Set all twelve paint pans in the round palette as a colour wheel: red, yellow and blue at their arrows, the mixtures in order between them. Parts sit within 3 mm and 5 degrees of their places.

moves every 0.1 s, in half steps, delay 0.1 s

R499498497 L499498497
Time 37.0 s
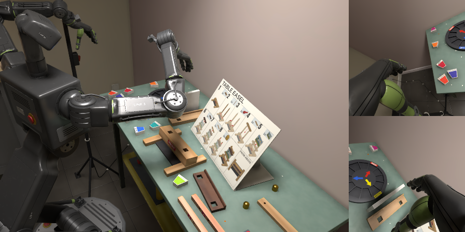C535 R511649556500600500563500577096t515488623i521606624m504606625r487607622l472604602e505641473 L391638612499600499437499422096t515512623i521394624m504394625r487393622l472396602e301591573

B498497494
B492489479
B484479462
B478473450
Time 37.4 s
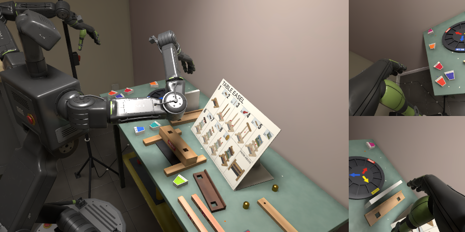C535 R514649548500600499566500575096t515488623i521606624m504606625r487607622l472604602e505641467 L396639610500600499434499425096t515512623i521394624m504394625r487393622l472396602e304591572

B477471447
B481475453
B488483469
B495493486
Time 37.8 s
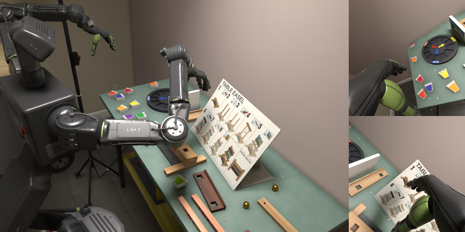C535 R526649508500600501577500564096t515488623i521606624m504606625r487607622l472604602e504641433 L419637587499600501424500435096t515512623i521394624m504394625r487393622l472396602e322590567

B496493487
B492483472
B487472455
B484465447
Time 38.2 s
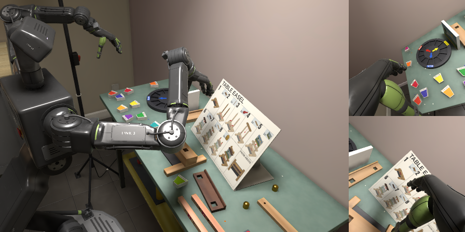C535 R528649502500600499580500560096t515488623i521606624m504606625r487607622l472604602e503641420 L425640586500600498421499439096t515512623i521394624m504394625r487393622l472396602e330591565

B485466449
B488473461
B494486479
hold
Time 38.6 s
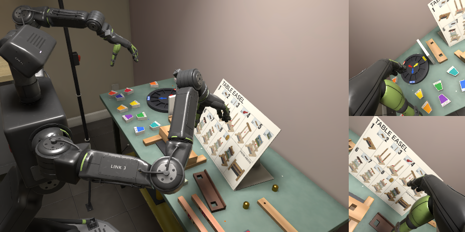C535 R537649459499600502588500547096t515488623i521606624m504606625r487607622l472604602e499641387 L448637556499600501412499452096t515512623i521394624m504394625r487393622l472396602e349590557

hold
hold
hold
hold
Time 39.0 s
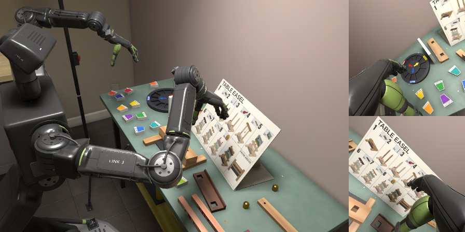C535 R536649462500600500588500547096t515488623i521606624m504606625r487607622l472604602e498641386 L447639561499600499412499452096t515512623i521394624m504394625r487393622l472396602e350591557

hold
hold
hold
hold
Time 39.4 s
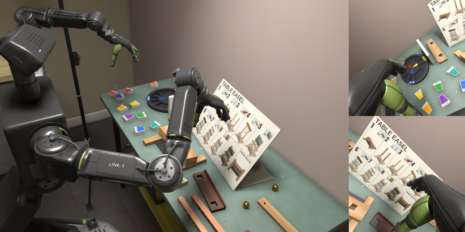C535 R537649459500600501588500547096t515488623i521606624m504606625r487607622l472604602e498641385 L448638558499600500412499452096t515512623i521394624m504394625r487393622l472396602e350590556

hold
hold
L495496501500498500500
L489498510501496498500
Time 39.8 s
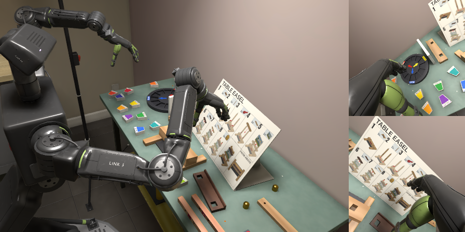C535 R536649460500600500588500547096t515488623i521606624m504606625r487607622l472604602e498641385 L448638559499600500412499452096t515512623i521394624m504394625r487393622l472396602e350590557

L483500518499494497500
L477500523498492496500e477510500
L472502532498490496500e473510498
L468504534498488496500e469516500
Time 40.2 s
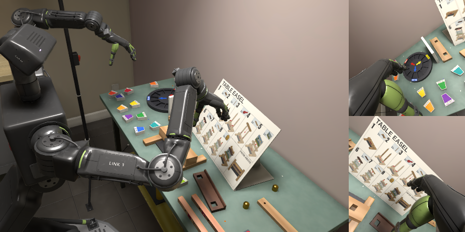C535 R536649460500600500588500547096t515488623i521606624m504606625r487607622l472604602e498641385 L444639563501600499415501448096t515512623i521394624m504394625r487393622l472396602e346593557

L464508537498486496500e466524503
L460512539496484495500e463530504
L459518538494484494500e460534504
L460524536494486494500e462540505
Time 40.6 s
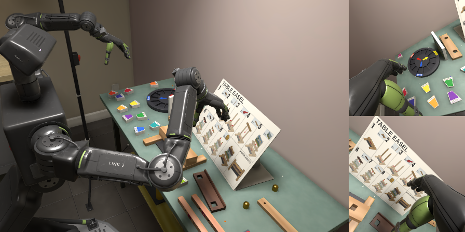C535 R536649460500600500588500547096t515488623i521606624m504606625r487607622l472604602e498641385 L436641572506600496421502438096t515512623i521394624m504394625r487393622l472396602e338598557

L462530533491486495500e465546507
L466536526490488494500e472552509
L473542519490490494500e473556510
L480548509489492496500e483560513
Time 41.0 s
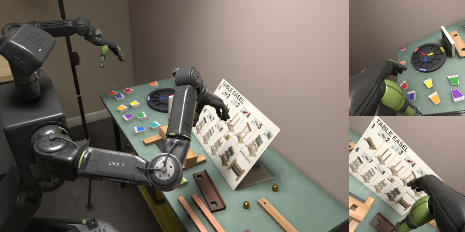C535 R536649460500600500588500547096t515488623i521606624m504606625r487607622l472604602e498641385 L429648578511599490427501432096t515512623i521394624m504394625r487393622l472396602e330609559

L490552501489496496500e489562514
L502552492489500496500e497564517
L513552482489502496500e509564520
L522550471489506498500e517562522
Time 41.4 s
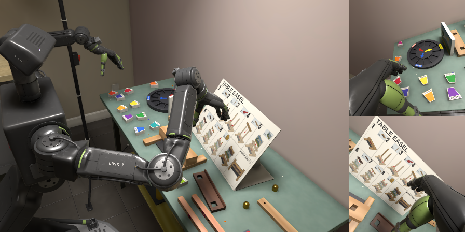C535 R536649460500600500588500547096t515488623i521606624m504606625r487607622l472604602e498641385 L428661578516597481429497430096t515512623i521394624m504394625r487393622l472396602e327623562

L531546463492510498500e528556524
L540542456494512499500e535552523
L544536449496514500500e542548523
L545530443498516499500e549542523
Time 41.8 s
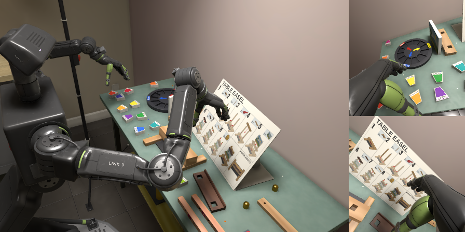C535 R536649460500600500588500547096t515488623i521606624m504606625r487607622l472604602e498641386 L436671570515595473424494436096t515512623i521394624m504394625r487393622l472396602e333635567

L548522443503518499500
L547518442504520500500e560534520
L542516441508520502500e557504518
L538508444511520502500e555476517
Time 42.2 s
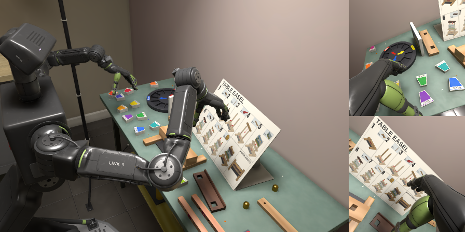C535 R536649460500600500588500547096t515488623i521606624m504606625r487607622l472604602e498641385 L447677557511596473415495447096t515512623i521394624m504394625r487393622l472396602e345644572

L533506448512518503500e553474513
L529504452514518504500e554480511
Re501500498 L526502457514516504500e550478506
L522502464514514504500e545476503
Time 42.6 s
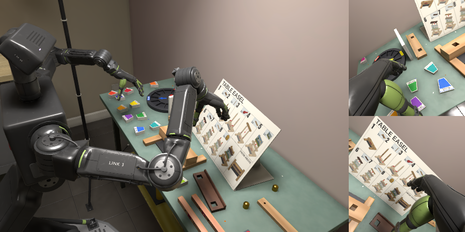C535 R536649460500600500588500547096t515488623i521606624m504606625r487607622l472604602e498641385 L454678547505598482409497459096t515512623i521394624m504394625r487393622l472396602e356640575

L516500470515514502500e538474502
L512498477515512502500e535476500
L509498482512508503500e528478500
L506498485511506502500e527480498
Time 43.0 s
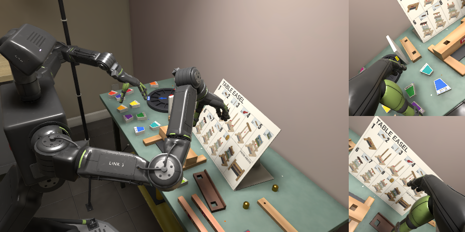C535 R536649460500600500588500547096t515488623i521606624m504606625r487607622l472604602e498641385 L457679542501600492405499468096t515512623i521394624m504394625r487393622l472396602e365634575

L504498489511506502500e519484500
L502498492509506501500e515486498
L501498494504504500500e511488497
hold
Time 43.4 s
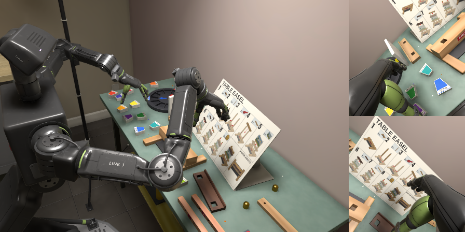C535 R536649460500600500588500547096t515488623i521606624m504606625r487607622l472604602e498641385 L459679540500600499404500472096t515512623i521394624m504394625r487393622l472396602e369631575

hold
L498498499
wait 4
L497496498
hold
hold
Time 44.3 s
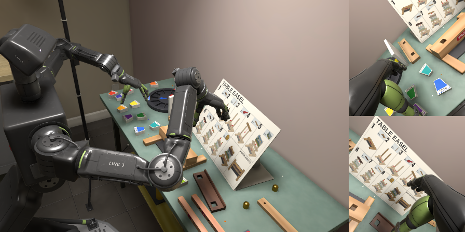C535 R536649460500600500588500547096t515488623i521606624m504606625r487607622l472604602e498641385 L459679540500600499404500472096t515512623i521394624m504394625r487393622l472396602e370630575

hold
Lm500502500
Li498500500m500519499r500511501l500502501
Li496500500m500544485r500542494l502524507
Li495500500m502555462r502563467l506554496
Lm502541456r503550448l507561468
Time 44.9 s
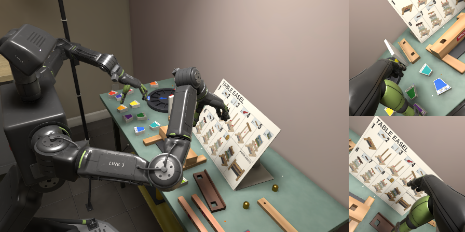C535 R536649460500600500588500547096t515488623i521606624m504606625r487607622l472604602e498641385 L458679540500600499404500472092t515512623i519394624m504417622r487410622l472403606e370630575

Li498500500m502517469r502523457l505538455
Ll501511465
Lm500501494l500500486
L499498497t500499500i500501500m500500496r500499495l500499494
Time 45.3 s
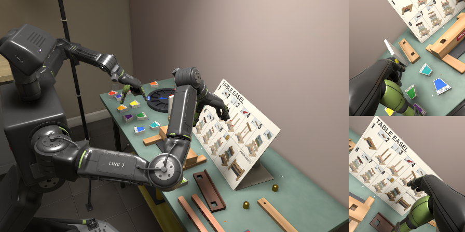C535 R536649460500600500588500547096t515488623i521606624m504606625r487607622l472604602e498641385 L458679540500600499404500472072t515512623i516395624m506456579r490461571l479462566e370630575

L501500494t500488501i500511501
L504506486503500499500t500486501i500512501
L508522479t500485501i500515501
L514542473t500487500i500514500
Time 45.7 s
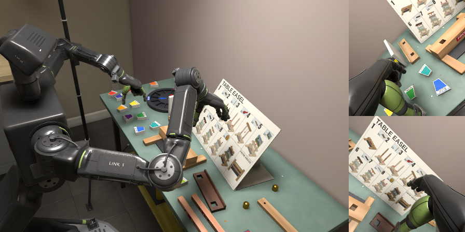C535 R536649460500600500588500547096t515488623i521606624m504606625r487607622l472604602e498641385 L459679539500600500404500472057t515502624i516405625m506456575r490460566l478461560e371630575

L517562468t500496500i500504500
L518574466t500490500i500509500m500500498r500500498l501500498
L517570468t500497500i500503500m500500499r500500499l501500499
L514556469t500491500i500510500m500500498r500500499l500500499
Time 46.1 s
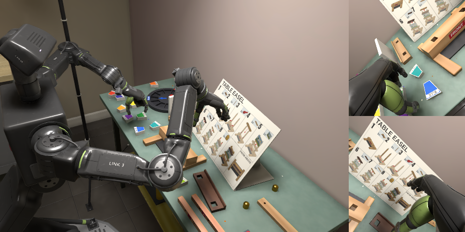C535 R536649460500600500588500547096t515488623i521606624m504606625r487607622l472604602e498641385 L463692532500600500404500472041t515491624i515416625m506456574r490460566l479461560e380635575

L509540477t500501500i499500500m500500501r500500501l500500501e532516493
L504526489t500501500
L500512496t500502500i500496500
hold
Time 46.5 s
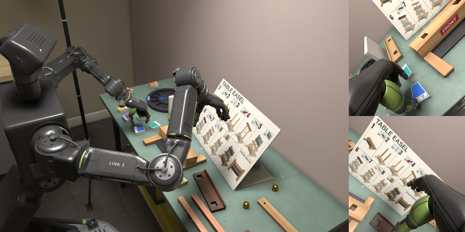C535 R536649460500600500588500547096t515488623i521606624m504606625r487607622l472604602e498641385 L465702527500600500404500472034t515487625i515420625m506456574r490460566l479461560e387639573

L498498499
hold
hold
L497506498
L492516498500502500500
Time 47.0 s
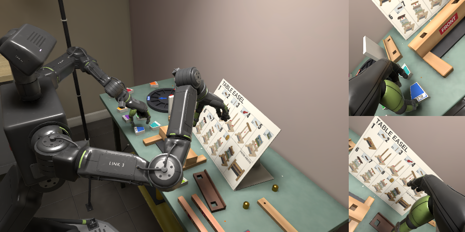C535 R536649460500600500588500547096t515488623i521606624m504606625r487607622l472604602e498641385 L466703527500600500404500472035t515488625i515419625m506456574r490460566l479461560e387639573

L492528498
L496534500t500498500i500501500
L498530499t500495500i500505500
L498518499t500495500
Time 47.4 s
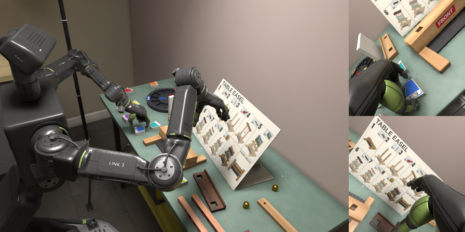C535 R536649460500600500588500547096t515488623i521606624m504606625r487607622l472604602e498641385 L465710527500600500404500473034t515487625i515419625m506456574r490460566l479461560e387643573

L498506499t500495500i500505500
L500502500t500496500i500505500
Lt500499500i500502500
Lt500493499i500507499m500500498r500500499l500500499
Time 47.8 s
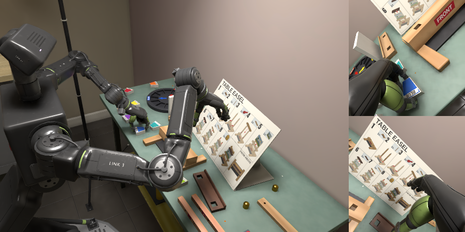C535 R536649460500600500588500547096t515488623i521606624m504606625r487607622l472604602e498641385 L465712527500600500404500473027t515482625i515424625m506456573r490460565l478461559e387644573

Lt500486497i501514497m500500497r500500497l501500497
Lt501483497i502517497m500500497
Lm500500497r500500497l501499497
L498492499t501482497i502517497m500500497r500500497l501499497
L497482498m500500497
L498464503m500500497r500500497l500500498
Re501500503 L500446512e488466504
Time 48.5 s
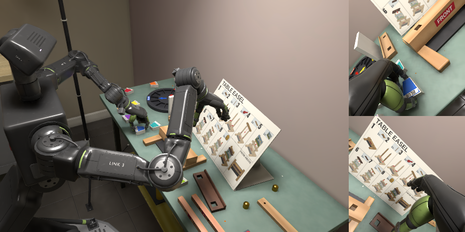C535 R536649460500600500588500547096t515488623i521606624m504606625r487607622l472604602e498641385 L465710527500600500404500473026t515482624i515425625m506456569r490460561l479460555e387644573

L504440533500504500500m500500497r500499497l500500498
L512446558500506500500
L514458583500508500500m500500497r500499498l500499498
L516466598500510500500
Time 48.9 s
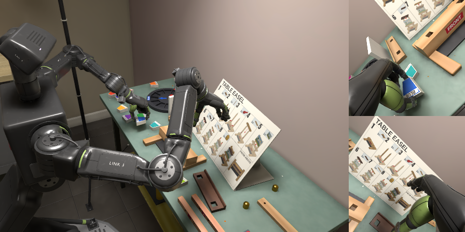C535 R536649460500600500588500547096t515488623i521606624m504606625r487607622l472604602e498641385 L466699534500600500403500475026t515482624i515425625m506456565r490459558l479460553e381637574

L517478604500510500500
L519488605501510498500m500499499r500499499l500499499
L519492605501510498500
L519496605500510500500
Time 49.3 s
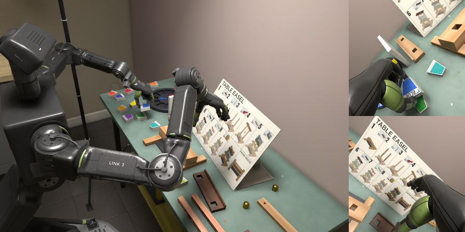C535 R536649460500600500588500547096t515488623i521606624m504606625r487607622l472604602e498641385 L470694557500600500402500483026t515482624i515425625m506456563r490459557l478459551e373635575

L517498604503512499500t502482496r499499499e513498498
L517502604503512499500
L518504602503510499500
L517510596502510501500
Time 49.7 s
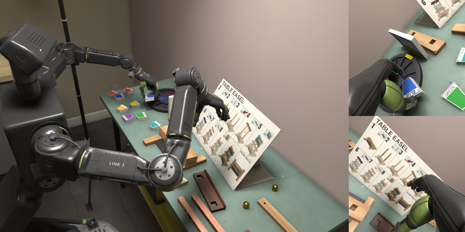C535 R536649460500600500588500547096t515488623i521606624m504606625r487607622l472604602e498641385 L474694577500600500401500490027t515481624i515425625m506455563r490458556l478458551e375636575

L514514583500508500500
L510518564501506498500
L506520541503504499500
L501518517503502499500
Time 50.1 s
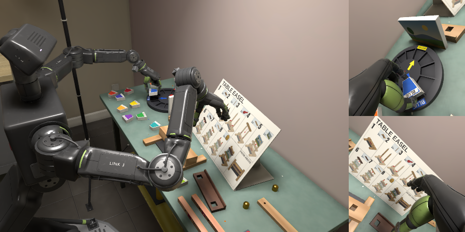C535 R536649460500600500588500547096t515488623i521606624m504606625r487607622l472604602e498641385 L478698599500600500400500497026t516481624i515425625m506455563r490457556l478458551e384640574

L498510503
L498502499
hold
hold
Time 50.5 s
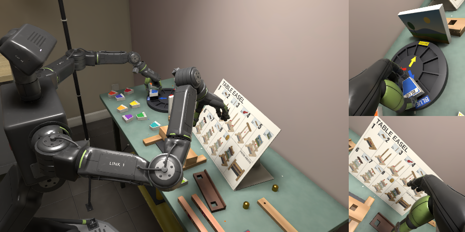C535 R536649460500600500588500547096t515488623i521606624m504606625r487607622l472604602e498641385 L478701602500600501400500498026t516481624i515425625m506455563r490457556l478458551e385642574

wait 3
L500496496
hold
L499496497
hold
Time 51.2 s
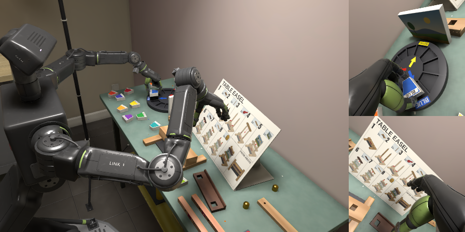C535 R536649460500600500588500547096t515488623i521606624m504606625r487607622l472604602e498641385 L479701602500600501400500498026t516481624i515425625m506455563r490457556l478458551e386642573

hold
L498504499
L498516499501502498500
L499522497
L499520497
L499514497
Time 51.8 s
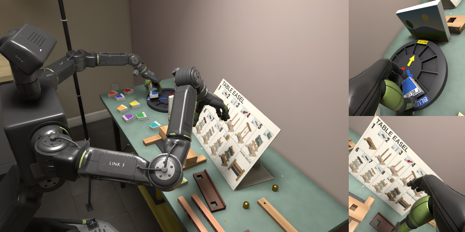C535 R536649460500600500588500547096t515488623i521606624m504606625r487607622l472604602e498641385 L479704602501600501400501499026t516481624i515425625m506455563r490457556l478458551e386644573

L498510499
L498508499
L499508497t501484497i502517496r500499500
L498514496t500492499i501509498
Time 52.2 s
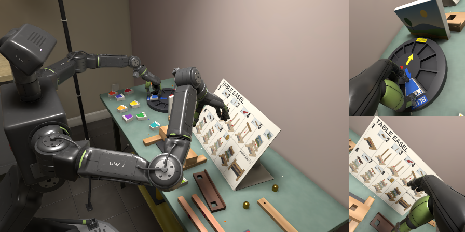C535 R536649460500600500588500547096t515488623i521606624m504606625r487607622l472604602e498641385 L479707602501600501400501499018t516475623i516431625m506455563r490457556l478458551e386645573

L497516498t500498500i500502500m500500502r500500502l501500501
Lm500501503r500501503l501501503
Lm500501504r500501503
Lr500501503l500501503
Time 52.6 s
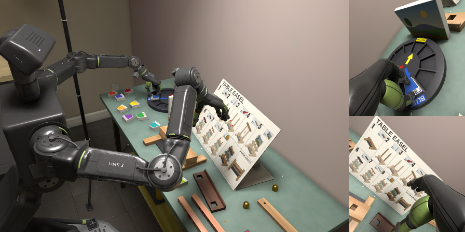C535 R536649460500600500588500547096t515488623i521606624m504606625r487607622l472604602e498641386 L479707602502600501400502498010t515472623i517439623m506456564r490458558l479459552e387646573

Lm500500503
hold
Lt500496500i500501501
Lt500495499i500503500m500500499
Lt500497500i499500501r500500499l501500499
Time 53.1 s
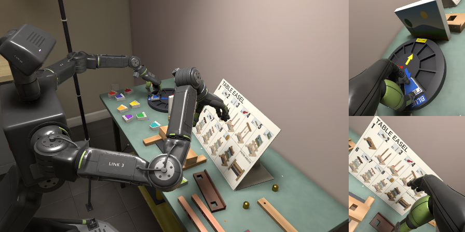C535 R536649459500600500588500547096t515488623i521606624m504606625r487607622l472604602e498641385 L480707601502600501400502499010t515472623i516438623m506456568r490458560l478460555e387646573

Lt500499500i499497501l501500500
Lm500500501r500501500
Lt500505501i499491502m500500502r500500502l500500501
L494512499t500515502i499482503m500499503r500502503l501501502
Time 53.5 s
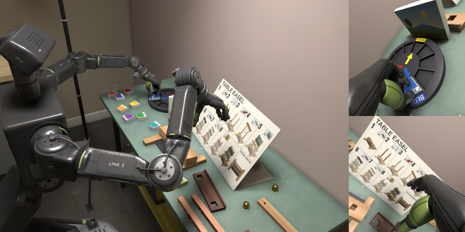C535 R536649459500600500588500547096t515488623i521606624m504606625r487607622l472604602e498641385 L479707601502600501400502499005t515469623i516442623m506456567r490459560l479460555e387646573

L494510499t500522502i499474503m500499504r500502504l500501504
Lt500518501i498473503l500501504
L497508498i498474501m500500502r500500502l500500502
L497508498i499480500m500501503r500499501l500500501
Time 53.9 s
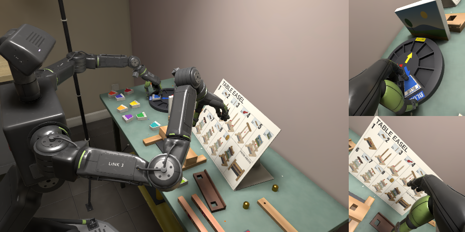C535 R536649460500600500588500547096t515488623i521606624m504606625r487607622l472604602e498641386 L479706602502600501400502498036t515489625i515422625m506456572r490461564l478461559e386646573

L498498499i500489499r500499501
L497478498i501500500r500499501e497480501
L484462492500498500500i500506501e483474506
L468456488500494500500i500507501
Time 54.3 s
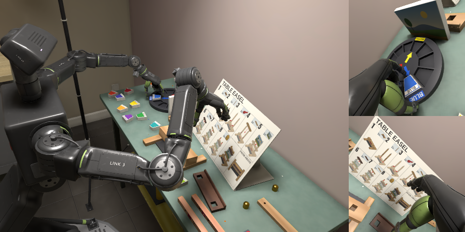C535 R537649460500600500588500547096t515488623i521606624m504606625r487607622l472604602e498641385 L479705601501600501400501499045t515492625i515408625m506457574r490460566l478461559e386644573

L445460479500486500500
L426468468500480500500t500497500i500504500
L417478453499476502500i500504500
L418484439499474502500i500504500
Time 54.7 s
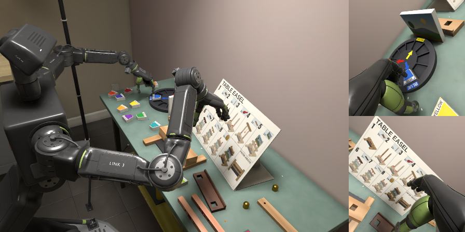C535 R536649460500600500588500547096t515488623i521606624m504606625r487607622l472604602e498641385 L468698597501600501401501489041t515491625i515414626m506457574r490460566l478461559e371639575

L427490426499472502500t500499500i500502500
L438496416497470501500t500494500i500507500m500500498r500500499l501500499
L453502407497470501500t500499500i500502500m500499500r500501500l501500500
L466508401499472502500t501492499i501509499m500500498r500500499l500500499
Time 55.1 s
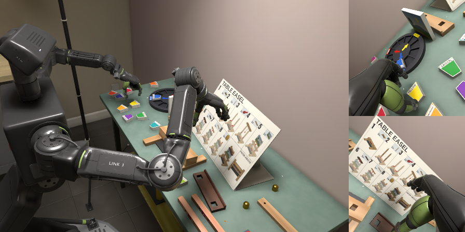C535 R536649460500600500588500547096t515488623i521606624m504606625r487607622l472604602e498641385 L451696582501600501405501468035t515488625i515419626m506457574r490460566l478461559e352638574

L482514401499474502500t500502500i500497500m500500501r500500501l500500501
L493518407497476501500e535500507
L501522424497482501500e543500510
L503524444500488500500e544502508
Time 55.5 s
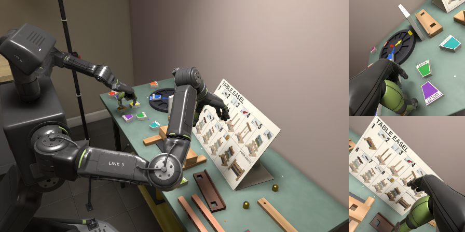C535 R536649460500600500588500547096t515488623i521606624m504606625r487607622l472604602e498641385 L447700559500600500414501448034t515487625i515419626m506456574r490460566l479461560e353638574

L502524466500494500500
L499518486
L498510496499498502500
hold
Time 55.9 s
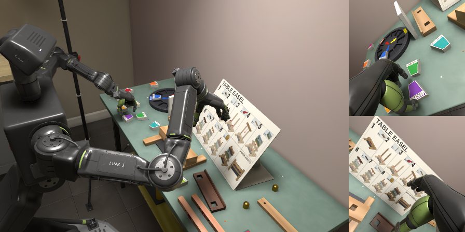C535 R536649460500600500588500547096t515488623i521606624m504606625r487607622l472604602e498641385 L447705553500600500417500445035t515488625i515419626m506456574r490460566l479461560e360639575

hold
hold
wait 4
L498508499499502497500
L498518499
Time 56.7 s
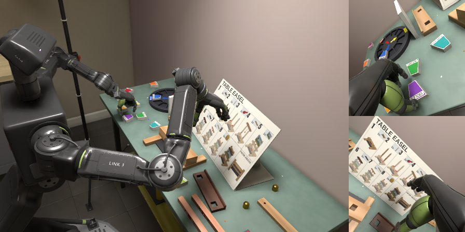C535 R536649460500600500588500547096t515488623i521606624m504606625r487607622l472604602e498641385 L447705553500600500417500444035t515488625i515419626m506456574r490460566l479461560e360639575

L497524498
L498524499t500495500i500505500
L500518500
L501510498t500495500i500505500
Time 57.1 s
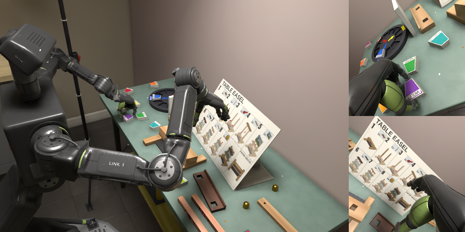C535 R536649460500600500588500547096t515488623i521606624m504606625r487607622l472604602e498641385 L447709553501600500416501445035t515488625i515419626m506456574r490460566l479461560e360641575

L499504497t500496500i500506500
Lt500500499i500501500
L497500498t501494499i501507499m500500499r500500499l500500499
Lt501487498i502513498m500500497r500500497l500500497
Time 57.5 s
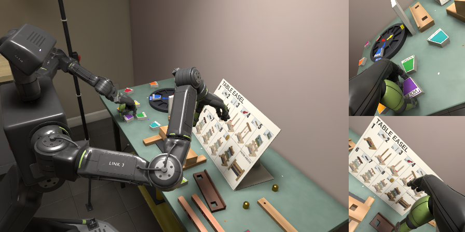C535 R536649460500600500588500547096t515488623i521606624m504606625r487607622l472604602e498641385 L448711553501600500417501445028t515483625i515424626m506456574r490460566l479461560e361642575

Lt501482497i502518496l501500497
Lm500500497r500500497
L499496497t501482497i501518496m500500497r500500497l501499497
L499488497m500500497r500500497
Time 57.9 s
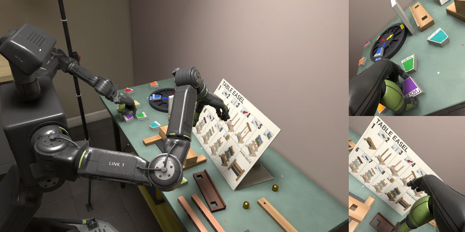C535 R536649460500600500588500547096t515488623i521606624m504606625r487607622l472604602e498641385 L447712553501600500417501445027t515482624i516426625m506456571r490460564l479461557e361642575

L498474499m500500497r500500497l500500498
L496452500500502500500m500500497r500500497l500500498
L493432500500506500500
L483416501500512500500m500500497r500499497l500499498
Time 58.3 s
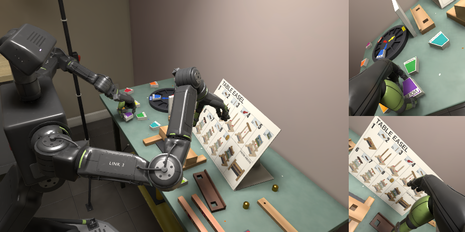C535 R536649460500600500588500547096t515488623i521606624m504606625r487607622l472604602e498641385 L447706553501600500416501445027t515482624i514426625m506456567r490460560l479460554e359640575

L475408503500518500500
L472420504500520500500
L475440503501520503500m500499498r499499499l500499499
L480464502501514503500
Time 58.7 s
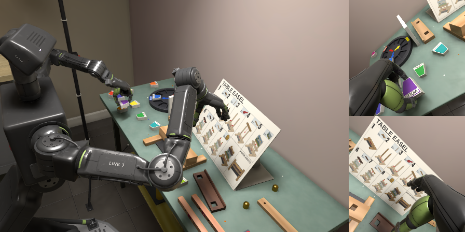C535 R536649460500600500588500547096t515488623i521606624m504606625r487607622l472604602e498641385 L442688554501600500410501456027t515482624i514426625m506456564r490459557l479459552e348637573

L487482502500508500500
Lr500498499
L498498499500502500500
L499498497
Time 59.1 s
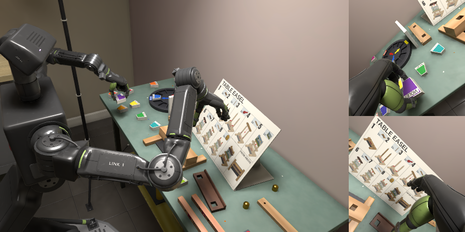C535 R536649460500600500588500547096t515488623i521606624m504606625r487607622l472604602e498641385 L440684555500600500407500463027t515482624i514426625m506455563r490458556l478459551e344637572

hold
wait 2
B500501496
B502506484
B504514468
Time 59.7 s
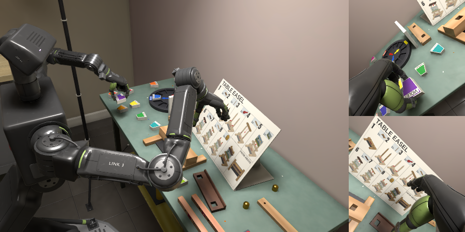C535 R536649459500600500589500546096t515488623i521606624m504606625r487607622l472604602e498641385 L440684555500600500407500463027t515482624i514426625m506455563r490457556l478458551e345637572

B507521453
B508525442
B509527436
B510528434
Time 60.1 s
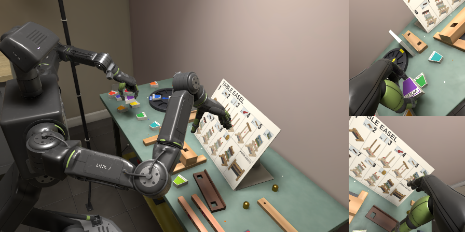C535 R536649447500600500594500534096t515488623i521606624m504606625r487607622l472604602e488641379 L453684555500600500403500476027t515482624i514426625m506455563r490457556l478458551e361637585

B510527436
B508524442
Lt500481496 B506520453
B504514468
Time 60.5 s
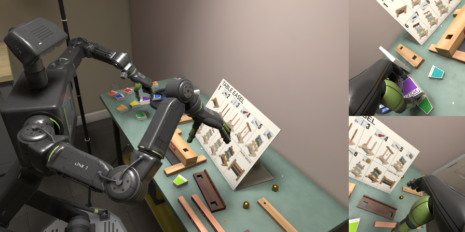C535 R533649431500600500599500515096t515488623i521606624m504606625r487607622l472604602e472641373 L472684552500600500400500495027t515482624i514426625m506455563r490457556l478458551e387637599

B502506485
B500503491
B499508482
B498516465
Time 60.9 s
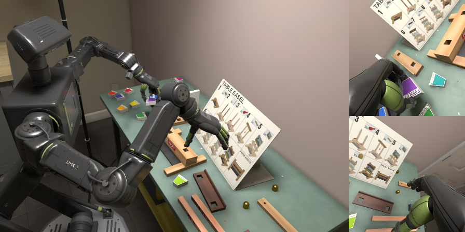C535 R530649426500600500600500509096t515488623i521606624m504606625r487607622l472604602e466641371 L478684551500600500400500502027t514482624i514426625m506455563r490457556l478458551e397637603

B498523450
B498528440
B498531435
B498531434
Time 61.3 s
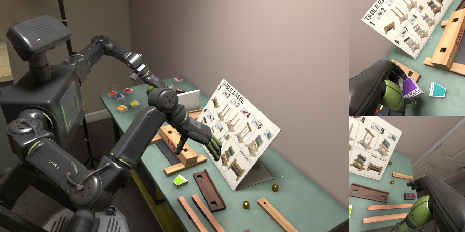C535 R521649414500600500600500495096t515488623i521606624m504606625r487607622l472604602e451641370 L487684545500600500401500516027t514482624i514426625m506455563r490457556l478458551e414637609

B498529438
B498524446
B499518459
B499511474
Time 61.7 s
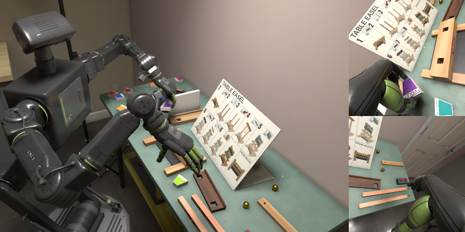C535 R509649403500600500597500478096t515488623i521606624m504606625r487607622l472604602e429641372 L497684539500600500406500533027t514482624i514426625m506455563r490457556l478458551e439637613

B500504490
hold
hold
hold
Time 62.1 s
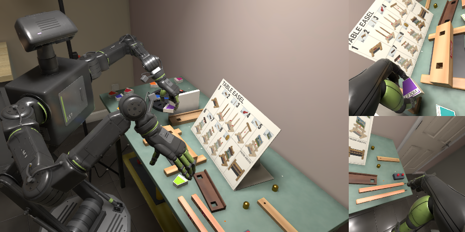C535 R503649399500600500596500471096t515488623i521606624m504606625r487607622l472604602e424641373 L501684535500600500408500539027t514482624i514426625m506455563r490457556l478458551e445637613

hold
hold
hold
hold
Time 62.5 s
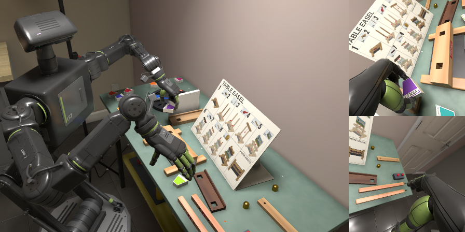C535 R503649399500600500596500471096t515488623i521606624m504606625r487607622l472604602e424641373 L501684535500600500408500539027t514482624i514426625m506455563r490457556l478458551e445637614

L498496499t502482497
L497488501
L497476505500502500500
L495462520500504500500
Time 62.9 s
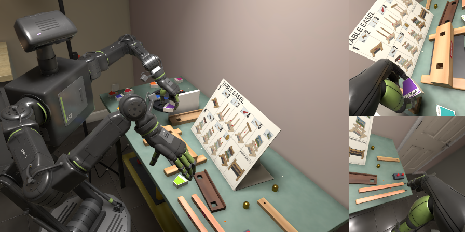C535 R503649399500600500596500471096t515488623i521606624m504606625r487607622l472604602e424641373 L501682535500600500408500539027t514482624i514426625m506455563r490457556l478458551e445637614

L493452540500508500500
L490450564500514500500
L488456586500518500500
L485468598500520500500
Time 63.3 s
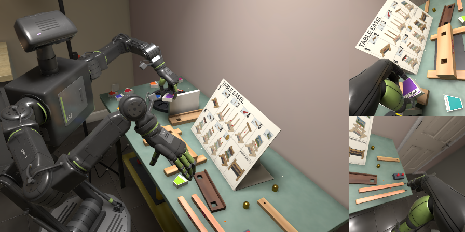C535 R503649399500600500596500471096t515488623i521606624m504606625r487607622l472604602e424641373 L499673546500600500411500546027t514482624i514426625m506455563r490457556l478458551e436637617

L486480601500522500500
L488488602500524500500e436526510
L487494604501524498500
L484498605501524498500
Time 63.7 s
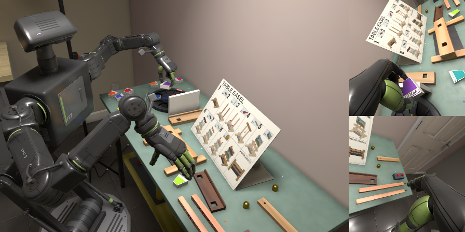C535 R503649399500600500596500471096t515488623i521606624m504606625r487607622l472604602e424641373 L497669569500600499420500560027t514482624i514426625m506455563r490457556l478458551e419642622

L484498605502522501500
L485502603502522501500
L486508601501524498500e487512499
L488524598501522498500e494514499
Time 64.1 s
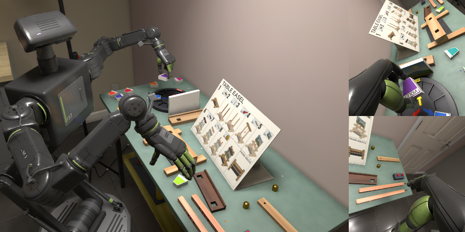C535 R503649399500600500596500471096t515488623i521606624m504606625r487607622l472604602e424641373 L494669589500600499430500571027t514482624i514426625m506455563r490457556l478458551e410645622

L488540591503520499500
L489558582503518499500
L490572568502516501500
L493580551502512501500
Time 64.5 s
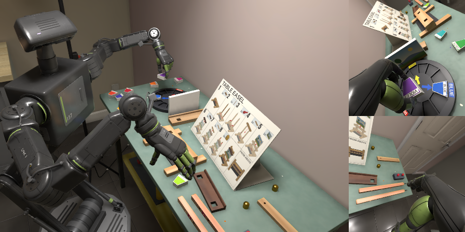C535 R503649399500600500596500471096t515488623i521606624m504606625r487607622l472604602e424641373 L491681611500600499443501582027t514482624i514426625m506455563r490457556l478458551e409647622

L495580536503508499500
L496570523
L497556510501502498500
L498538503
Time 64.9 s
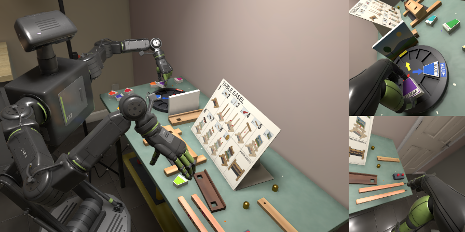C535 R503649399500600500596500471096t515488623i521606624m504606625r487607622l472604602e424641373 L491696619500600500447500585027t514482624i514426625m506455563r490457556l478458551e409647622

L498522499
hold
hold
L498496499
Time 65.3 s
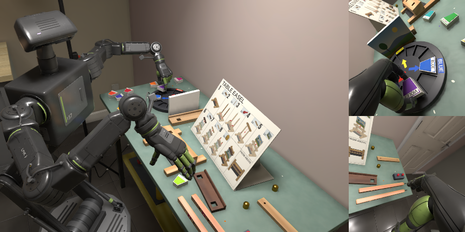C535 R503649399500600500596500471096t515488623i521606624m504606625r487607622l472604602e424641373 L490702619500600499448501585027t514482624i514426625m506455563r490457556l478458551e410648622

hold
L498498499
L503500502501500503500
L508504502501502505500
L506510501
L500514500
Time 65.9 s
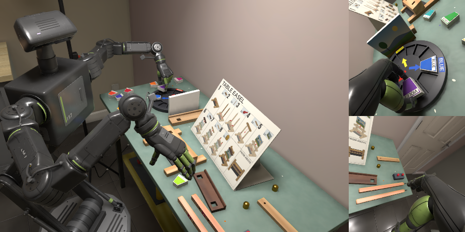C535 R503649399500600500596500471096t515488623i521606624m504606625r487607622l472604602e424641373 L491703620498600500448499586027t514482624i514426625m506455563r490457556l478458551e412647622

L497514498
L497510498e498506499
L498508499e503506499
L498508499e503506499
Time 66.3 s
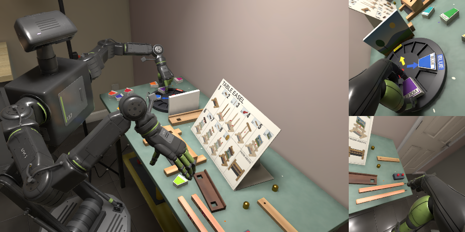C535 R503649399500600500596500471096t515488623i521606624m504606625r487607622l472604602e424641373 L492707620498600500449499586027t514482624i514426625m506455563r490457556l478458551e413647622

L498506499
L498504499
hold
hold
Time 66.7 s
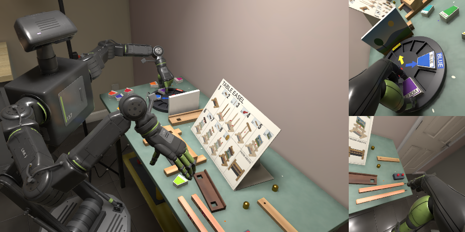C535 R503649399500600500596500471096t515488623i521606624m504606625r487607622l472604602e424641373 L492708620498600500449499586027t514482624i514426625m506455563r490457556l478458551e413648622

hold
Lt500491499i501509499
L498494499t500499500i500501500
Lt500502500i500498500
L498494499t500504500i500496500
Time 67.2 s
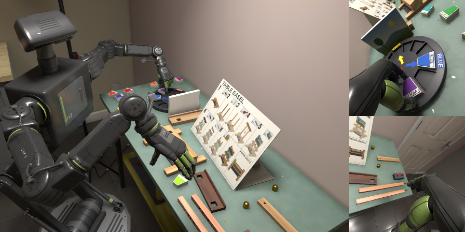C535 R503649399500600500596500471096t515488623i521606624m504606625r487607622l472604602e424641373 L492708620498600500449499586029t514483625i514425625m506455563r490457556l478458551e413648621

L498494499t500510500i500490500m500501503r500501502l500501501
L498492499i501490500m500501506r500503503l500501504
L497484498t501505500i501494500r500501505l500501503
L497474501500498500500m500500506r500501503l501501505
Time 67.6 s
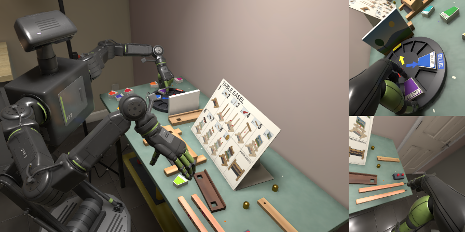C535 R503649399500600500596500471096t515488623i521606624m504606625r487607622l472604602e424641373 L492707620498600500449499586042t514492625i515415625m506456567r490459558l478460553e413648622

L502466508500490500500m500500506r500500502l501501504
L509462517500482500500r500500502l501501504
L514468527500474500500r500500502
L517476534501466498500t500496500i500505500m500500501r500501505l500500502
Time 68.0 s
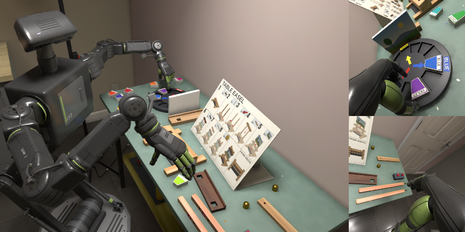C535 R503649399500600500596500471096t515488623i521606624m504606625r487607622l472604602e424641373 L493700623498600500440499580043t515493625i515414625m506456573r490459562l479461558e412647622

L520482537501462498500
L520484537500462500500
L520488537500462500500i500502500
L520490537501462498500t500493499i500508499m500500498r500499498l501500499
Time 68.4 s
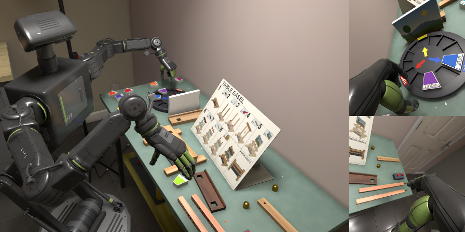C535 R503649399500600500596500471096t515488623i521606624m504606625r487607622l472604602e424641373 L498697631498600499420499560037t515489625i515419625m506457574r490460566l478461560e412647622

L520492537501464498500t500499500i500502500m499500500r500499500l501500500
L520494537501464498500i500497500m500500501
L521496536501462498500r500500501
L520496537501462498500i500497500
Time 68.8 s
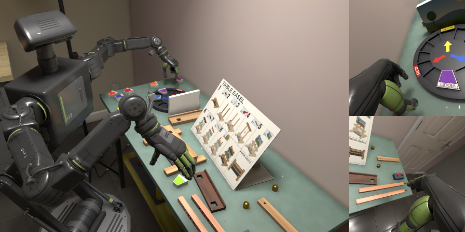C535 R503649399500600500596500471096t515488623i521606624m504606625r487607622l472604602e424641373 L503696640499600499406500535034t515487625i515420625m506457574r490459566l479461560e413645622

L518498536500462500500
L520498537500462500500
L520500537503462499500
L520502537503462499500
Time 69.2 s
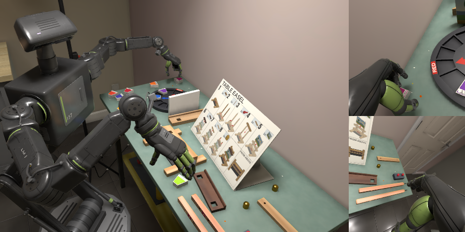C535 R503649399500600500596500471096t515488623i521606624m504606625r487607622l472604602e424641373 L508696648500600499400500506035t515488625i515419625m506456575r490460566l479461560e416644622

L521504536501464498500
L520508537501464498500
L518510536500464500500
L517512534500466500500
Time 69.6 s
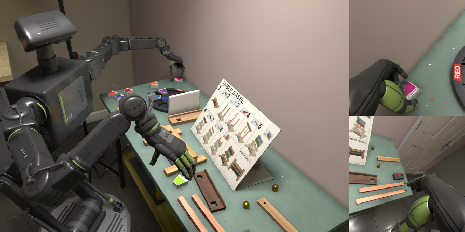C535 R503649399500600500596500471096t515488623i521606624m504606625r487607622l472604602e424641373 L513699657500600499402500478035t515488625i515419625m506456575r490460566l479461560e420642621

L514516527503470499500
L511518521503476499500
L504518512502486501500
L501514505
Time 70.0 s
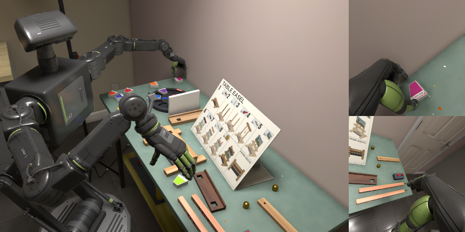C535 R503649399500600500596500471096t515488623i521606624m504606625r487607622l472604602e424641373 L516702663500600500409500460035t515488625i515419625m506456575r490460566l479461560e427641620

L497508501501498498500
hold
L497496498
hold
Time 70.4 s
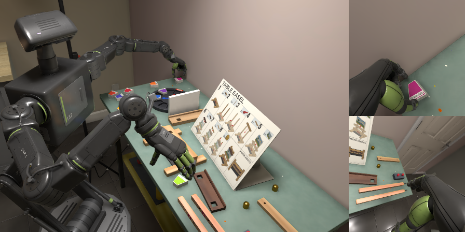C535 R503649399500600500596500471096t515488623i521606624m504606625r487607622l472604602e424641373 L516705663500600500410500457035t515488625i515419625m506456575r490460566l479461560e428641620

hold
hold
hold
L498496496
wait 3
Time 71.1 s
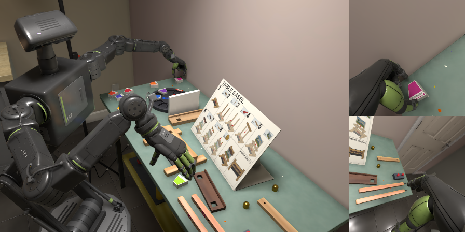C535 R503649399500600500596500471096t515488623i521606624m504606625r487607622l472604602e424641373 L516705663500600500410500457035t515488625i515419625m506456575r490460566l479461560e428641620

L498506499500502500500
L498516499
L498522499
L498522499t500495500i500505500
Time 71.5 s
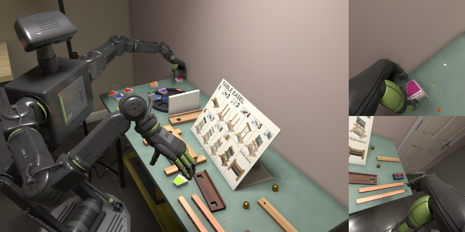C535 R503649399500600500596500471096t515488623i521606624m504606625r487607622l472604602e424641373 L516708663500600500409500458035t515488625i515419625m506456575r490460566l479461560e429641620

L498516499
L498508499t500495500i500505500
L497502498t500496500i500505500
L497500498t500501500i500501500
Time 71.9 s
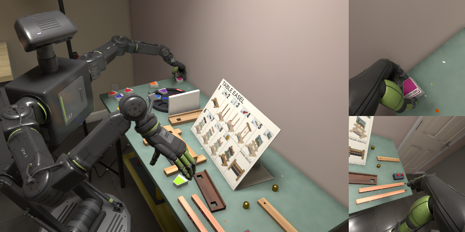C535 R503649399500600500596500471096t515488623i521606624m504606625r487607622l472604602e424641373 L516711663500600500409500458029t515483625i515423625m506456575r490460566l479461560e430641619

Lt500494499i501506499m500500499r500500499l500500499
Lt500487498i501512498m500500497r500500497l500500497
Lt501482497i502517497
Lm500500497r500500497l501500497
Lt502482497i502517497m500500497r500500497l501500498
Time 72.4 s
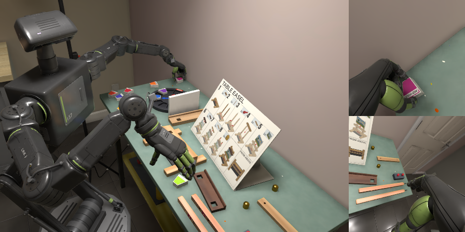C535 R503649399500600500596500471096t515488623i521606624m504606625r487607622l472604602e424641373 L516712663500600500409500458027t515482624i515425625m506456572r490460564l479461557e431641619

L498488496m500500497r500500497l501500498
L498474496m500500497r500500497l500500498
L496458495498506499500t501482496m500500497r500500497l500500498
L493446491498514499500
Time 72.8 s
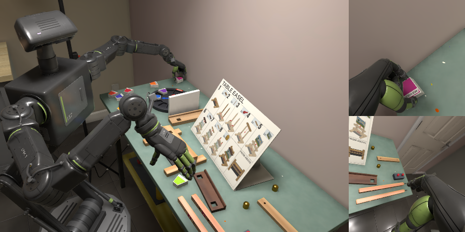C535 R503649399500600500596500471096t515488623i521606624m504606625r487607622l472604602e424641373 L516710663500600500409500458026t515482625i516425625m506456569r490460560l479461555e429641619

L490450482500522500500m500500497r500499498l500499498e479506504
L489462475500530500500e480510502
L489472472500536500500i501518496m500500497r499499498
L489476472500538500500
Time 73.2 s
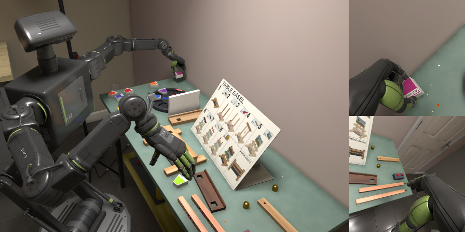C535 R503649399500600500596500471096t515488623i521606624m504606625r487607622l472604602e424641373 L515700660500600500404500473026t515481624i516425625m506456565r491459558l479460552e425642620

L487480471500538500500m500499498r499499499l500499499
L488484470500538500500
L487486471500536500500
L488488474500536500500r500498499
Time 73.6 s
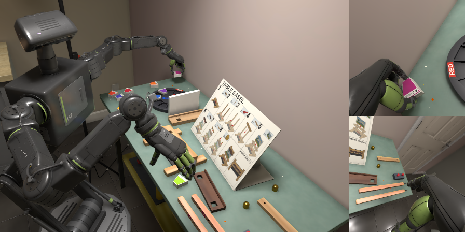C535 R503649399500600500596500471096t515488623i521606624m504606625r487607622l472604602e424641373 L513696655500600500400500499026t515482624i514425625m506456563r490459557l478459552e423642621

L489490472500538500500
L489492472500538500500
L489492472500536500500
L489494472500536500500
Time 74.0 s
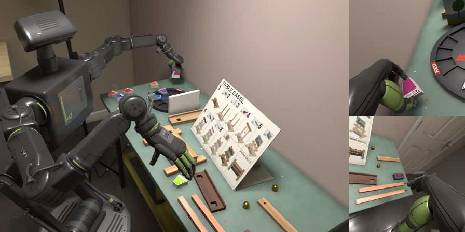C535 R503649399500600500596500471096t515488623i521606624m504606625r487607622l472604602e424641373 L511695648500600500405500530027t515482624i514425625m506455562r490457556l478459551e424642621

L487494471500538500500
L487496471500538500500
L489498472500536500500
L489498472500536500500
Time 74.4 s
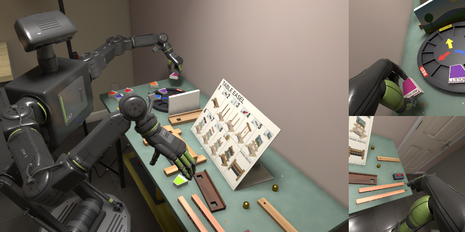C535 R503649399500600500596500471096t515488623i521606624m504606625r487607622l472604602e424641373 L509694643500600500415500553027t515482624i514425625m506455562r490457556l478459551e427642620

L487498471500536500500
L487498471500536500500
L489500472500536500500
L489502472500538500500
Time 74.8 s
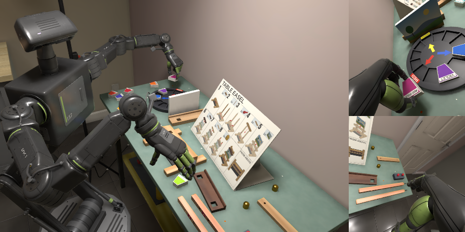C535 R503649399500600500596500471096t515488623i521606624m504606625r487607622l472604602e424641373 L506694636500600500436500577027t515482624i514425625m506455562r490457556l478459551e430641619

L487502471500538500500
L487502471500536500500
L487504471500536500500
L489504472500536500500
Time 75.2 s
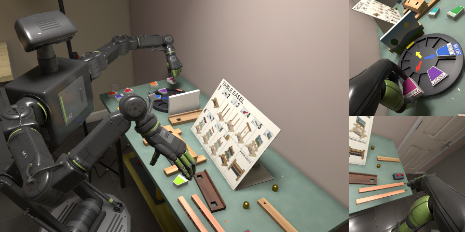C535 R503649399500600500596500471096t515488623i521606624m504606625r487607622l472604602e424641373 L504696630500600500460500592027t515482624i514425625m506455562r490457556l478459551e434640618

L488506474500536500500
L489510475500534500500
L490512478500528500500
L491512483500522500500
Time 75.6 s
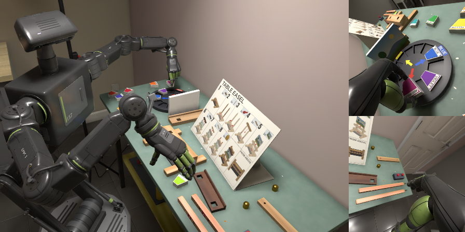C535 R503649399500600500596500471096t515488623i521606624m504606625r487607622l472604602e424641373 L502698625500600500487500599027t515482624i514425625m506455562r490457556l478459551e437639617

L494512490500512500500t500483496i503518496
L496512495500506500500
L497508498
hold
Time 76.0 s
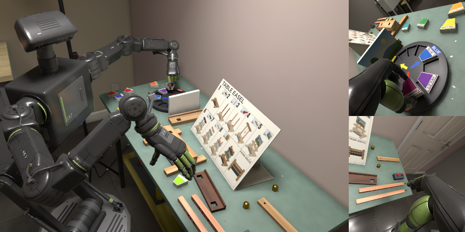C535 R503649399500600500596500471096t515488623i521606624m504606625r487607622l472604602e424641373 L501701622500600500498500600027t515482624i515425625m506455562r490457556l478459551e439639616

hold
hold
L498504499499498502500
L497514501499496502500
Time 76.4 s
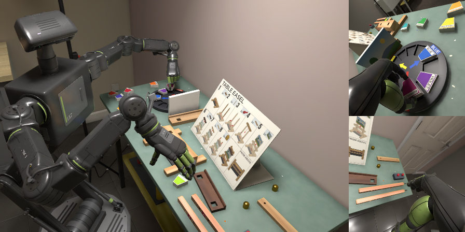C535 R503649399500600500596500471096t515488623i521606624m504606625r487607622l472604602e424641373 L501702622500600499498501600027t514482624i515426625m506455562r490457556l478459551e440639616

L497516501
L498514499
L497512498500500500500
L497510498
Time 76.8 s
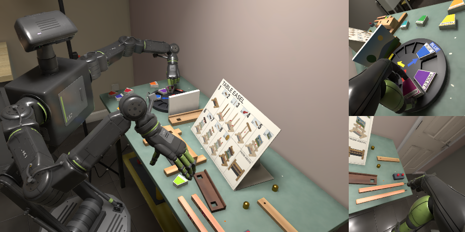C535 R503649399500600500596500471096t515488623i521606624m504606625r487607622l472604602e424641373 L501706623499600499497501600027t514482624i515426625m506455562r490457556l478459551e441640615

L497508501
L498506499
L498504499
L497500498t502482497
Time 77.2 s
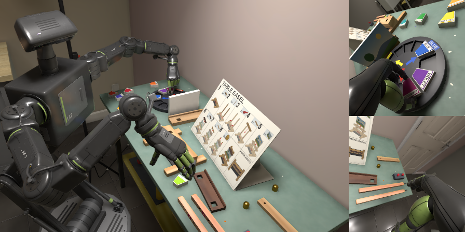C535 R503649399500600500596500471096t515488623i521606624m504606625r487607622l472604602e424641373 L501709623499600499497501600027t514482624i515426625m506455562r490457556l478459551e442640615

hold
hold
Lt501486498i501513498
L498494499t500495499i500504499
Lt500501500i500499500
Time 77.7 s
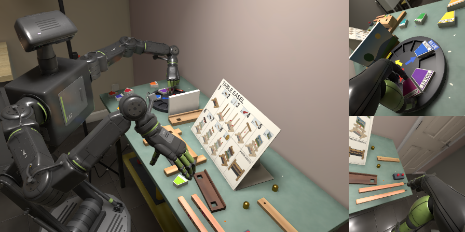C535 R503649399500600500596500471096t515488623i521606624m504606625r487607622l472604602e424641373 L501709623499600499497501600027t515482624i515426625m506455562r490457556l478459551e442640615

L498494499t500503500i500497500
L497492498t500505500i500496500
L497490498t500510500i500490500m500501505r500502504l500500503
L497484498t500508500i500492500m500501506r500501503l500501503
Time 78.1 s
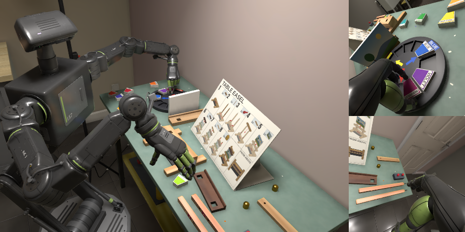C535 R503649399500600500596500471096t515488623i521606624m504606625r487607622l472604602e424641373 L501708623499600499497501600032t514485624i515422625m506455562r490457556l478459551e442640615

L498476496t500504500m500499507r500502507l501502506
L492466486500506500500i500499500m500500506r500501504l501502504
L481458473500514500500t501500500m500500505r500500504l500500503
L471462455500524500500m500501504r500500502l500500502
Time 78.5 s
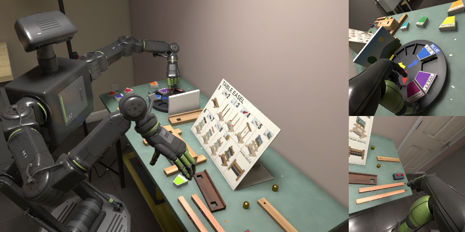C535 R503649399500600500596500471096t515488623i521606624m504606625r487607622l472604602e424641373 L501704621499600499499501600043t514492624i515414625m506456570r490459562l479461557e440640616

L465472442500530500500t500496500i500504500r500501503l500500502
L460480434500534500500t500494500i500505500r500501502
L458486433500536500500t500496500i500504500
L458488433500536500500t500495500i500506500m500500499
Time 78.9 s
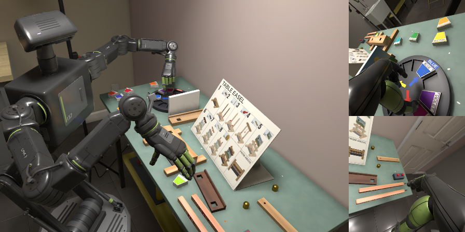C535 R503649399500600500596500471096t515488623i521606624m504606625r487607622l472604602e424641373 L494697610499600500520501598038t515489624i515417625m506457574r490460565l478461559e432640619

L459492431500536500500t500500501i501500500m500499500
L459496431500536500500t500501500i500499500m500500501e493506500
L459498431499536502500m500500501e497506498
L460498434497536501500e501504498
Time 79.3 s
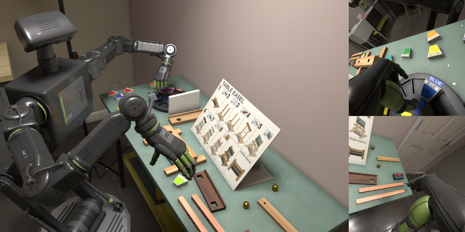C535 R503649399500600500596500471096t515488623i521606624m504606625r487607622l472604602e424641373 L485696595500600500547500588035t515487625i515420625m506456574r490460566l478461559e428641620

L460498434498536499500e503500499
L459498431500536500500e508498498
L459500431500534500500
L459504431500534500500
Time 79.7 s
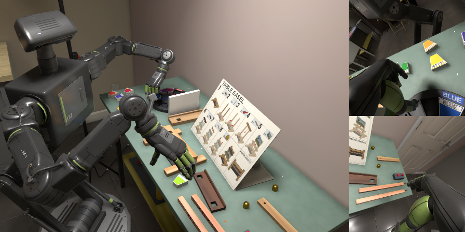C535 R503649399500600500596500471096t515488623i521606624m504606625r487607622l472604602e424641373 L477696580500600500569500572036t515488624i515419625m506456575r490460566l478461559e428641620

L460508434500536500500
L462512435498534499500
L464516439497532501500
L469520451499526502500
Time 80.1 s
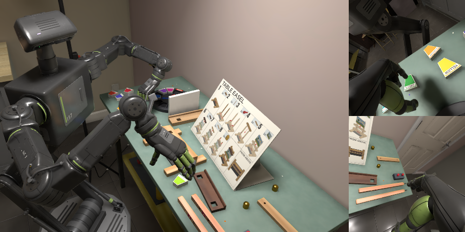C535 R503649399500600500596500471096t515488623i521606624m504606625r487607622l472604602e424641373 L469698566500600501586499551036t515488624i515419625m506456575r490460566l478461559e434640618

L476524462500520500500
L487522478498512499500
L493516491
L497508498500500500500
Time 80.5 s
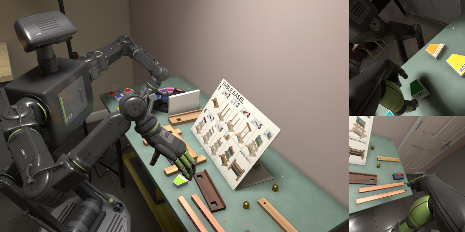C535 R503649399500600500596500471096t515488623i521606624m504606625r487607622l472604602e424641373 L464704557500600500593500537036t515488624i515419625m506456575r490460566l478461559e440639616

hold
hold
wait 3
L499498502
hold
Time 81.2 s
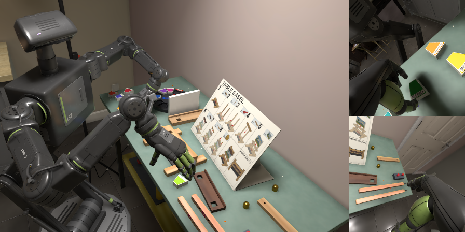C535 R503649399500600500596500471096t515488623i521606624m504606625r487607622l472604602e424641373 L464705557500600500593500537036t515488624i515419625m506456575r490460566l478461559e441639616

hold
hold
L496508502502500501500
L492516505
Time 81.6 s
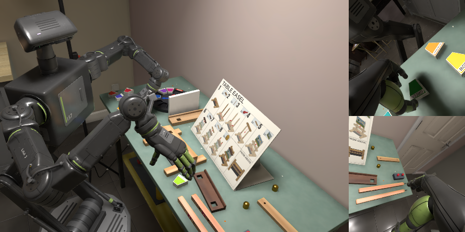C535 R503649399500600500596500471096t515488623i521606624m504606625r487607622l472604602e424641373 L464705557500600500593500537036t515488624i515419625m506456575r490460566l478461559e440639616

L493522503502502501500
L497524501t500494500i500505500
L498518499
L498510499i500505500
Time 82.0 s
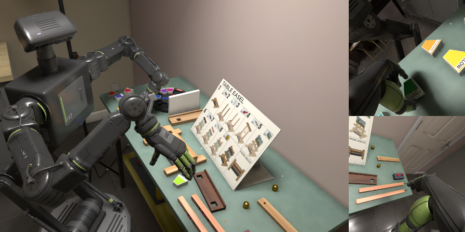C535 R503649399500600500596500471096t515488623i521606624m504606625r487607622l472604602e424641373 L463710558499600501593501536032t515485624i515421625m506456575r490460566l478461559e442640615

L498504499t500496500i500505500
L497502501t500498500i500503500m500500499
Lt500491499i501509499m500500497r500500498l501500499
Lt501484497i502515497r500500497l501500497
Lt501483497i502517497m500500497
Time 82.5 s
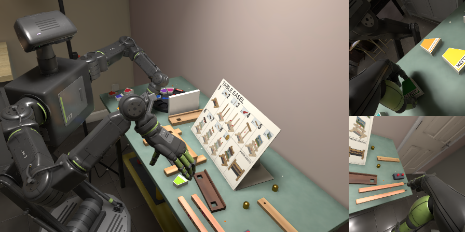C535 R503649399500600500596500471096t515488623i521606624m504606625r487607622l472604602e424641373 L463712558499600501593501536028t515483624i515424625m506456573r490460565l478461559e442640615

Lt502482496i502518496m500500497r500500497l501500497
L498496499m500500497r500500497
L498488499m500500497l500500498
L498476499500498500500t501483497m500500497r500500497l500500498
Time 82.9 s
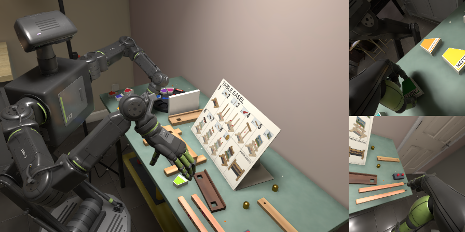C535 R503649399500600500596500471096t515488623i521606624m504606625r487607622l472604602e424641373 L463712558499600501593501536026t515481624i515425625m506456569r490460561l479461555e442640615

L501456503500494500500
L504442505500488500500m500500497r500499497l500499498
L509448512500478500500
L515458518500468500500m500500497l500499498
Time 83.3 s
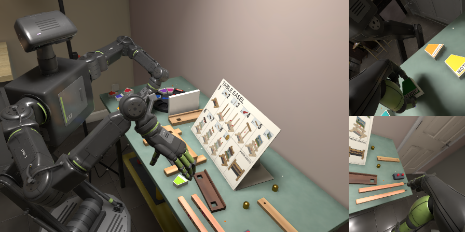C535 R503649399500600500596500471096t515488623i521606624m504606625r487607622l472604602e424641373 L464703559499600501591501541026t515482624i515425625m506456566r490460558l479460553e439639616

L518468520500464500500
L518476520500462500500m500499498r500499499l500499499
L518480520500462500500
L518482520500464500500e470510508
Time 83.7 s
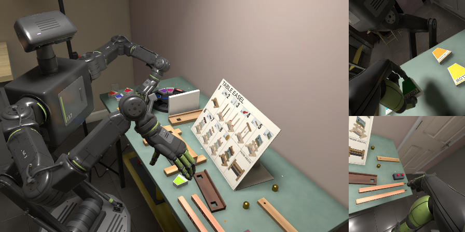C535 R503649399500600500596500471096t515488623i521606624m504606625r487607622l472604602e424641373 L468696563499600500578501563026t515482624i515425625m506456563r490459557l478459551e431640619

L519486518500464500500r499498499e472514504
L518488517501462498500
L518490520501462498500
L518492520500464500500
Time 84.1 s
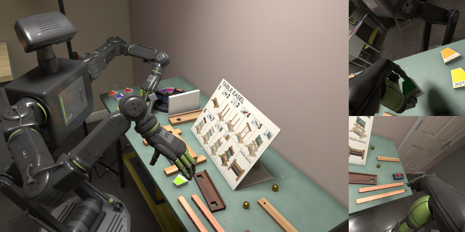C535 R503649399500600500596500471096t515488623i521606624m504606625r487607622l472604602e424641373 L472693567499600500556500583027t515482624i515425625m506455563r490457556l478459551e425642620

L519492518500464500500
L517494519501462498500
L517494519501462498500
L517494519500464500500
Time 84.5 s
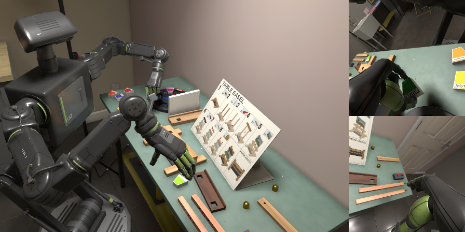C535 R503649399500600500596500471096t515488623i521606624m504606625r487607622l472604602e424641373 L476692572499600500534500594027t515482624i515425625m506455563r490457556l478458551e420643621

L518494520500464500500
L518494520501462498500e476510502
L517496519499464497500e477516500
L515496518499466497500e481508500
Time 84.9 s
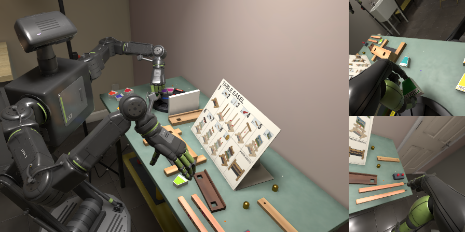C535 R503649399500600500596500471096t515488623i521606624m504606625r487607622l472604602e424641373 L481692576499600500506500600027t515482624i515425625m506455563r490457556l478458551e415645622

L512496514500472500500e486500501
L508496510500478500500e488504500
L506496506501484498500
L502498504500490500500
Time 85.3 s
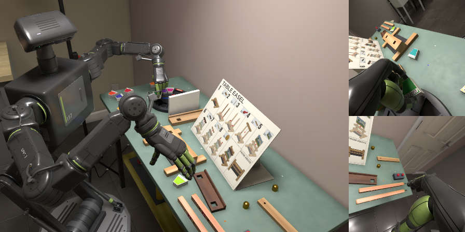C535 R503649399500600500596500471096t515488623i521606624m504606625r487607622l472604602e424641373 L485691580499600499480501598027t515482624i515425625m506455563r490457556l478458551e412646622

L500496500500496500500
hold
L498498499
L498498499
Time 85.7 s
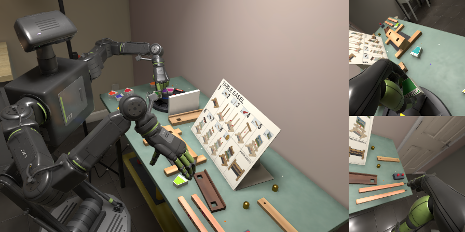C535 R503649399500600500596500471096t515488623i521606624m504606625r487607622l472604602e424641373 L485691581499600499476500597027t515482624i515425625m506455563r490457556l478458551e411646622

B501499501
B505493509
B514482523
B524471538
B531463548
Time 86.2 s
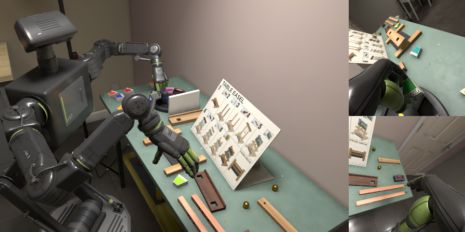C535 R507648400500600500597499474096t515488623i521606624m504606625r487607622l472604602e429641370 L483692581500600499473501596027t515482624i515425625m506455563r490457556l478458551e408646619

B534459553
B534459553
B530464547
B523473536
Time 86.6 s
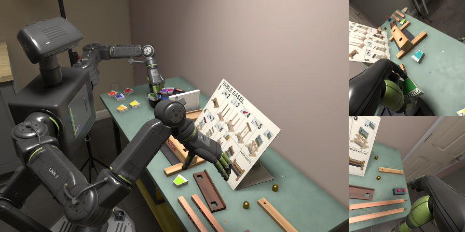C535 R531649398500600501599500490096t515488623i521606624m504606625r487607622l472604602e458641358 L479691573500600500458500591027t515482624i515425625m506455563r490457556l478458551e398646600

B513484522
B505493510
B504489512
B510476525
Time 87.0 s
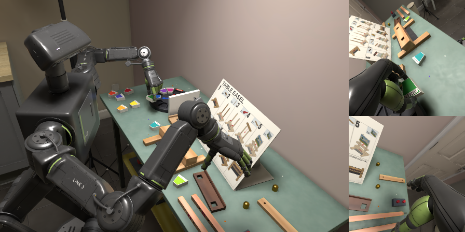C535 R542649400500600500600500498096t515488623i521606624m504606625r487607622l472604602e472641354 L477691571499600500451500587027t515482624i515425625m506455563r490457556l478458551e394646591

B517463540
B522454549
B524450553
B523451551
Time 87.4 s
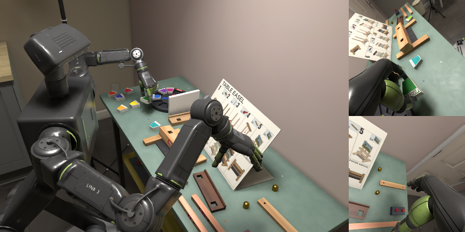C535 R550648402500600500600500506096t515488623i521606624m504606625r487607622l472604602e489641348 L471691567500600499444501583027t515482624i515425625m506455563r490457556l478458551e386646575

B519459544
B514470533
B507484518
hold
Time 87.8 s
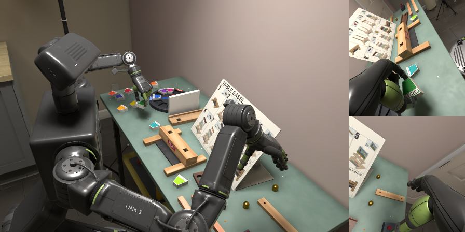C535 R570649403499600501598500522096t515488623i521606624m504606625r487607622l472604602e513641343 L465691553500600500432500573027t515482624i515425625m506455563r490457556l478458551e380646554

hold
hold
hold
hold
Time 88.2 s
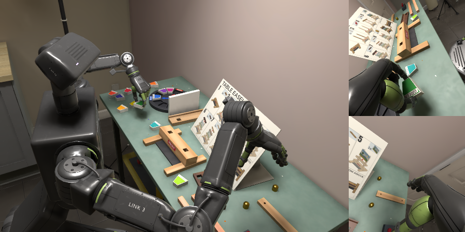C535 R569648406500600500597500523096t515488623i521606624m504606625r487607622l472604602e514641343 L464691554500600499431501572027t515482624i515425625m506455563r490457556l478458551e379646552

hold
hold
hold
hold
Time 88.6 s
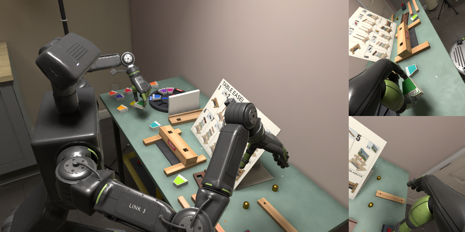C535 R570649405500600500597500523096t515488623i521606624m504606625r487607622l472604602e514641343 L464691554500600499431500572027t515482624i515425625m506455563r490457556l478458551e379646553

hold
L501492498500496500500
L503488502500492500500
L506486506500486500500
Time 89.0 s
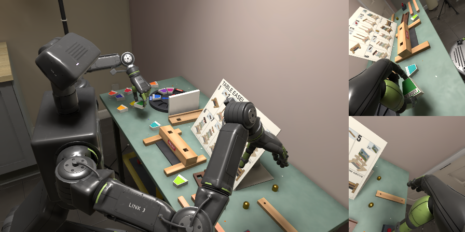C535 R570649405500600500597500523096t515488623i521606624m504606625r487607622l472604602e514641343 L464691554500600499430500572027t515482624i515425625m506455563r490457556l478458551e379646552

L510486511500478500500
L512488514500472500500
L515490518500466500500
L517490519502464501500
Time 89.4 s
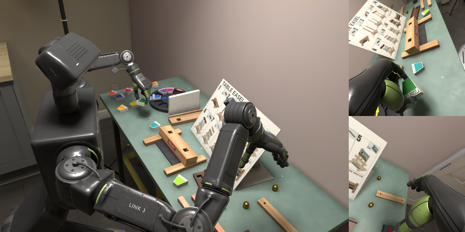C535 R570649405500600500597500523096t515488623i521606624m504606625r487607622l472604602e514641343 L467689557500600499420500560027t515482624i515425625m506455563r490457556l478458551e379646552

L518490517502464501500
L518492517501464498500
L518492517501464498500
L517494519500464500500e500504500
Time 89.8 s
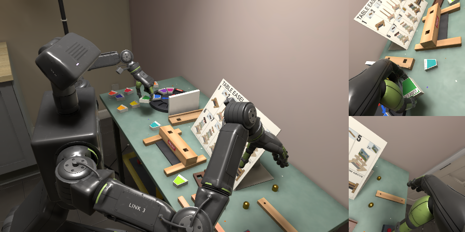C535 R570649405500600500597500523096t515488623i521606624m504606625r487607622l472604602e514641343 L471687562500600499406500535027t515482624i515425625m506455563r490457556l478458551e378645552

L518494520500464500500
L519494518500464500500
L518496517502464501500
L517498519502462501500
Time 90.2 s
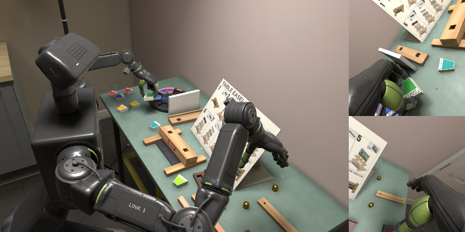C535 R570649405500600500597500523096t515488623i521606624m504606625r487607622l472604602e514641343 L475687566500600499400500508027t515482624i515425625m506455563r490457556l478458551e379645553

L517496519500462500500
L518496517500464500500
L518498517501464498500
L517502519501464498500
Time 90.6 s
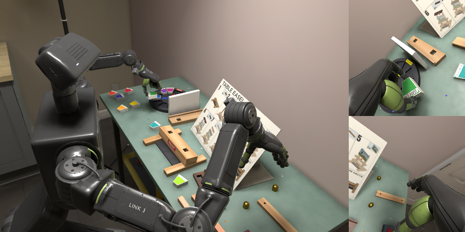C535 R570649405500600500597500523096t515488623i521606624m504606625r487607622l472604602e514641343 L479687571499600499402499480027t515482624i515425625m506455563r490457556l478458551e381643554

L517502519500464500500
L517504519500462500500
L519506518500462500500
L518508517500462500500
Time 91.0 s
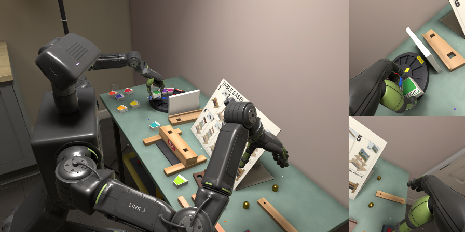C535 R570649405500600500597500523096t515488623i521606624m504606625r487607622l472604602e514641343 L483688576500600499412500453027t515482624i515425625m506455563r490457556l478458551e386641556

L517510519500464500500
L517514519500464500500
L518516517500464500500
L516520516500464500500
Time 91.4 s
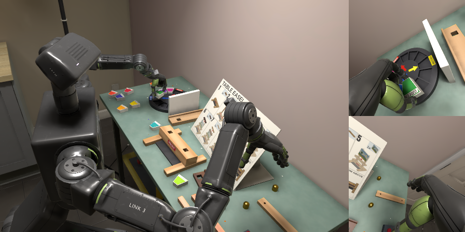C535 R570649405500600500597500523096t515488623i521606624m504606625r487607622l472604602e514641343 L488691581500600499428499431027t515482624i515425625m506455563r490457556l478458551e393640559

L516526516500466500500
L512532514502472501500
L508536510502480501500
L502528504500490500500
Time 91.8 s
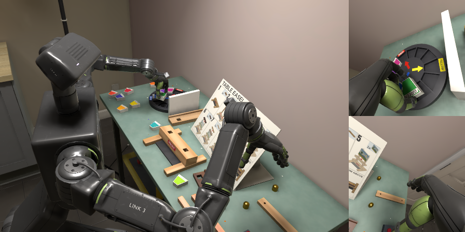C535 R570649405500600500597500523096t515488623i521606624m504606625r487607622l472604602e514641343 L491697585500600499447499415027t515482624i515425625m506455563r490457556l478458551e401639561

L500518500
L499508497
L499500497
hold
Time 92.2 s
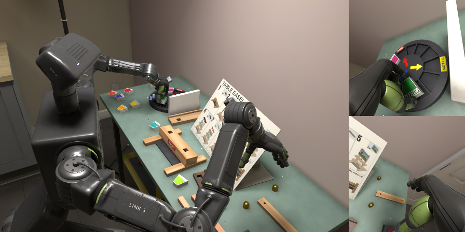C535 R570649405500600500597500523096t515488623i521606624m504606625r487607622l472604602e514641343 L492703586500600499451499413027t515482624i515425625m506455563r490457556l478458551e403640561

hold
L501498494503500499500
L505502491
L504508493
L501514498
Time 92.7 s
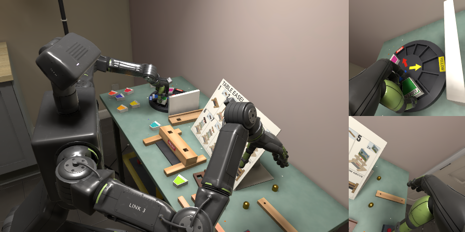C535 R570649405500600500597500523096t515488623i521606624m504606625r487607622l472604602e514641343 L493703585500600500451500413027t515482624i515425625m506455563r490457556l478458551e404640561

L498514499
L499512497
L499508497
L499508497
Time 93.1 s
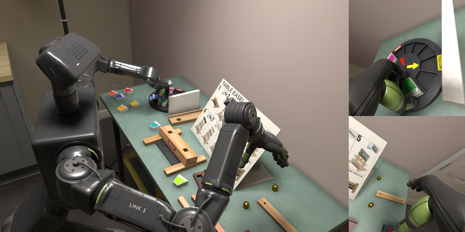C535 R570649405500600500597500523096t515488623i521606624m504606625r487607622l472604602e514641343 L493707585500600500451500413027t515482624i515425625m506455563r490457556l478458551e405640561

L498506499
L498502499
hold
hold
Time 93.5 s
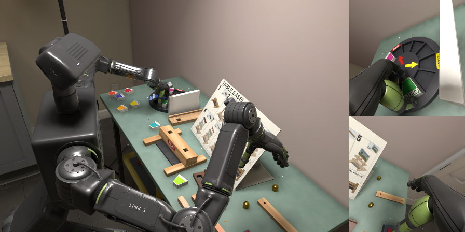C535 R570649405500600500597500523096t515488623i521606624m504606625r487607622l472604602e514641343 L493709585500600500451500413027t515482624i515425625m506455563r490457556l478458551e406640562

Lt500486498i502513498
Lt500495500i501504500
L499494497t500501500i500499500
L499492497t500503500i499497500
L499492497t500505500i499495500
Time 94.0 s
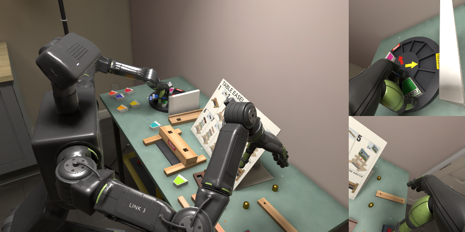C535 R570649405500600500597500523096t515488623i521606624m504606625r487607622l472604602e514641343 L493708585500600500451500413029t515483625i515424625m506455563r490457556l478458551e406640562

L497490498t500510500i500490500m500501505r500502504l500501504
L497484498t500507500i500492500m500501506l500501503
L496476500i500496500m500499507r500502507l501502506
L486466508m500500506r500500504l501500503
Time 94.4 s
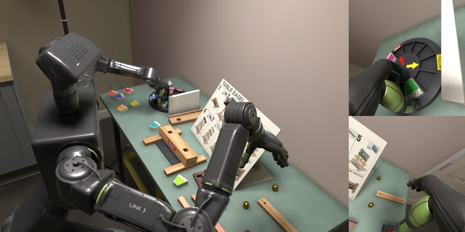C535 R570649405500600500597500523096t515488623i521606624m504606625r487607622l472604602e514641343 L493707585500600500451500413041t515491625i515415625m506456567r490459559l478459554e405640561

L471458518m500500505r500500504l500500503
L447460534l500500502
Re499500502 L427468547t500495500i500504500m500500502r500501503l501501503e437508485
L417480557r500501502l501501501e432512478
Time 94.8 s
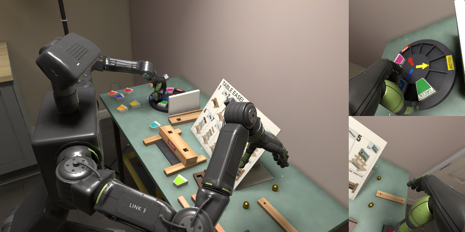C535 R570649405500600500597500523096t515488623i521606624m504606625r487607622l472604602e514641343 L488700588500600500451500413042t515492624i515415626m506456573r490459564l478460557e398639560

L413486560t500497500l501500501e435512475
L413492560502498501500t500496500i500505500e440508476
L413498560t501489499i501511499m500500497r500499498l500500498e447506475
L412500562t501500500i500499500m500501500r500500501l500501500e453506477
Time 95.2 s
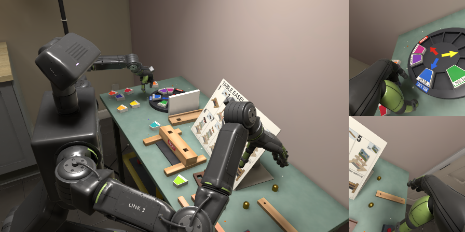C535 R570648405500600500597500523096t515488623i521606624m504606625r487607622l472604602e514641343 L470696601500600500451500413036t515488624i515419626m506456574r490460566l479461559e383642555

L413502560t500503500m500500501r500500501l500500501e463506480
L415510556e471508483
L422514553i500498500e475508483
L438522542
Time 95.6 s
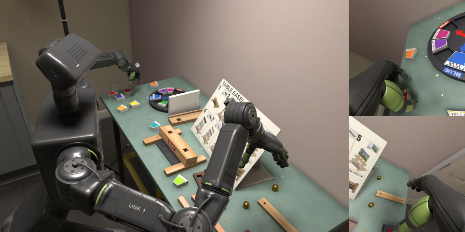C535 R570649405500600500597500523096t515488623i521606624m504606625r487607622l472604602e514641343 L449698616500600500452500412034t515487624i515419626m506456574r490460566l479461560e375643550

L455528529
L477524514
L491516504
L498508499
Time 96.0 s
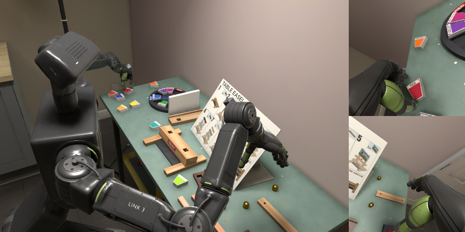C535 R570649405500600500597500523096t515488623i521606624m504606625r487607622l472604602e514640342 L439703623500600500452500412035t515487624i515419626m506456574r490460566l479461560e373644549

hold
hold
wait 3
L501496498
hold
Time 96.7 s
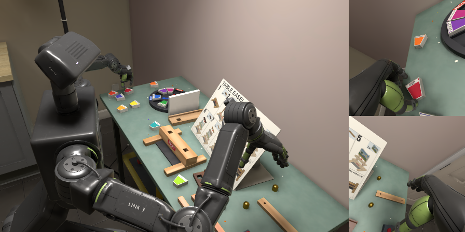C535 R570649405500600500597500523096t515488623i521606624m504606625r487607622l472604602e514640342 L438705624500600500452500412035t515487624i515419626m506456574r490460566l479461560e373644549

L499496497
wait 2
L502506497
L502516497501500498500
L501524498
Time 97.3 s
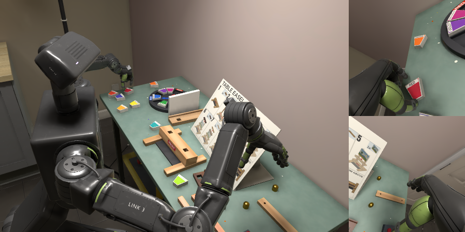C535 R570649405500600500597500523096t515488623i521606624m504606625r487607622l472604602e514640342 L439705624500600500452500412035t515487624i515419626m506456574r490460566l479461560e373644549

L501524498t500494500i500505500
L501518498
L498508499i500505500
L498502499t500496500i500505500
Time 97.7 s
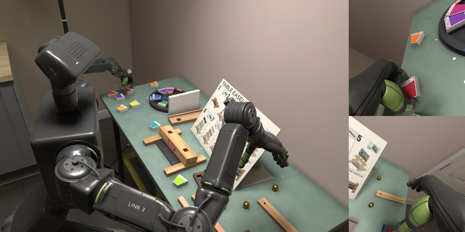C535 R570649405500600500597500523096t515488623i521606624m504606625r487607622l472604602e514640342 L439711624500600500452501412030t515483624i515422626m506456574r490460566l479461560e374644550

L499500497t500497500l500500499
Lt500491498i501510498m500500497r500500497l500500498
Lt501484497i502516497l501500497
Lt501483497i502517497m500500497r500500497
Lt501482497i502517497m500500497r500500497l501499497
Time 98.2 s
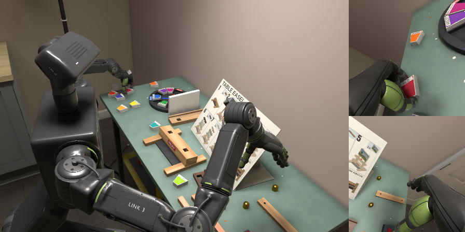C535 R570649405500600500597500523096t515488623i521606624m504606625r487607622l472604602e514640342 L439711624500600501452501412027t515482624i515425625m506456573r490460565l478461559e374644550

Lm500500497r500500497
L499490497m500500497r500500497l500500498
L499476497m500500497r500500497l500500498
L505458499
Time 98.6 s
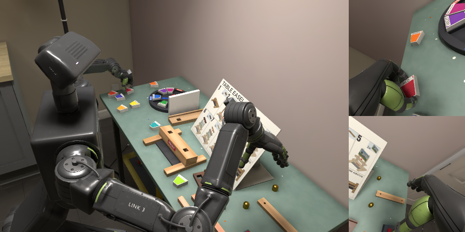C535 R570649405500600500597500523096t515488623i521606624m504606625r487607622l472604602e514640342 L439710623500600500452501412026t515481624i515425625m506456568r490460560l479460555e374644550

L515444498i502518496m500500497r500499497l500499498
L543442495e517502510
L570448493m500500497l500499498e538498523
L588460492e554490530
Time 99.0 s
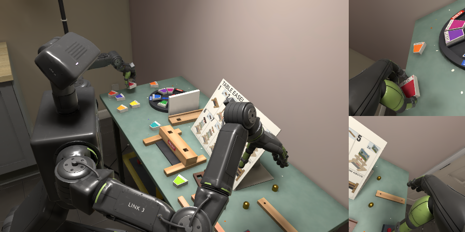C535 R570649405500600500597500523096t515488623i521606624m504606625r487607622l472604602e514641342 L446699623500600501452501412026t515481624i515425625m506456565r490459557l478459552e375644550

L598470491m500499498r500499499l500499499e567486533
L603482492
L606488491
L605494493r499499499
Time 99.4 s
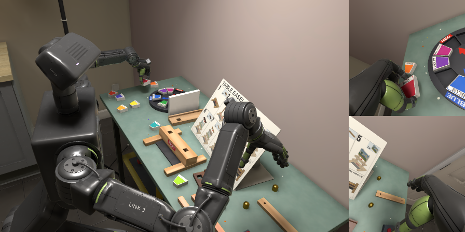C535 R570649405500600500597500523096t515488623i521606624m504606625r487607622l472604602e514641342 L468694622500600500452500412027t515481624i515425625m506455563r490458556l478458551e389641557

L605496493
L604500490
L602502489
L598506491
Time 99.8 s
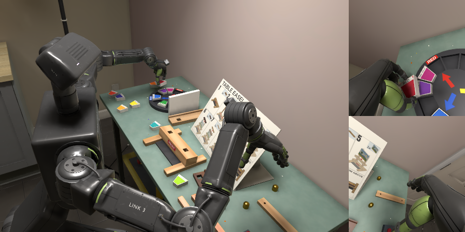C535 R570649405500600500597500523096t515488623i521606624m504606625r487607622l472604602e514641342 L488695621500600500452500412027t515481624i515425625m506455563r489458556l478458551e409638562

Re502500501 L590510493e595494494
L572516492
L552518494
L528520496
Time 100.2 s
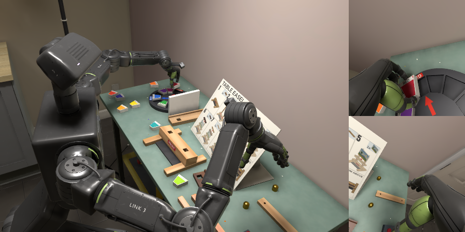C535 R570649405500600500597500523096t515488623i521606624m504606625r487607622l472604602e514641342 L510699620500600500452500412027t515481624i515425625m506455563r489458556l478458551e429638561

L508514498
L499506497
hold
hold
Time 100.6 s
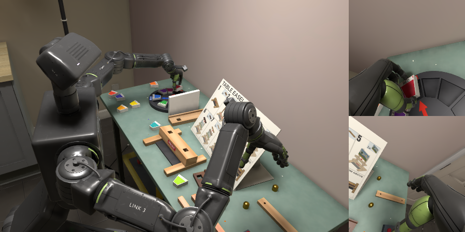C535 R570649405500600500597500523096t515488623i521606624m504606625r487607622l472604602e514641342 L512702620500600501452501412027t515481624i515425625m506455563r489458556l478458551e434639560

hold
L498496499
L498498499
L498506499
L498514499
L498516499
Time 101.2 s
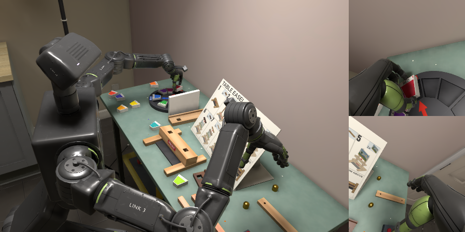C535 R570649405500600500597500523096t515488623i521606624m504606625r487607622l472604602e514641342 L512703620500600501452501412027t515481624i515425625m506455563r489458556l478458551e434640560

L499512497
L499510497
L499510497
L499510497
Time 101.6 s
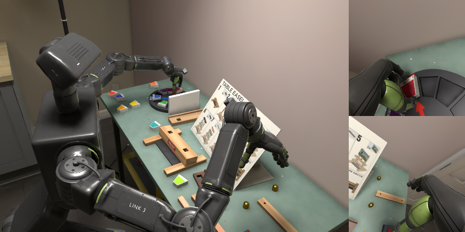C535 R570649405500600500597500523096t515488623i521606624m504606625r487607622l472604602e514641342 L512706620500600501452501412027t515481624i515425625m506455563r489458556l478458551e435641560

L498508499t502482496r500499500
hold
hold
hold
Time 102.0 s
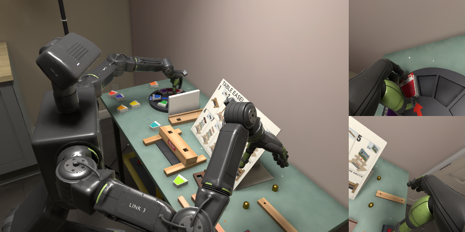C535 R570649405500600500597500523096t515488623i521606624m504606625r487607622l472604602e514641342 L512709620500600501452501412027t515482624i515425625m506455563r490457556l478458551e436642560

hold
hold
L497496498
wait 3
Lt501491499i501509499
L498494499t500501500i500501500
Lt500502500i500498500
L498492496t500504500i500496500
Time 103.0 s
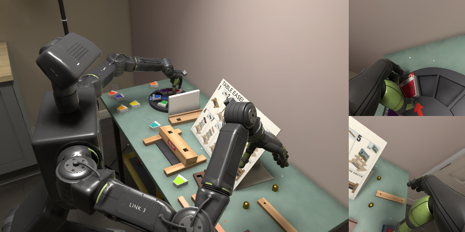C535 R570649405500600500597500523096t515488623i521606624m504606625r487607622l472604602e514641342 L512709620500600501452501412029t515484624i515425625m506455563r490457556l478458551e436642560

L498492496t500509500i500490500m500501503r500501502l500501501
L499490497i500491500m500501507r500500504l501502505
L499484497t500505500i500494500m500502507r500501504l500501503
L498476496i500499500m500501507l501502503
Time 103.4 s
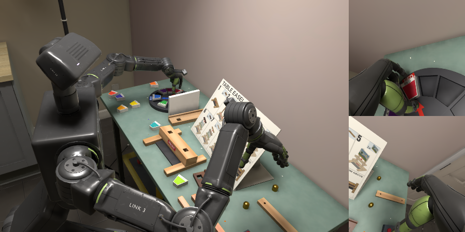C535 R570649405500600500597500523096t515488623i521606624m504606625r487607622l472604602e514641342 L512707620500600501452501412041t515492624i515415625m506456567r490457559l478460554e435642560

L484466495502502501500m500500505r500503504l501502503
L470458491500506500500
L443460489500510500500r500502503
L420468485500514500500t500496500i500504500m500500501r500500503l500499503
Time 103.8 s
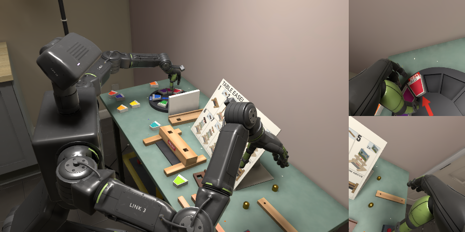C535 R570649405500600500597500523096t515488623i521606624m504606625r487607622l472604602e514641342 L508700619500600501449501414042t515492624i515415626m506457573r490460563l479462557e430639561

L405476483500516500500t500495500r500499502l500499502
L399484482499518502500t500496500r500499502
L399490482497518501500t500495500i501505500r500499500
L399494482498518499500t499501500i500501500
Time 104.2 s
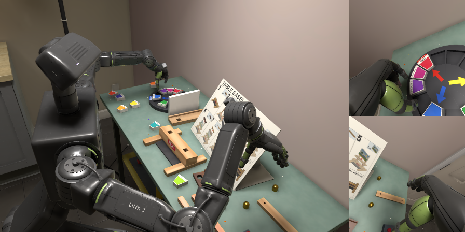C535 R570649405500600500597500523096t515488623i521606624m504606625r487607622l472604602e514641342 L489696616500600501440501420036t515488624i515418626m506457574r490460566l478461559e407639562

Re500500504 L399498482500518500500t500501500e403516472
L399498482500518500500r500500501e408520466
L397498481497520501500i500499500e417516464
L397498481497520501500e419516456
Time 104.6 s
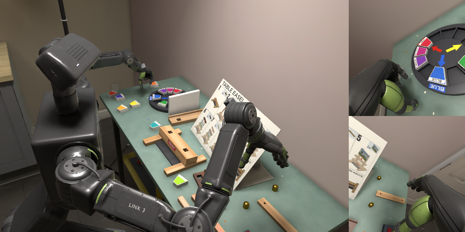C535 R570649405500600500597500523096t515488623i521606624m504606625r487607622l472604602e514641342 L465696612500600501429501430035t515488624i515419626m506457574r490459566l478461559e385642556

L397504481500518500500
L402506481500518500500
L405512483499518502500
L414518484499516502500e455520459
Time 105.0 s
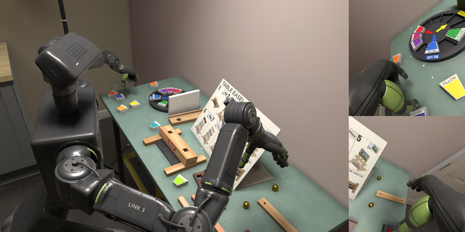C535 R570649405500600500597500523096t515488623i521606624m504606625r487607622l472604602e514641342 L443697608500600501419501441035t515488624i515419626m506457574r490459566l478461560e368645545

L433524488500512500500
L451526492500508500500
L474522496
L492516498499502502500
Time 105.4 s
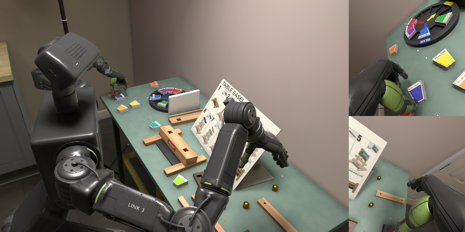C535 R570649405500600500597500523096t515488623i521606624m504606625r487607622l472604602e514641342 L430702606500600501415501447035t515488624i515419626m506457574r490459566l478461560e360649537

L498508499
hold
hold
hold
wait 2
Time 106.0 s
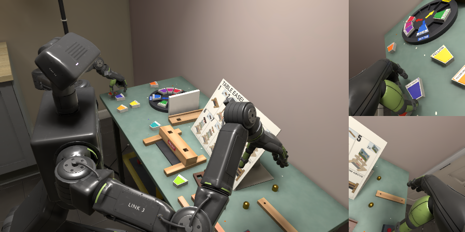C535 R570649405500600500597500523096t515488623i521606624m504606625r487607622l472604602e514641342 L429705606500600500415500448035t515488624i515419626m506457574r490459566l478461560e360650537

L502498497
hold
L501498498
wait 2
L501506498
L502516497
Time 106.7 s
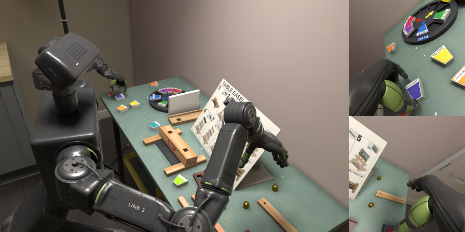C535 R570649405500600500597500523096t515488623i521606624m504606625r487607622l472604602e514641342 L429705606500600500415500448035t515488624i515419626m506457574r490459566l478461560e360650537

L499522497501502498500
L499524497t500495500i500505500
L501518498500500500500
L501510498t500495500i500505500
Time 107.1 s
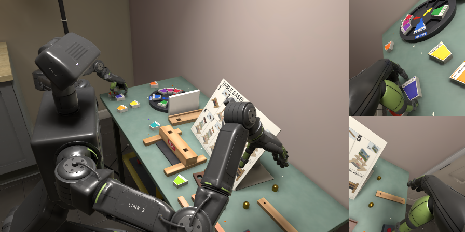C535 R570649405500600500597500523096t515488623i521606624m504606625r487607622l472604602e514641342 L429709605500600500414500449035t515488624i515419626m506457574r490459566l478461560e360651537

Lt500496500i500505500
L499500497t499500500i500501500
Lt500494499i501507499m500500499r500500499l500500499
Lt501487498i502513498m500500497r500500497l501500497
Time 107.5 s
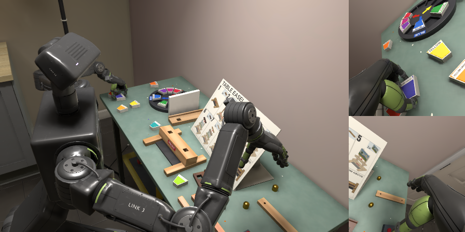C535 R570649405500600500597500523096t515488623i521606624m504606625r487607622l472604602e514641342 L429712605500600500414500449029t515484625i515424626m506457574r490459566l478461560e360651538

Lt502483497i502517496
Lm500500497r500500497l501499497
Lt501482497i501518496m500500497r500500497l501500498
L500488500m500500497l500500498
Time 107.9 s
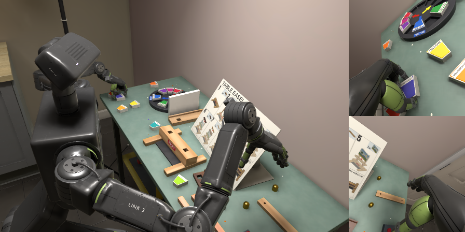C535 R570649405500600500597500523096t515488623i521606624m504606625r487607622l472604602e514641342 L429712605500600500414500449027t515483624i516426625m506457571r490460563l479461556e360651537

L500476500m500500497r500500497l500500498
L505458503500494500500
L509448508500488500500m500500497r500499497l500499498
L519452516501478498500e511488513
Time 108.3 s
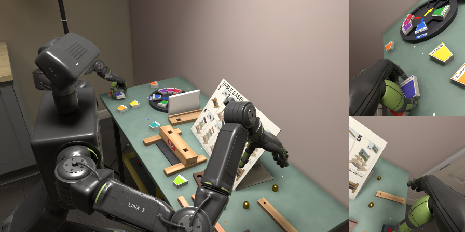C535 R570649405500600500597500523096t515488623i521606624m504606625r487607622l472604602e514641342 L429709606500600500415500448027t515483624i514426625m506457568r490460560l479460554e360650538

L528462524501470498500m500500497r500499497l500499498
L531472526500464500500
L531478526500464500500
L531482523500464500500m500499499r500499499l500499499
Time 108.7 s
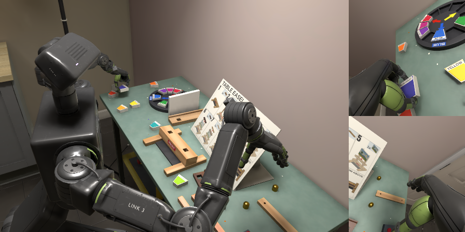C535 R570649405500600500597500523096t515488623i521606624m504606625r487607622l472604602e514641342 L435699611500600500428500430027t515483624i514426625m506457564r490459557l478459552e363646541

L532484521500462500500
L531486518500462500500
L532488517500464500500
L533488515500464500500
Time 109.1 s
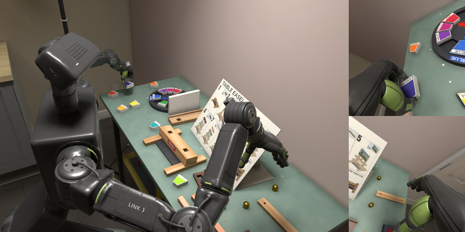C535 R570649405500600500597500523096t515488623i521606624m504606625r487607622l472604602e514641342 L441696616500600500448500415027t515483624i514426625m506456563r490458556l478458551e370642547

L532490512500462500500
L532492510500462500500
L533494508500462500500
L534494506502464501500
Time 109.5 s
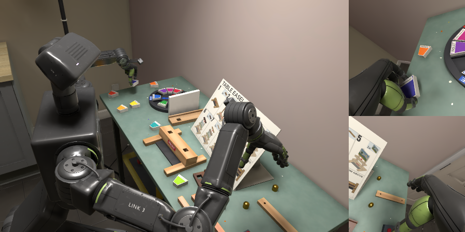C535 R570649405500600500597500523096t515488623i521606624m504606625r487607622l472604602e514641342 L449695620500600500477500403027t515483624i514426625m506456563r490458556l478458551e379641553

L532496505502464501500
L534496502501462498500
L533496499500462500500
L533498496500464500500
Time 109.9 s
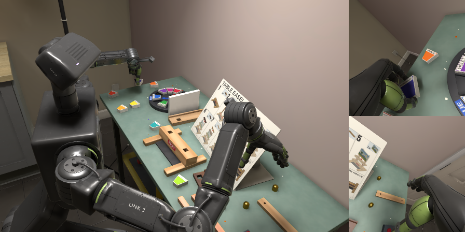C535 R570649405500600500597500523096t515488623i521606624m504606625r487607622l472604602e514641342 L456694621500600500505500400027t515483624i514426625m506456563r490458556l478458551e390640558

L533498496500464500500
L534498494500464500500
L535500493500464500500
L534500490500464500500
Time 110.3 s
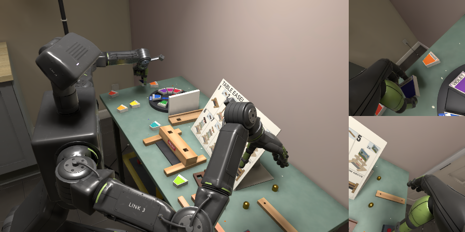C535 R570649405500600500597500523096t515488623i521606624m504606625r487607622l472604602e514641342 L464695621500600500533500406027t515483624i514426625m506456563r490458556l478458551e404639561

L533500487500464500500
L534502486499464502500e572494501
Re502504504 L535502484499464502500e574494497
L535504481502462501500e573500495
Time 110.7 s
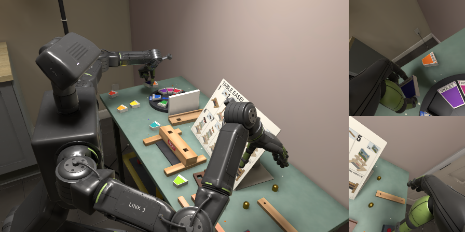C535 R570649405500600500597500523096t515488623i521606624m504606625r487607622l472604602e514640342 L472695619500600500558500418027t515483624i514426625m506456563r490458556l478458551e419639562

L535506481502462501500e572504489
L533506480500466500500
L531508479500468500500
L527510479500472500500t500481496m500499500r499499500
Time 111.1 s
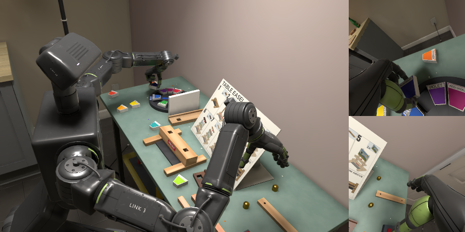C535 R570649405500600500597500523096t515488623i521606624m504606625r487607622l472604602e514641343 L480697616499600501578501438027t515483624i514426625m506456563r490458556l478458551e434639560

L520512482500480500500
L512514488500488500500
L504514493500494500500
L499506497
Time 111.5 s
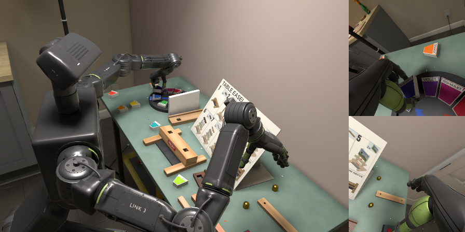C535 R570649405500600500597500523096t515488623i521606624m504606625r487607622l472604602e514641343 L485701612499600500587501451027t514482624i514426625m506455563r490457556l478458551e444641557

hold
hold
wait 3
L497496498
hold
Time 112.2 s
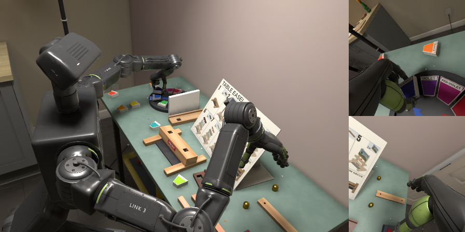C535 R570649405500600500597500523096t515488623i521606624m504606625r487607622l472604602e514641343 L485702612499600500588501452027t514482624i514426625m506455563r490457556l478458551e445642557

L498496496
hold
hold
L500504500501500498500
L498514503
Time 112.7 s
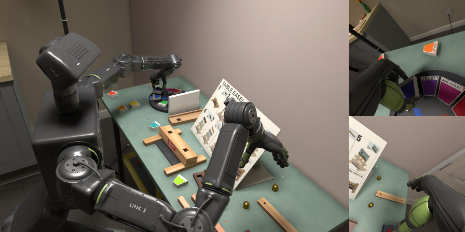C535 R570649405500600500597500523096t515488623i521606624m504606625r487607622l472604602e514641343 L485702612499600501588501452027t514482624i514426625m506455563r490457556l478458551e444642557

L499516502
L498512499
L498510496
L497510498
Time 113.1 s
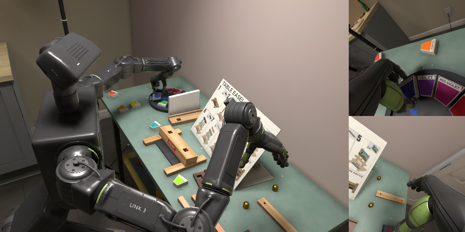C535 R570649405500600500597500523096t515488623i521606624m504606625r487607622l472604602e514641343 L485706613500600501588501452027t514482624i514426625m506455563r490457556l478458551e445643557

L498508499
L499506497
L499502497
hold
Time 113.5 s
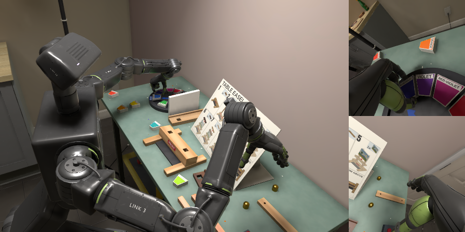C535 R570649405500600500597500523096t515488623i521606624m504606625r487607622l472604602e514641343 L485708613500600501588501452027t514482624i514426625m506455563r490457556l478458551e446645556

hold
L494496499
L490496501
L486496503
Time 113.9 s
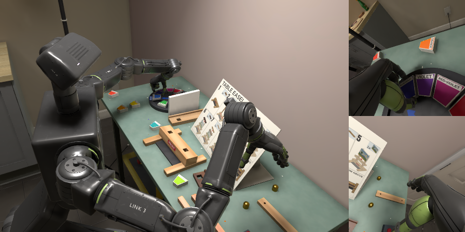C535 R570649405500600500597500523096t515488623i521606624m504606625r487607622l472604602e514641343 L485709613500600501588500452027t514483624i514426625m506455563r490457556l478458551e446645557

L481498508
L481498508
L486496503t502482497
L493496500
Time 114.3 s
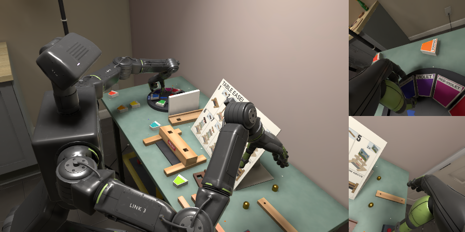C535 R570649405500600500597500523096t515488623i521606624m504606625r487607622l472604602e514641343 L482709615500600501588500452027t514483624i514426625m506455563r490457556l478458551e443645557

hold
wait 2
Lt501490499i501508499
L499494497t500501500i500501500
L499492497t500502500i500498500
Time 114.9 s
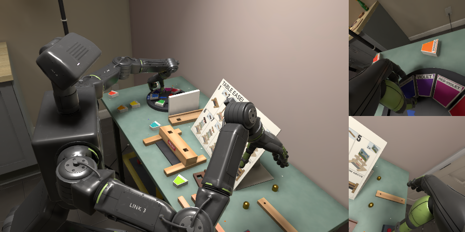C535 R570649405500600500597500523096t515488623i521606624m504606625r487607622l472604602e514641343 L481709615500600501588501452028t514483624i514426625m506455563r490457556l478458551e443645558

Lt500504500i500496500
L498492496t500509500i500489500m500501503r500501502l500501501
L498490496m500501507r500500504l501503503
L498484499t501504500m500502507r500501504l500501504
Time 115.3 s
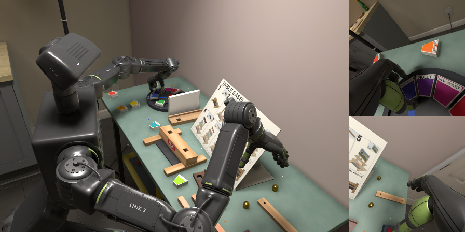C535 R570649405500600500597500523096t515488623i521606624m504606625r487607622l472604602e514641343 L481708615500600501588501452033t514486624i514423625m506455563r490457556l478458551e443644558

L497478498500502500500m500501507l501501503
L488468497500508500500i501500500r501503504l501501505
L478462498501516498500m500500503r501502504
L463466499500526500500l500500504
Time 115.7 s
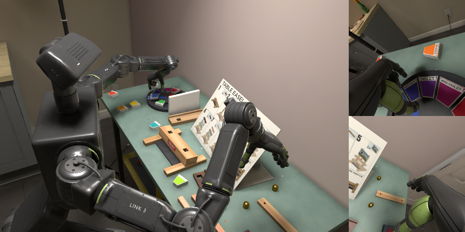C535 R570649405500600500597500523096t515488623i521606624m504606625r487607622l472604602e514641343 L480704615500600501586501450042t515492624i515414625m506457573r490459561l479461556e440642559

L454476498500532500500t500496500i500504500r500500503
L451482496500534500500
L453484497500536500500t500501500i500501500
L452488499500536500500t500496500i500505500r500499500
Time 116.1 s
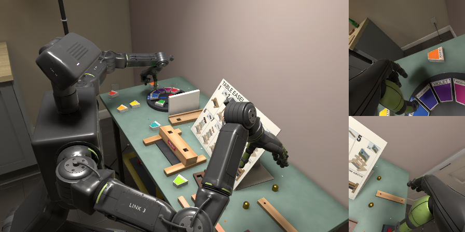C535 R570649405500600500597500523096t515488623i521606624m504606625r487607622l472604602e514641343 L471698615500600501573501432038t515490625i515417625m506457574r491460566l478461560e422640562

L450490498500536500500t500498500i500501500
L450492498500536500500t500494500i500506500l501500499
L450494498500536500500t500500499i500499500l501500500
L450494498500536500500t500501500i500498500
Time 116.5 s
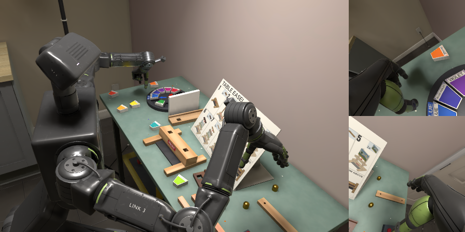C535 R570649405500600500597500523096t515488623i521606624m504606625r487607622l472604602e514641343 L461697615500600501551501414033t515487625i515421625m506457574r491459566l479461559e403639561

Re501500503 L450494498500534500500e426508479
L450496498500534500500e428510473
L450498498500536500500e430508470
L452498499501536498500e434502470
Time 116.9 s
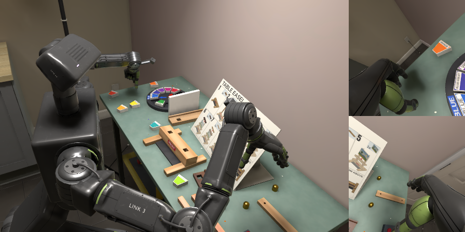C535 R570649405500600500597500523096t515488623i521606624m504606625r487607622l472604602e514641343 L450696615500600501526501403035t515488624i515419625m506457574r491459566l479461559e387640557

L452500499501536498500e438502468
L450500498500536500500e442508465
L450500498500536500500
L450502498500536500500
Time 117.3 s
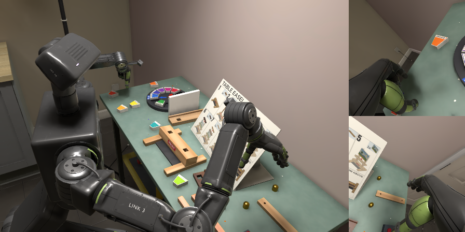C535 R570649405500600500597500523096t515488623i521606624m504606625r487607622l472604602e514641343 L439697615500600501498501400035t515488624i515419625m506457574r491459566l479461559e373641549

L450504498500536500500
L450506498500536500500
L452508499500534500500
L454510498500534500500
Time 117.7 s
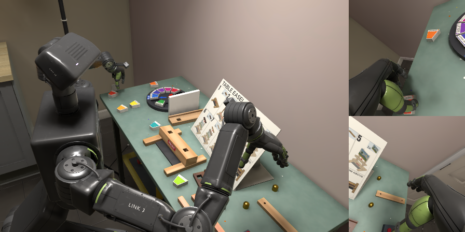C535 R570649405500600500597500523096t515488623i521606624m504606625r487607622l472604602e514641343 L429698615500600500471500404035t515488624i515419625m506457574r491459566l479461559e363641541

L457512498500532500500
L463516499502526501500
L472518500502520501500
L483518497500512500500
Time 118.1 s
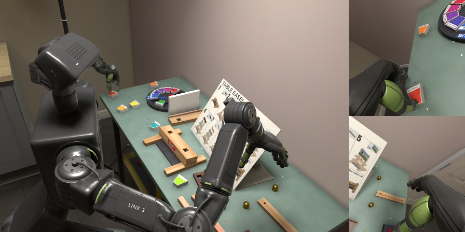C535 R570649405500600500597500523096t515488623i521606624m504606625r487607622l472604602e514641343 L419701615500600500450500414035t515488624i515419625m506457574r491459566l479461559e358642536

L495516497500506500500
L498508499
hold
hold
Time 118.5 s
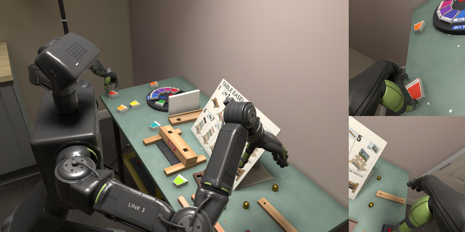C535 R570649405500600500597500523096t515488623i521606624m504606625r487607622l472604602e514641343 L417705615500600500445500417035t515488624i515419625m506457574r491459566l479461559e357644536

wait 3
L501498498
hold
L501498498
hold
hold
L502506497
L504514498e503514502
L504522498e503514502
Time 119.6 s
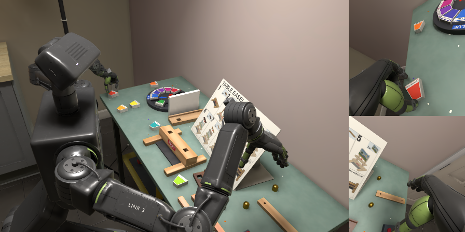C535 R570649405500600500597500523096t515488623i521606624m504606625r487607622l472604602e514641343 L417706615500600500445500417035t515488624i515419625m506457574r491459566l479461559e358644536

L501524498t500495500i500505500
L498518499
L499508497t500495500i500505500
L499504497t500496500i500505500
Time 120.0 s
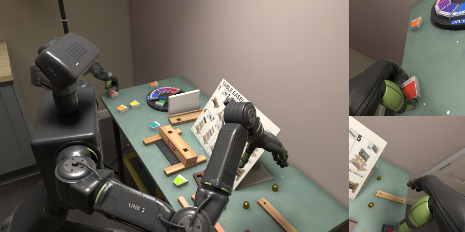C535 R570649405500600500597500523096t515488623i521606624m504606625r487607622l472604602e514641343 L418711615500600500445500417030t515485625i515422625m506457574r491459566l479461559e358646536

Lt500501500i500501500
Lt500494499i500506499l500500499
Lt500487498i501512498m500500497r499500497l500500497
Lt501482497i502517497
Lm500500497r500500497
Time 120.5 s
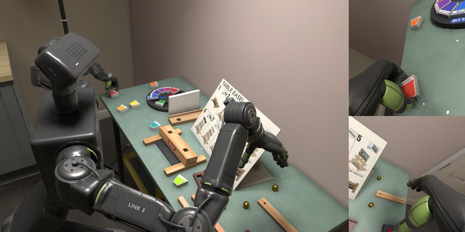C535 R570649405500600500597500523096t515488623i521606624m504606625r487607622l472604602e514641343 L418712615500600500445500417027t515483624i515425625m506457573r490459565l479461558e358646536

Lt501482497i502518497m500500497r500500497l501500498
L501488498m500500497l501499498
L501476498m500500497r500500497l501499498
L507458497498502499500i502517496m500500497r500500497l500500498
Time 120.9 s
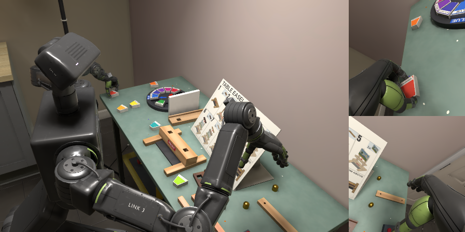C535 R570649405500600500597500523096t515488623i521606624m504606625r487607622l472604602e514641343 L418711615500600500445500417026t515482624i515426626m506457569r490460561l479460555e358646536

L518444497498504499500
L546442497500506500500m500500497r500499497l500500498
L574448497502508501500
L592460499500512500500e540494538
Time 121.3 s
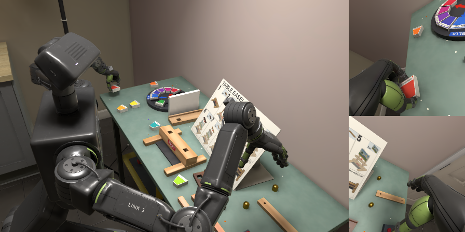C535 R570649405500600500597500523096t515488623i521606624m504606625r487607622l472604602e514641343 L422701615501600500442500418026t515482625i515426625m507457566r490459558l479460553e359643538

L602472498500514500500t502481496m500499498r499499499l500499499e552500545
L606482498500514500500e560496548
L607490496500514500500e566494546
L607494496501514498500m500499500r500499499l500499499e569500541
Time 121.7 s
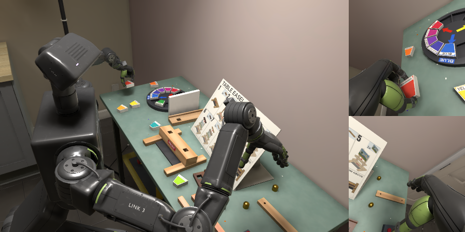C535 R570649405500600500597500523096t515488623i521606624m504606625r487607622l472604602e514641343 L444695615500600500435500424027t515482624i515426625m507456563r490458557l478459552e370641547

L607496496501512498500
L607496496503512499500
L607498496502514501500
L606496498501514498500
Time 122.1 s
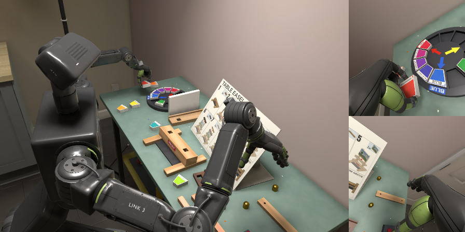C535 R570649405500600500597500523096t515488623i521606624m504606625r487607622l472604602e514641343 L468694614500600500427500431027t515482624i515426625m506455563r490457556l478458551e387640556

L604496497501514498500
L605498495501514498500
L605502495501514498500
L600508497503512499500
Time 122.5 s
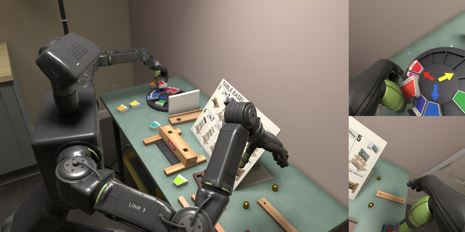C535 R570649405500600500597500523096t515488623i521606624m504606625r487607622l472604602e514641342 L492695615501600500420500440027t515482624i515426625m506455563r490457556l478458551e407639562

L593512497503512499500
L575518496501510498500e587504494
L553522497501508498500
L529518499
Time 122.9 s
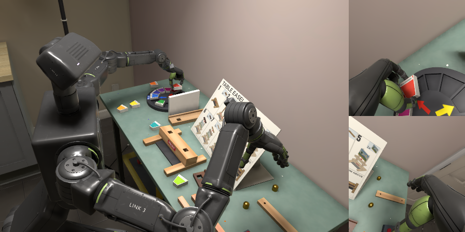C535 R570649405500600500597500523096t515488623i521606624m504606625r487607622l472604602e514641342 L513698614501600500415500447027t515482624i515426625m506455563r490457556l478458551e428640561

L508516498
L500506500
hold
L498496496
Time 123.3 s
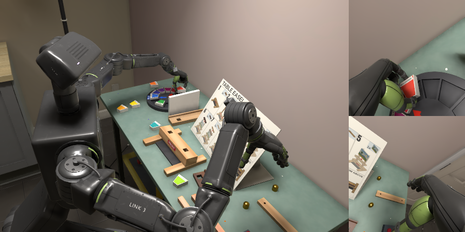C535 R570649405500600500597500523096t515488623i521606624m504606625r487607622l472604602e514641342 L517702615501600500414501449027t515482624i515426625m506455563r490457556l478458551e433641560

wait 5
L498496496
hold
hold
hold
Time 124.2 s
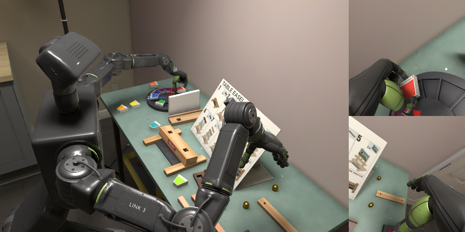C535 R570649405500600500597500523096t515488623i521606624m504606625r487607622l472604602e514641342 L517702614501600500414501449027t515482624i515426625m506455563r490457556l478458551e433641561

L497504498501500503500
L495512497
L498516496
L497514498
L498510499
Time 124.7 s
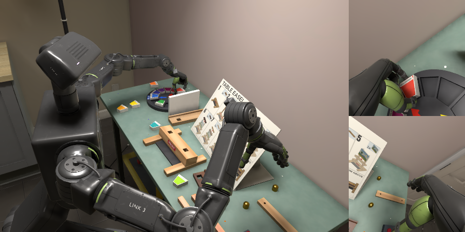C535 R570649405500600500597500523096t515488623i521606624m504606625r487607622l472604602e514641342 L516705614500600501414500449027t515482624i515426625m506455563r490457556l478458551e433642560

L498508499
L499508497
L498506496
L498502496
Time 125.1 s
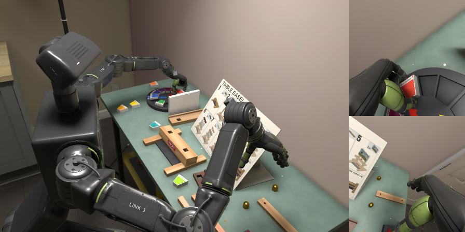C535 R570649405500600500597500523096t515488623i521606624m504606625r487607622l472604602e514641342 L516708615500600501414500449027t515482624i515426625m506455563r490457556l478458551e434644560

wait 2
L499496497t500487498i501513498
Lt500495499i500505499
L499494497t500501500i500499500
L499492497t500503500i500497500
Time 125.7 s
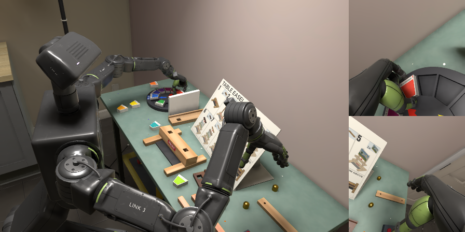C535 R570649405500600500597500523096t515488623i521606624m504606625r487607622l472604602e514641342 L516709614500600501414500449027t515482624i515425625m506455563r490457556l478458551e434644560

L499492497t500505500i500495500
L498490496t500510500i500490500m500501505r500500503l500502504
L498484496t500508500i500492500m500500506r500501503l500501503
L496476495t500504500m500500506r500502507l501502506
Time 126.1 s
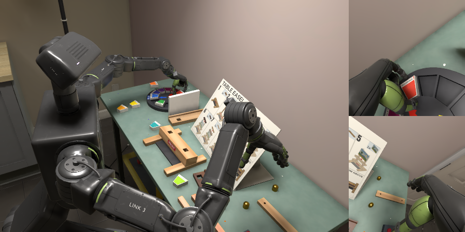C535 R570649405500600500597500523096t515488623i521606624m504606625r487607622l472604602e514641342 L516708614500600501414500449034t515486624i515421625m506455563r490457556l478458551e434643560

L485464491500498500500i500499500m500500506r500501504l501500503
L468456483500496500500m500501505r500500504l500500503
L443458471500494500500r500500502l500500502
L422468463500492500500t500496500i500504500m500500502r500501504l501501503
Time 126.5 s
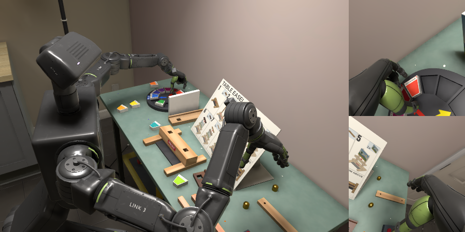C535 R570649405500600500597500523096t515488623i521606624m504606625r487607622l472604602e514641342 L513701613500600501415500448042t515492624i515414625m506456572r490459562l478460557e427640562

L410478456500492500500i501504500r500501502l501501502
L406486451499492502500i500504500r500500502
L403492452499490502500t500495500i500505500m500500499r500499500e396506482
L403496452498490499500t500499500i500501500m500501500r500500501e399512475
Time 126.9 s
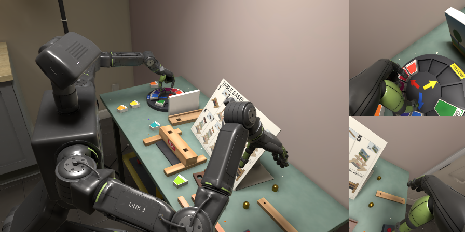C535 R570649405500600500597500523096t515488623i521606624m504606625r487607622l472604602e514641342 L494696604500600501418501442037t515489624i515418625m506456574r490460566l479461559e404639561

Re501504505 L403498452497490501500t500495500i500506500m500500499r500500499e403512468
L403498452499490502500t500501500i500498500m500500501r500501500e407510461
L405498453499490502500i500498500
L403502452497490501500r500500501
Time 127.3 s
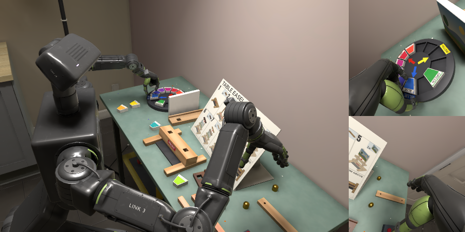C535 R570649405500600500597500523096t515488623i521606624m504606625r487607622l472604602e514641343 L476696594500600501423501437031t515485624i515422626m506456574r490460566l479461559e381641554

L403504452497490501500
L405506453499492502500t500501500e416504434
L408512455499492502500e425510430
L415518459499492502500
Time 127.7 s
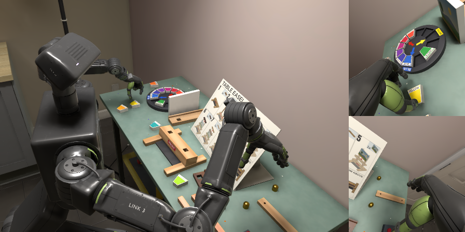C535 R570649405500600500597500523096t515488623i521606624m504606625r487607622l472604602e514641343 L452697583500600501428501430035t515487624i515419626m506456575r490460566l479461559e362642541

L433524467500494500500
L454528475500496500500
L476524486
L491518495499498502500
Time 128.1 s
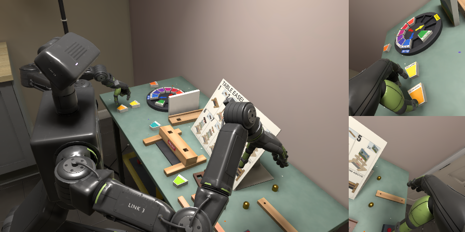C535 R570649405500600500597500523096t515488623i521606624m504606625r487607622l472604602e514641343 L438701576500600501432501427035t515488624i515419626m506456575r490460566l479461559e351642528

L498510499
hold
hold
hold
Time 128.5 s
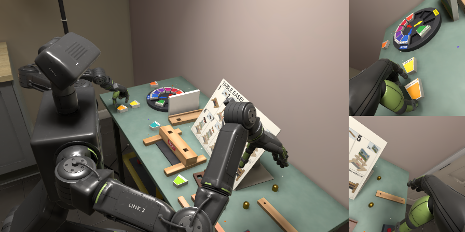C535 R570649405500600500597500523096t515488623i521606624m504606625r487607622l472604602e514641343 L436705575500600500433500426035t515488624i515419626m506456575r490460566l479461559e351643527

hold
hold
L502498501
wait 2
L501498498
hold
L501500498
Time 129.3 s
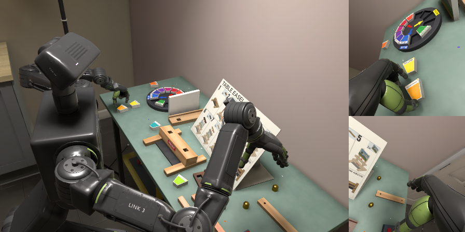C535 R570649405500600500597500523096t515488623i521606624m504606625r487607622l472604602e514641343 L437705575500600500433500426035t515488624i515419626m506456575r490460566l479461559e351643527

L499506497
L499514497501502498500e499510497
L499522497e499514497
L499524497t500495500i500505500e503516499
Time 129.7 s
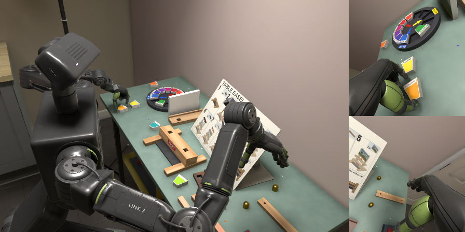C535 R570649405500600500597500523096t515488623i521606624m504606625r487607622l472604602e514641343 L437708575500600500432501427035t515488624i515419626m506456575r490460566l479461559e351644527

L501518498
L500510500t500495500i500505500
L498504499t500496500i500505500
L499500497t500500499i500501500
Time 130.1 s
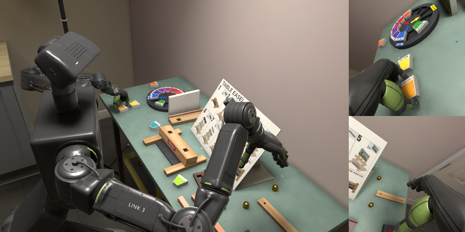C535 R570649405500600500597500523096t515488623i521606624m504606625r487607622l472604602e514641343 L437711575500600500432501427029t515484625i515423626m506456575r490460566l479461559e351646527

Lt500494499i501507499m500500499r500500499l500500499
Lt501487498i502514497m500500497r500500497l500500497
Lt501483497i502518496l501500497
Lt501483497i501516497m500500497r500500497
L500496500t501482497i501517497m500500497r500500497l501499498
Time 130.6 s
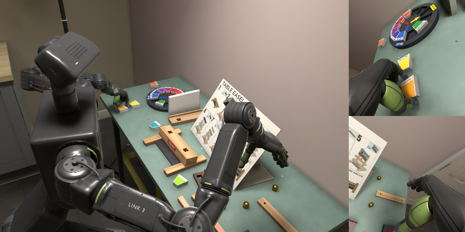C535 R570649405500600500597500523096t515488623i521606624m504606625r487607622l472604602e514641343 L437712575500600501432501427027t515483624i516426625m507456572r490460564l479461557e351646527

L500488500m500500497r500500497l501500498
L503476499m500500497r500500497l500500498
L505456503500502500500m500500497r500500497l500500498
L510440511500508500500e504474509
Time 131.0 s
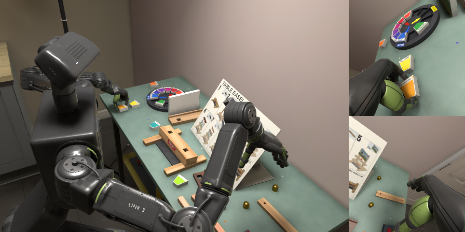C535 R570649405500600500597500523096t515488623i521606624m504606625r487607622l472604602e514641343 L437709575501600501432501427027t515482624i514426625m507456569r490460561l479461555e351645527

L522436525500520500500m500500497r500499497l500499498e514476523
L535440539500530500500e529482538
L541452548500534500500m500500497e537486548
L540466547500534500500i503517496m500499498r499499499l500499499e539500544
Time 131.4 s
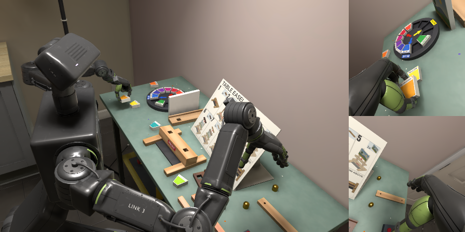C535 R570649405500600500597500523096t515488623i521606624m504606625r487607622l472604602e514641343 L440698579500600500425501434027t515482624i514426625m507456565r490459558l479460552e354640532

L534476537500528500500
L528484528500522500500
L516492516500516500500r500498499
L508494510501508498500
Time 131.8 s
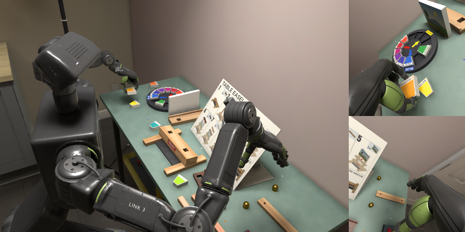C535 R570649405500600500597500523096t515488623i521606624m504606625r487607622l472604602e514641343 L448692589500600500412500453027t515482624i516426625m507455563r490459557l478459551e362640541

L502496504501504498500
L500498500
hold
hold
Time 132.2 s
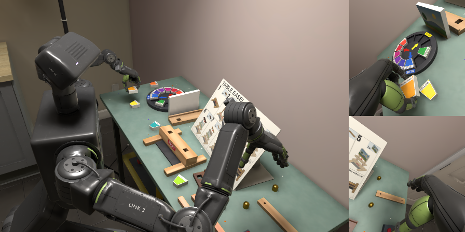C535 R570649405500600500597500523096t515488623i521606624m504606625r487607622l472604602e514641343 L450691591501600500409500459027t515482624i516426625m507455563r490457556l478459551e364641542

B499501499
B495505490
B487512473
B479520455
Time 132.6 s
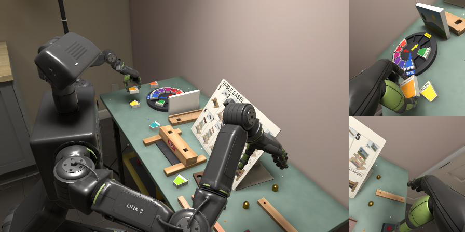C535 R568649402500600500598500521096t515488623i521606624m504606625r487607622l472604602e512641342 L452691591500600500408500461027t515482624i516426625m507455563r490457556l478459551e364641543

L492498502500500500500 B473526444
B471528441
B473526445
B478520456
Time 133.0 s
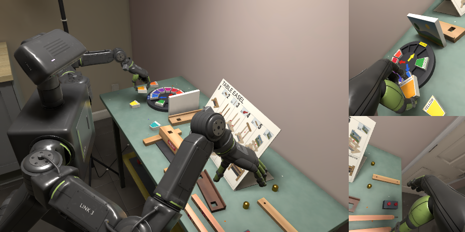C535 R547648387500600500600500504096t515488623i521606624m504606625r487607622l472604602e485641336 L464691592501600500403500477027t515482624i516426625m507455563r490457556l478459551e370641558

B487512472
B494505488
B492504486
B483509471
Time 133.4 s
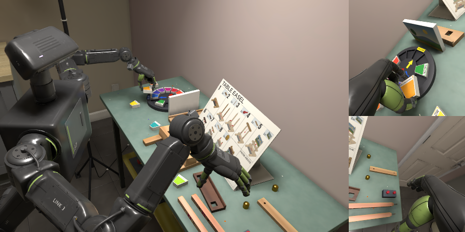C535 R538649381500600500600500496096t515488623i521606624m504606625r487607622l472604602e468641335 L471691592500600500401500485027t515482624i516426625m507455563r490457556l478459551e375640567

B472515453
B465519443
B463520441
B467519446
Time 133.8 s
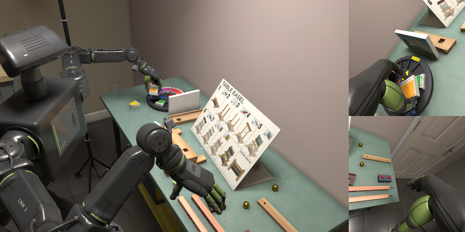C535 R519649370500600500599500484096t515488623i521606624m504606625r487607622l472604602e443641333 L479691587500600500400500497027t515482624i516426625m507455563r490457556l478459551e380641575

B475514458
B486508476
hold
hold
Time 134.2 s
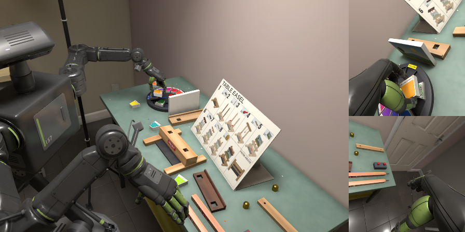C535 R496648363501600500596499471096t515488623i521606624m504606625r487607622l472604602e418641336 L485691584500600499401500510027t515482624i516426625m507455563r490457556l478459551e387640584

Lt502482497
hold
hold
hold
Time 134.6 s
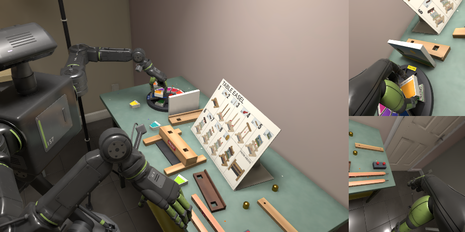C535 R498649362500600500596500471096t515488623i521606624m504606625r487607622l472604602e419641336 L487691583500600500400500510027t515482624i516426625m507455563r490457556l478459551e387640584

hold
hold
hold
L506498501500502500500
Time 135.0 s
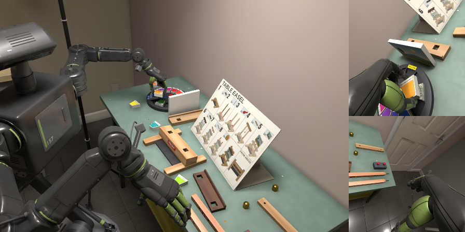C535 R498649363500600500596500471096t515488623i521606624m504606625r487607622l472604602e419641336 L486691583500600500400500510027t516482624i516426625m507455563r490457556l478459551e387640584

L518498506500508500500
L533500511500514500500
L549502515501520498500
L567504521501526498500
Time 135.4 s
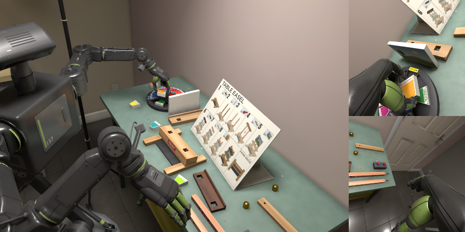C535 R498649362500600500596500471096t515488623i521606624m504606625r487607622l472604602e419641336 L492692585500600500402500518027t516482624i516426625m507455563r490457556l478459551e392641585

L579508524501530498500
L582516526501530498500
L574522523501530498500
L556526519501524498500
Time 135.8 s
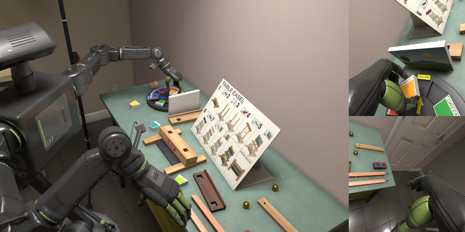C535 R498649362500600500596500471096t515488623i521606624m504606625r487607622l472604602e419641336 L509695591500600499408501539027t516482624i516426625m507455563r490457556l478459551e413641585

L538528514501514498500
L518524509501506498500
L502516504501502498500
hold
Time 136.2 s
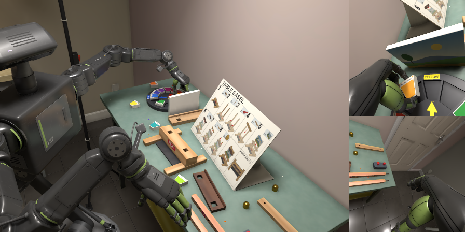C535 R498649362500600500596500471096t515488623i521606624m504606625r487607622l472604602e418641336 L517702594501600499412501548027t516482624i516426625m507455563r490457556l478459551e428639581

hold
R498498499 L498498499
hold
hold
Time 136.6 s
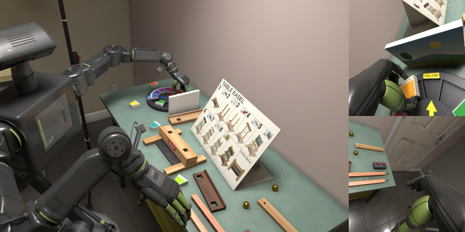C535 R498649362500600500596500471096t515488623i521606624m504606625r487607622l472604602e418641336 L517702594501600499412501548027t516482624i516426625m507455563r490457556l478459551e429640581

hold
hold
L495494497
L495494497
hold
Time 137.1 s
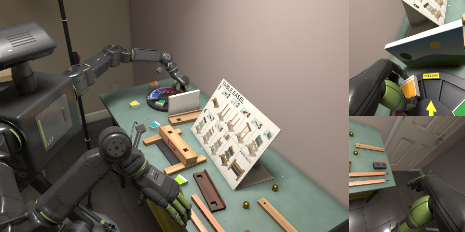C535 R498649362500600500596500471096t515488623i521606624m504606625r487607622l472604602e419641336 L516702594501600499412501548027t516482624i516426625m507455563r490457556l478459551e428640581

hold
L497504501502502501500
L495514501
L496516500
L497514501
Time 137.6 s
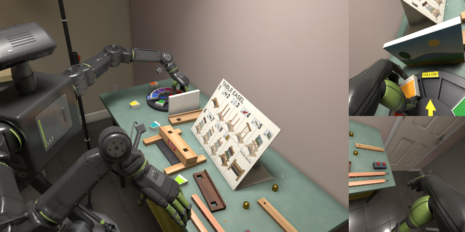C535 R498649362500600500596500471096t515488623i521606624m504606625r487607622l472604602e419641336 L516704594500600500413501549027t516482624i516426625m507455563r490457556l478459551e429640581

L498510499
L497508498
L497508498
L498508499
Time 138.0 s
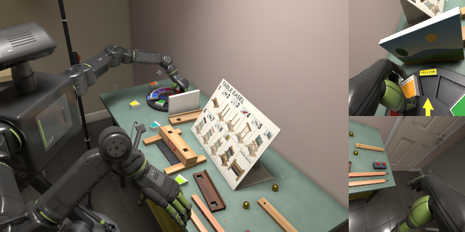C535 R498649362500600500596500471096t515488623i521606624m504606625r487607622l472604602e419641336 L516707594500600500413501549027t516482624i516426625m507455563r490457556l478459551e430640581

hold
hold
L497496498
hold
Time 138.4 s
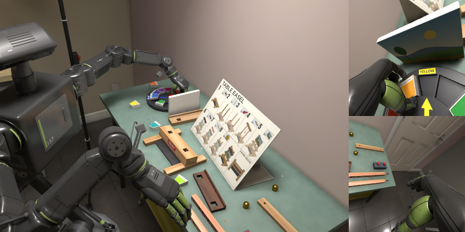C535 R498649362500600500596500471096t515488623i521606624m504606625r487607622l472604602e419641336 L516709594500600500413501549027t516482624i516426625m507455563r490457556l478459551e430640581

hold
L498498499
Lt502486498i501513498
Lt501495500i500504500
Lt500501500i500499500
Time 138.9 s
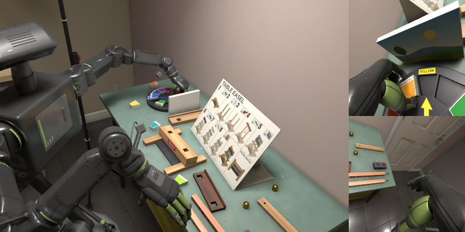C535 R498649362500600500596500471096t515488623i521606624m504606625r487607622l472604602e419641336 L516709594500600500413501549027t516482624i516426625m507455563r490457556l478459551e430640581

L497494498t499503500i500497500
L497492498t499505500i500495500
L498492499t499510500i500490500m500501505r500502504l500500503
L499492497t500507500i500492500m500502507r500501503l500501503
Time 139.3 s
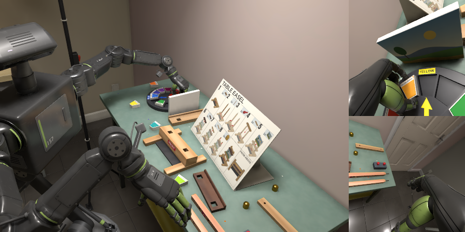C535 R498649362500600500596500471096t515488623i521606624m504606625r487607622l472604602e419641336 L516709594500600500413501549031t516485625i515423626m507455563r490457556l478459551e430640581

L498484496t500504500m500502508r500502507l501502506
L496476500m500500506r500500504
L489466510502496501500r500500504l500500503
L480458521500488500500m500499502r500500502l500500502
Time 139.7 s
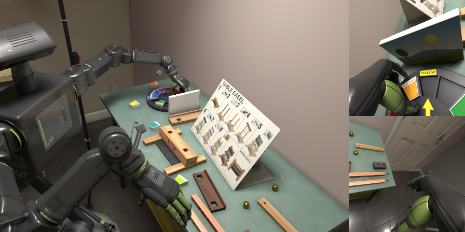C535 R498649362500600500596500471096t515488623i521606624m504606625r487607622l472604602e419641336 L516706594500600500413501549042t515493625i515414626m507457572r490459562l479461557e429640581

L466462538500480500500r500500502l500500502
L454468554500474500500t500496500i500504500m500500501r500501502
L447476566500470500500r500501502
L444484571500466500500e451512508
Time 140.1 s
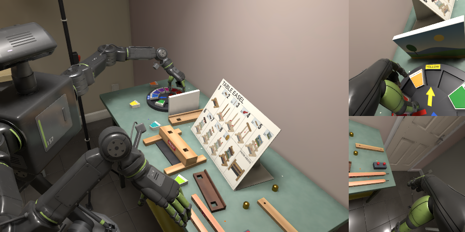C535 R498649362500600500596500471096t515488623i521606624m504606625r487607622l472604602e419641336 L510698603500600500407500536041t515492625i515415626m507456574r490459565l478461559e420640584

L444490571500466500500i500502500
L445492569500466500500t500493499i500507499m500500498r500500498l501500499
L445496569500466500500t500498500i500503500m499500500r500500499l501500500
L444498571500466500500t500501500i500498500m500500501r500500501
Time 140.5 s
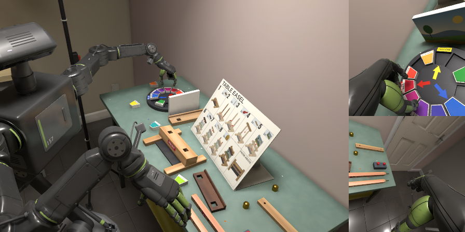C535 R498649362500600500596500471096t515488623i521606624m504606625r487607622l472604602e419641336 L499696617500600500401500515036t515489625i515419626m507457574r490460566l478461559e410642585

L444502571502466501500t500503500m500500501r500500501l500500501
L445508569502466501500
L447512566500468500500
L451516559500470500500
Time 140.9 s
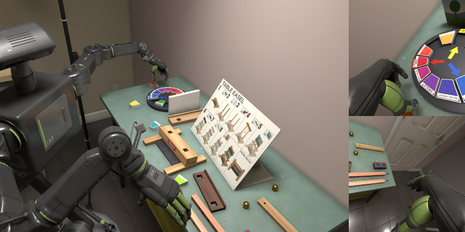C535 R498649362500600500596500471096t515488623i521606624m504606625r487607622l472604602e419641336 L485697634500600500401500485036t515488624i515419625m506457574r490460566l479461560e404642585

L462520547500476500500
L473524533502484501500
L487520518503492499500
L495514504
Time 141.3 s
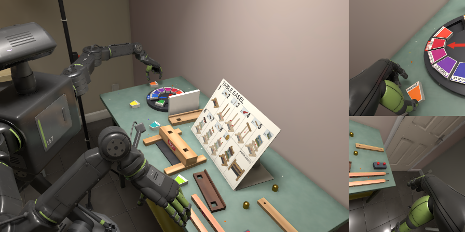C535 R498649362500600500596500471096t515488623i521606624m504606625r487607622l472604602e419641336 L477702646500600500406500467036t515488624i515419625m506457574r490460566l479461560e403643585

L498506499
L497500498500500500500
L499498497
hold
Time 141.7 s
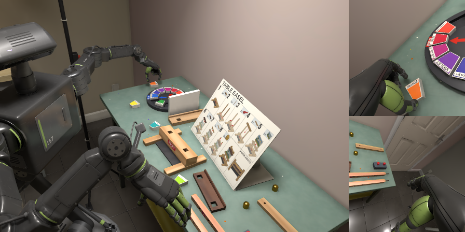C535 R498649362500600500596500471096t515488623i521606624m504606625r487607622l472604602e419641336 L476705646500600500406500466036t515488624i515419625m506457574r490460566l479461560e403644585

L499498497
L499506497
L499516497
L499522497
L498524499t500494500i500505500
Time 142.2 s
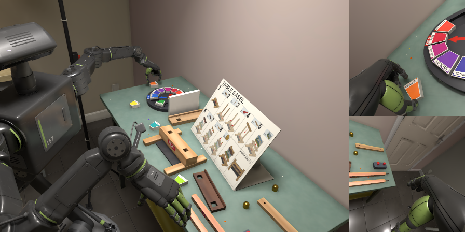C535 R498649362500600500596500471096t515488623i521606624m504606625r487607622l472604602e419641336 L476706646500600500406500466036t515488624i515419625m506457574r490460566l479461560e404644585

L498516499
L498508499i500505500
Lt500496500i500505500
L498500496499500502500t500499500i500502500
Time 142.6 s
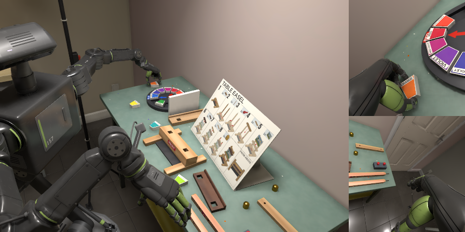C535 R498649362500600500596500471096t515488623i521606624m504606625r487607622l472604602e419641336 L477711646500600500406500466029t515483624i515423625m506457574r490460566l479461560e405646585

Lt500492499i500508499m500500498r500500498l500500498
L498500499500500500500t501485497i501514497m500500497r500500497
Lt501483497i502517497m500500497r500500497l501500497
Lt501482497i502518497m500500497r500500497
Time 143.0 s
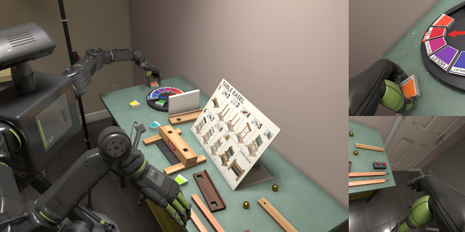C535 R498649362500600500596500471096t515488623i521606624m504606625r487607622l472604602e419641336 L476712646500600500406500466027t515482624i515425625m506456572r490460564l479461558e406646585

L498496499m500500497r500500497l501499498
L498488499m500500497r500500497l500500498
L499476497m500500497r500500497l500500498
L502458492
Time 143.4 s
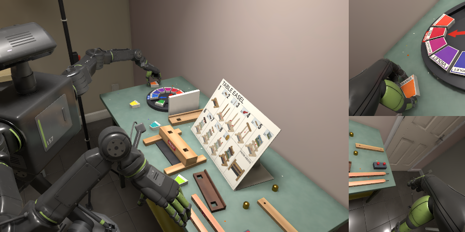C535 R498649363500600500596500471096t515488623i521606624m504606625r487607622l472604602e419641336 L476711646500600500406500466026t515482624i515425626m506456569r490460561l479460555e405646585

L508444486500502500500m500500497r500499497l500499498
L525442470500508500500
L545448452500512500500m500500497l500499498
L560460438500514500500
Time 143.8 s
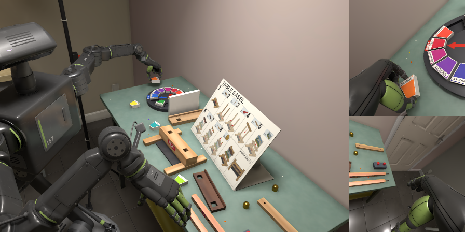C535 R498649362500600500596500471096t515488623i521606624m504606625r487607622l472604602e419641336 L479701643500600500405500468026t515482624i515425626m506456565r491459558l479459553e403642585

L568470429500516500500m500499498r499499499l500499498
L572480426501516498500
L573488425499516497500
L571496424498516499500r500498499
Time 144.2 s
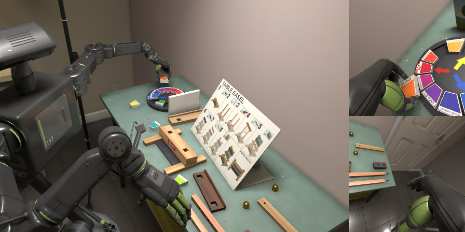C535 R498649362500600500596500471096t515488623i521606624m504606625r487607622l472604602e419641336 L494695629500600501402500479027t515482624i515425626m506456563r490458557l478458551e407639585

L570502425500516500500
L565510430500516500500
L560514435500516500500
L549518450501512498500
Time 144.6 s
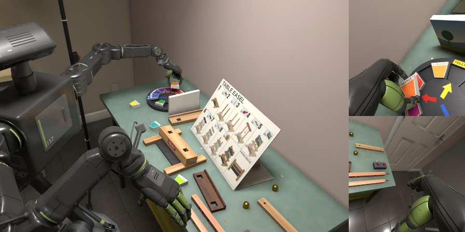C535 R498649362500600500596500471096t515488623i521606624m504606625r487607622l472604602e419641336 L508695615500600500400500490027t515481624i515425626m506455563r490457556l478458551e417639584

L534522462501508498500
L517520480
L504514493
L498506496
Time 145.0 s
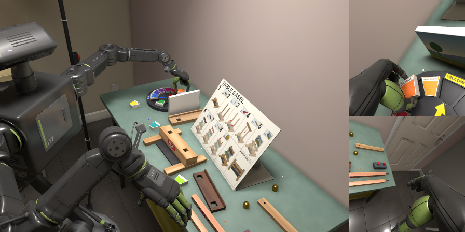C535 R498649362500600500596500471096t515488623i521606624m504606625r487607622l472604602e419641336 L518701605500600501400500499027t515481624i515425626m506455563r490457556l478458551e424639583

hold
hold
L497496501
hold
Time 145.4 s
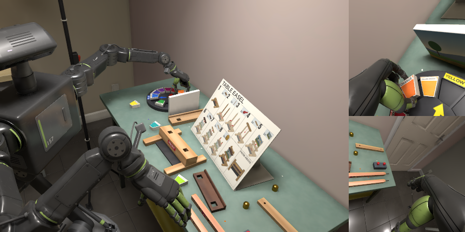C535 R498649362500600500596500471096t515488623i521606624m504606625r487607622l472604602e419641336 L518702604500600500400500498027t515481624i515425626m506455563r490457556l478458551e424639583

L498498499500502500500
L498504499
L498512499498500499500
L498514499
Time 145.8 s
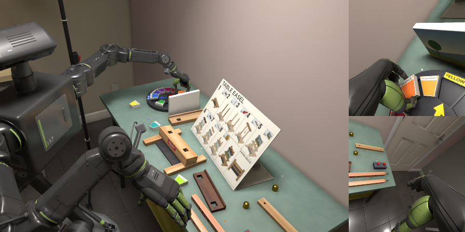C535 R498649362500600500596500471096t515488623i521606624m504606625r487607622l472604602e419641336 L519703605500600500400500499027t515481624i515425626m506455563r490457556l478458551e424639583

L498514499
L499510497
L497510498
L497508498
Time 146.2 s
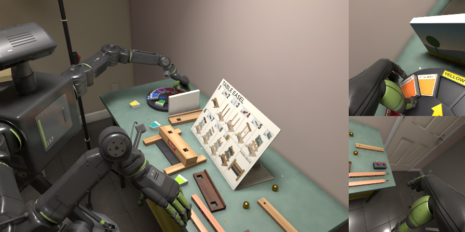C535 R498649362500600500596500471096t515488623i521606624m504606625r487607622l472604602e419641336 L519707605501600499400501499027t515481624i515425626m506455563r490457556l478458551e426639582

L498506499
L498504499
hold
hold
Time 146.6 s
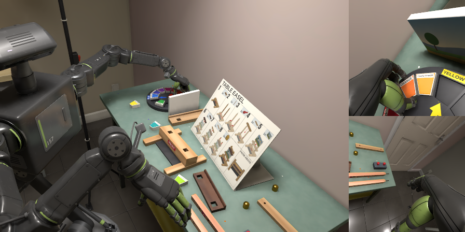C535 R498649362500600500596500471096t515488623i521606624m504606625r487607622l472604602e419641336 L519709605501600499400501499027t515482624i515425626m506455563r490457556l478458551e426639582

hold
L498494499t500491499i501509499
Lt501500500i500501500
L498494499t500502500i500498500
L497492498t500504500i500496500
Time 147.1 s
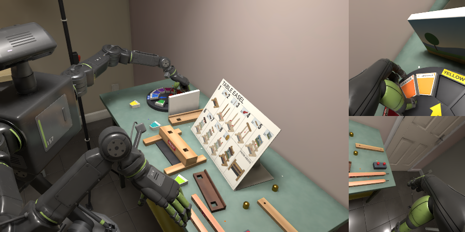C535 R498649362500600500596500471096t515488623i521606624m504606625r487607622l472604602e419641336 L519709605501600499400501499029t515483624i515424626m506455563r490457556l478458551e426639582

L497492498t500509500i500490500m500501503r500501502l500501501
L497490498i500490500m500501506r500504504l501502505
L498484499i500494500r500501505l500501504
L498474499t500502500m500500506r500501503l501502504
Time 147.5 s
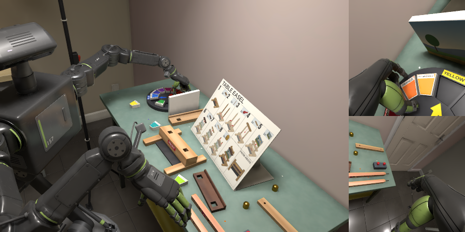C535 R498649362500600500596500471096t515488623i521606624m504606625r487607622l472604602e419641336 L519708605501600499400501499040t515490625i515415626m506456566r490458558l478459552e426639582

L498456496i500501500m500500506r500499504l500501504
L496436491l501501504
L496418479500498500500r500499503
L494406466502496501500t500496500i500503500m500500501r500501503l500500502
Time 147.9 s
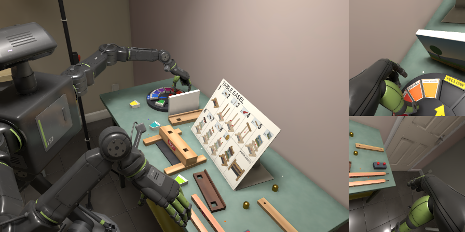C535 R498649362500600500596500471096t515488623i521606624m504606625r487607622l472604602e419641336 L519697604501600500400501499042t515493625i515414626m506457573r490459563l479461558e423639583

L495406450503494499500
L494416436503492499500t500496500i500503500e485502505
L495430422503490502500t500499500e493504503
L495444411503488502500t500493499i501507499m500500499r500500499l501499499e502502501
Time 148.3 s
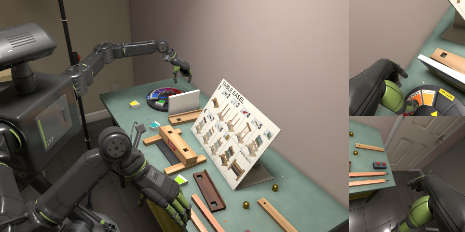C535 R498649362500600500596500471096t515488623i521606624m504606625r487607622l472604602e419641336 L518678592501600502400501493037t515489625i515418626m506457574r490460566l478461560e419638584

L495462399504486500500t500498500i500502500m499500500r499500500l501500500e507498500
L494480394504486500500t500491499i500509499m500500498r500500498l500500498e515496498
L494492394503486502500t500503500i500497500m500500501r500500501l500500501e526496495
L494498394503486502500e538496490
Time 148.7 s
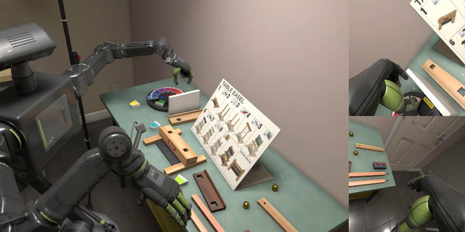C535 R498649362500600500596500471096t515488623i521606624m504606625r487607622l472604602e419641336 L517671573500600506401501484030t515484624i515422625m506457573r490460565l479461559e420638584

L495500392503484502500l500500501
L495498392503484502500
L493498391503486502500
L492498393503486502500
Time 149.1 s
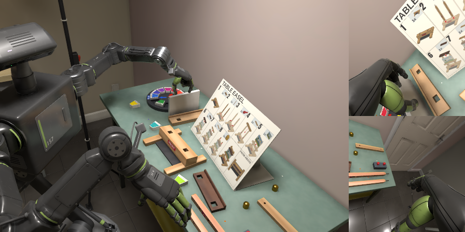C535 R498649362500600500596500471096t515488623i521606624m504606625r487607622l472604602e419641336 L517671550498600509404501473035t515488624i515419625m506457574r490460566l478461560e430637581

Re501500498 L494498394503486502500e581488458
L495498392505486503500
L495496392505486503500
L493498391503486502500
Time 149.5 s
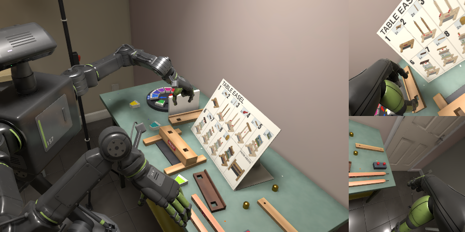C535 R498649362500600500596500471096t515488623i521606624m504606625r487607622l472604602e419641336 L516671526496599512407501463035t515488624i515419625m506457574r490460566l478461560e448635572

L492498393503486502500
L492498393504484505500e577476411
L494498394504486505500e566456404
L494496394503486502500e555448400
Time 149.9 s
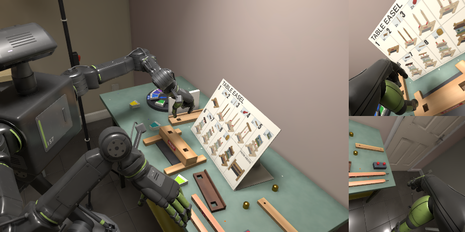C535 R498649362500600500596500471096t515488623i521606624m504606625r487607622l472604602e419641336 L515671500492599515413500451035t515488624i515419625m506457574r490460566l478461560e466632554

L493498395503486502500e545444394
L493500395503486502500e534440385
L494502394503486502500e523442379
L494508396502486504500e514452375
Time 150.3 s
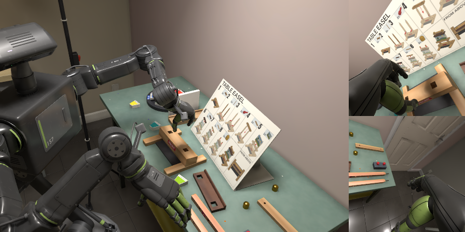C535 R498649362500600500596500471096t515488623i521606624m504606625r487607622l472604602e418641336 L514672479489598517418501443035t515488624i515419625m506457574r490460566l478461560e477620531

L494526401502486504500e505466375
L494544408503488502500e498484378
L496560421502490501500e500516395
L496572432501492503500e504546416
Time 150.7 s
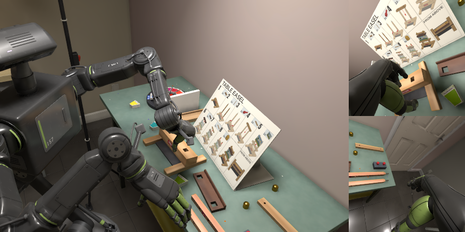C535 R498649362500600500596500471096t515488623i521606624m504606625r487607622l472604602e418641336 L513679455484597519425501434035t515488624i515419625m506457574r490460566l478461560e478612503

L496584451501494503500e505560433
L498584468500494500500e503558448
L497574482e502550466
L498558492
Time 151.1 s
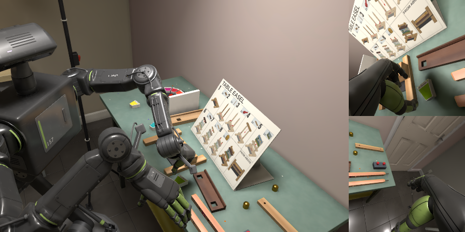C535 R498649362500600500596500471096t515488623i521606624m504606625r487607622l472604602e419641336 L513697445482596519429500430035t515488624i515419625m506457574r490460566l478461560e479623487

L498538499
L499522502
L499508502
hold
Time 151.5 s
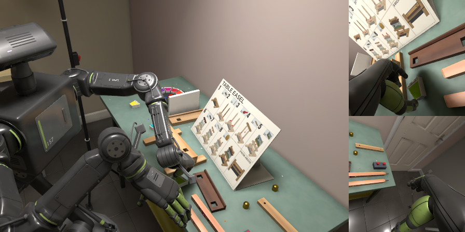C535 R498649362500600500596500471096t515488623i521606624m504606625r487607622l472604602e418641336 L512705444482597519429500430035t515488624i515419625m506457574r490460566l478461560e480629485

L498498503
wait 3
L500498504
hold
L500500504
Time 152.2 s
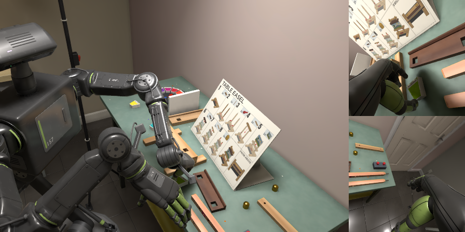C535 R498649362500600500596500471096t515488623i521606624m504606625r487607622l472604602e418641336 L513705444482597519428500430035t515488624i515419625m506457574r490460566l478461560e480629485

hold
hold
hold
L495504504
L495514504
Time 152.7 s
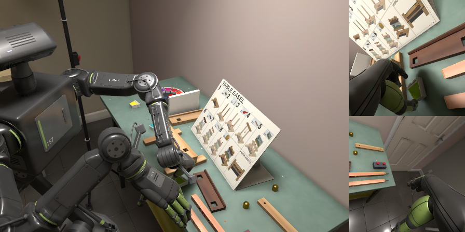C535 R498649362500600500596500471096t515488623i521606624m504606625r487607622l472604602e418641336 L513706444482597519428500430035t515488624i515419625m506457574r490460566l478461560e480630485

L495522504503500499500
L498524503t500494500i500505500
L499518502500500500500
L499510502i500505500
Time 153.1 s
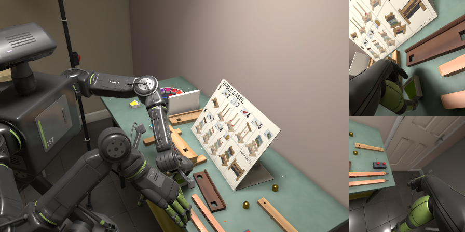C535 R498649362500600500596500471096t515488623i521606624m504606625r487607622l472604602e418641336 L512711445482596520428501430032t515485624i515421625m506457574r490460566l478461560e480633484

L499504502t500496500i500505500
Lt500497500i500503500
Lt501491499i501509499m500500497r500500497l501500498
Lt501484497i501516497
Lt501484497i501517497m500500497r500500497l501500497
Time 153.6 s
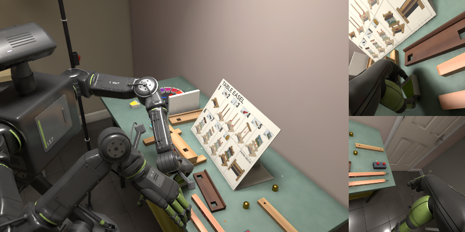C535 R498649362500600500596500471096t515488623i521606624m504606625r487607622l472604602e418641336 L512712445482596520428501430027t515482624i515424625m506457574r490460566l479461559e480634484

Lt501482497i502518496m500500497r500500497
Lm500500497r500500497l501500497
L498490503m500500497r500500497
L498476503m500500497r500500497l500500498
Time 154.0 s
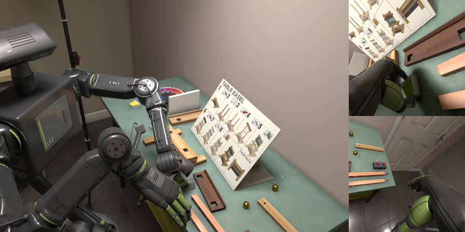C535 R498649362500600500596500471096t515488623i521606624m504606625r487607622l472604602e418641336 L512712445482596520428501430026t515481624i515425625m506456569r490460562l479461556e480634484

L498454503m500500497l500500498e498468503
L500434504m500500497r500499497l500500498
L499412509500502500500
L501400514500506500500m500499498l500499498
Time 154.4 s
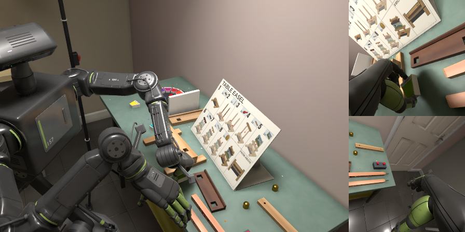C535 R498649362500600500596500471096t515488623i521606624m504606625r487607622l472604602e418641336 L512703445482596520428501430026t515482624i515425625m506456566r490460559l479461553e479627486

L503396523500510500500
L506398534500514500500m500499498r499499499l500499499e490436543
L508408545500520500500
L508422553500524500500
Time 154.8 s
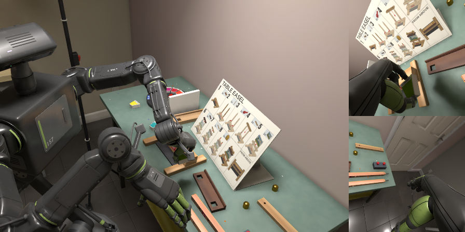C535 R498649362500600500596500471096t515488623i521606624m504606625r487607622l472604602e418641336 L513684448484597521424501435027t515482624i515425625m506456564r490459557l479460552e478614494

L509450563500528500500r500498499l500499500
L510476569500532500500
L511490574500534500500e488488591
L511496579500534500500e483494595
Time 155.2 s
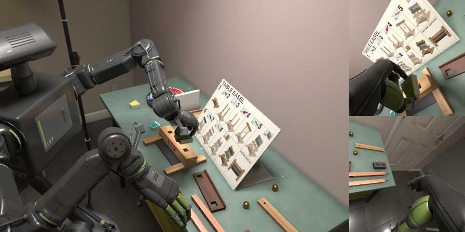C535 R498649362500600500596500471096t515488623i521606624m504606625r487607622l472604602e418641336 L515670461488597523413501451027t515482624i515425625m506455563r490458556l478459551e476606512

L508498580500536500500e478502599
L505498578500536500500
L502498578500536500500
L501498580500536500500
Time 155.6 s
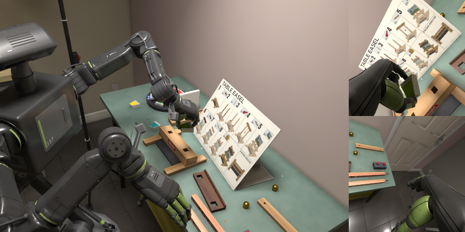C535 R498649362500600500596500471096t515488623i521606624m504606625r487607622l472604602e418641336 L518669480495597526402501479027t515482624i515425625m506455563r490457556l478459551e471606534

L499498579501536498500
L498498578501536498500
L498498578500538500500e438538589
L496498577500538500500e433542581
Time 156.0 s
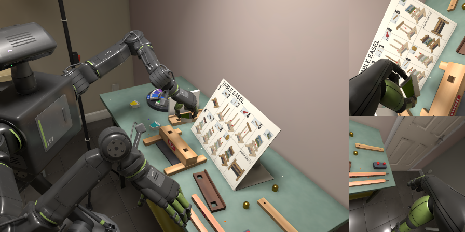C535 R498649362500600500596500471096t515488623i521606624m504606625r487607622l472604602e418641336 L518669497503596526400501507027t515482624i515425625m506455563r490457556l478459551e460613556

L493498578501536498500
L493498578501536498500
L492498577500536500500
L489498577500536500500
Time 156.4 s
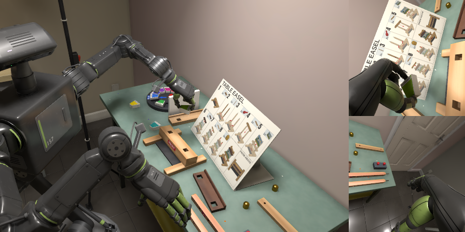C535 R498649362500600500596500471096t515488623i521606624m504606625r487607622l472604602e418641336 L518670514511596524406502535027t515482624i515425625m506455563r490457556l478459551e444625573

L486498578500538500500
L484496577502538501500
L484496574503538499500
L483498576501538498500
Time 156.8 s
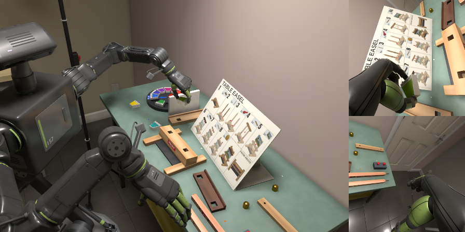C535 R498649362500600500596500471096t515488623i521606624m504606625r487607622l472604602e419641336 L515669531516597520420502560027t515482624i515425625m506455563r490457556l478459551e430638581

L481498575501536498500
L478498576502536501500e477534503
L477498574502538501500e486528501
L478496573501538498500
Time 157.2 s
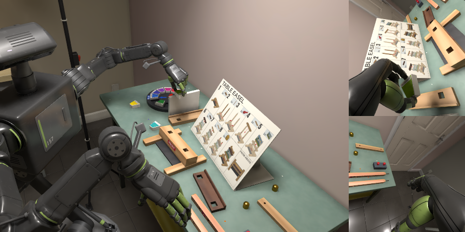C535 R498649362500600500596500471096t515488623i521606624m504606625r487607622l472604602e419641336 L512670548521597514439502579027t515482624i515425625m506455563r490457556l478459551e421646583

L475498573501538498500
L472498574503538499500
L472500574502536501500
L470502573502536501500
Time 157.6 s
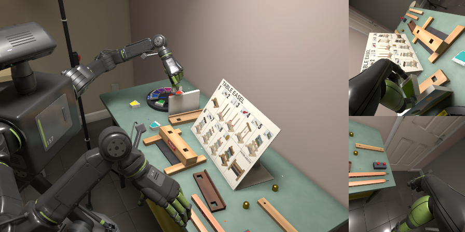C535 R498649362500600500596500471096t515488623i521606624m504606625r487607622l472604602e419641336 L507670564525596507464502593027t515482624i515425625m506455563r490457556l478459551e420648583

L470516570503536499500
L472534567503534499500
L475554553502528501500
L483570536502518501500
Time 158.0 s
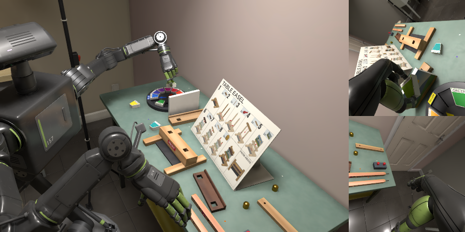C535 R498649362500600500596500471096t515488623i521606624m504606625r487607622l472604602e418641336 L501673578527596501487502599027t515482624i515425625m506455563r490457556l478459551e421646583

L489584519503510499500
L495588504
L498576499
L498558499e502488501
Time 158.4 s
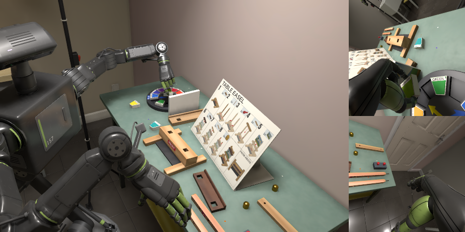C535 R498649362500600500596500471096t515488623i521606624m504606625r487607622l472604602e418641336 L498690585526596498500502600027t515482624i515425625m506455563r490457556l478459551e421646583

L498538499
L498522499
L498506499
hold
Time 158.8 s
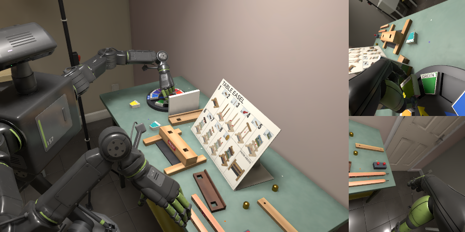C535 R498649362500600500596500471096t515488623i521606624m504606625r487607622l472604602e419641336 L498703585526596498500502600027t515482624i515425625m506455563r490457556l478459551e422644583

hold
hold
hold
L497496493
Lt502482497
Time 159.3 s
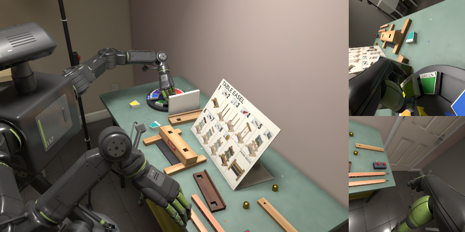C535 R498649362500600500596500471096t515488623i521606624m504606625r487607622l472604602e419641336 L498703585526596498500502600027t515482624i515425625m506455563r490457556l478459551e422644583

hold
hold
L497504498502498501500
L496510500
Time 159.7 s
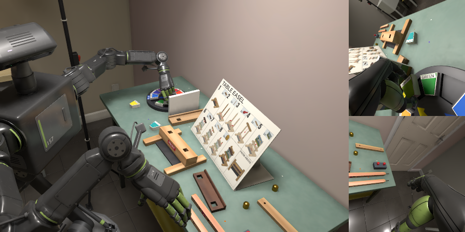C535 R498649362500600500596500471096t515488623i521606624m504606625r487607622l472604602e419641336 L498703584526596498500502600027t515482624i515425625m506455563r490457556l478459551e421645583

L497514501502498501500
L498512499
L498512499
L498510499e507492500
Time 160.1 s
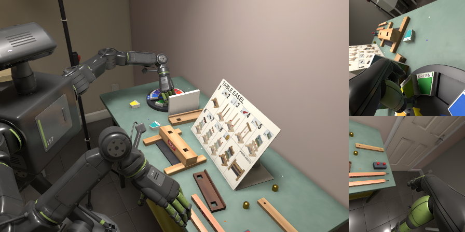C535 R498649362500600500596500471096t515488623i521606624m504606625r487607622l472604602e419641336 L498706584525597500498501600027t515482624i515425625m506455563r490457556l478459551e422644583

L498508499e503486499
L497506498
hold
hold
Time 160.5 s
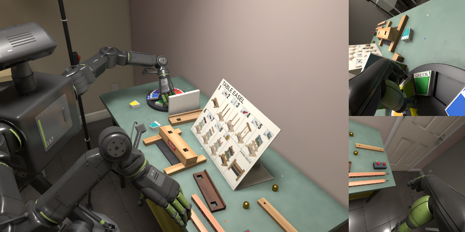C535 R498649362500600500596500471096t515488623i521606624m504606625r487607622l472604602e419641336 L498709584525597500498501600027t515482624i515425625m506455563r490457556l478459551e423643583

hold
Lt501491499i501509499
Lt501500500i500501500
L498494499t500502500i500498500
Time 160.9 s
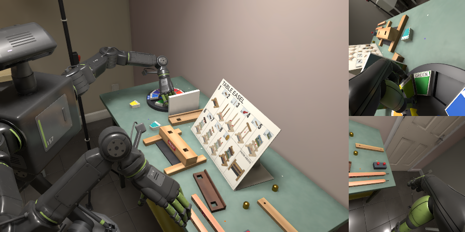C535 R498649362500600500596500471096t515488623i521606624m504606625r487607622l472604602e419641336 L498709584525597500498501600027t515482625i515425625m506455563r490457556l478459551e423643583

Lt500504500i500496500
L498492499t500510500i500490500m500501503r500501502l500500502
L497490498m500501507r500503503l500501504
L497484498t500506500i500495500m500502507r500501505l500501503
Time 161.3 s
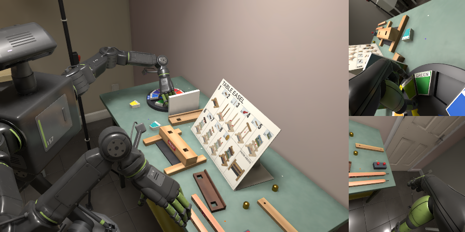C535 R498649362500600500596500471096t515488623i521606624m504606625r487607622l472604602e419641336 L498708584525597500498501600035t516487625i515420626m506456563r490457556l478459552e423643583

L497474498t500501500m500500506r500501503l501502505
L488456493500504500500m500500505r500500502l501500503
L476442486501510503500r500500502l501500502
L455438473501520505500r500500502l500500502
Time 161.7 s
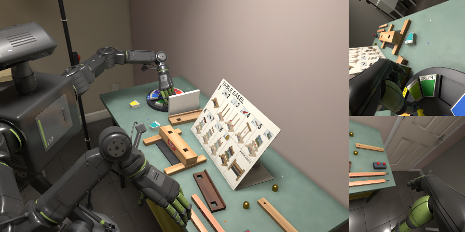C535 R498649362500600500596500471096t515488623i521606624m504606625r487607622l472604602e419641336 L497701583525597499501500600042t516492625i515415626m506457573r490459561l478460557e420643583

L440444460502528508500t500497500i500504500m500500501r500501505l500501502
L437458449501534510500r500501504
L443470443500536512500
L455480438503536511500t499500500
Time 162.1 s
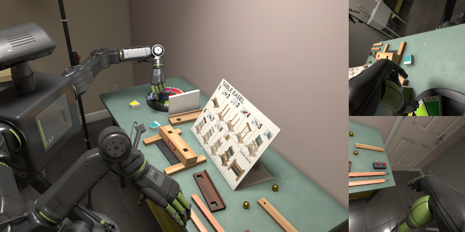C535 R498649362500600500596500471096t515488623i521606624m504606625r487607622l472604602e419641336 L485690574519598496522500597038t516490625i515418626m506457574r490460566l478461559e413645584

L465490435504536512500t499495500i500506500m500500499r500500499
L475498429504538512500t500498500i500501500m500499500r500499500
L486504426504538509500t500495500i500505500l501500500
L497510424504536509500t500501500i500497500m500500501r500500501
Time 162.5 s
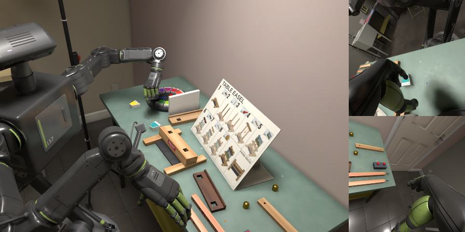C535 R498649362500600500596500471096t515488623i521606624m504606625r487607622l472604602e419641336 L478689560510599496549499587034t515487625i515421626m506456574r490460566l478461559e414644584

L505518421506534510500
L515530420507534509500
L522542424506532506500
L519546441502524504500
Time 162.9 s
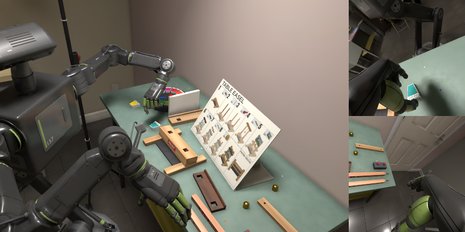C535 R498649362500600500596500471096t515488623i521606624m504606625r487607622l472604602e419641336 L479694545503600498568500574035t515488625i515419626m506456574r490460566l479461559e427639582

L513544463502514501500
L506534482
L501522494500502500500e512496491
Le505496496
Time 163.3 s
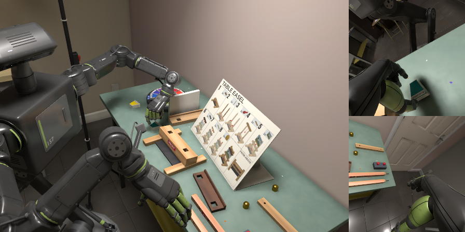C535 R498649362500600500596500471096t515488623i521606624m504606625r487607622l472604602e419641336 L483704536500600500577500564035t515488625i515419626m506457574r490460567l479461559e438638577

L498500499
hold
hold
L496504500
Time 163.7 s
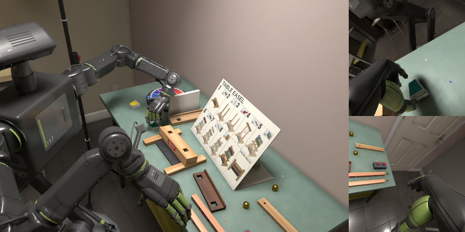C535 R498649362500600500596500471096t515488623i521606624m504606625r487607622l472604602e418641336 L483705536500600500577500564035t515488625i515419626m506457574r490460567l479461559e439637577

L495512501502500501500
L495520501
L497524501t500495500i500505500
L498518499
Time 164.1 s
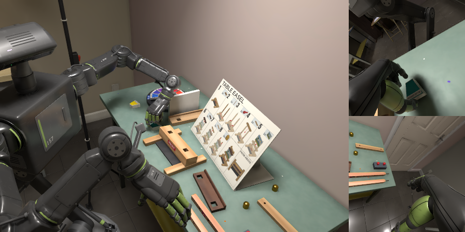C535 R498649362500600500596500471096t515488623i521606624m504606625r487607622l472604602e418641336 L482709536499600501577500564035t515488625i515419626m506457574r490460567l479461559e440638577

L498510499i500505500
Lt500496500i500505500
L498500499t500500499i500501500
Lt500494499i500506499m500500499r500500499
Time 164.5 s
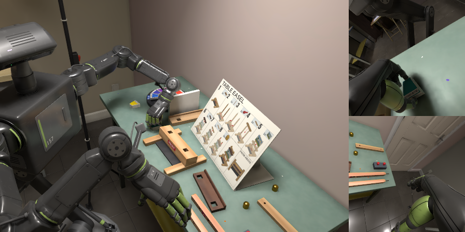C535 R498649362500600500596500471096t515488623i521606624m504606625r487607622l472604602e419641336 L482711536499600501577500564029t515484624i515424626m506457574r490460566l479461559e440638576

Lt501487498i501512498m500500497r500500497l500500498
Lt501482497i502517497
Lm500500497r500500497l501500497
Lt501482496i502518496m500500497r500500497
Lm500500497r500500497l501499497
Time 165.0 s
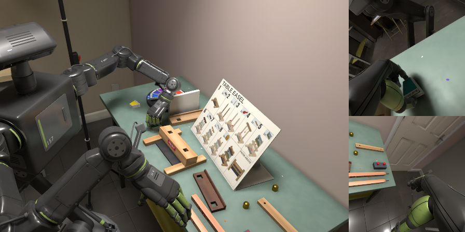C535 R498649362500600500596500471096t515488623i521606624m504606625r487607622l472604602e419641336 L482712536499600501577500564026t515482624i516425625m506456571r490460564l479461557e441638576

L497498501t501482497m500500497r500500497
L497500501
Lm500500497r500500497l500500498
hold
Lm500500497l500500498
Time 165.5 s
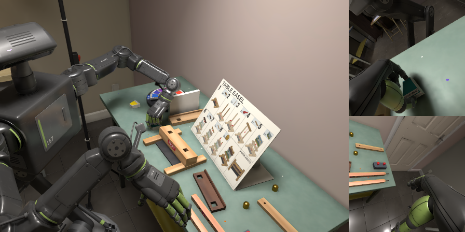C535 R498649362500600500596500471096t515488623i521606624m504606625r487607622l472604602e418641336 L482712537499600501577500564026t515482624i515426625m506456567r490460560l479460554e440638576

Lm500499497r500499498l500499499
L498494499
L497484501
L495468501500498500500t502482496r499499499l500499499
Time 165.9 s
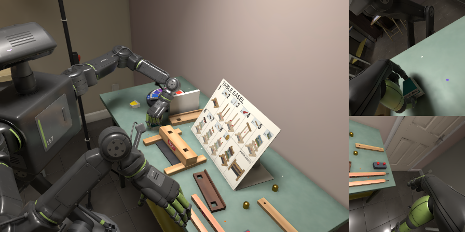C535 R498649362500600500596500471096t515488623i521606624m504606625r487607622l472604602e418641336 L482712537499600501577500564027t515482624i515426625m506456564r491460557l479459552e440638576

L491452504500492500500
L487448511500482500500
L483456518500472500500r500498499
L479468523500466500500
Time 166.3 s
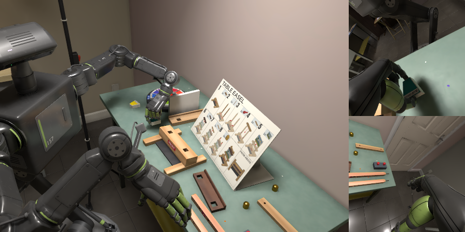C535 R498649362500600500596500471096t515488623i521606624m504606625r487607622l472604602e418641336 L481703538499600501572500569027t515482624i515426625m506455563r490459556l478458551e435638579

L478476524500464500500e446516517
L481482524500462500500e445522514
L481484524500462500500e446524512
L482486522500464500500e447520510
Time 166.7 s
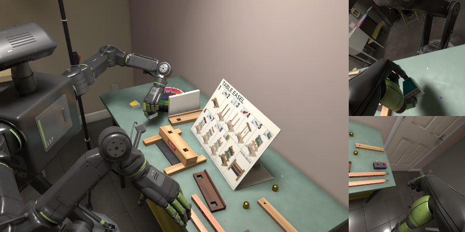C535 R498649362500600500596500471096t515488623i521606624m504606625r487607622l472604602e419641336 L477698543499600501550500586027t515482624i515426625m506455563r490457556l478458551e423641583

L484488523500464500500e449520507
L483490525500462500500
L486490524500462500500
L486492524500464500500
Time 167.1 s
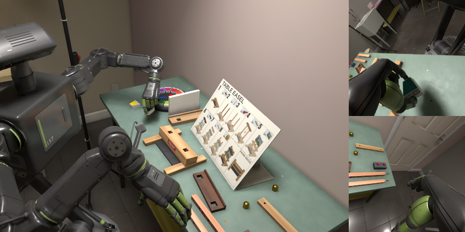C535 R498649362500600500596500471096t515488623i521606624m504606625r487607622l472604602e419641336 L474695549499600500524500597027t515482624i515426625m506455563r490457556l478458551e411646585

L486494524500464500500
L488496523500464500500
L490496524500462500500
L490496524500462500500
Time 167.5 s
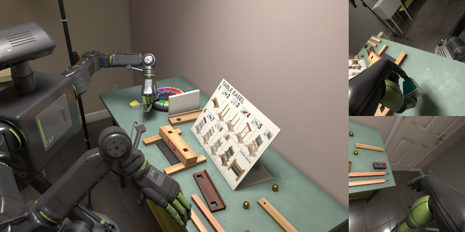C535 R498649362500600500596500471096t515488623i521606624m504606625r487607622l472604602e419641336 L471695554499600500496500600027t515482624i515426625m506455563r490457556l478458551e401649585

L491496523501464498500e459516494
L493496524503464499500e462514494
L493496524500464500500e465512493
L496498523500464500500
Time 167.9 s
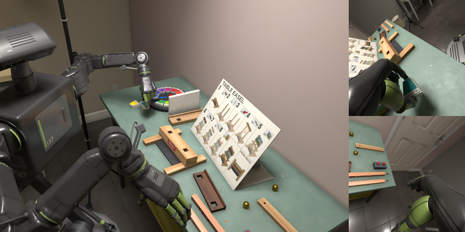C535 R498649362500600500596500471096t515488623i521606624m504606625r487607622l472604602e419641336 L470694560499600500467499595027t515482624i515426625m506455563r490457556l478458551e392652583

L496498523500462500500
L496496523500462500500
L498498522501464498500
L500498523501464498500
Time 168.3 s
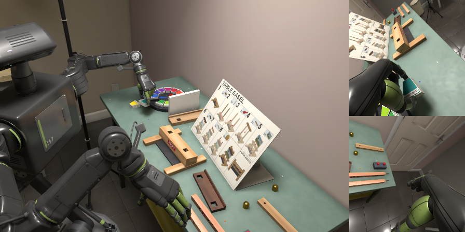C535 R498649362500600500596500471096t515488623i521606624m504606625r487607622l472604602e419641336 L469694565499600500445500583027t515482624i515426625m506455563r490457556l478458551e384653582

L500498523502462501500e479506492
L502496524502464501500
L503496523500464500500
L503498523500462500500
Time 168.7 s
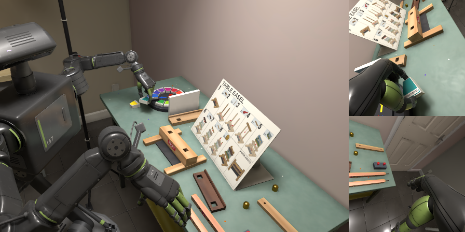C535 R498649363500600500596500471096t515488623i521606624m504606625r487607622l472604602e419641336 L469694571499600500421499562027t515482624i515426625m506455563r490457556l478458551e379654580

L505498524501462498500
L505498524501464498500
L507498523500464500500
L510498522500464500500e494498499
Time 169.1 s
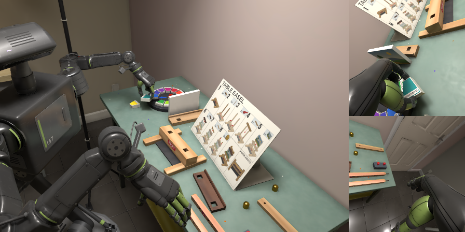C535 R498649362500600500596500471096t515488623i521606624m504606625r487607622l472604602e419641336 L471694577500600500407500537027t515482624i515426625m506455563r490457556l478458551e375652579

L510500522502462501500e500498500
L509502524502462501500
L510502522500464500500
L513502522500464500500
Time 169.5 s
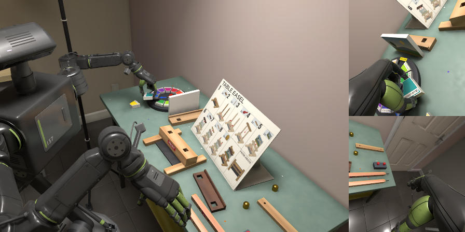C535 R498649362500600500596500471096t515488623i521606624m504606625r487607622l472604602e419641336 L473695582499600500400499509027t515482624i515426625m506455563r490457556l478458551e375651579

L514502523501462498500
L514504523501462498500e510502503
L514504523500462500500
L516506524500464500500
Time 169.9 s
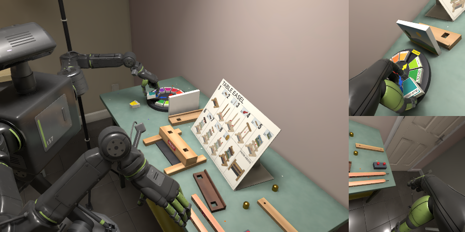C535 R498649362500600500596500471096t515488623i521606624m504606625r487607622l472604602e419641336 L476696587499600500401499484027t515482624i515426625m506455563r490457556l478458551e377650580

L514510523502466501500
L514512520502468501500
L512512514500474500500
L508514510500482500500
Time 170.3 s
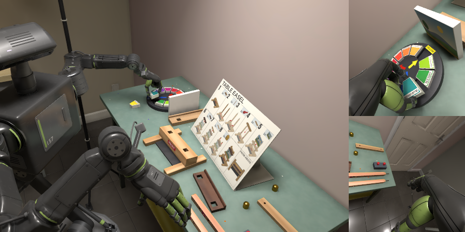C535 R498649362500600500596500471096t515488623i521606624m504606625r487607622l472604602e419641336 L479698593499600500409499458027t515482624i515426625m506455563r490457556l478458551e382649582

L504514505500490500500
L500510500
L498504499
hold
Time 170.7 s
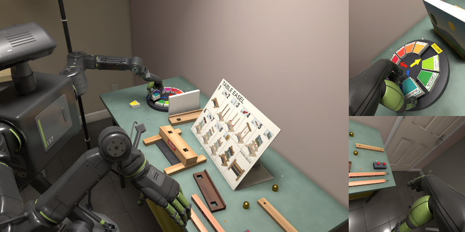C535 R498649362500600500596500471096t515488623i521606624m504606625r487607622l472604602e419641336 L481702595499600500415499448027t515482624i515426625m506455563r490457556l478458551e384649582

hold
hold
L500504496501500498500e501510498
L501510494
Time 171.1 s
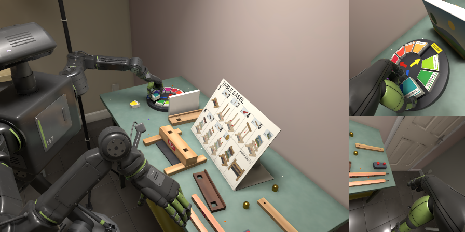C535 R498649362500600500596500471096t515488623i521606624m504606625r487607622l472604602e419641336 L481703595499600500415499448027t515482624i515426625m506455563r490457556l478458551e384649582

L502514497501502498500
L501514498
L499512497
L499510497
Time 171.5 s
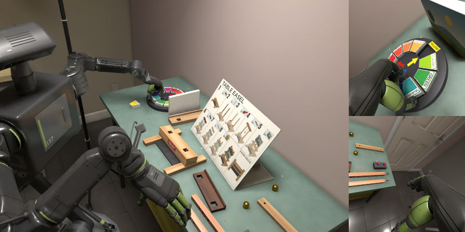C535 R498649362500600500596500471096t515488623i521606624m504606625r487607622l472604602e419641336 L482706594500600500414500449027t515482624i515426625m506455563r490457556l478458551e384651582

L498508499
L498506499
hold
hold
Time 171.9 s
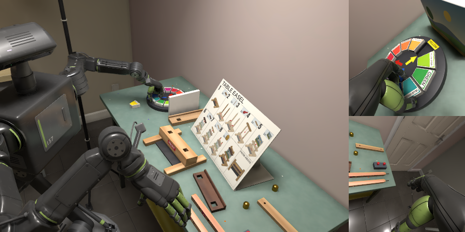C535 R498649362500600500596500471096t515488623i521606624m504606625r487607622l472604602e419641336 L482709594500600500414500449027t515482624i515426625m506455563r490457556l478458551e384651582

hold
Lt500491499i500509499
Lt501500500i500501500
L498494499t500502500i500498500
Lt500504500i501496500
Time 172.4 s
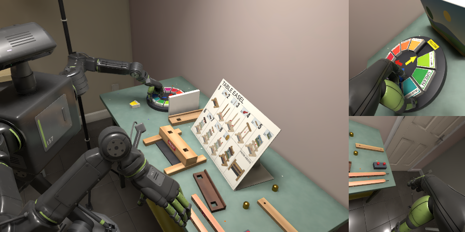C535 R498649362500600500596500471096t515488623i521606624m504606625r487607622l472604602e419641336 L482709594500600500414500449029t516483624i515425626m506455563r490457556l478458551e384651582

L498494499t499509500i500490500m500501503r500501502l500501501
L499490497m500500506r500504503l501503503
L498482496t500505500m500500506r500502506l501502505
L495474497m500500506r500501504
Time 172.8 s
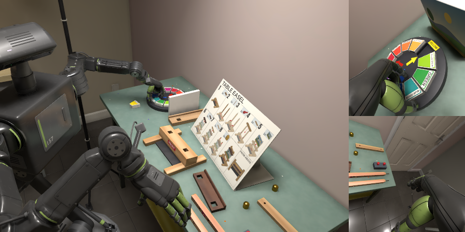C535 R498649363500600500596500471096t515488623i521606624m504606625r487607622l472604602e419641336 L482707594500600500414500449041t515491624i515415626m506456567r490460558l479460553e384651582

L484462495500498500500m500501505r500500503l500500502
L467452492500496500500m500501504r500500502l500500502e470502491
L441456486500492500500r500500502e447504483
L416470480500490500500t500496500i500504500r500500504l500500504e424504471
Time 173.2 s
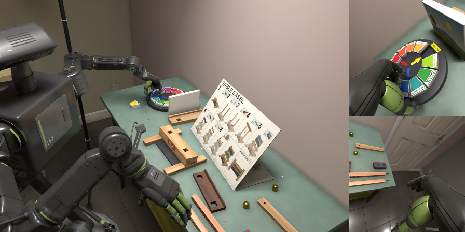C535 R498649362500600500596500471096t515488623i521606624m504606625r487607622l472604602e419641336 L478700593500600500415500447042t515492624i515414626m506457573r490460562l479461556e380650581

L404492478500490500500l500500502e412508459
L407510477500490500500l500500502
L425526481500492500500t500495500i500505500l501500500
L450534486499494502500t500499500i500501500e453466477
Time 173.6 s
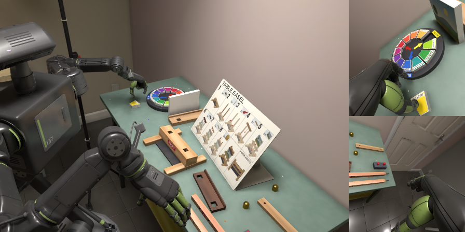C535 R498649362500600500596500471096t515488623i521606624m504606625r487607622l472604602e419641336 L459698589500600501419501441037t515489624i515418626m506457574r490460566l478461559e362651573

L475530492t500495500i500506500r500500499e481448496
L492522498t500501500i500498500r499500500e496470502
L500512500i500498500r500500501e501490503
L500502500r500500501
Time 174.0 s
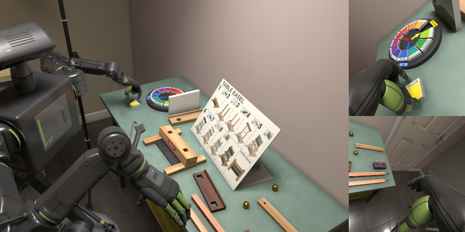C535 R498649362500600500596500471096t515488623i521606624m504606625r487607622l472604602e419641336 L452705587500600500421500439032t515486624i515421626m506457574r490460566l479461559e356645570

hold
hold
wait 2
L503498499
hold
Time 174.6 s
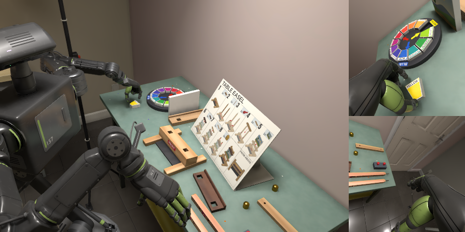C535 R498649362500600500596500471096t515488623i521606624m504606625r487607622l472604602e419641336 L452705587500600500421500439035t515487624i515419626m506457574r490460566l479461559e356645570

hold
hold
L500508496501500498500e500498500
L500518496e499494502
L500522496e504490505
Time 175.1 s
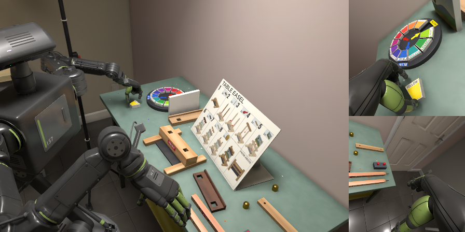C535 R498649362500600500596500471096t515488623i521606624m504606625r487607622l472604602e419641336 L452706587500600500421500439035t515487624i515419626m506457574r490460566l479461559e357645570

L501524498t500494500i500505500e511484509
L500518500e511478509
L498510499i500505500e504482505
L501504498t500496500i500505500e504486505
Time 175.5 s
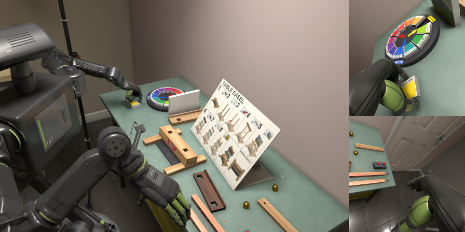C535 R498649362500600500596500471096t515488623i521606624m504606625r487607622l472604602e419641336 L452711587500600500421500439029t515484624i515422626m506457574r490460566l479461559e359641572

Lt500495499i500506499r500500499e504486505
Lt501488498i501512498m500500497r500500497l500500498
Lt501483497i502517497
Lm500500497r500500497l501500497
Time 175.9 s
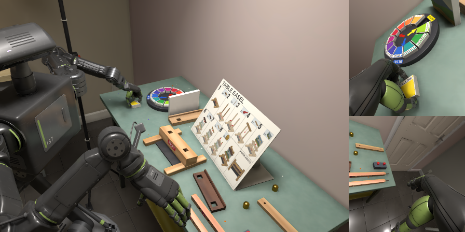C535 R498649362500600500596500471096t515488623i521606624m504606625r487607622l472604602e419641336 L452712587500600500421501439027t515482624i515425625m506457573r490460565l479461559e360639572

Lt501482496i502518496m500500497r500500497
Lm500500497r500500497l501499498
L498488499m500500497r500500497l500500498e500482500
L501476498e505464503
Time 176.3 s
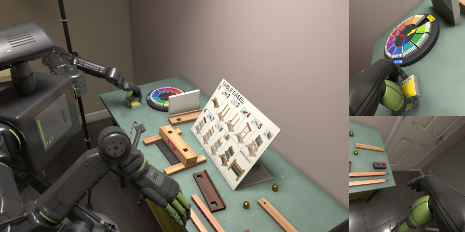C535 R498649362500600500596500471096t515488623i521606624m504606625r487607622l472604602e419641336 L452712587500600500421501439026t515482624i515425625m506457569r490460561l479461555e360639572

L508458498500506500500t501482497m500500497r500500497l500500498e510446503
L515446498500514500500e509444501
L525450497500522500500e517448503
L536460498501530498500m500499498r500499498l500499498
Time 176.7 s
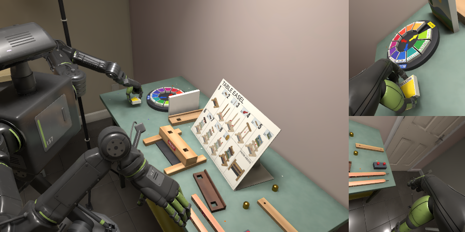C535 R498649362500600500596500471096t515488623i521606624m504606625r487607622l472604602e419641336 L454704587500600500418500443026t515482624i515425625m506457565r490460558l479460553e361629573

L542470500501536498500
L544476501500538500500
L544482501500538500500m500499499r499498499l500499499
L543484498501536498500e536494514
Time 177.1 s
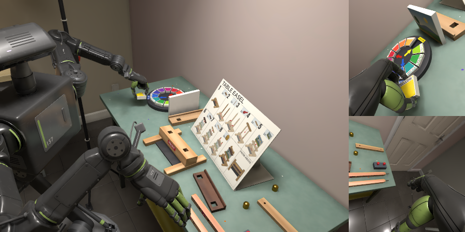C535 R498649362500600500596500471096t515488623i521606624m504606625r487607622l472604602e419641336 L462697587500600500406500465026t515482624i515425625m506456564r491459557l478459551e369619575

L543488498501536498500e529518517
L540490499500538500500
L540492499500538500500
L541492497501538498500
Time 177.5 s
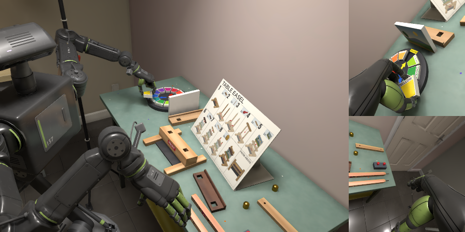C535 R498649362500600500596500471096t515488623i521606624m504606625r487607622l472604602e419641336 L471695587501600500401501489027t515482624i515425625m506455563r490458556l478459551e377621579

L541494497501538498500
L541496497500538500500
L543498498500536500500
L542498500501536498500
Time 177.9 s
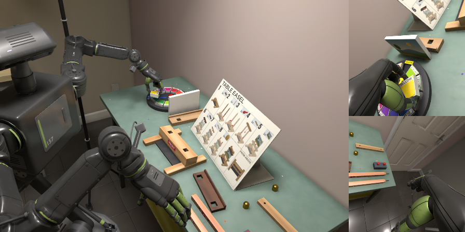C535 R498649363500600500596500471096t515488623i521606624m504606625r487607622l472604602e419641336 L482694587501600499402501522027t515482624i515425625m506455563r490458556l478459551e386630583

L540500499501538498500
L540500499502538501500
L541502497502536501500
L541502497501536498500
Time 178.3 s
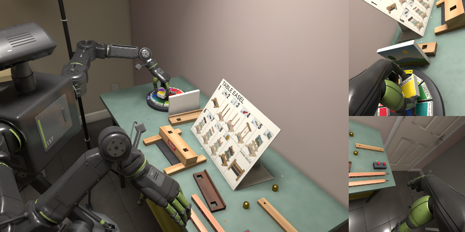C535 R498649362500600500596500471096t515488623i521606624m504606625r487607622l472604602e419641336 L491695587501600499413501548027t515482624i515425625m506455563r490458556l478459551e399636585

L540504499501538498500
L540506499500538500500
L540508499500536500500
L538510499503532499500
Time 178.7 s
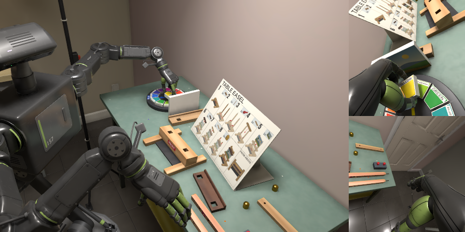C535 R498649362500600500596500471096t515488623i521606624m504606625r487607622l472604602e419641336 L501696587501600499430501571027t515482624i515425625m506455563r490458556l478459551e416638584

L532512498503528499500
L523514497500522500500
L512516500500512500500
L503514499501506498500
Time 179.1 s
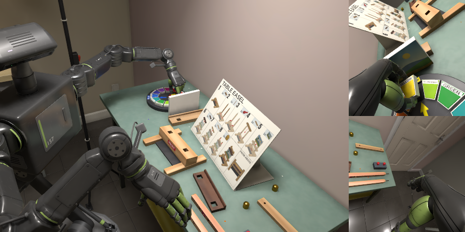C535 R498649362500600500596500471096t515488623i521606624m504606625r487607622l472604602e419641336 L509700587501600499447501585027t515482624i515425625m506455563r490458556l478459551e431639580

L498506499
hold
hold
hold
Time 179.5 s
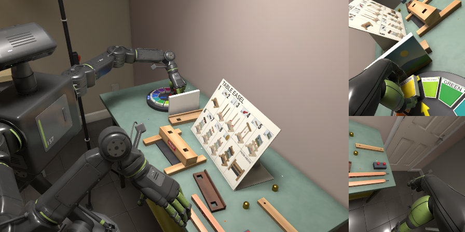C535 R498649362500600500596500471096t515488623i521606624m504606625r487607622l472604602e418641336 L509702587501600499449501586027t515482624i515425625m506455563r490458556l478459551e433640580

hold
hold
L495496497
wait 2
L498496499
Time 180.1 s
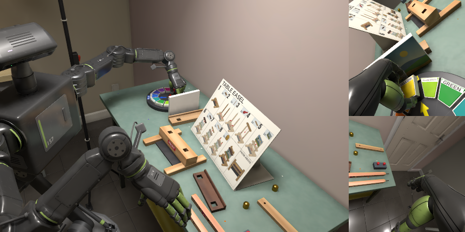C535 R498649362500600500596500471096t515488623i521606624m504606625r487607622l472604602e419641336 L509702587501600499449501586027t515482624i515425625m506455563r490458556l478459551e433640580

hold
L498498499
L496506500
L495516501501500503500
L495516501
L498514499
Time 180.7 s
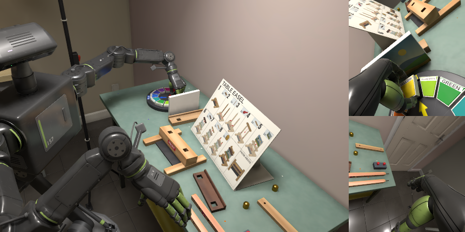C535 R498649362500600500596500471096t515488623i521606624m504606625r487607622l472604602e419641336 L509704587500600499449501586027t515482624i515425625m506455563r490458556l478459551e434640579

L498512499
L497510498
L497508498
L498506499
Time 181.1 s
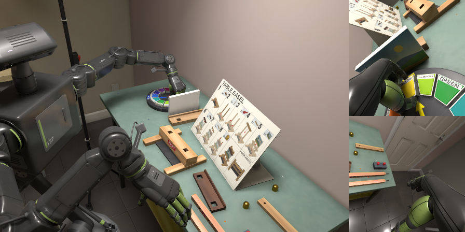C535 R498649362500600500596500471096t515488623i521606624m504606625r487607622l472604602e419641336 L508707587500600499449501586027t515482624i515425625m506455563r490458556l478459551e435641579

L498502499
hold
hold
Lt501486498i502513498r500499500
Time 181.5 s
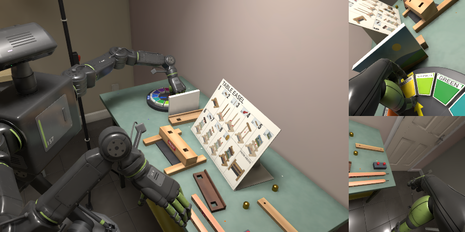C535 R498649362500600500596500471096t515488623i521606624m504606625r487607622l472604602e419641336 L509709587500600499449501586027t515482624i515425625m506455563r490458556l478459551e435641579

L498494499t500495499i500504499
Lt500501500i500499500r500501500
L498494499t500503500i500497500r500501500
L497492498t500505500i500496500
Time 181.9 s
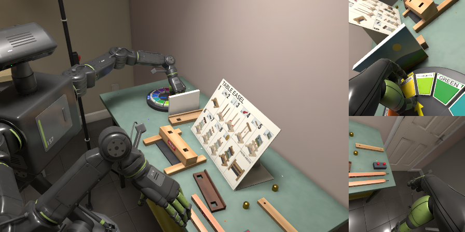C535 R498649362500600500596500471096t515488623i521606624m504606625r487607622l472604602e419641336 L509709587500600499449501586028t515482624i515424625m506455563r490457556l478459551e435641579

L497490498t500502500i500498500m500501503r500501502l500501501
L498482499t500507500i500494500m500501505r500500503l501502502
L498472499t500505500m500500506r500501503l501502505
L497454498m500500506r500501506l500501503
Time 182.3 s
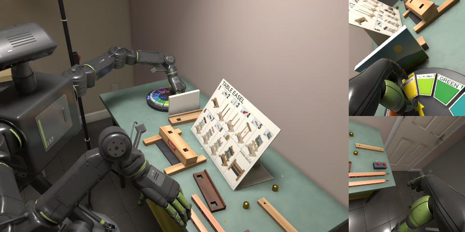C535 R498649362500600500596500471096t515488623i521606624m504606625r487607622l472604602e419641336 L509707587500600499449501586034t515487624i515420625m506456566r490459558l478460552e435641579

L497434498m500500505l500500506
L497412498i500499500m500501504r500500504
L496398495t500505500i500494500m500500503r500500502
L494400483500496500500t500516500i500483500m500500502r500500502
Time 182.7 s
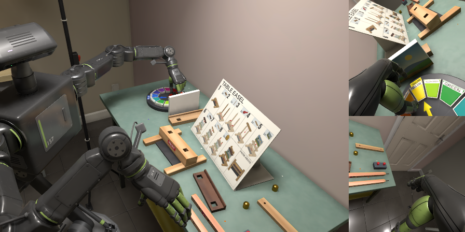C535 R498649362500600500596500471096t515488623i521606624m504606625r487607622l472604602e419641336 L509693587500600499449501586040t515491624i515416625m506456572r490460564l478461558e432639580

L491410469500492500500t500520499i500483499
L484422444500490500500i500486498
L481434423500486500500r500500501
L478450412500482500500
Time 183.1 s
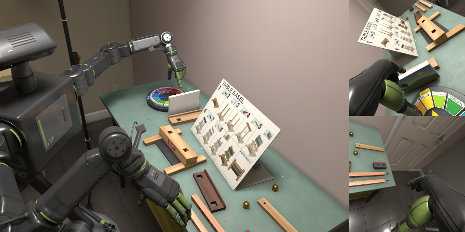C535 R498649362500600500596500471096t515488623i521606624m504606625r487607622l472604602e419641336 L507674580500600500445500583068t515510624i515399625m506456574r490460565l478461559e426638582

Re501500503 L477466409499480502500e465512507
L480480420499484502500
L484488437497488501500
L489492456498492499500
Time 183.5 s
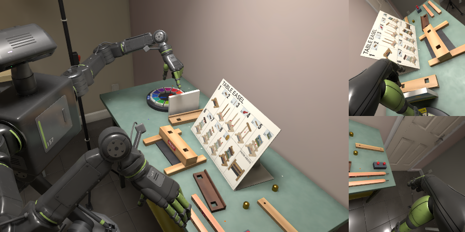C535 R498649362500600500596500471096t515488623i521606624m504606625r487607622l472604602e419641336 L503666564500600501435499576071t515512623i515396624m506456574r490460566l478461559e418639584

L493496473500494500500
L494496487
L496498495
hold
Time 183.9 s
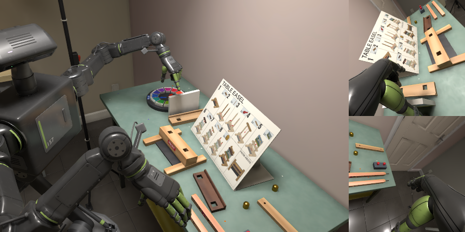C535 R498649362500600500596500471096t515488623i521606624m504606625r487607622l472604602e419641336 L502665555500600501431500572071t515512623i515396624m506456574r490460566l478461559e417639584

hold
hold
hold
hold
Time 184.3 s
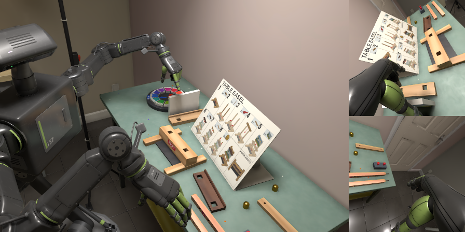C535 R498649362500600500596500471096t515488623i521606624m504606625r487607622l472604602e419641336 L502665555500600500431500572071t515512623i515396624m506456574r490460566l478461559e417639584

hold
hold
hold
hold
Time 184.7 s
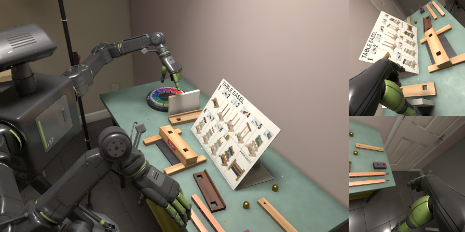C535 R498649362500600500596500471096t515488623i521606624m504606625r487607622l472604602e419641336 L502665555500600500431500572071t515512623i515396624m506456574r490460566l478461559e417639584

hold
hold
hold
hold
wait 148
done
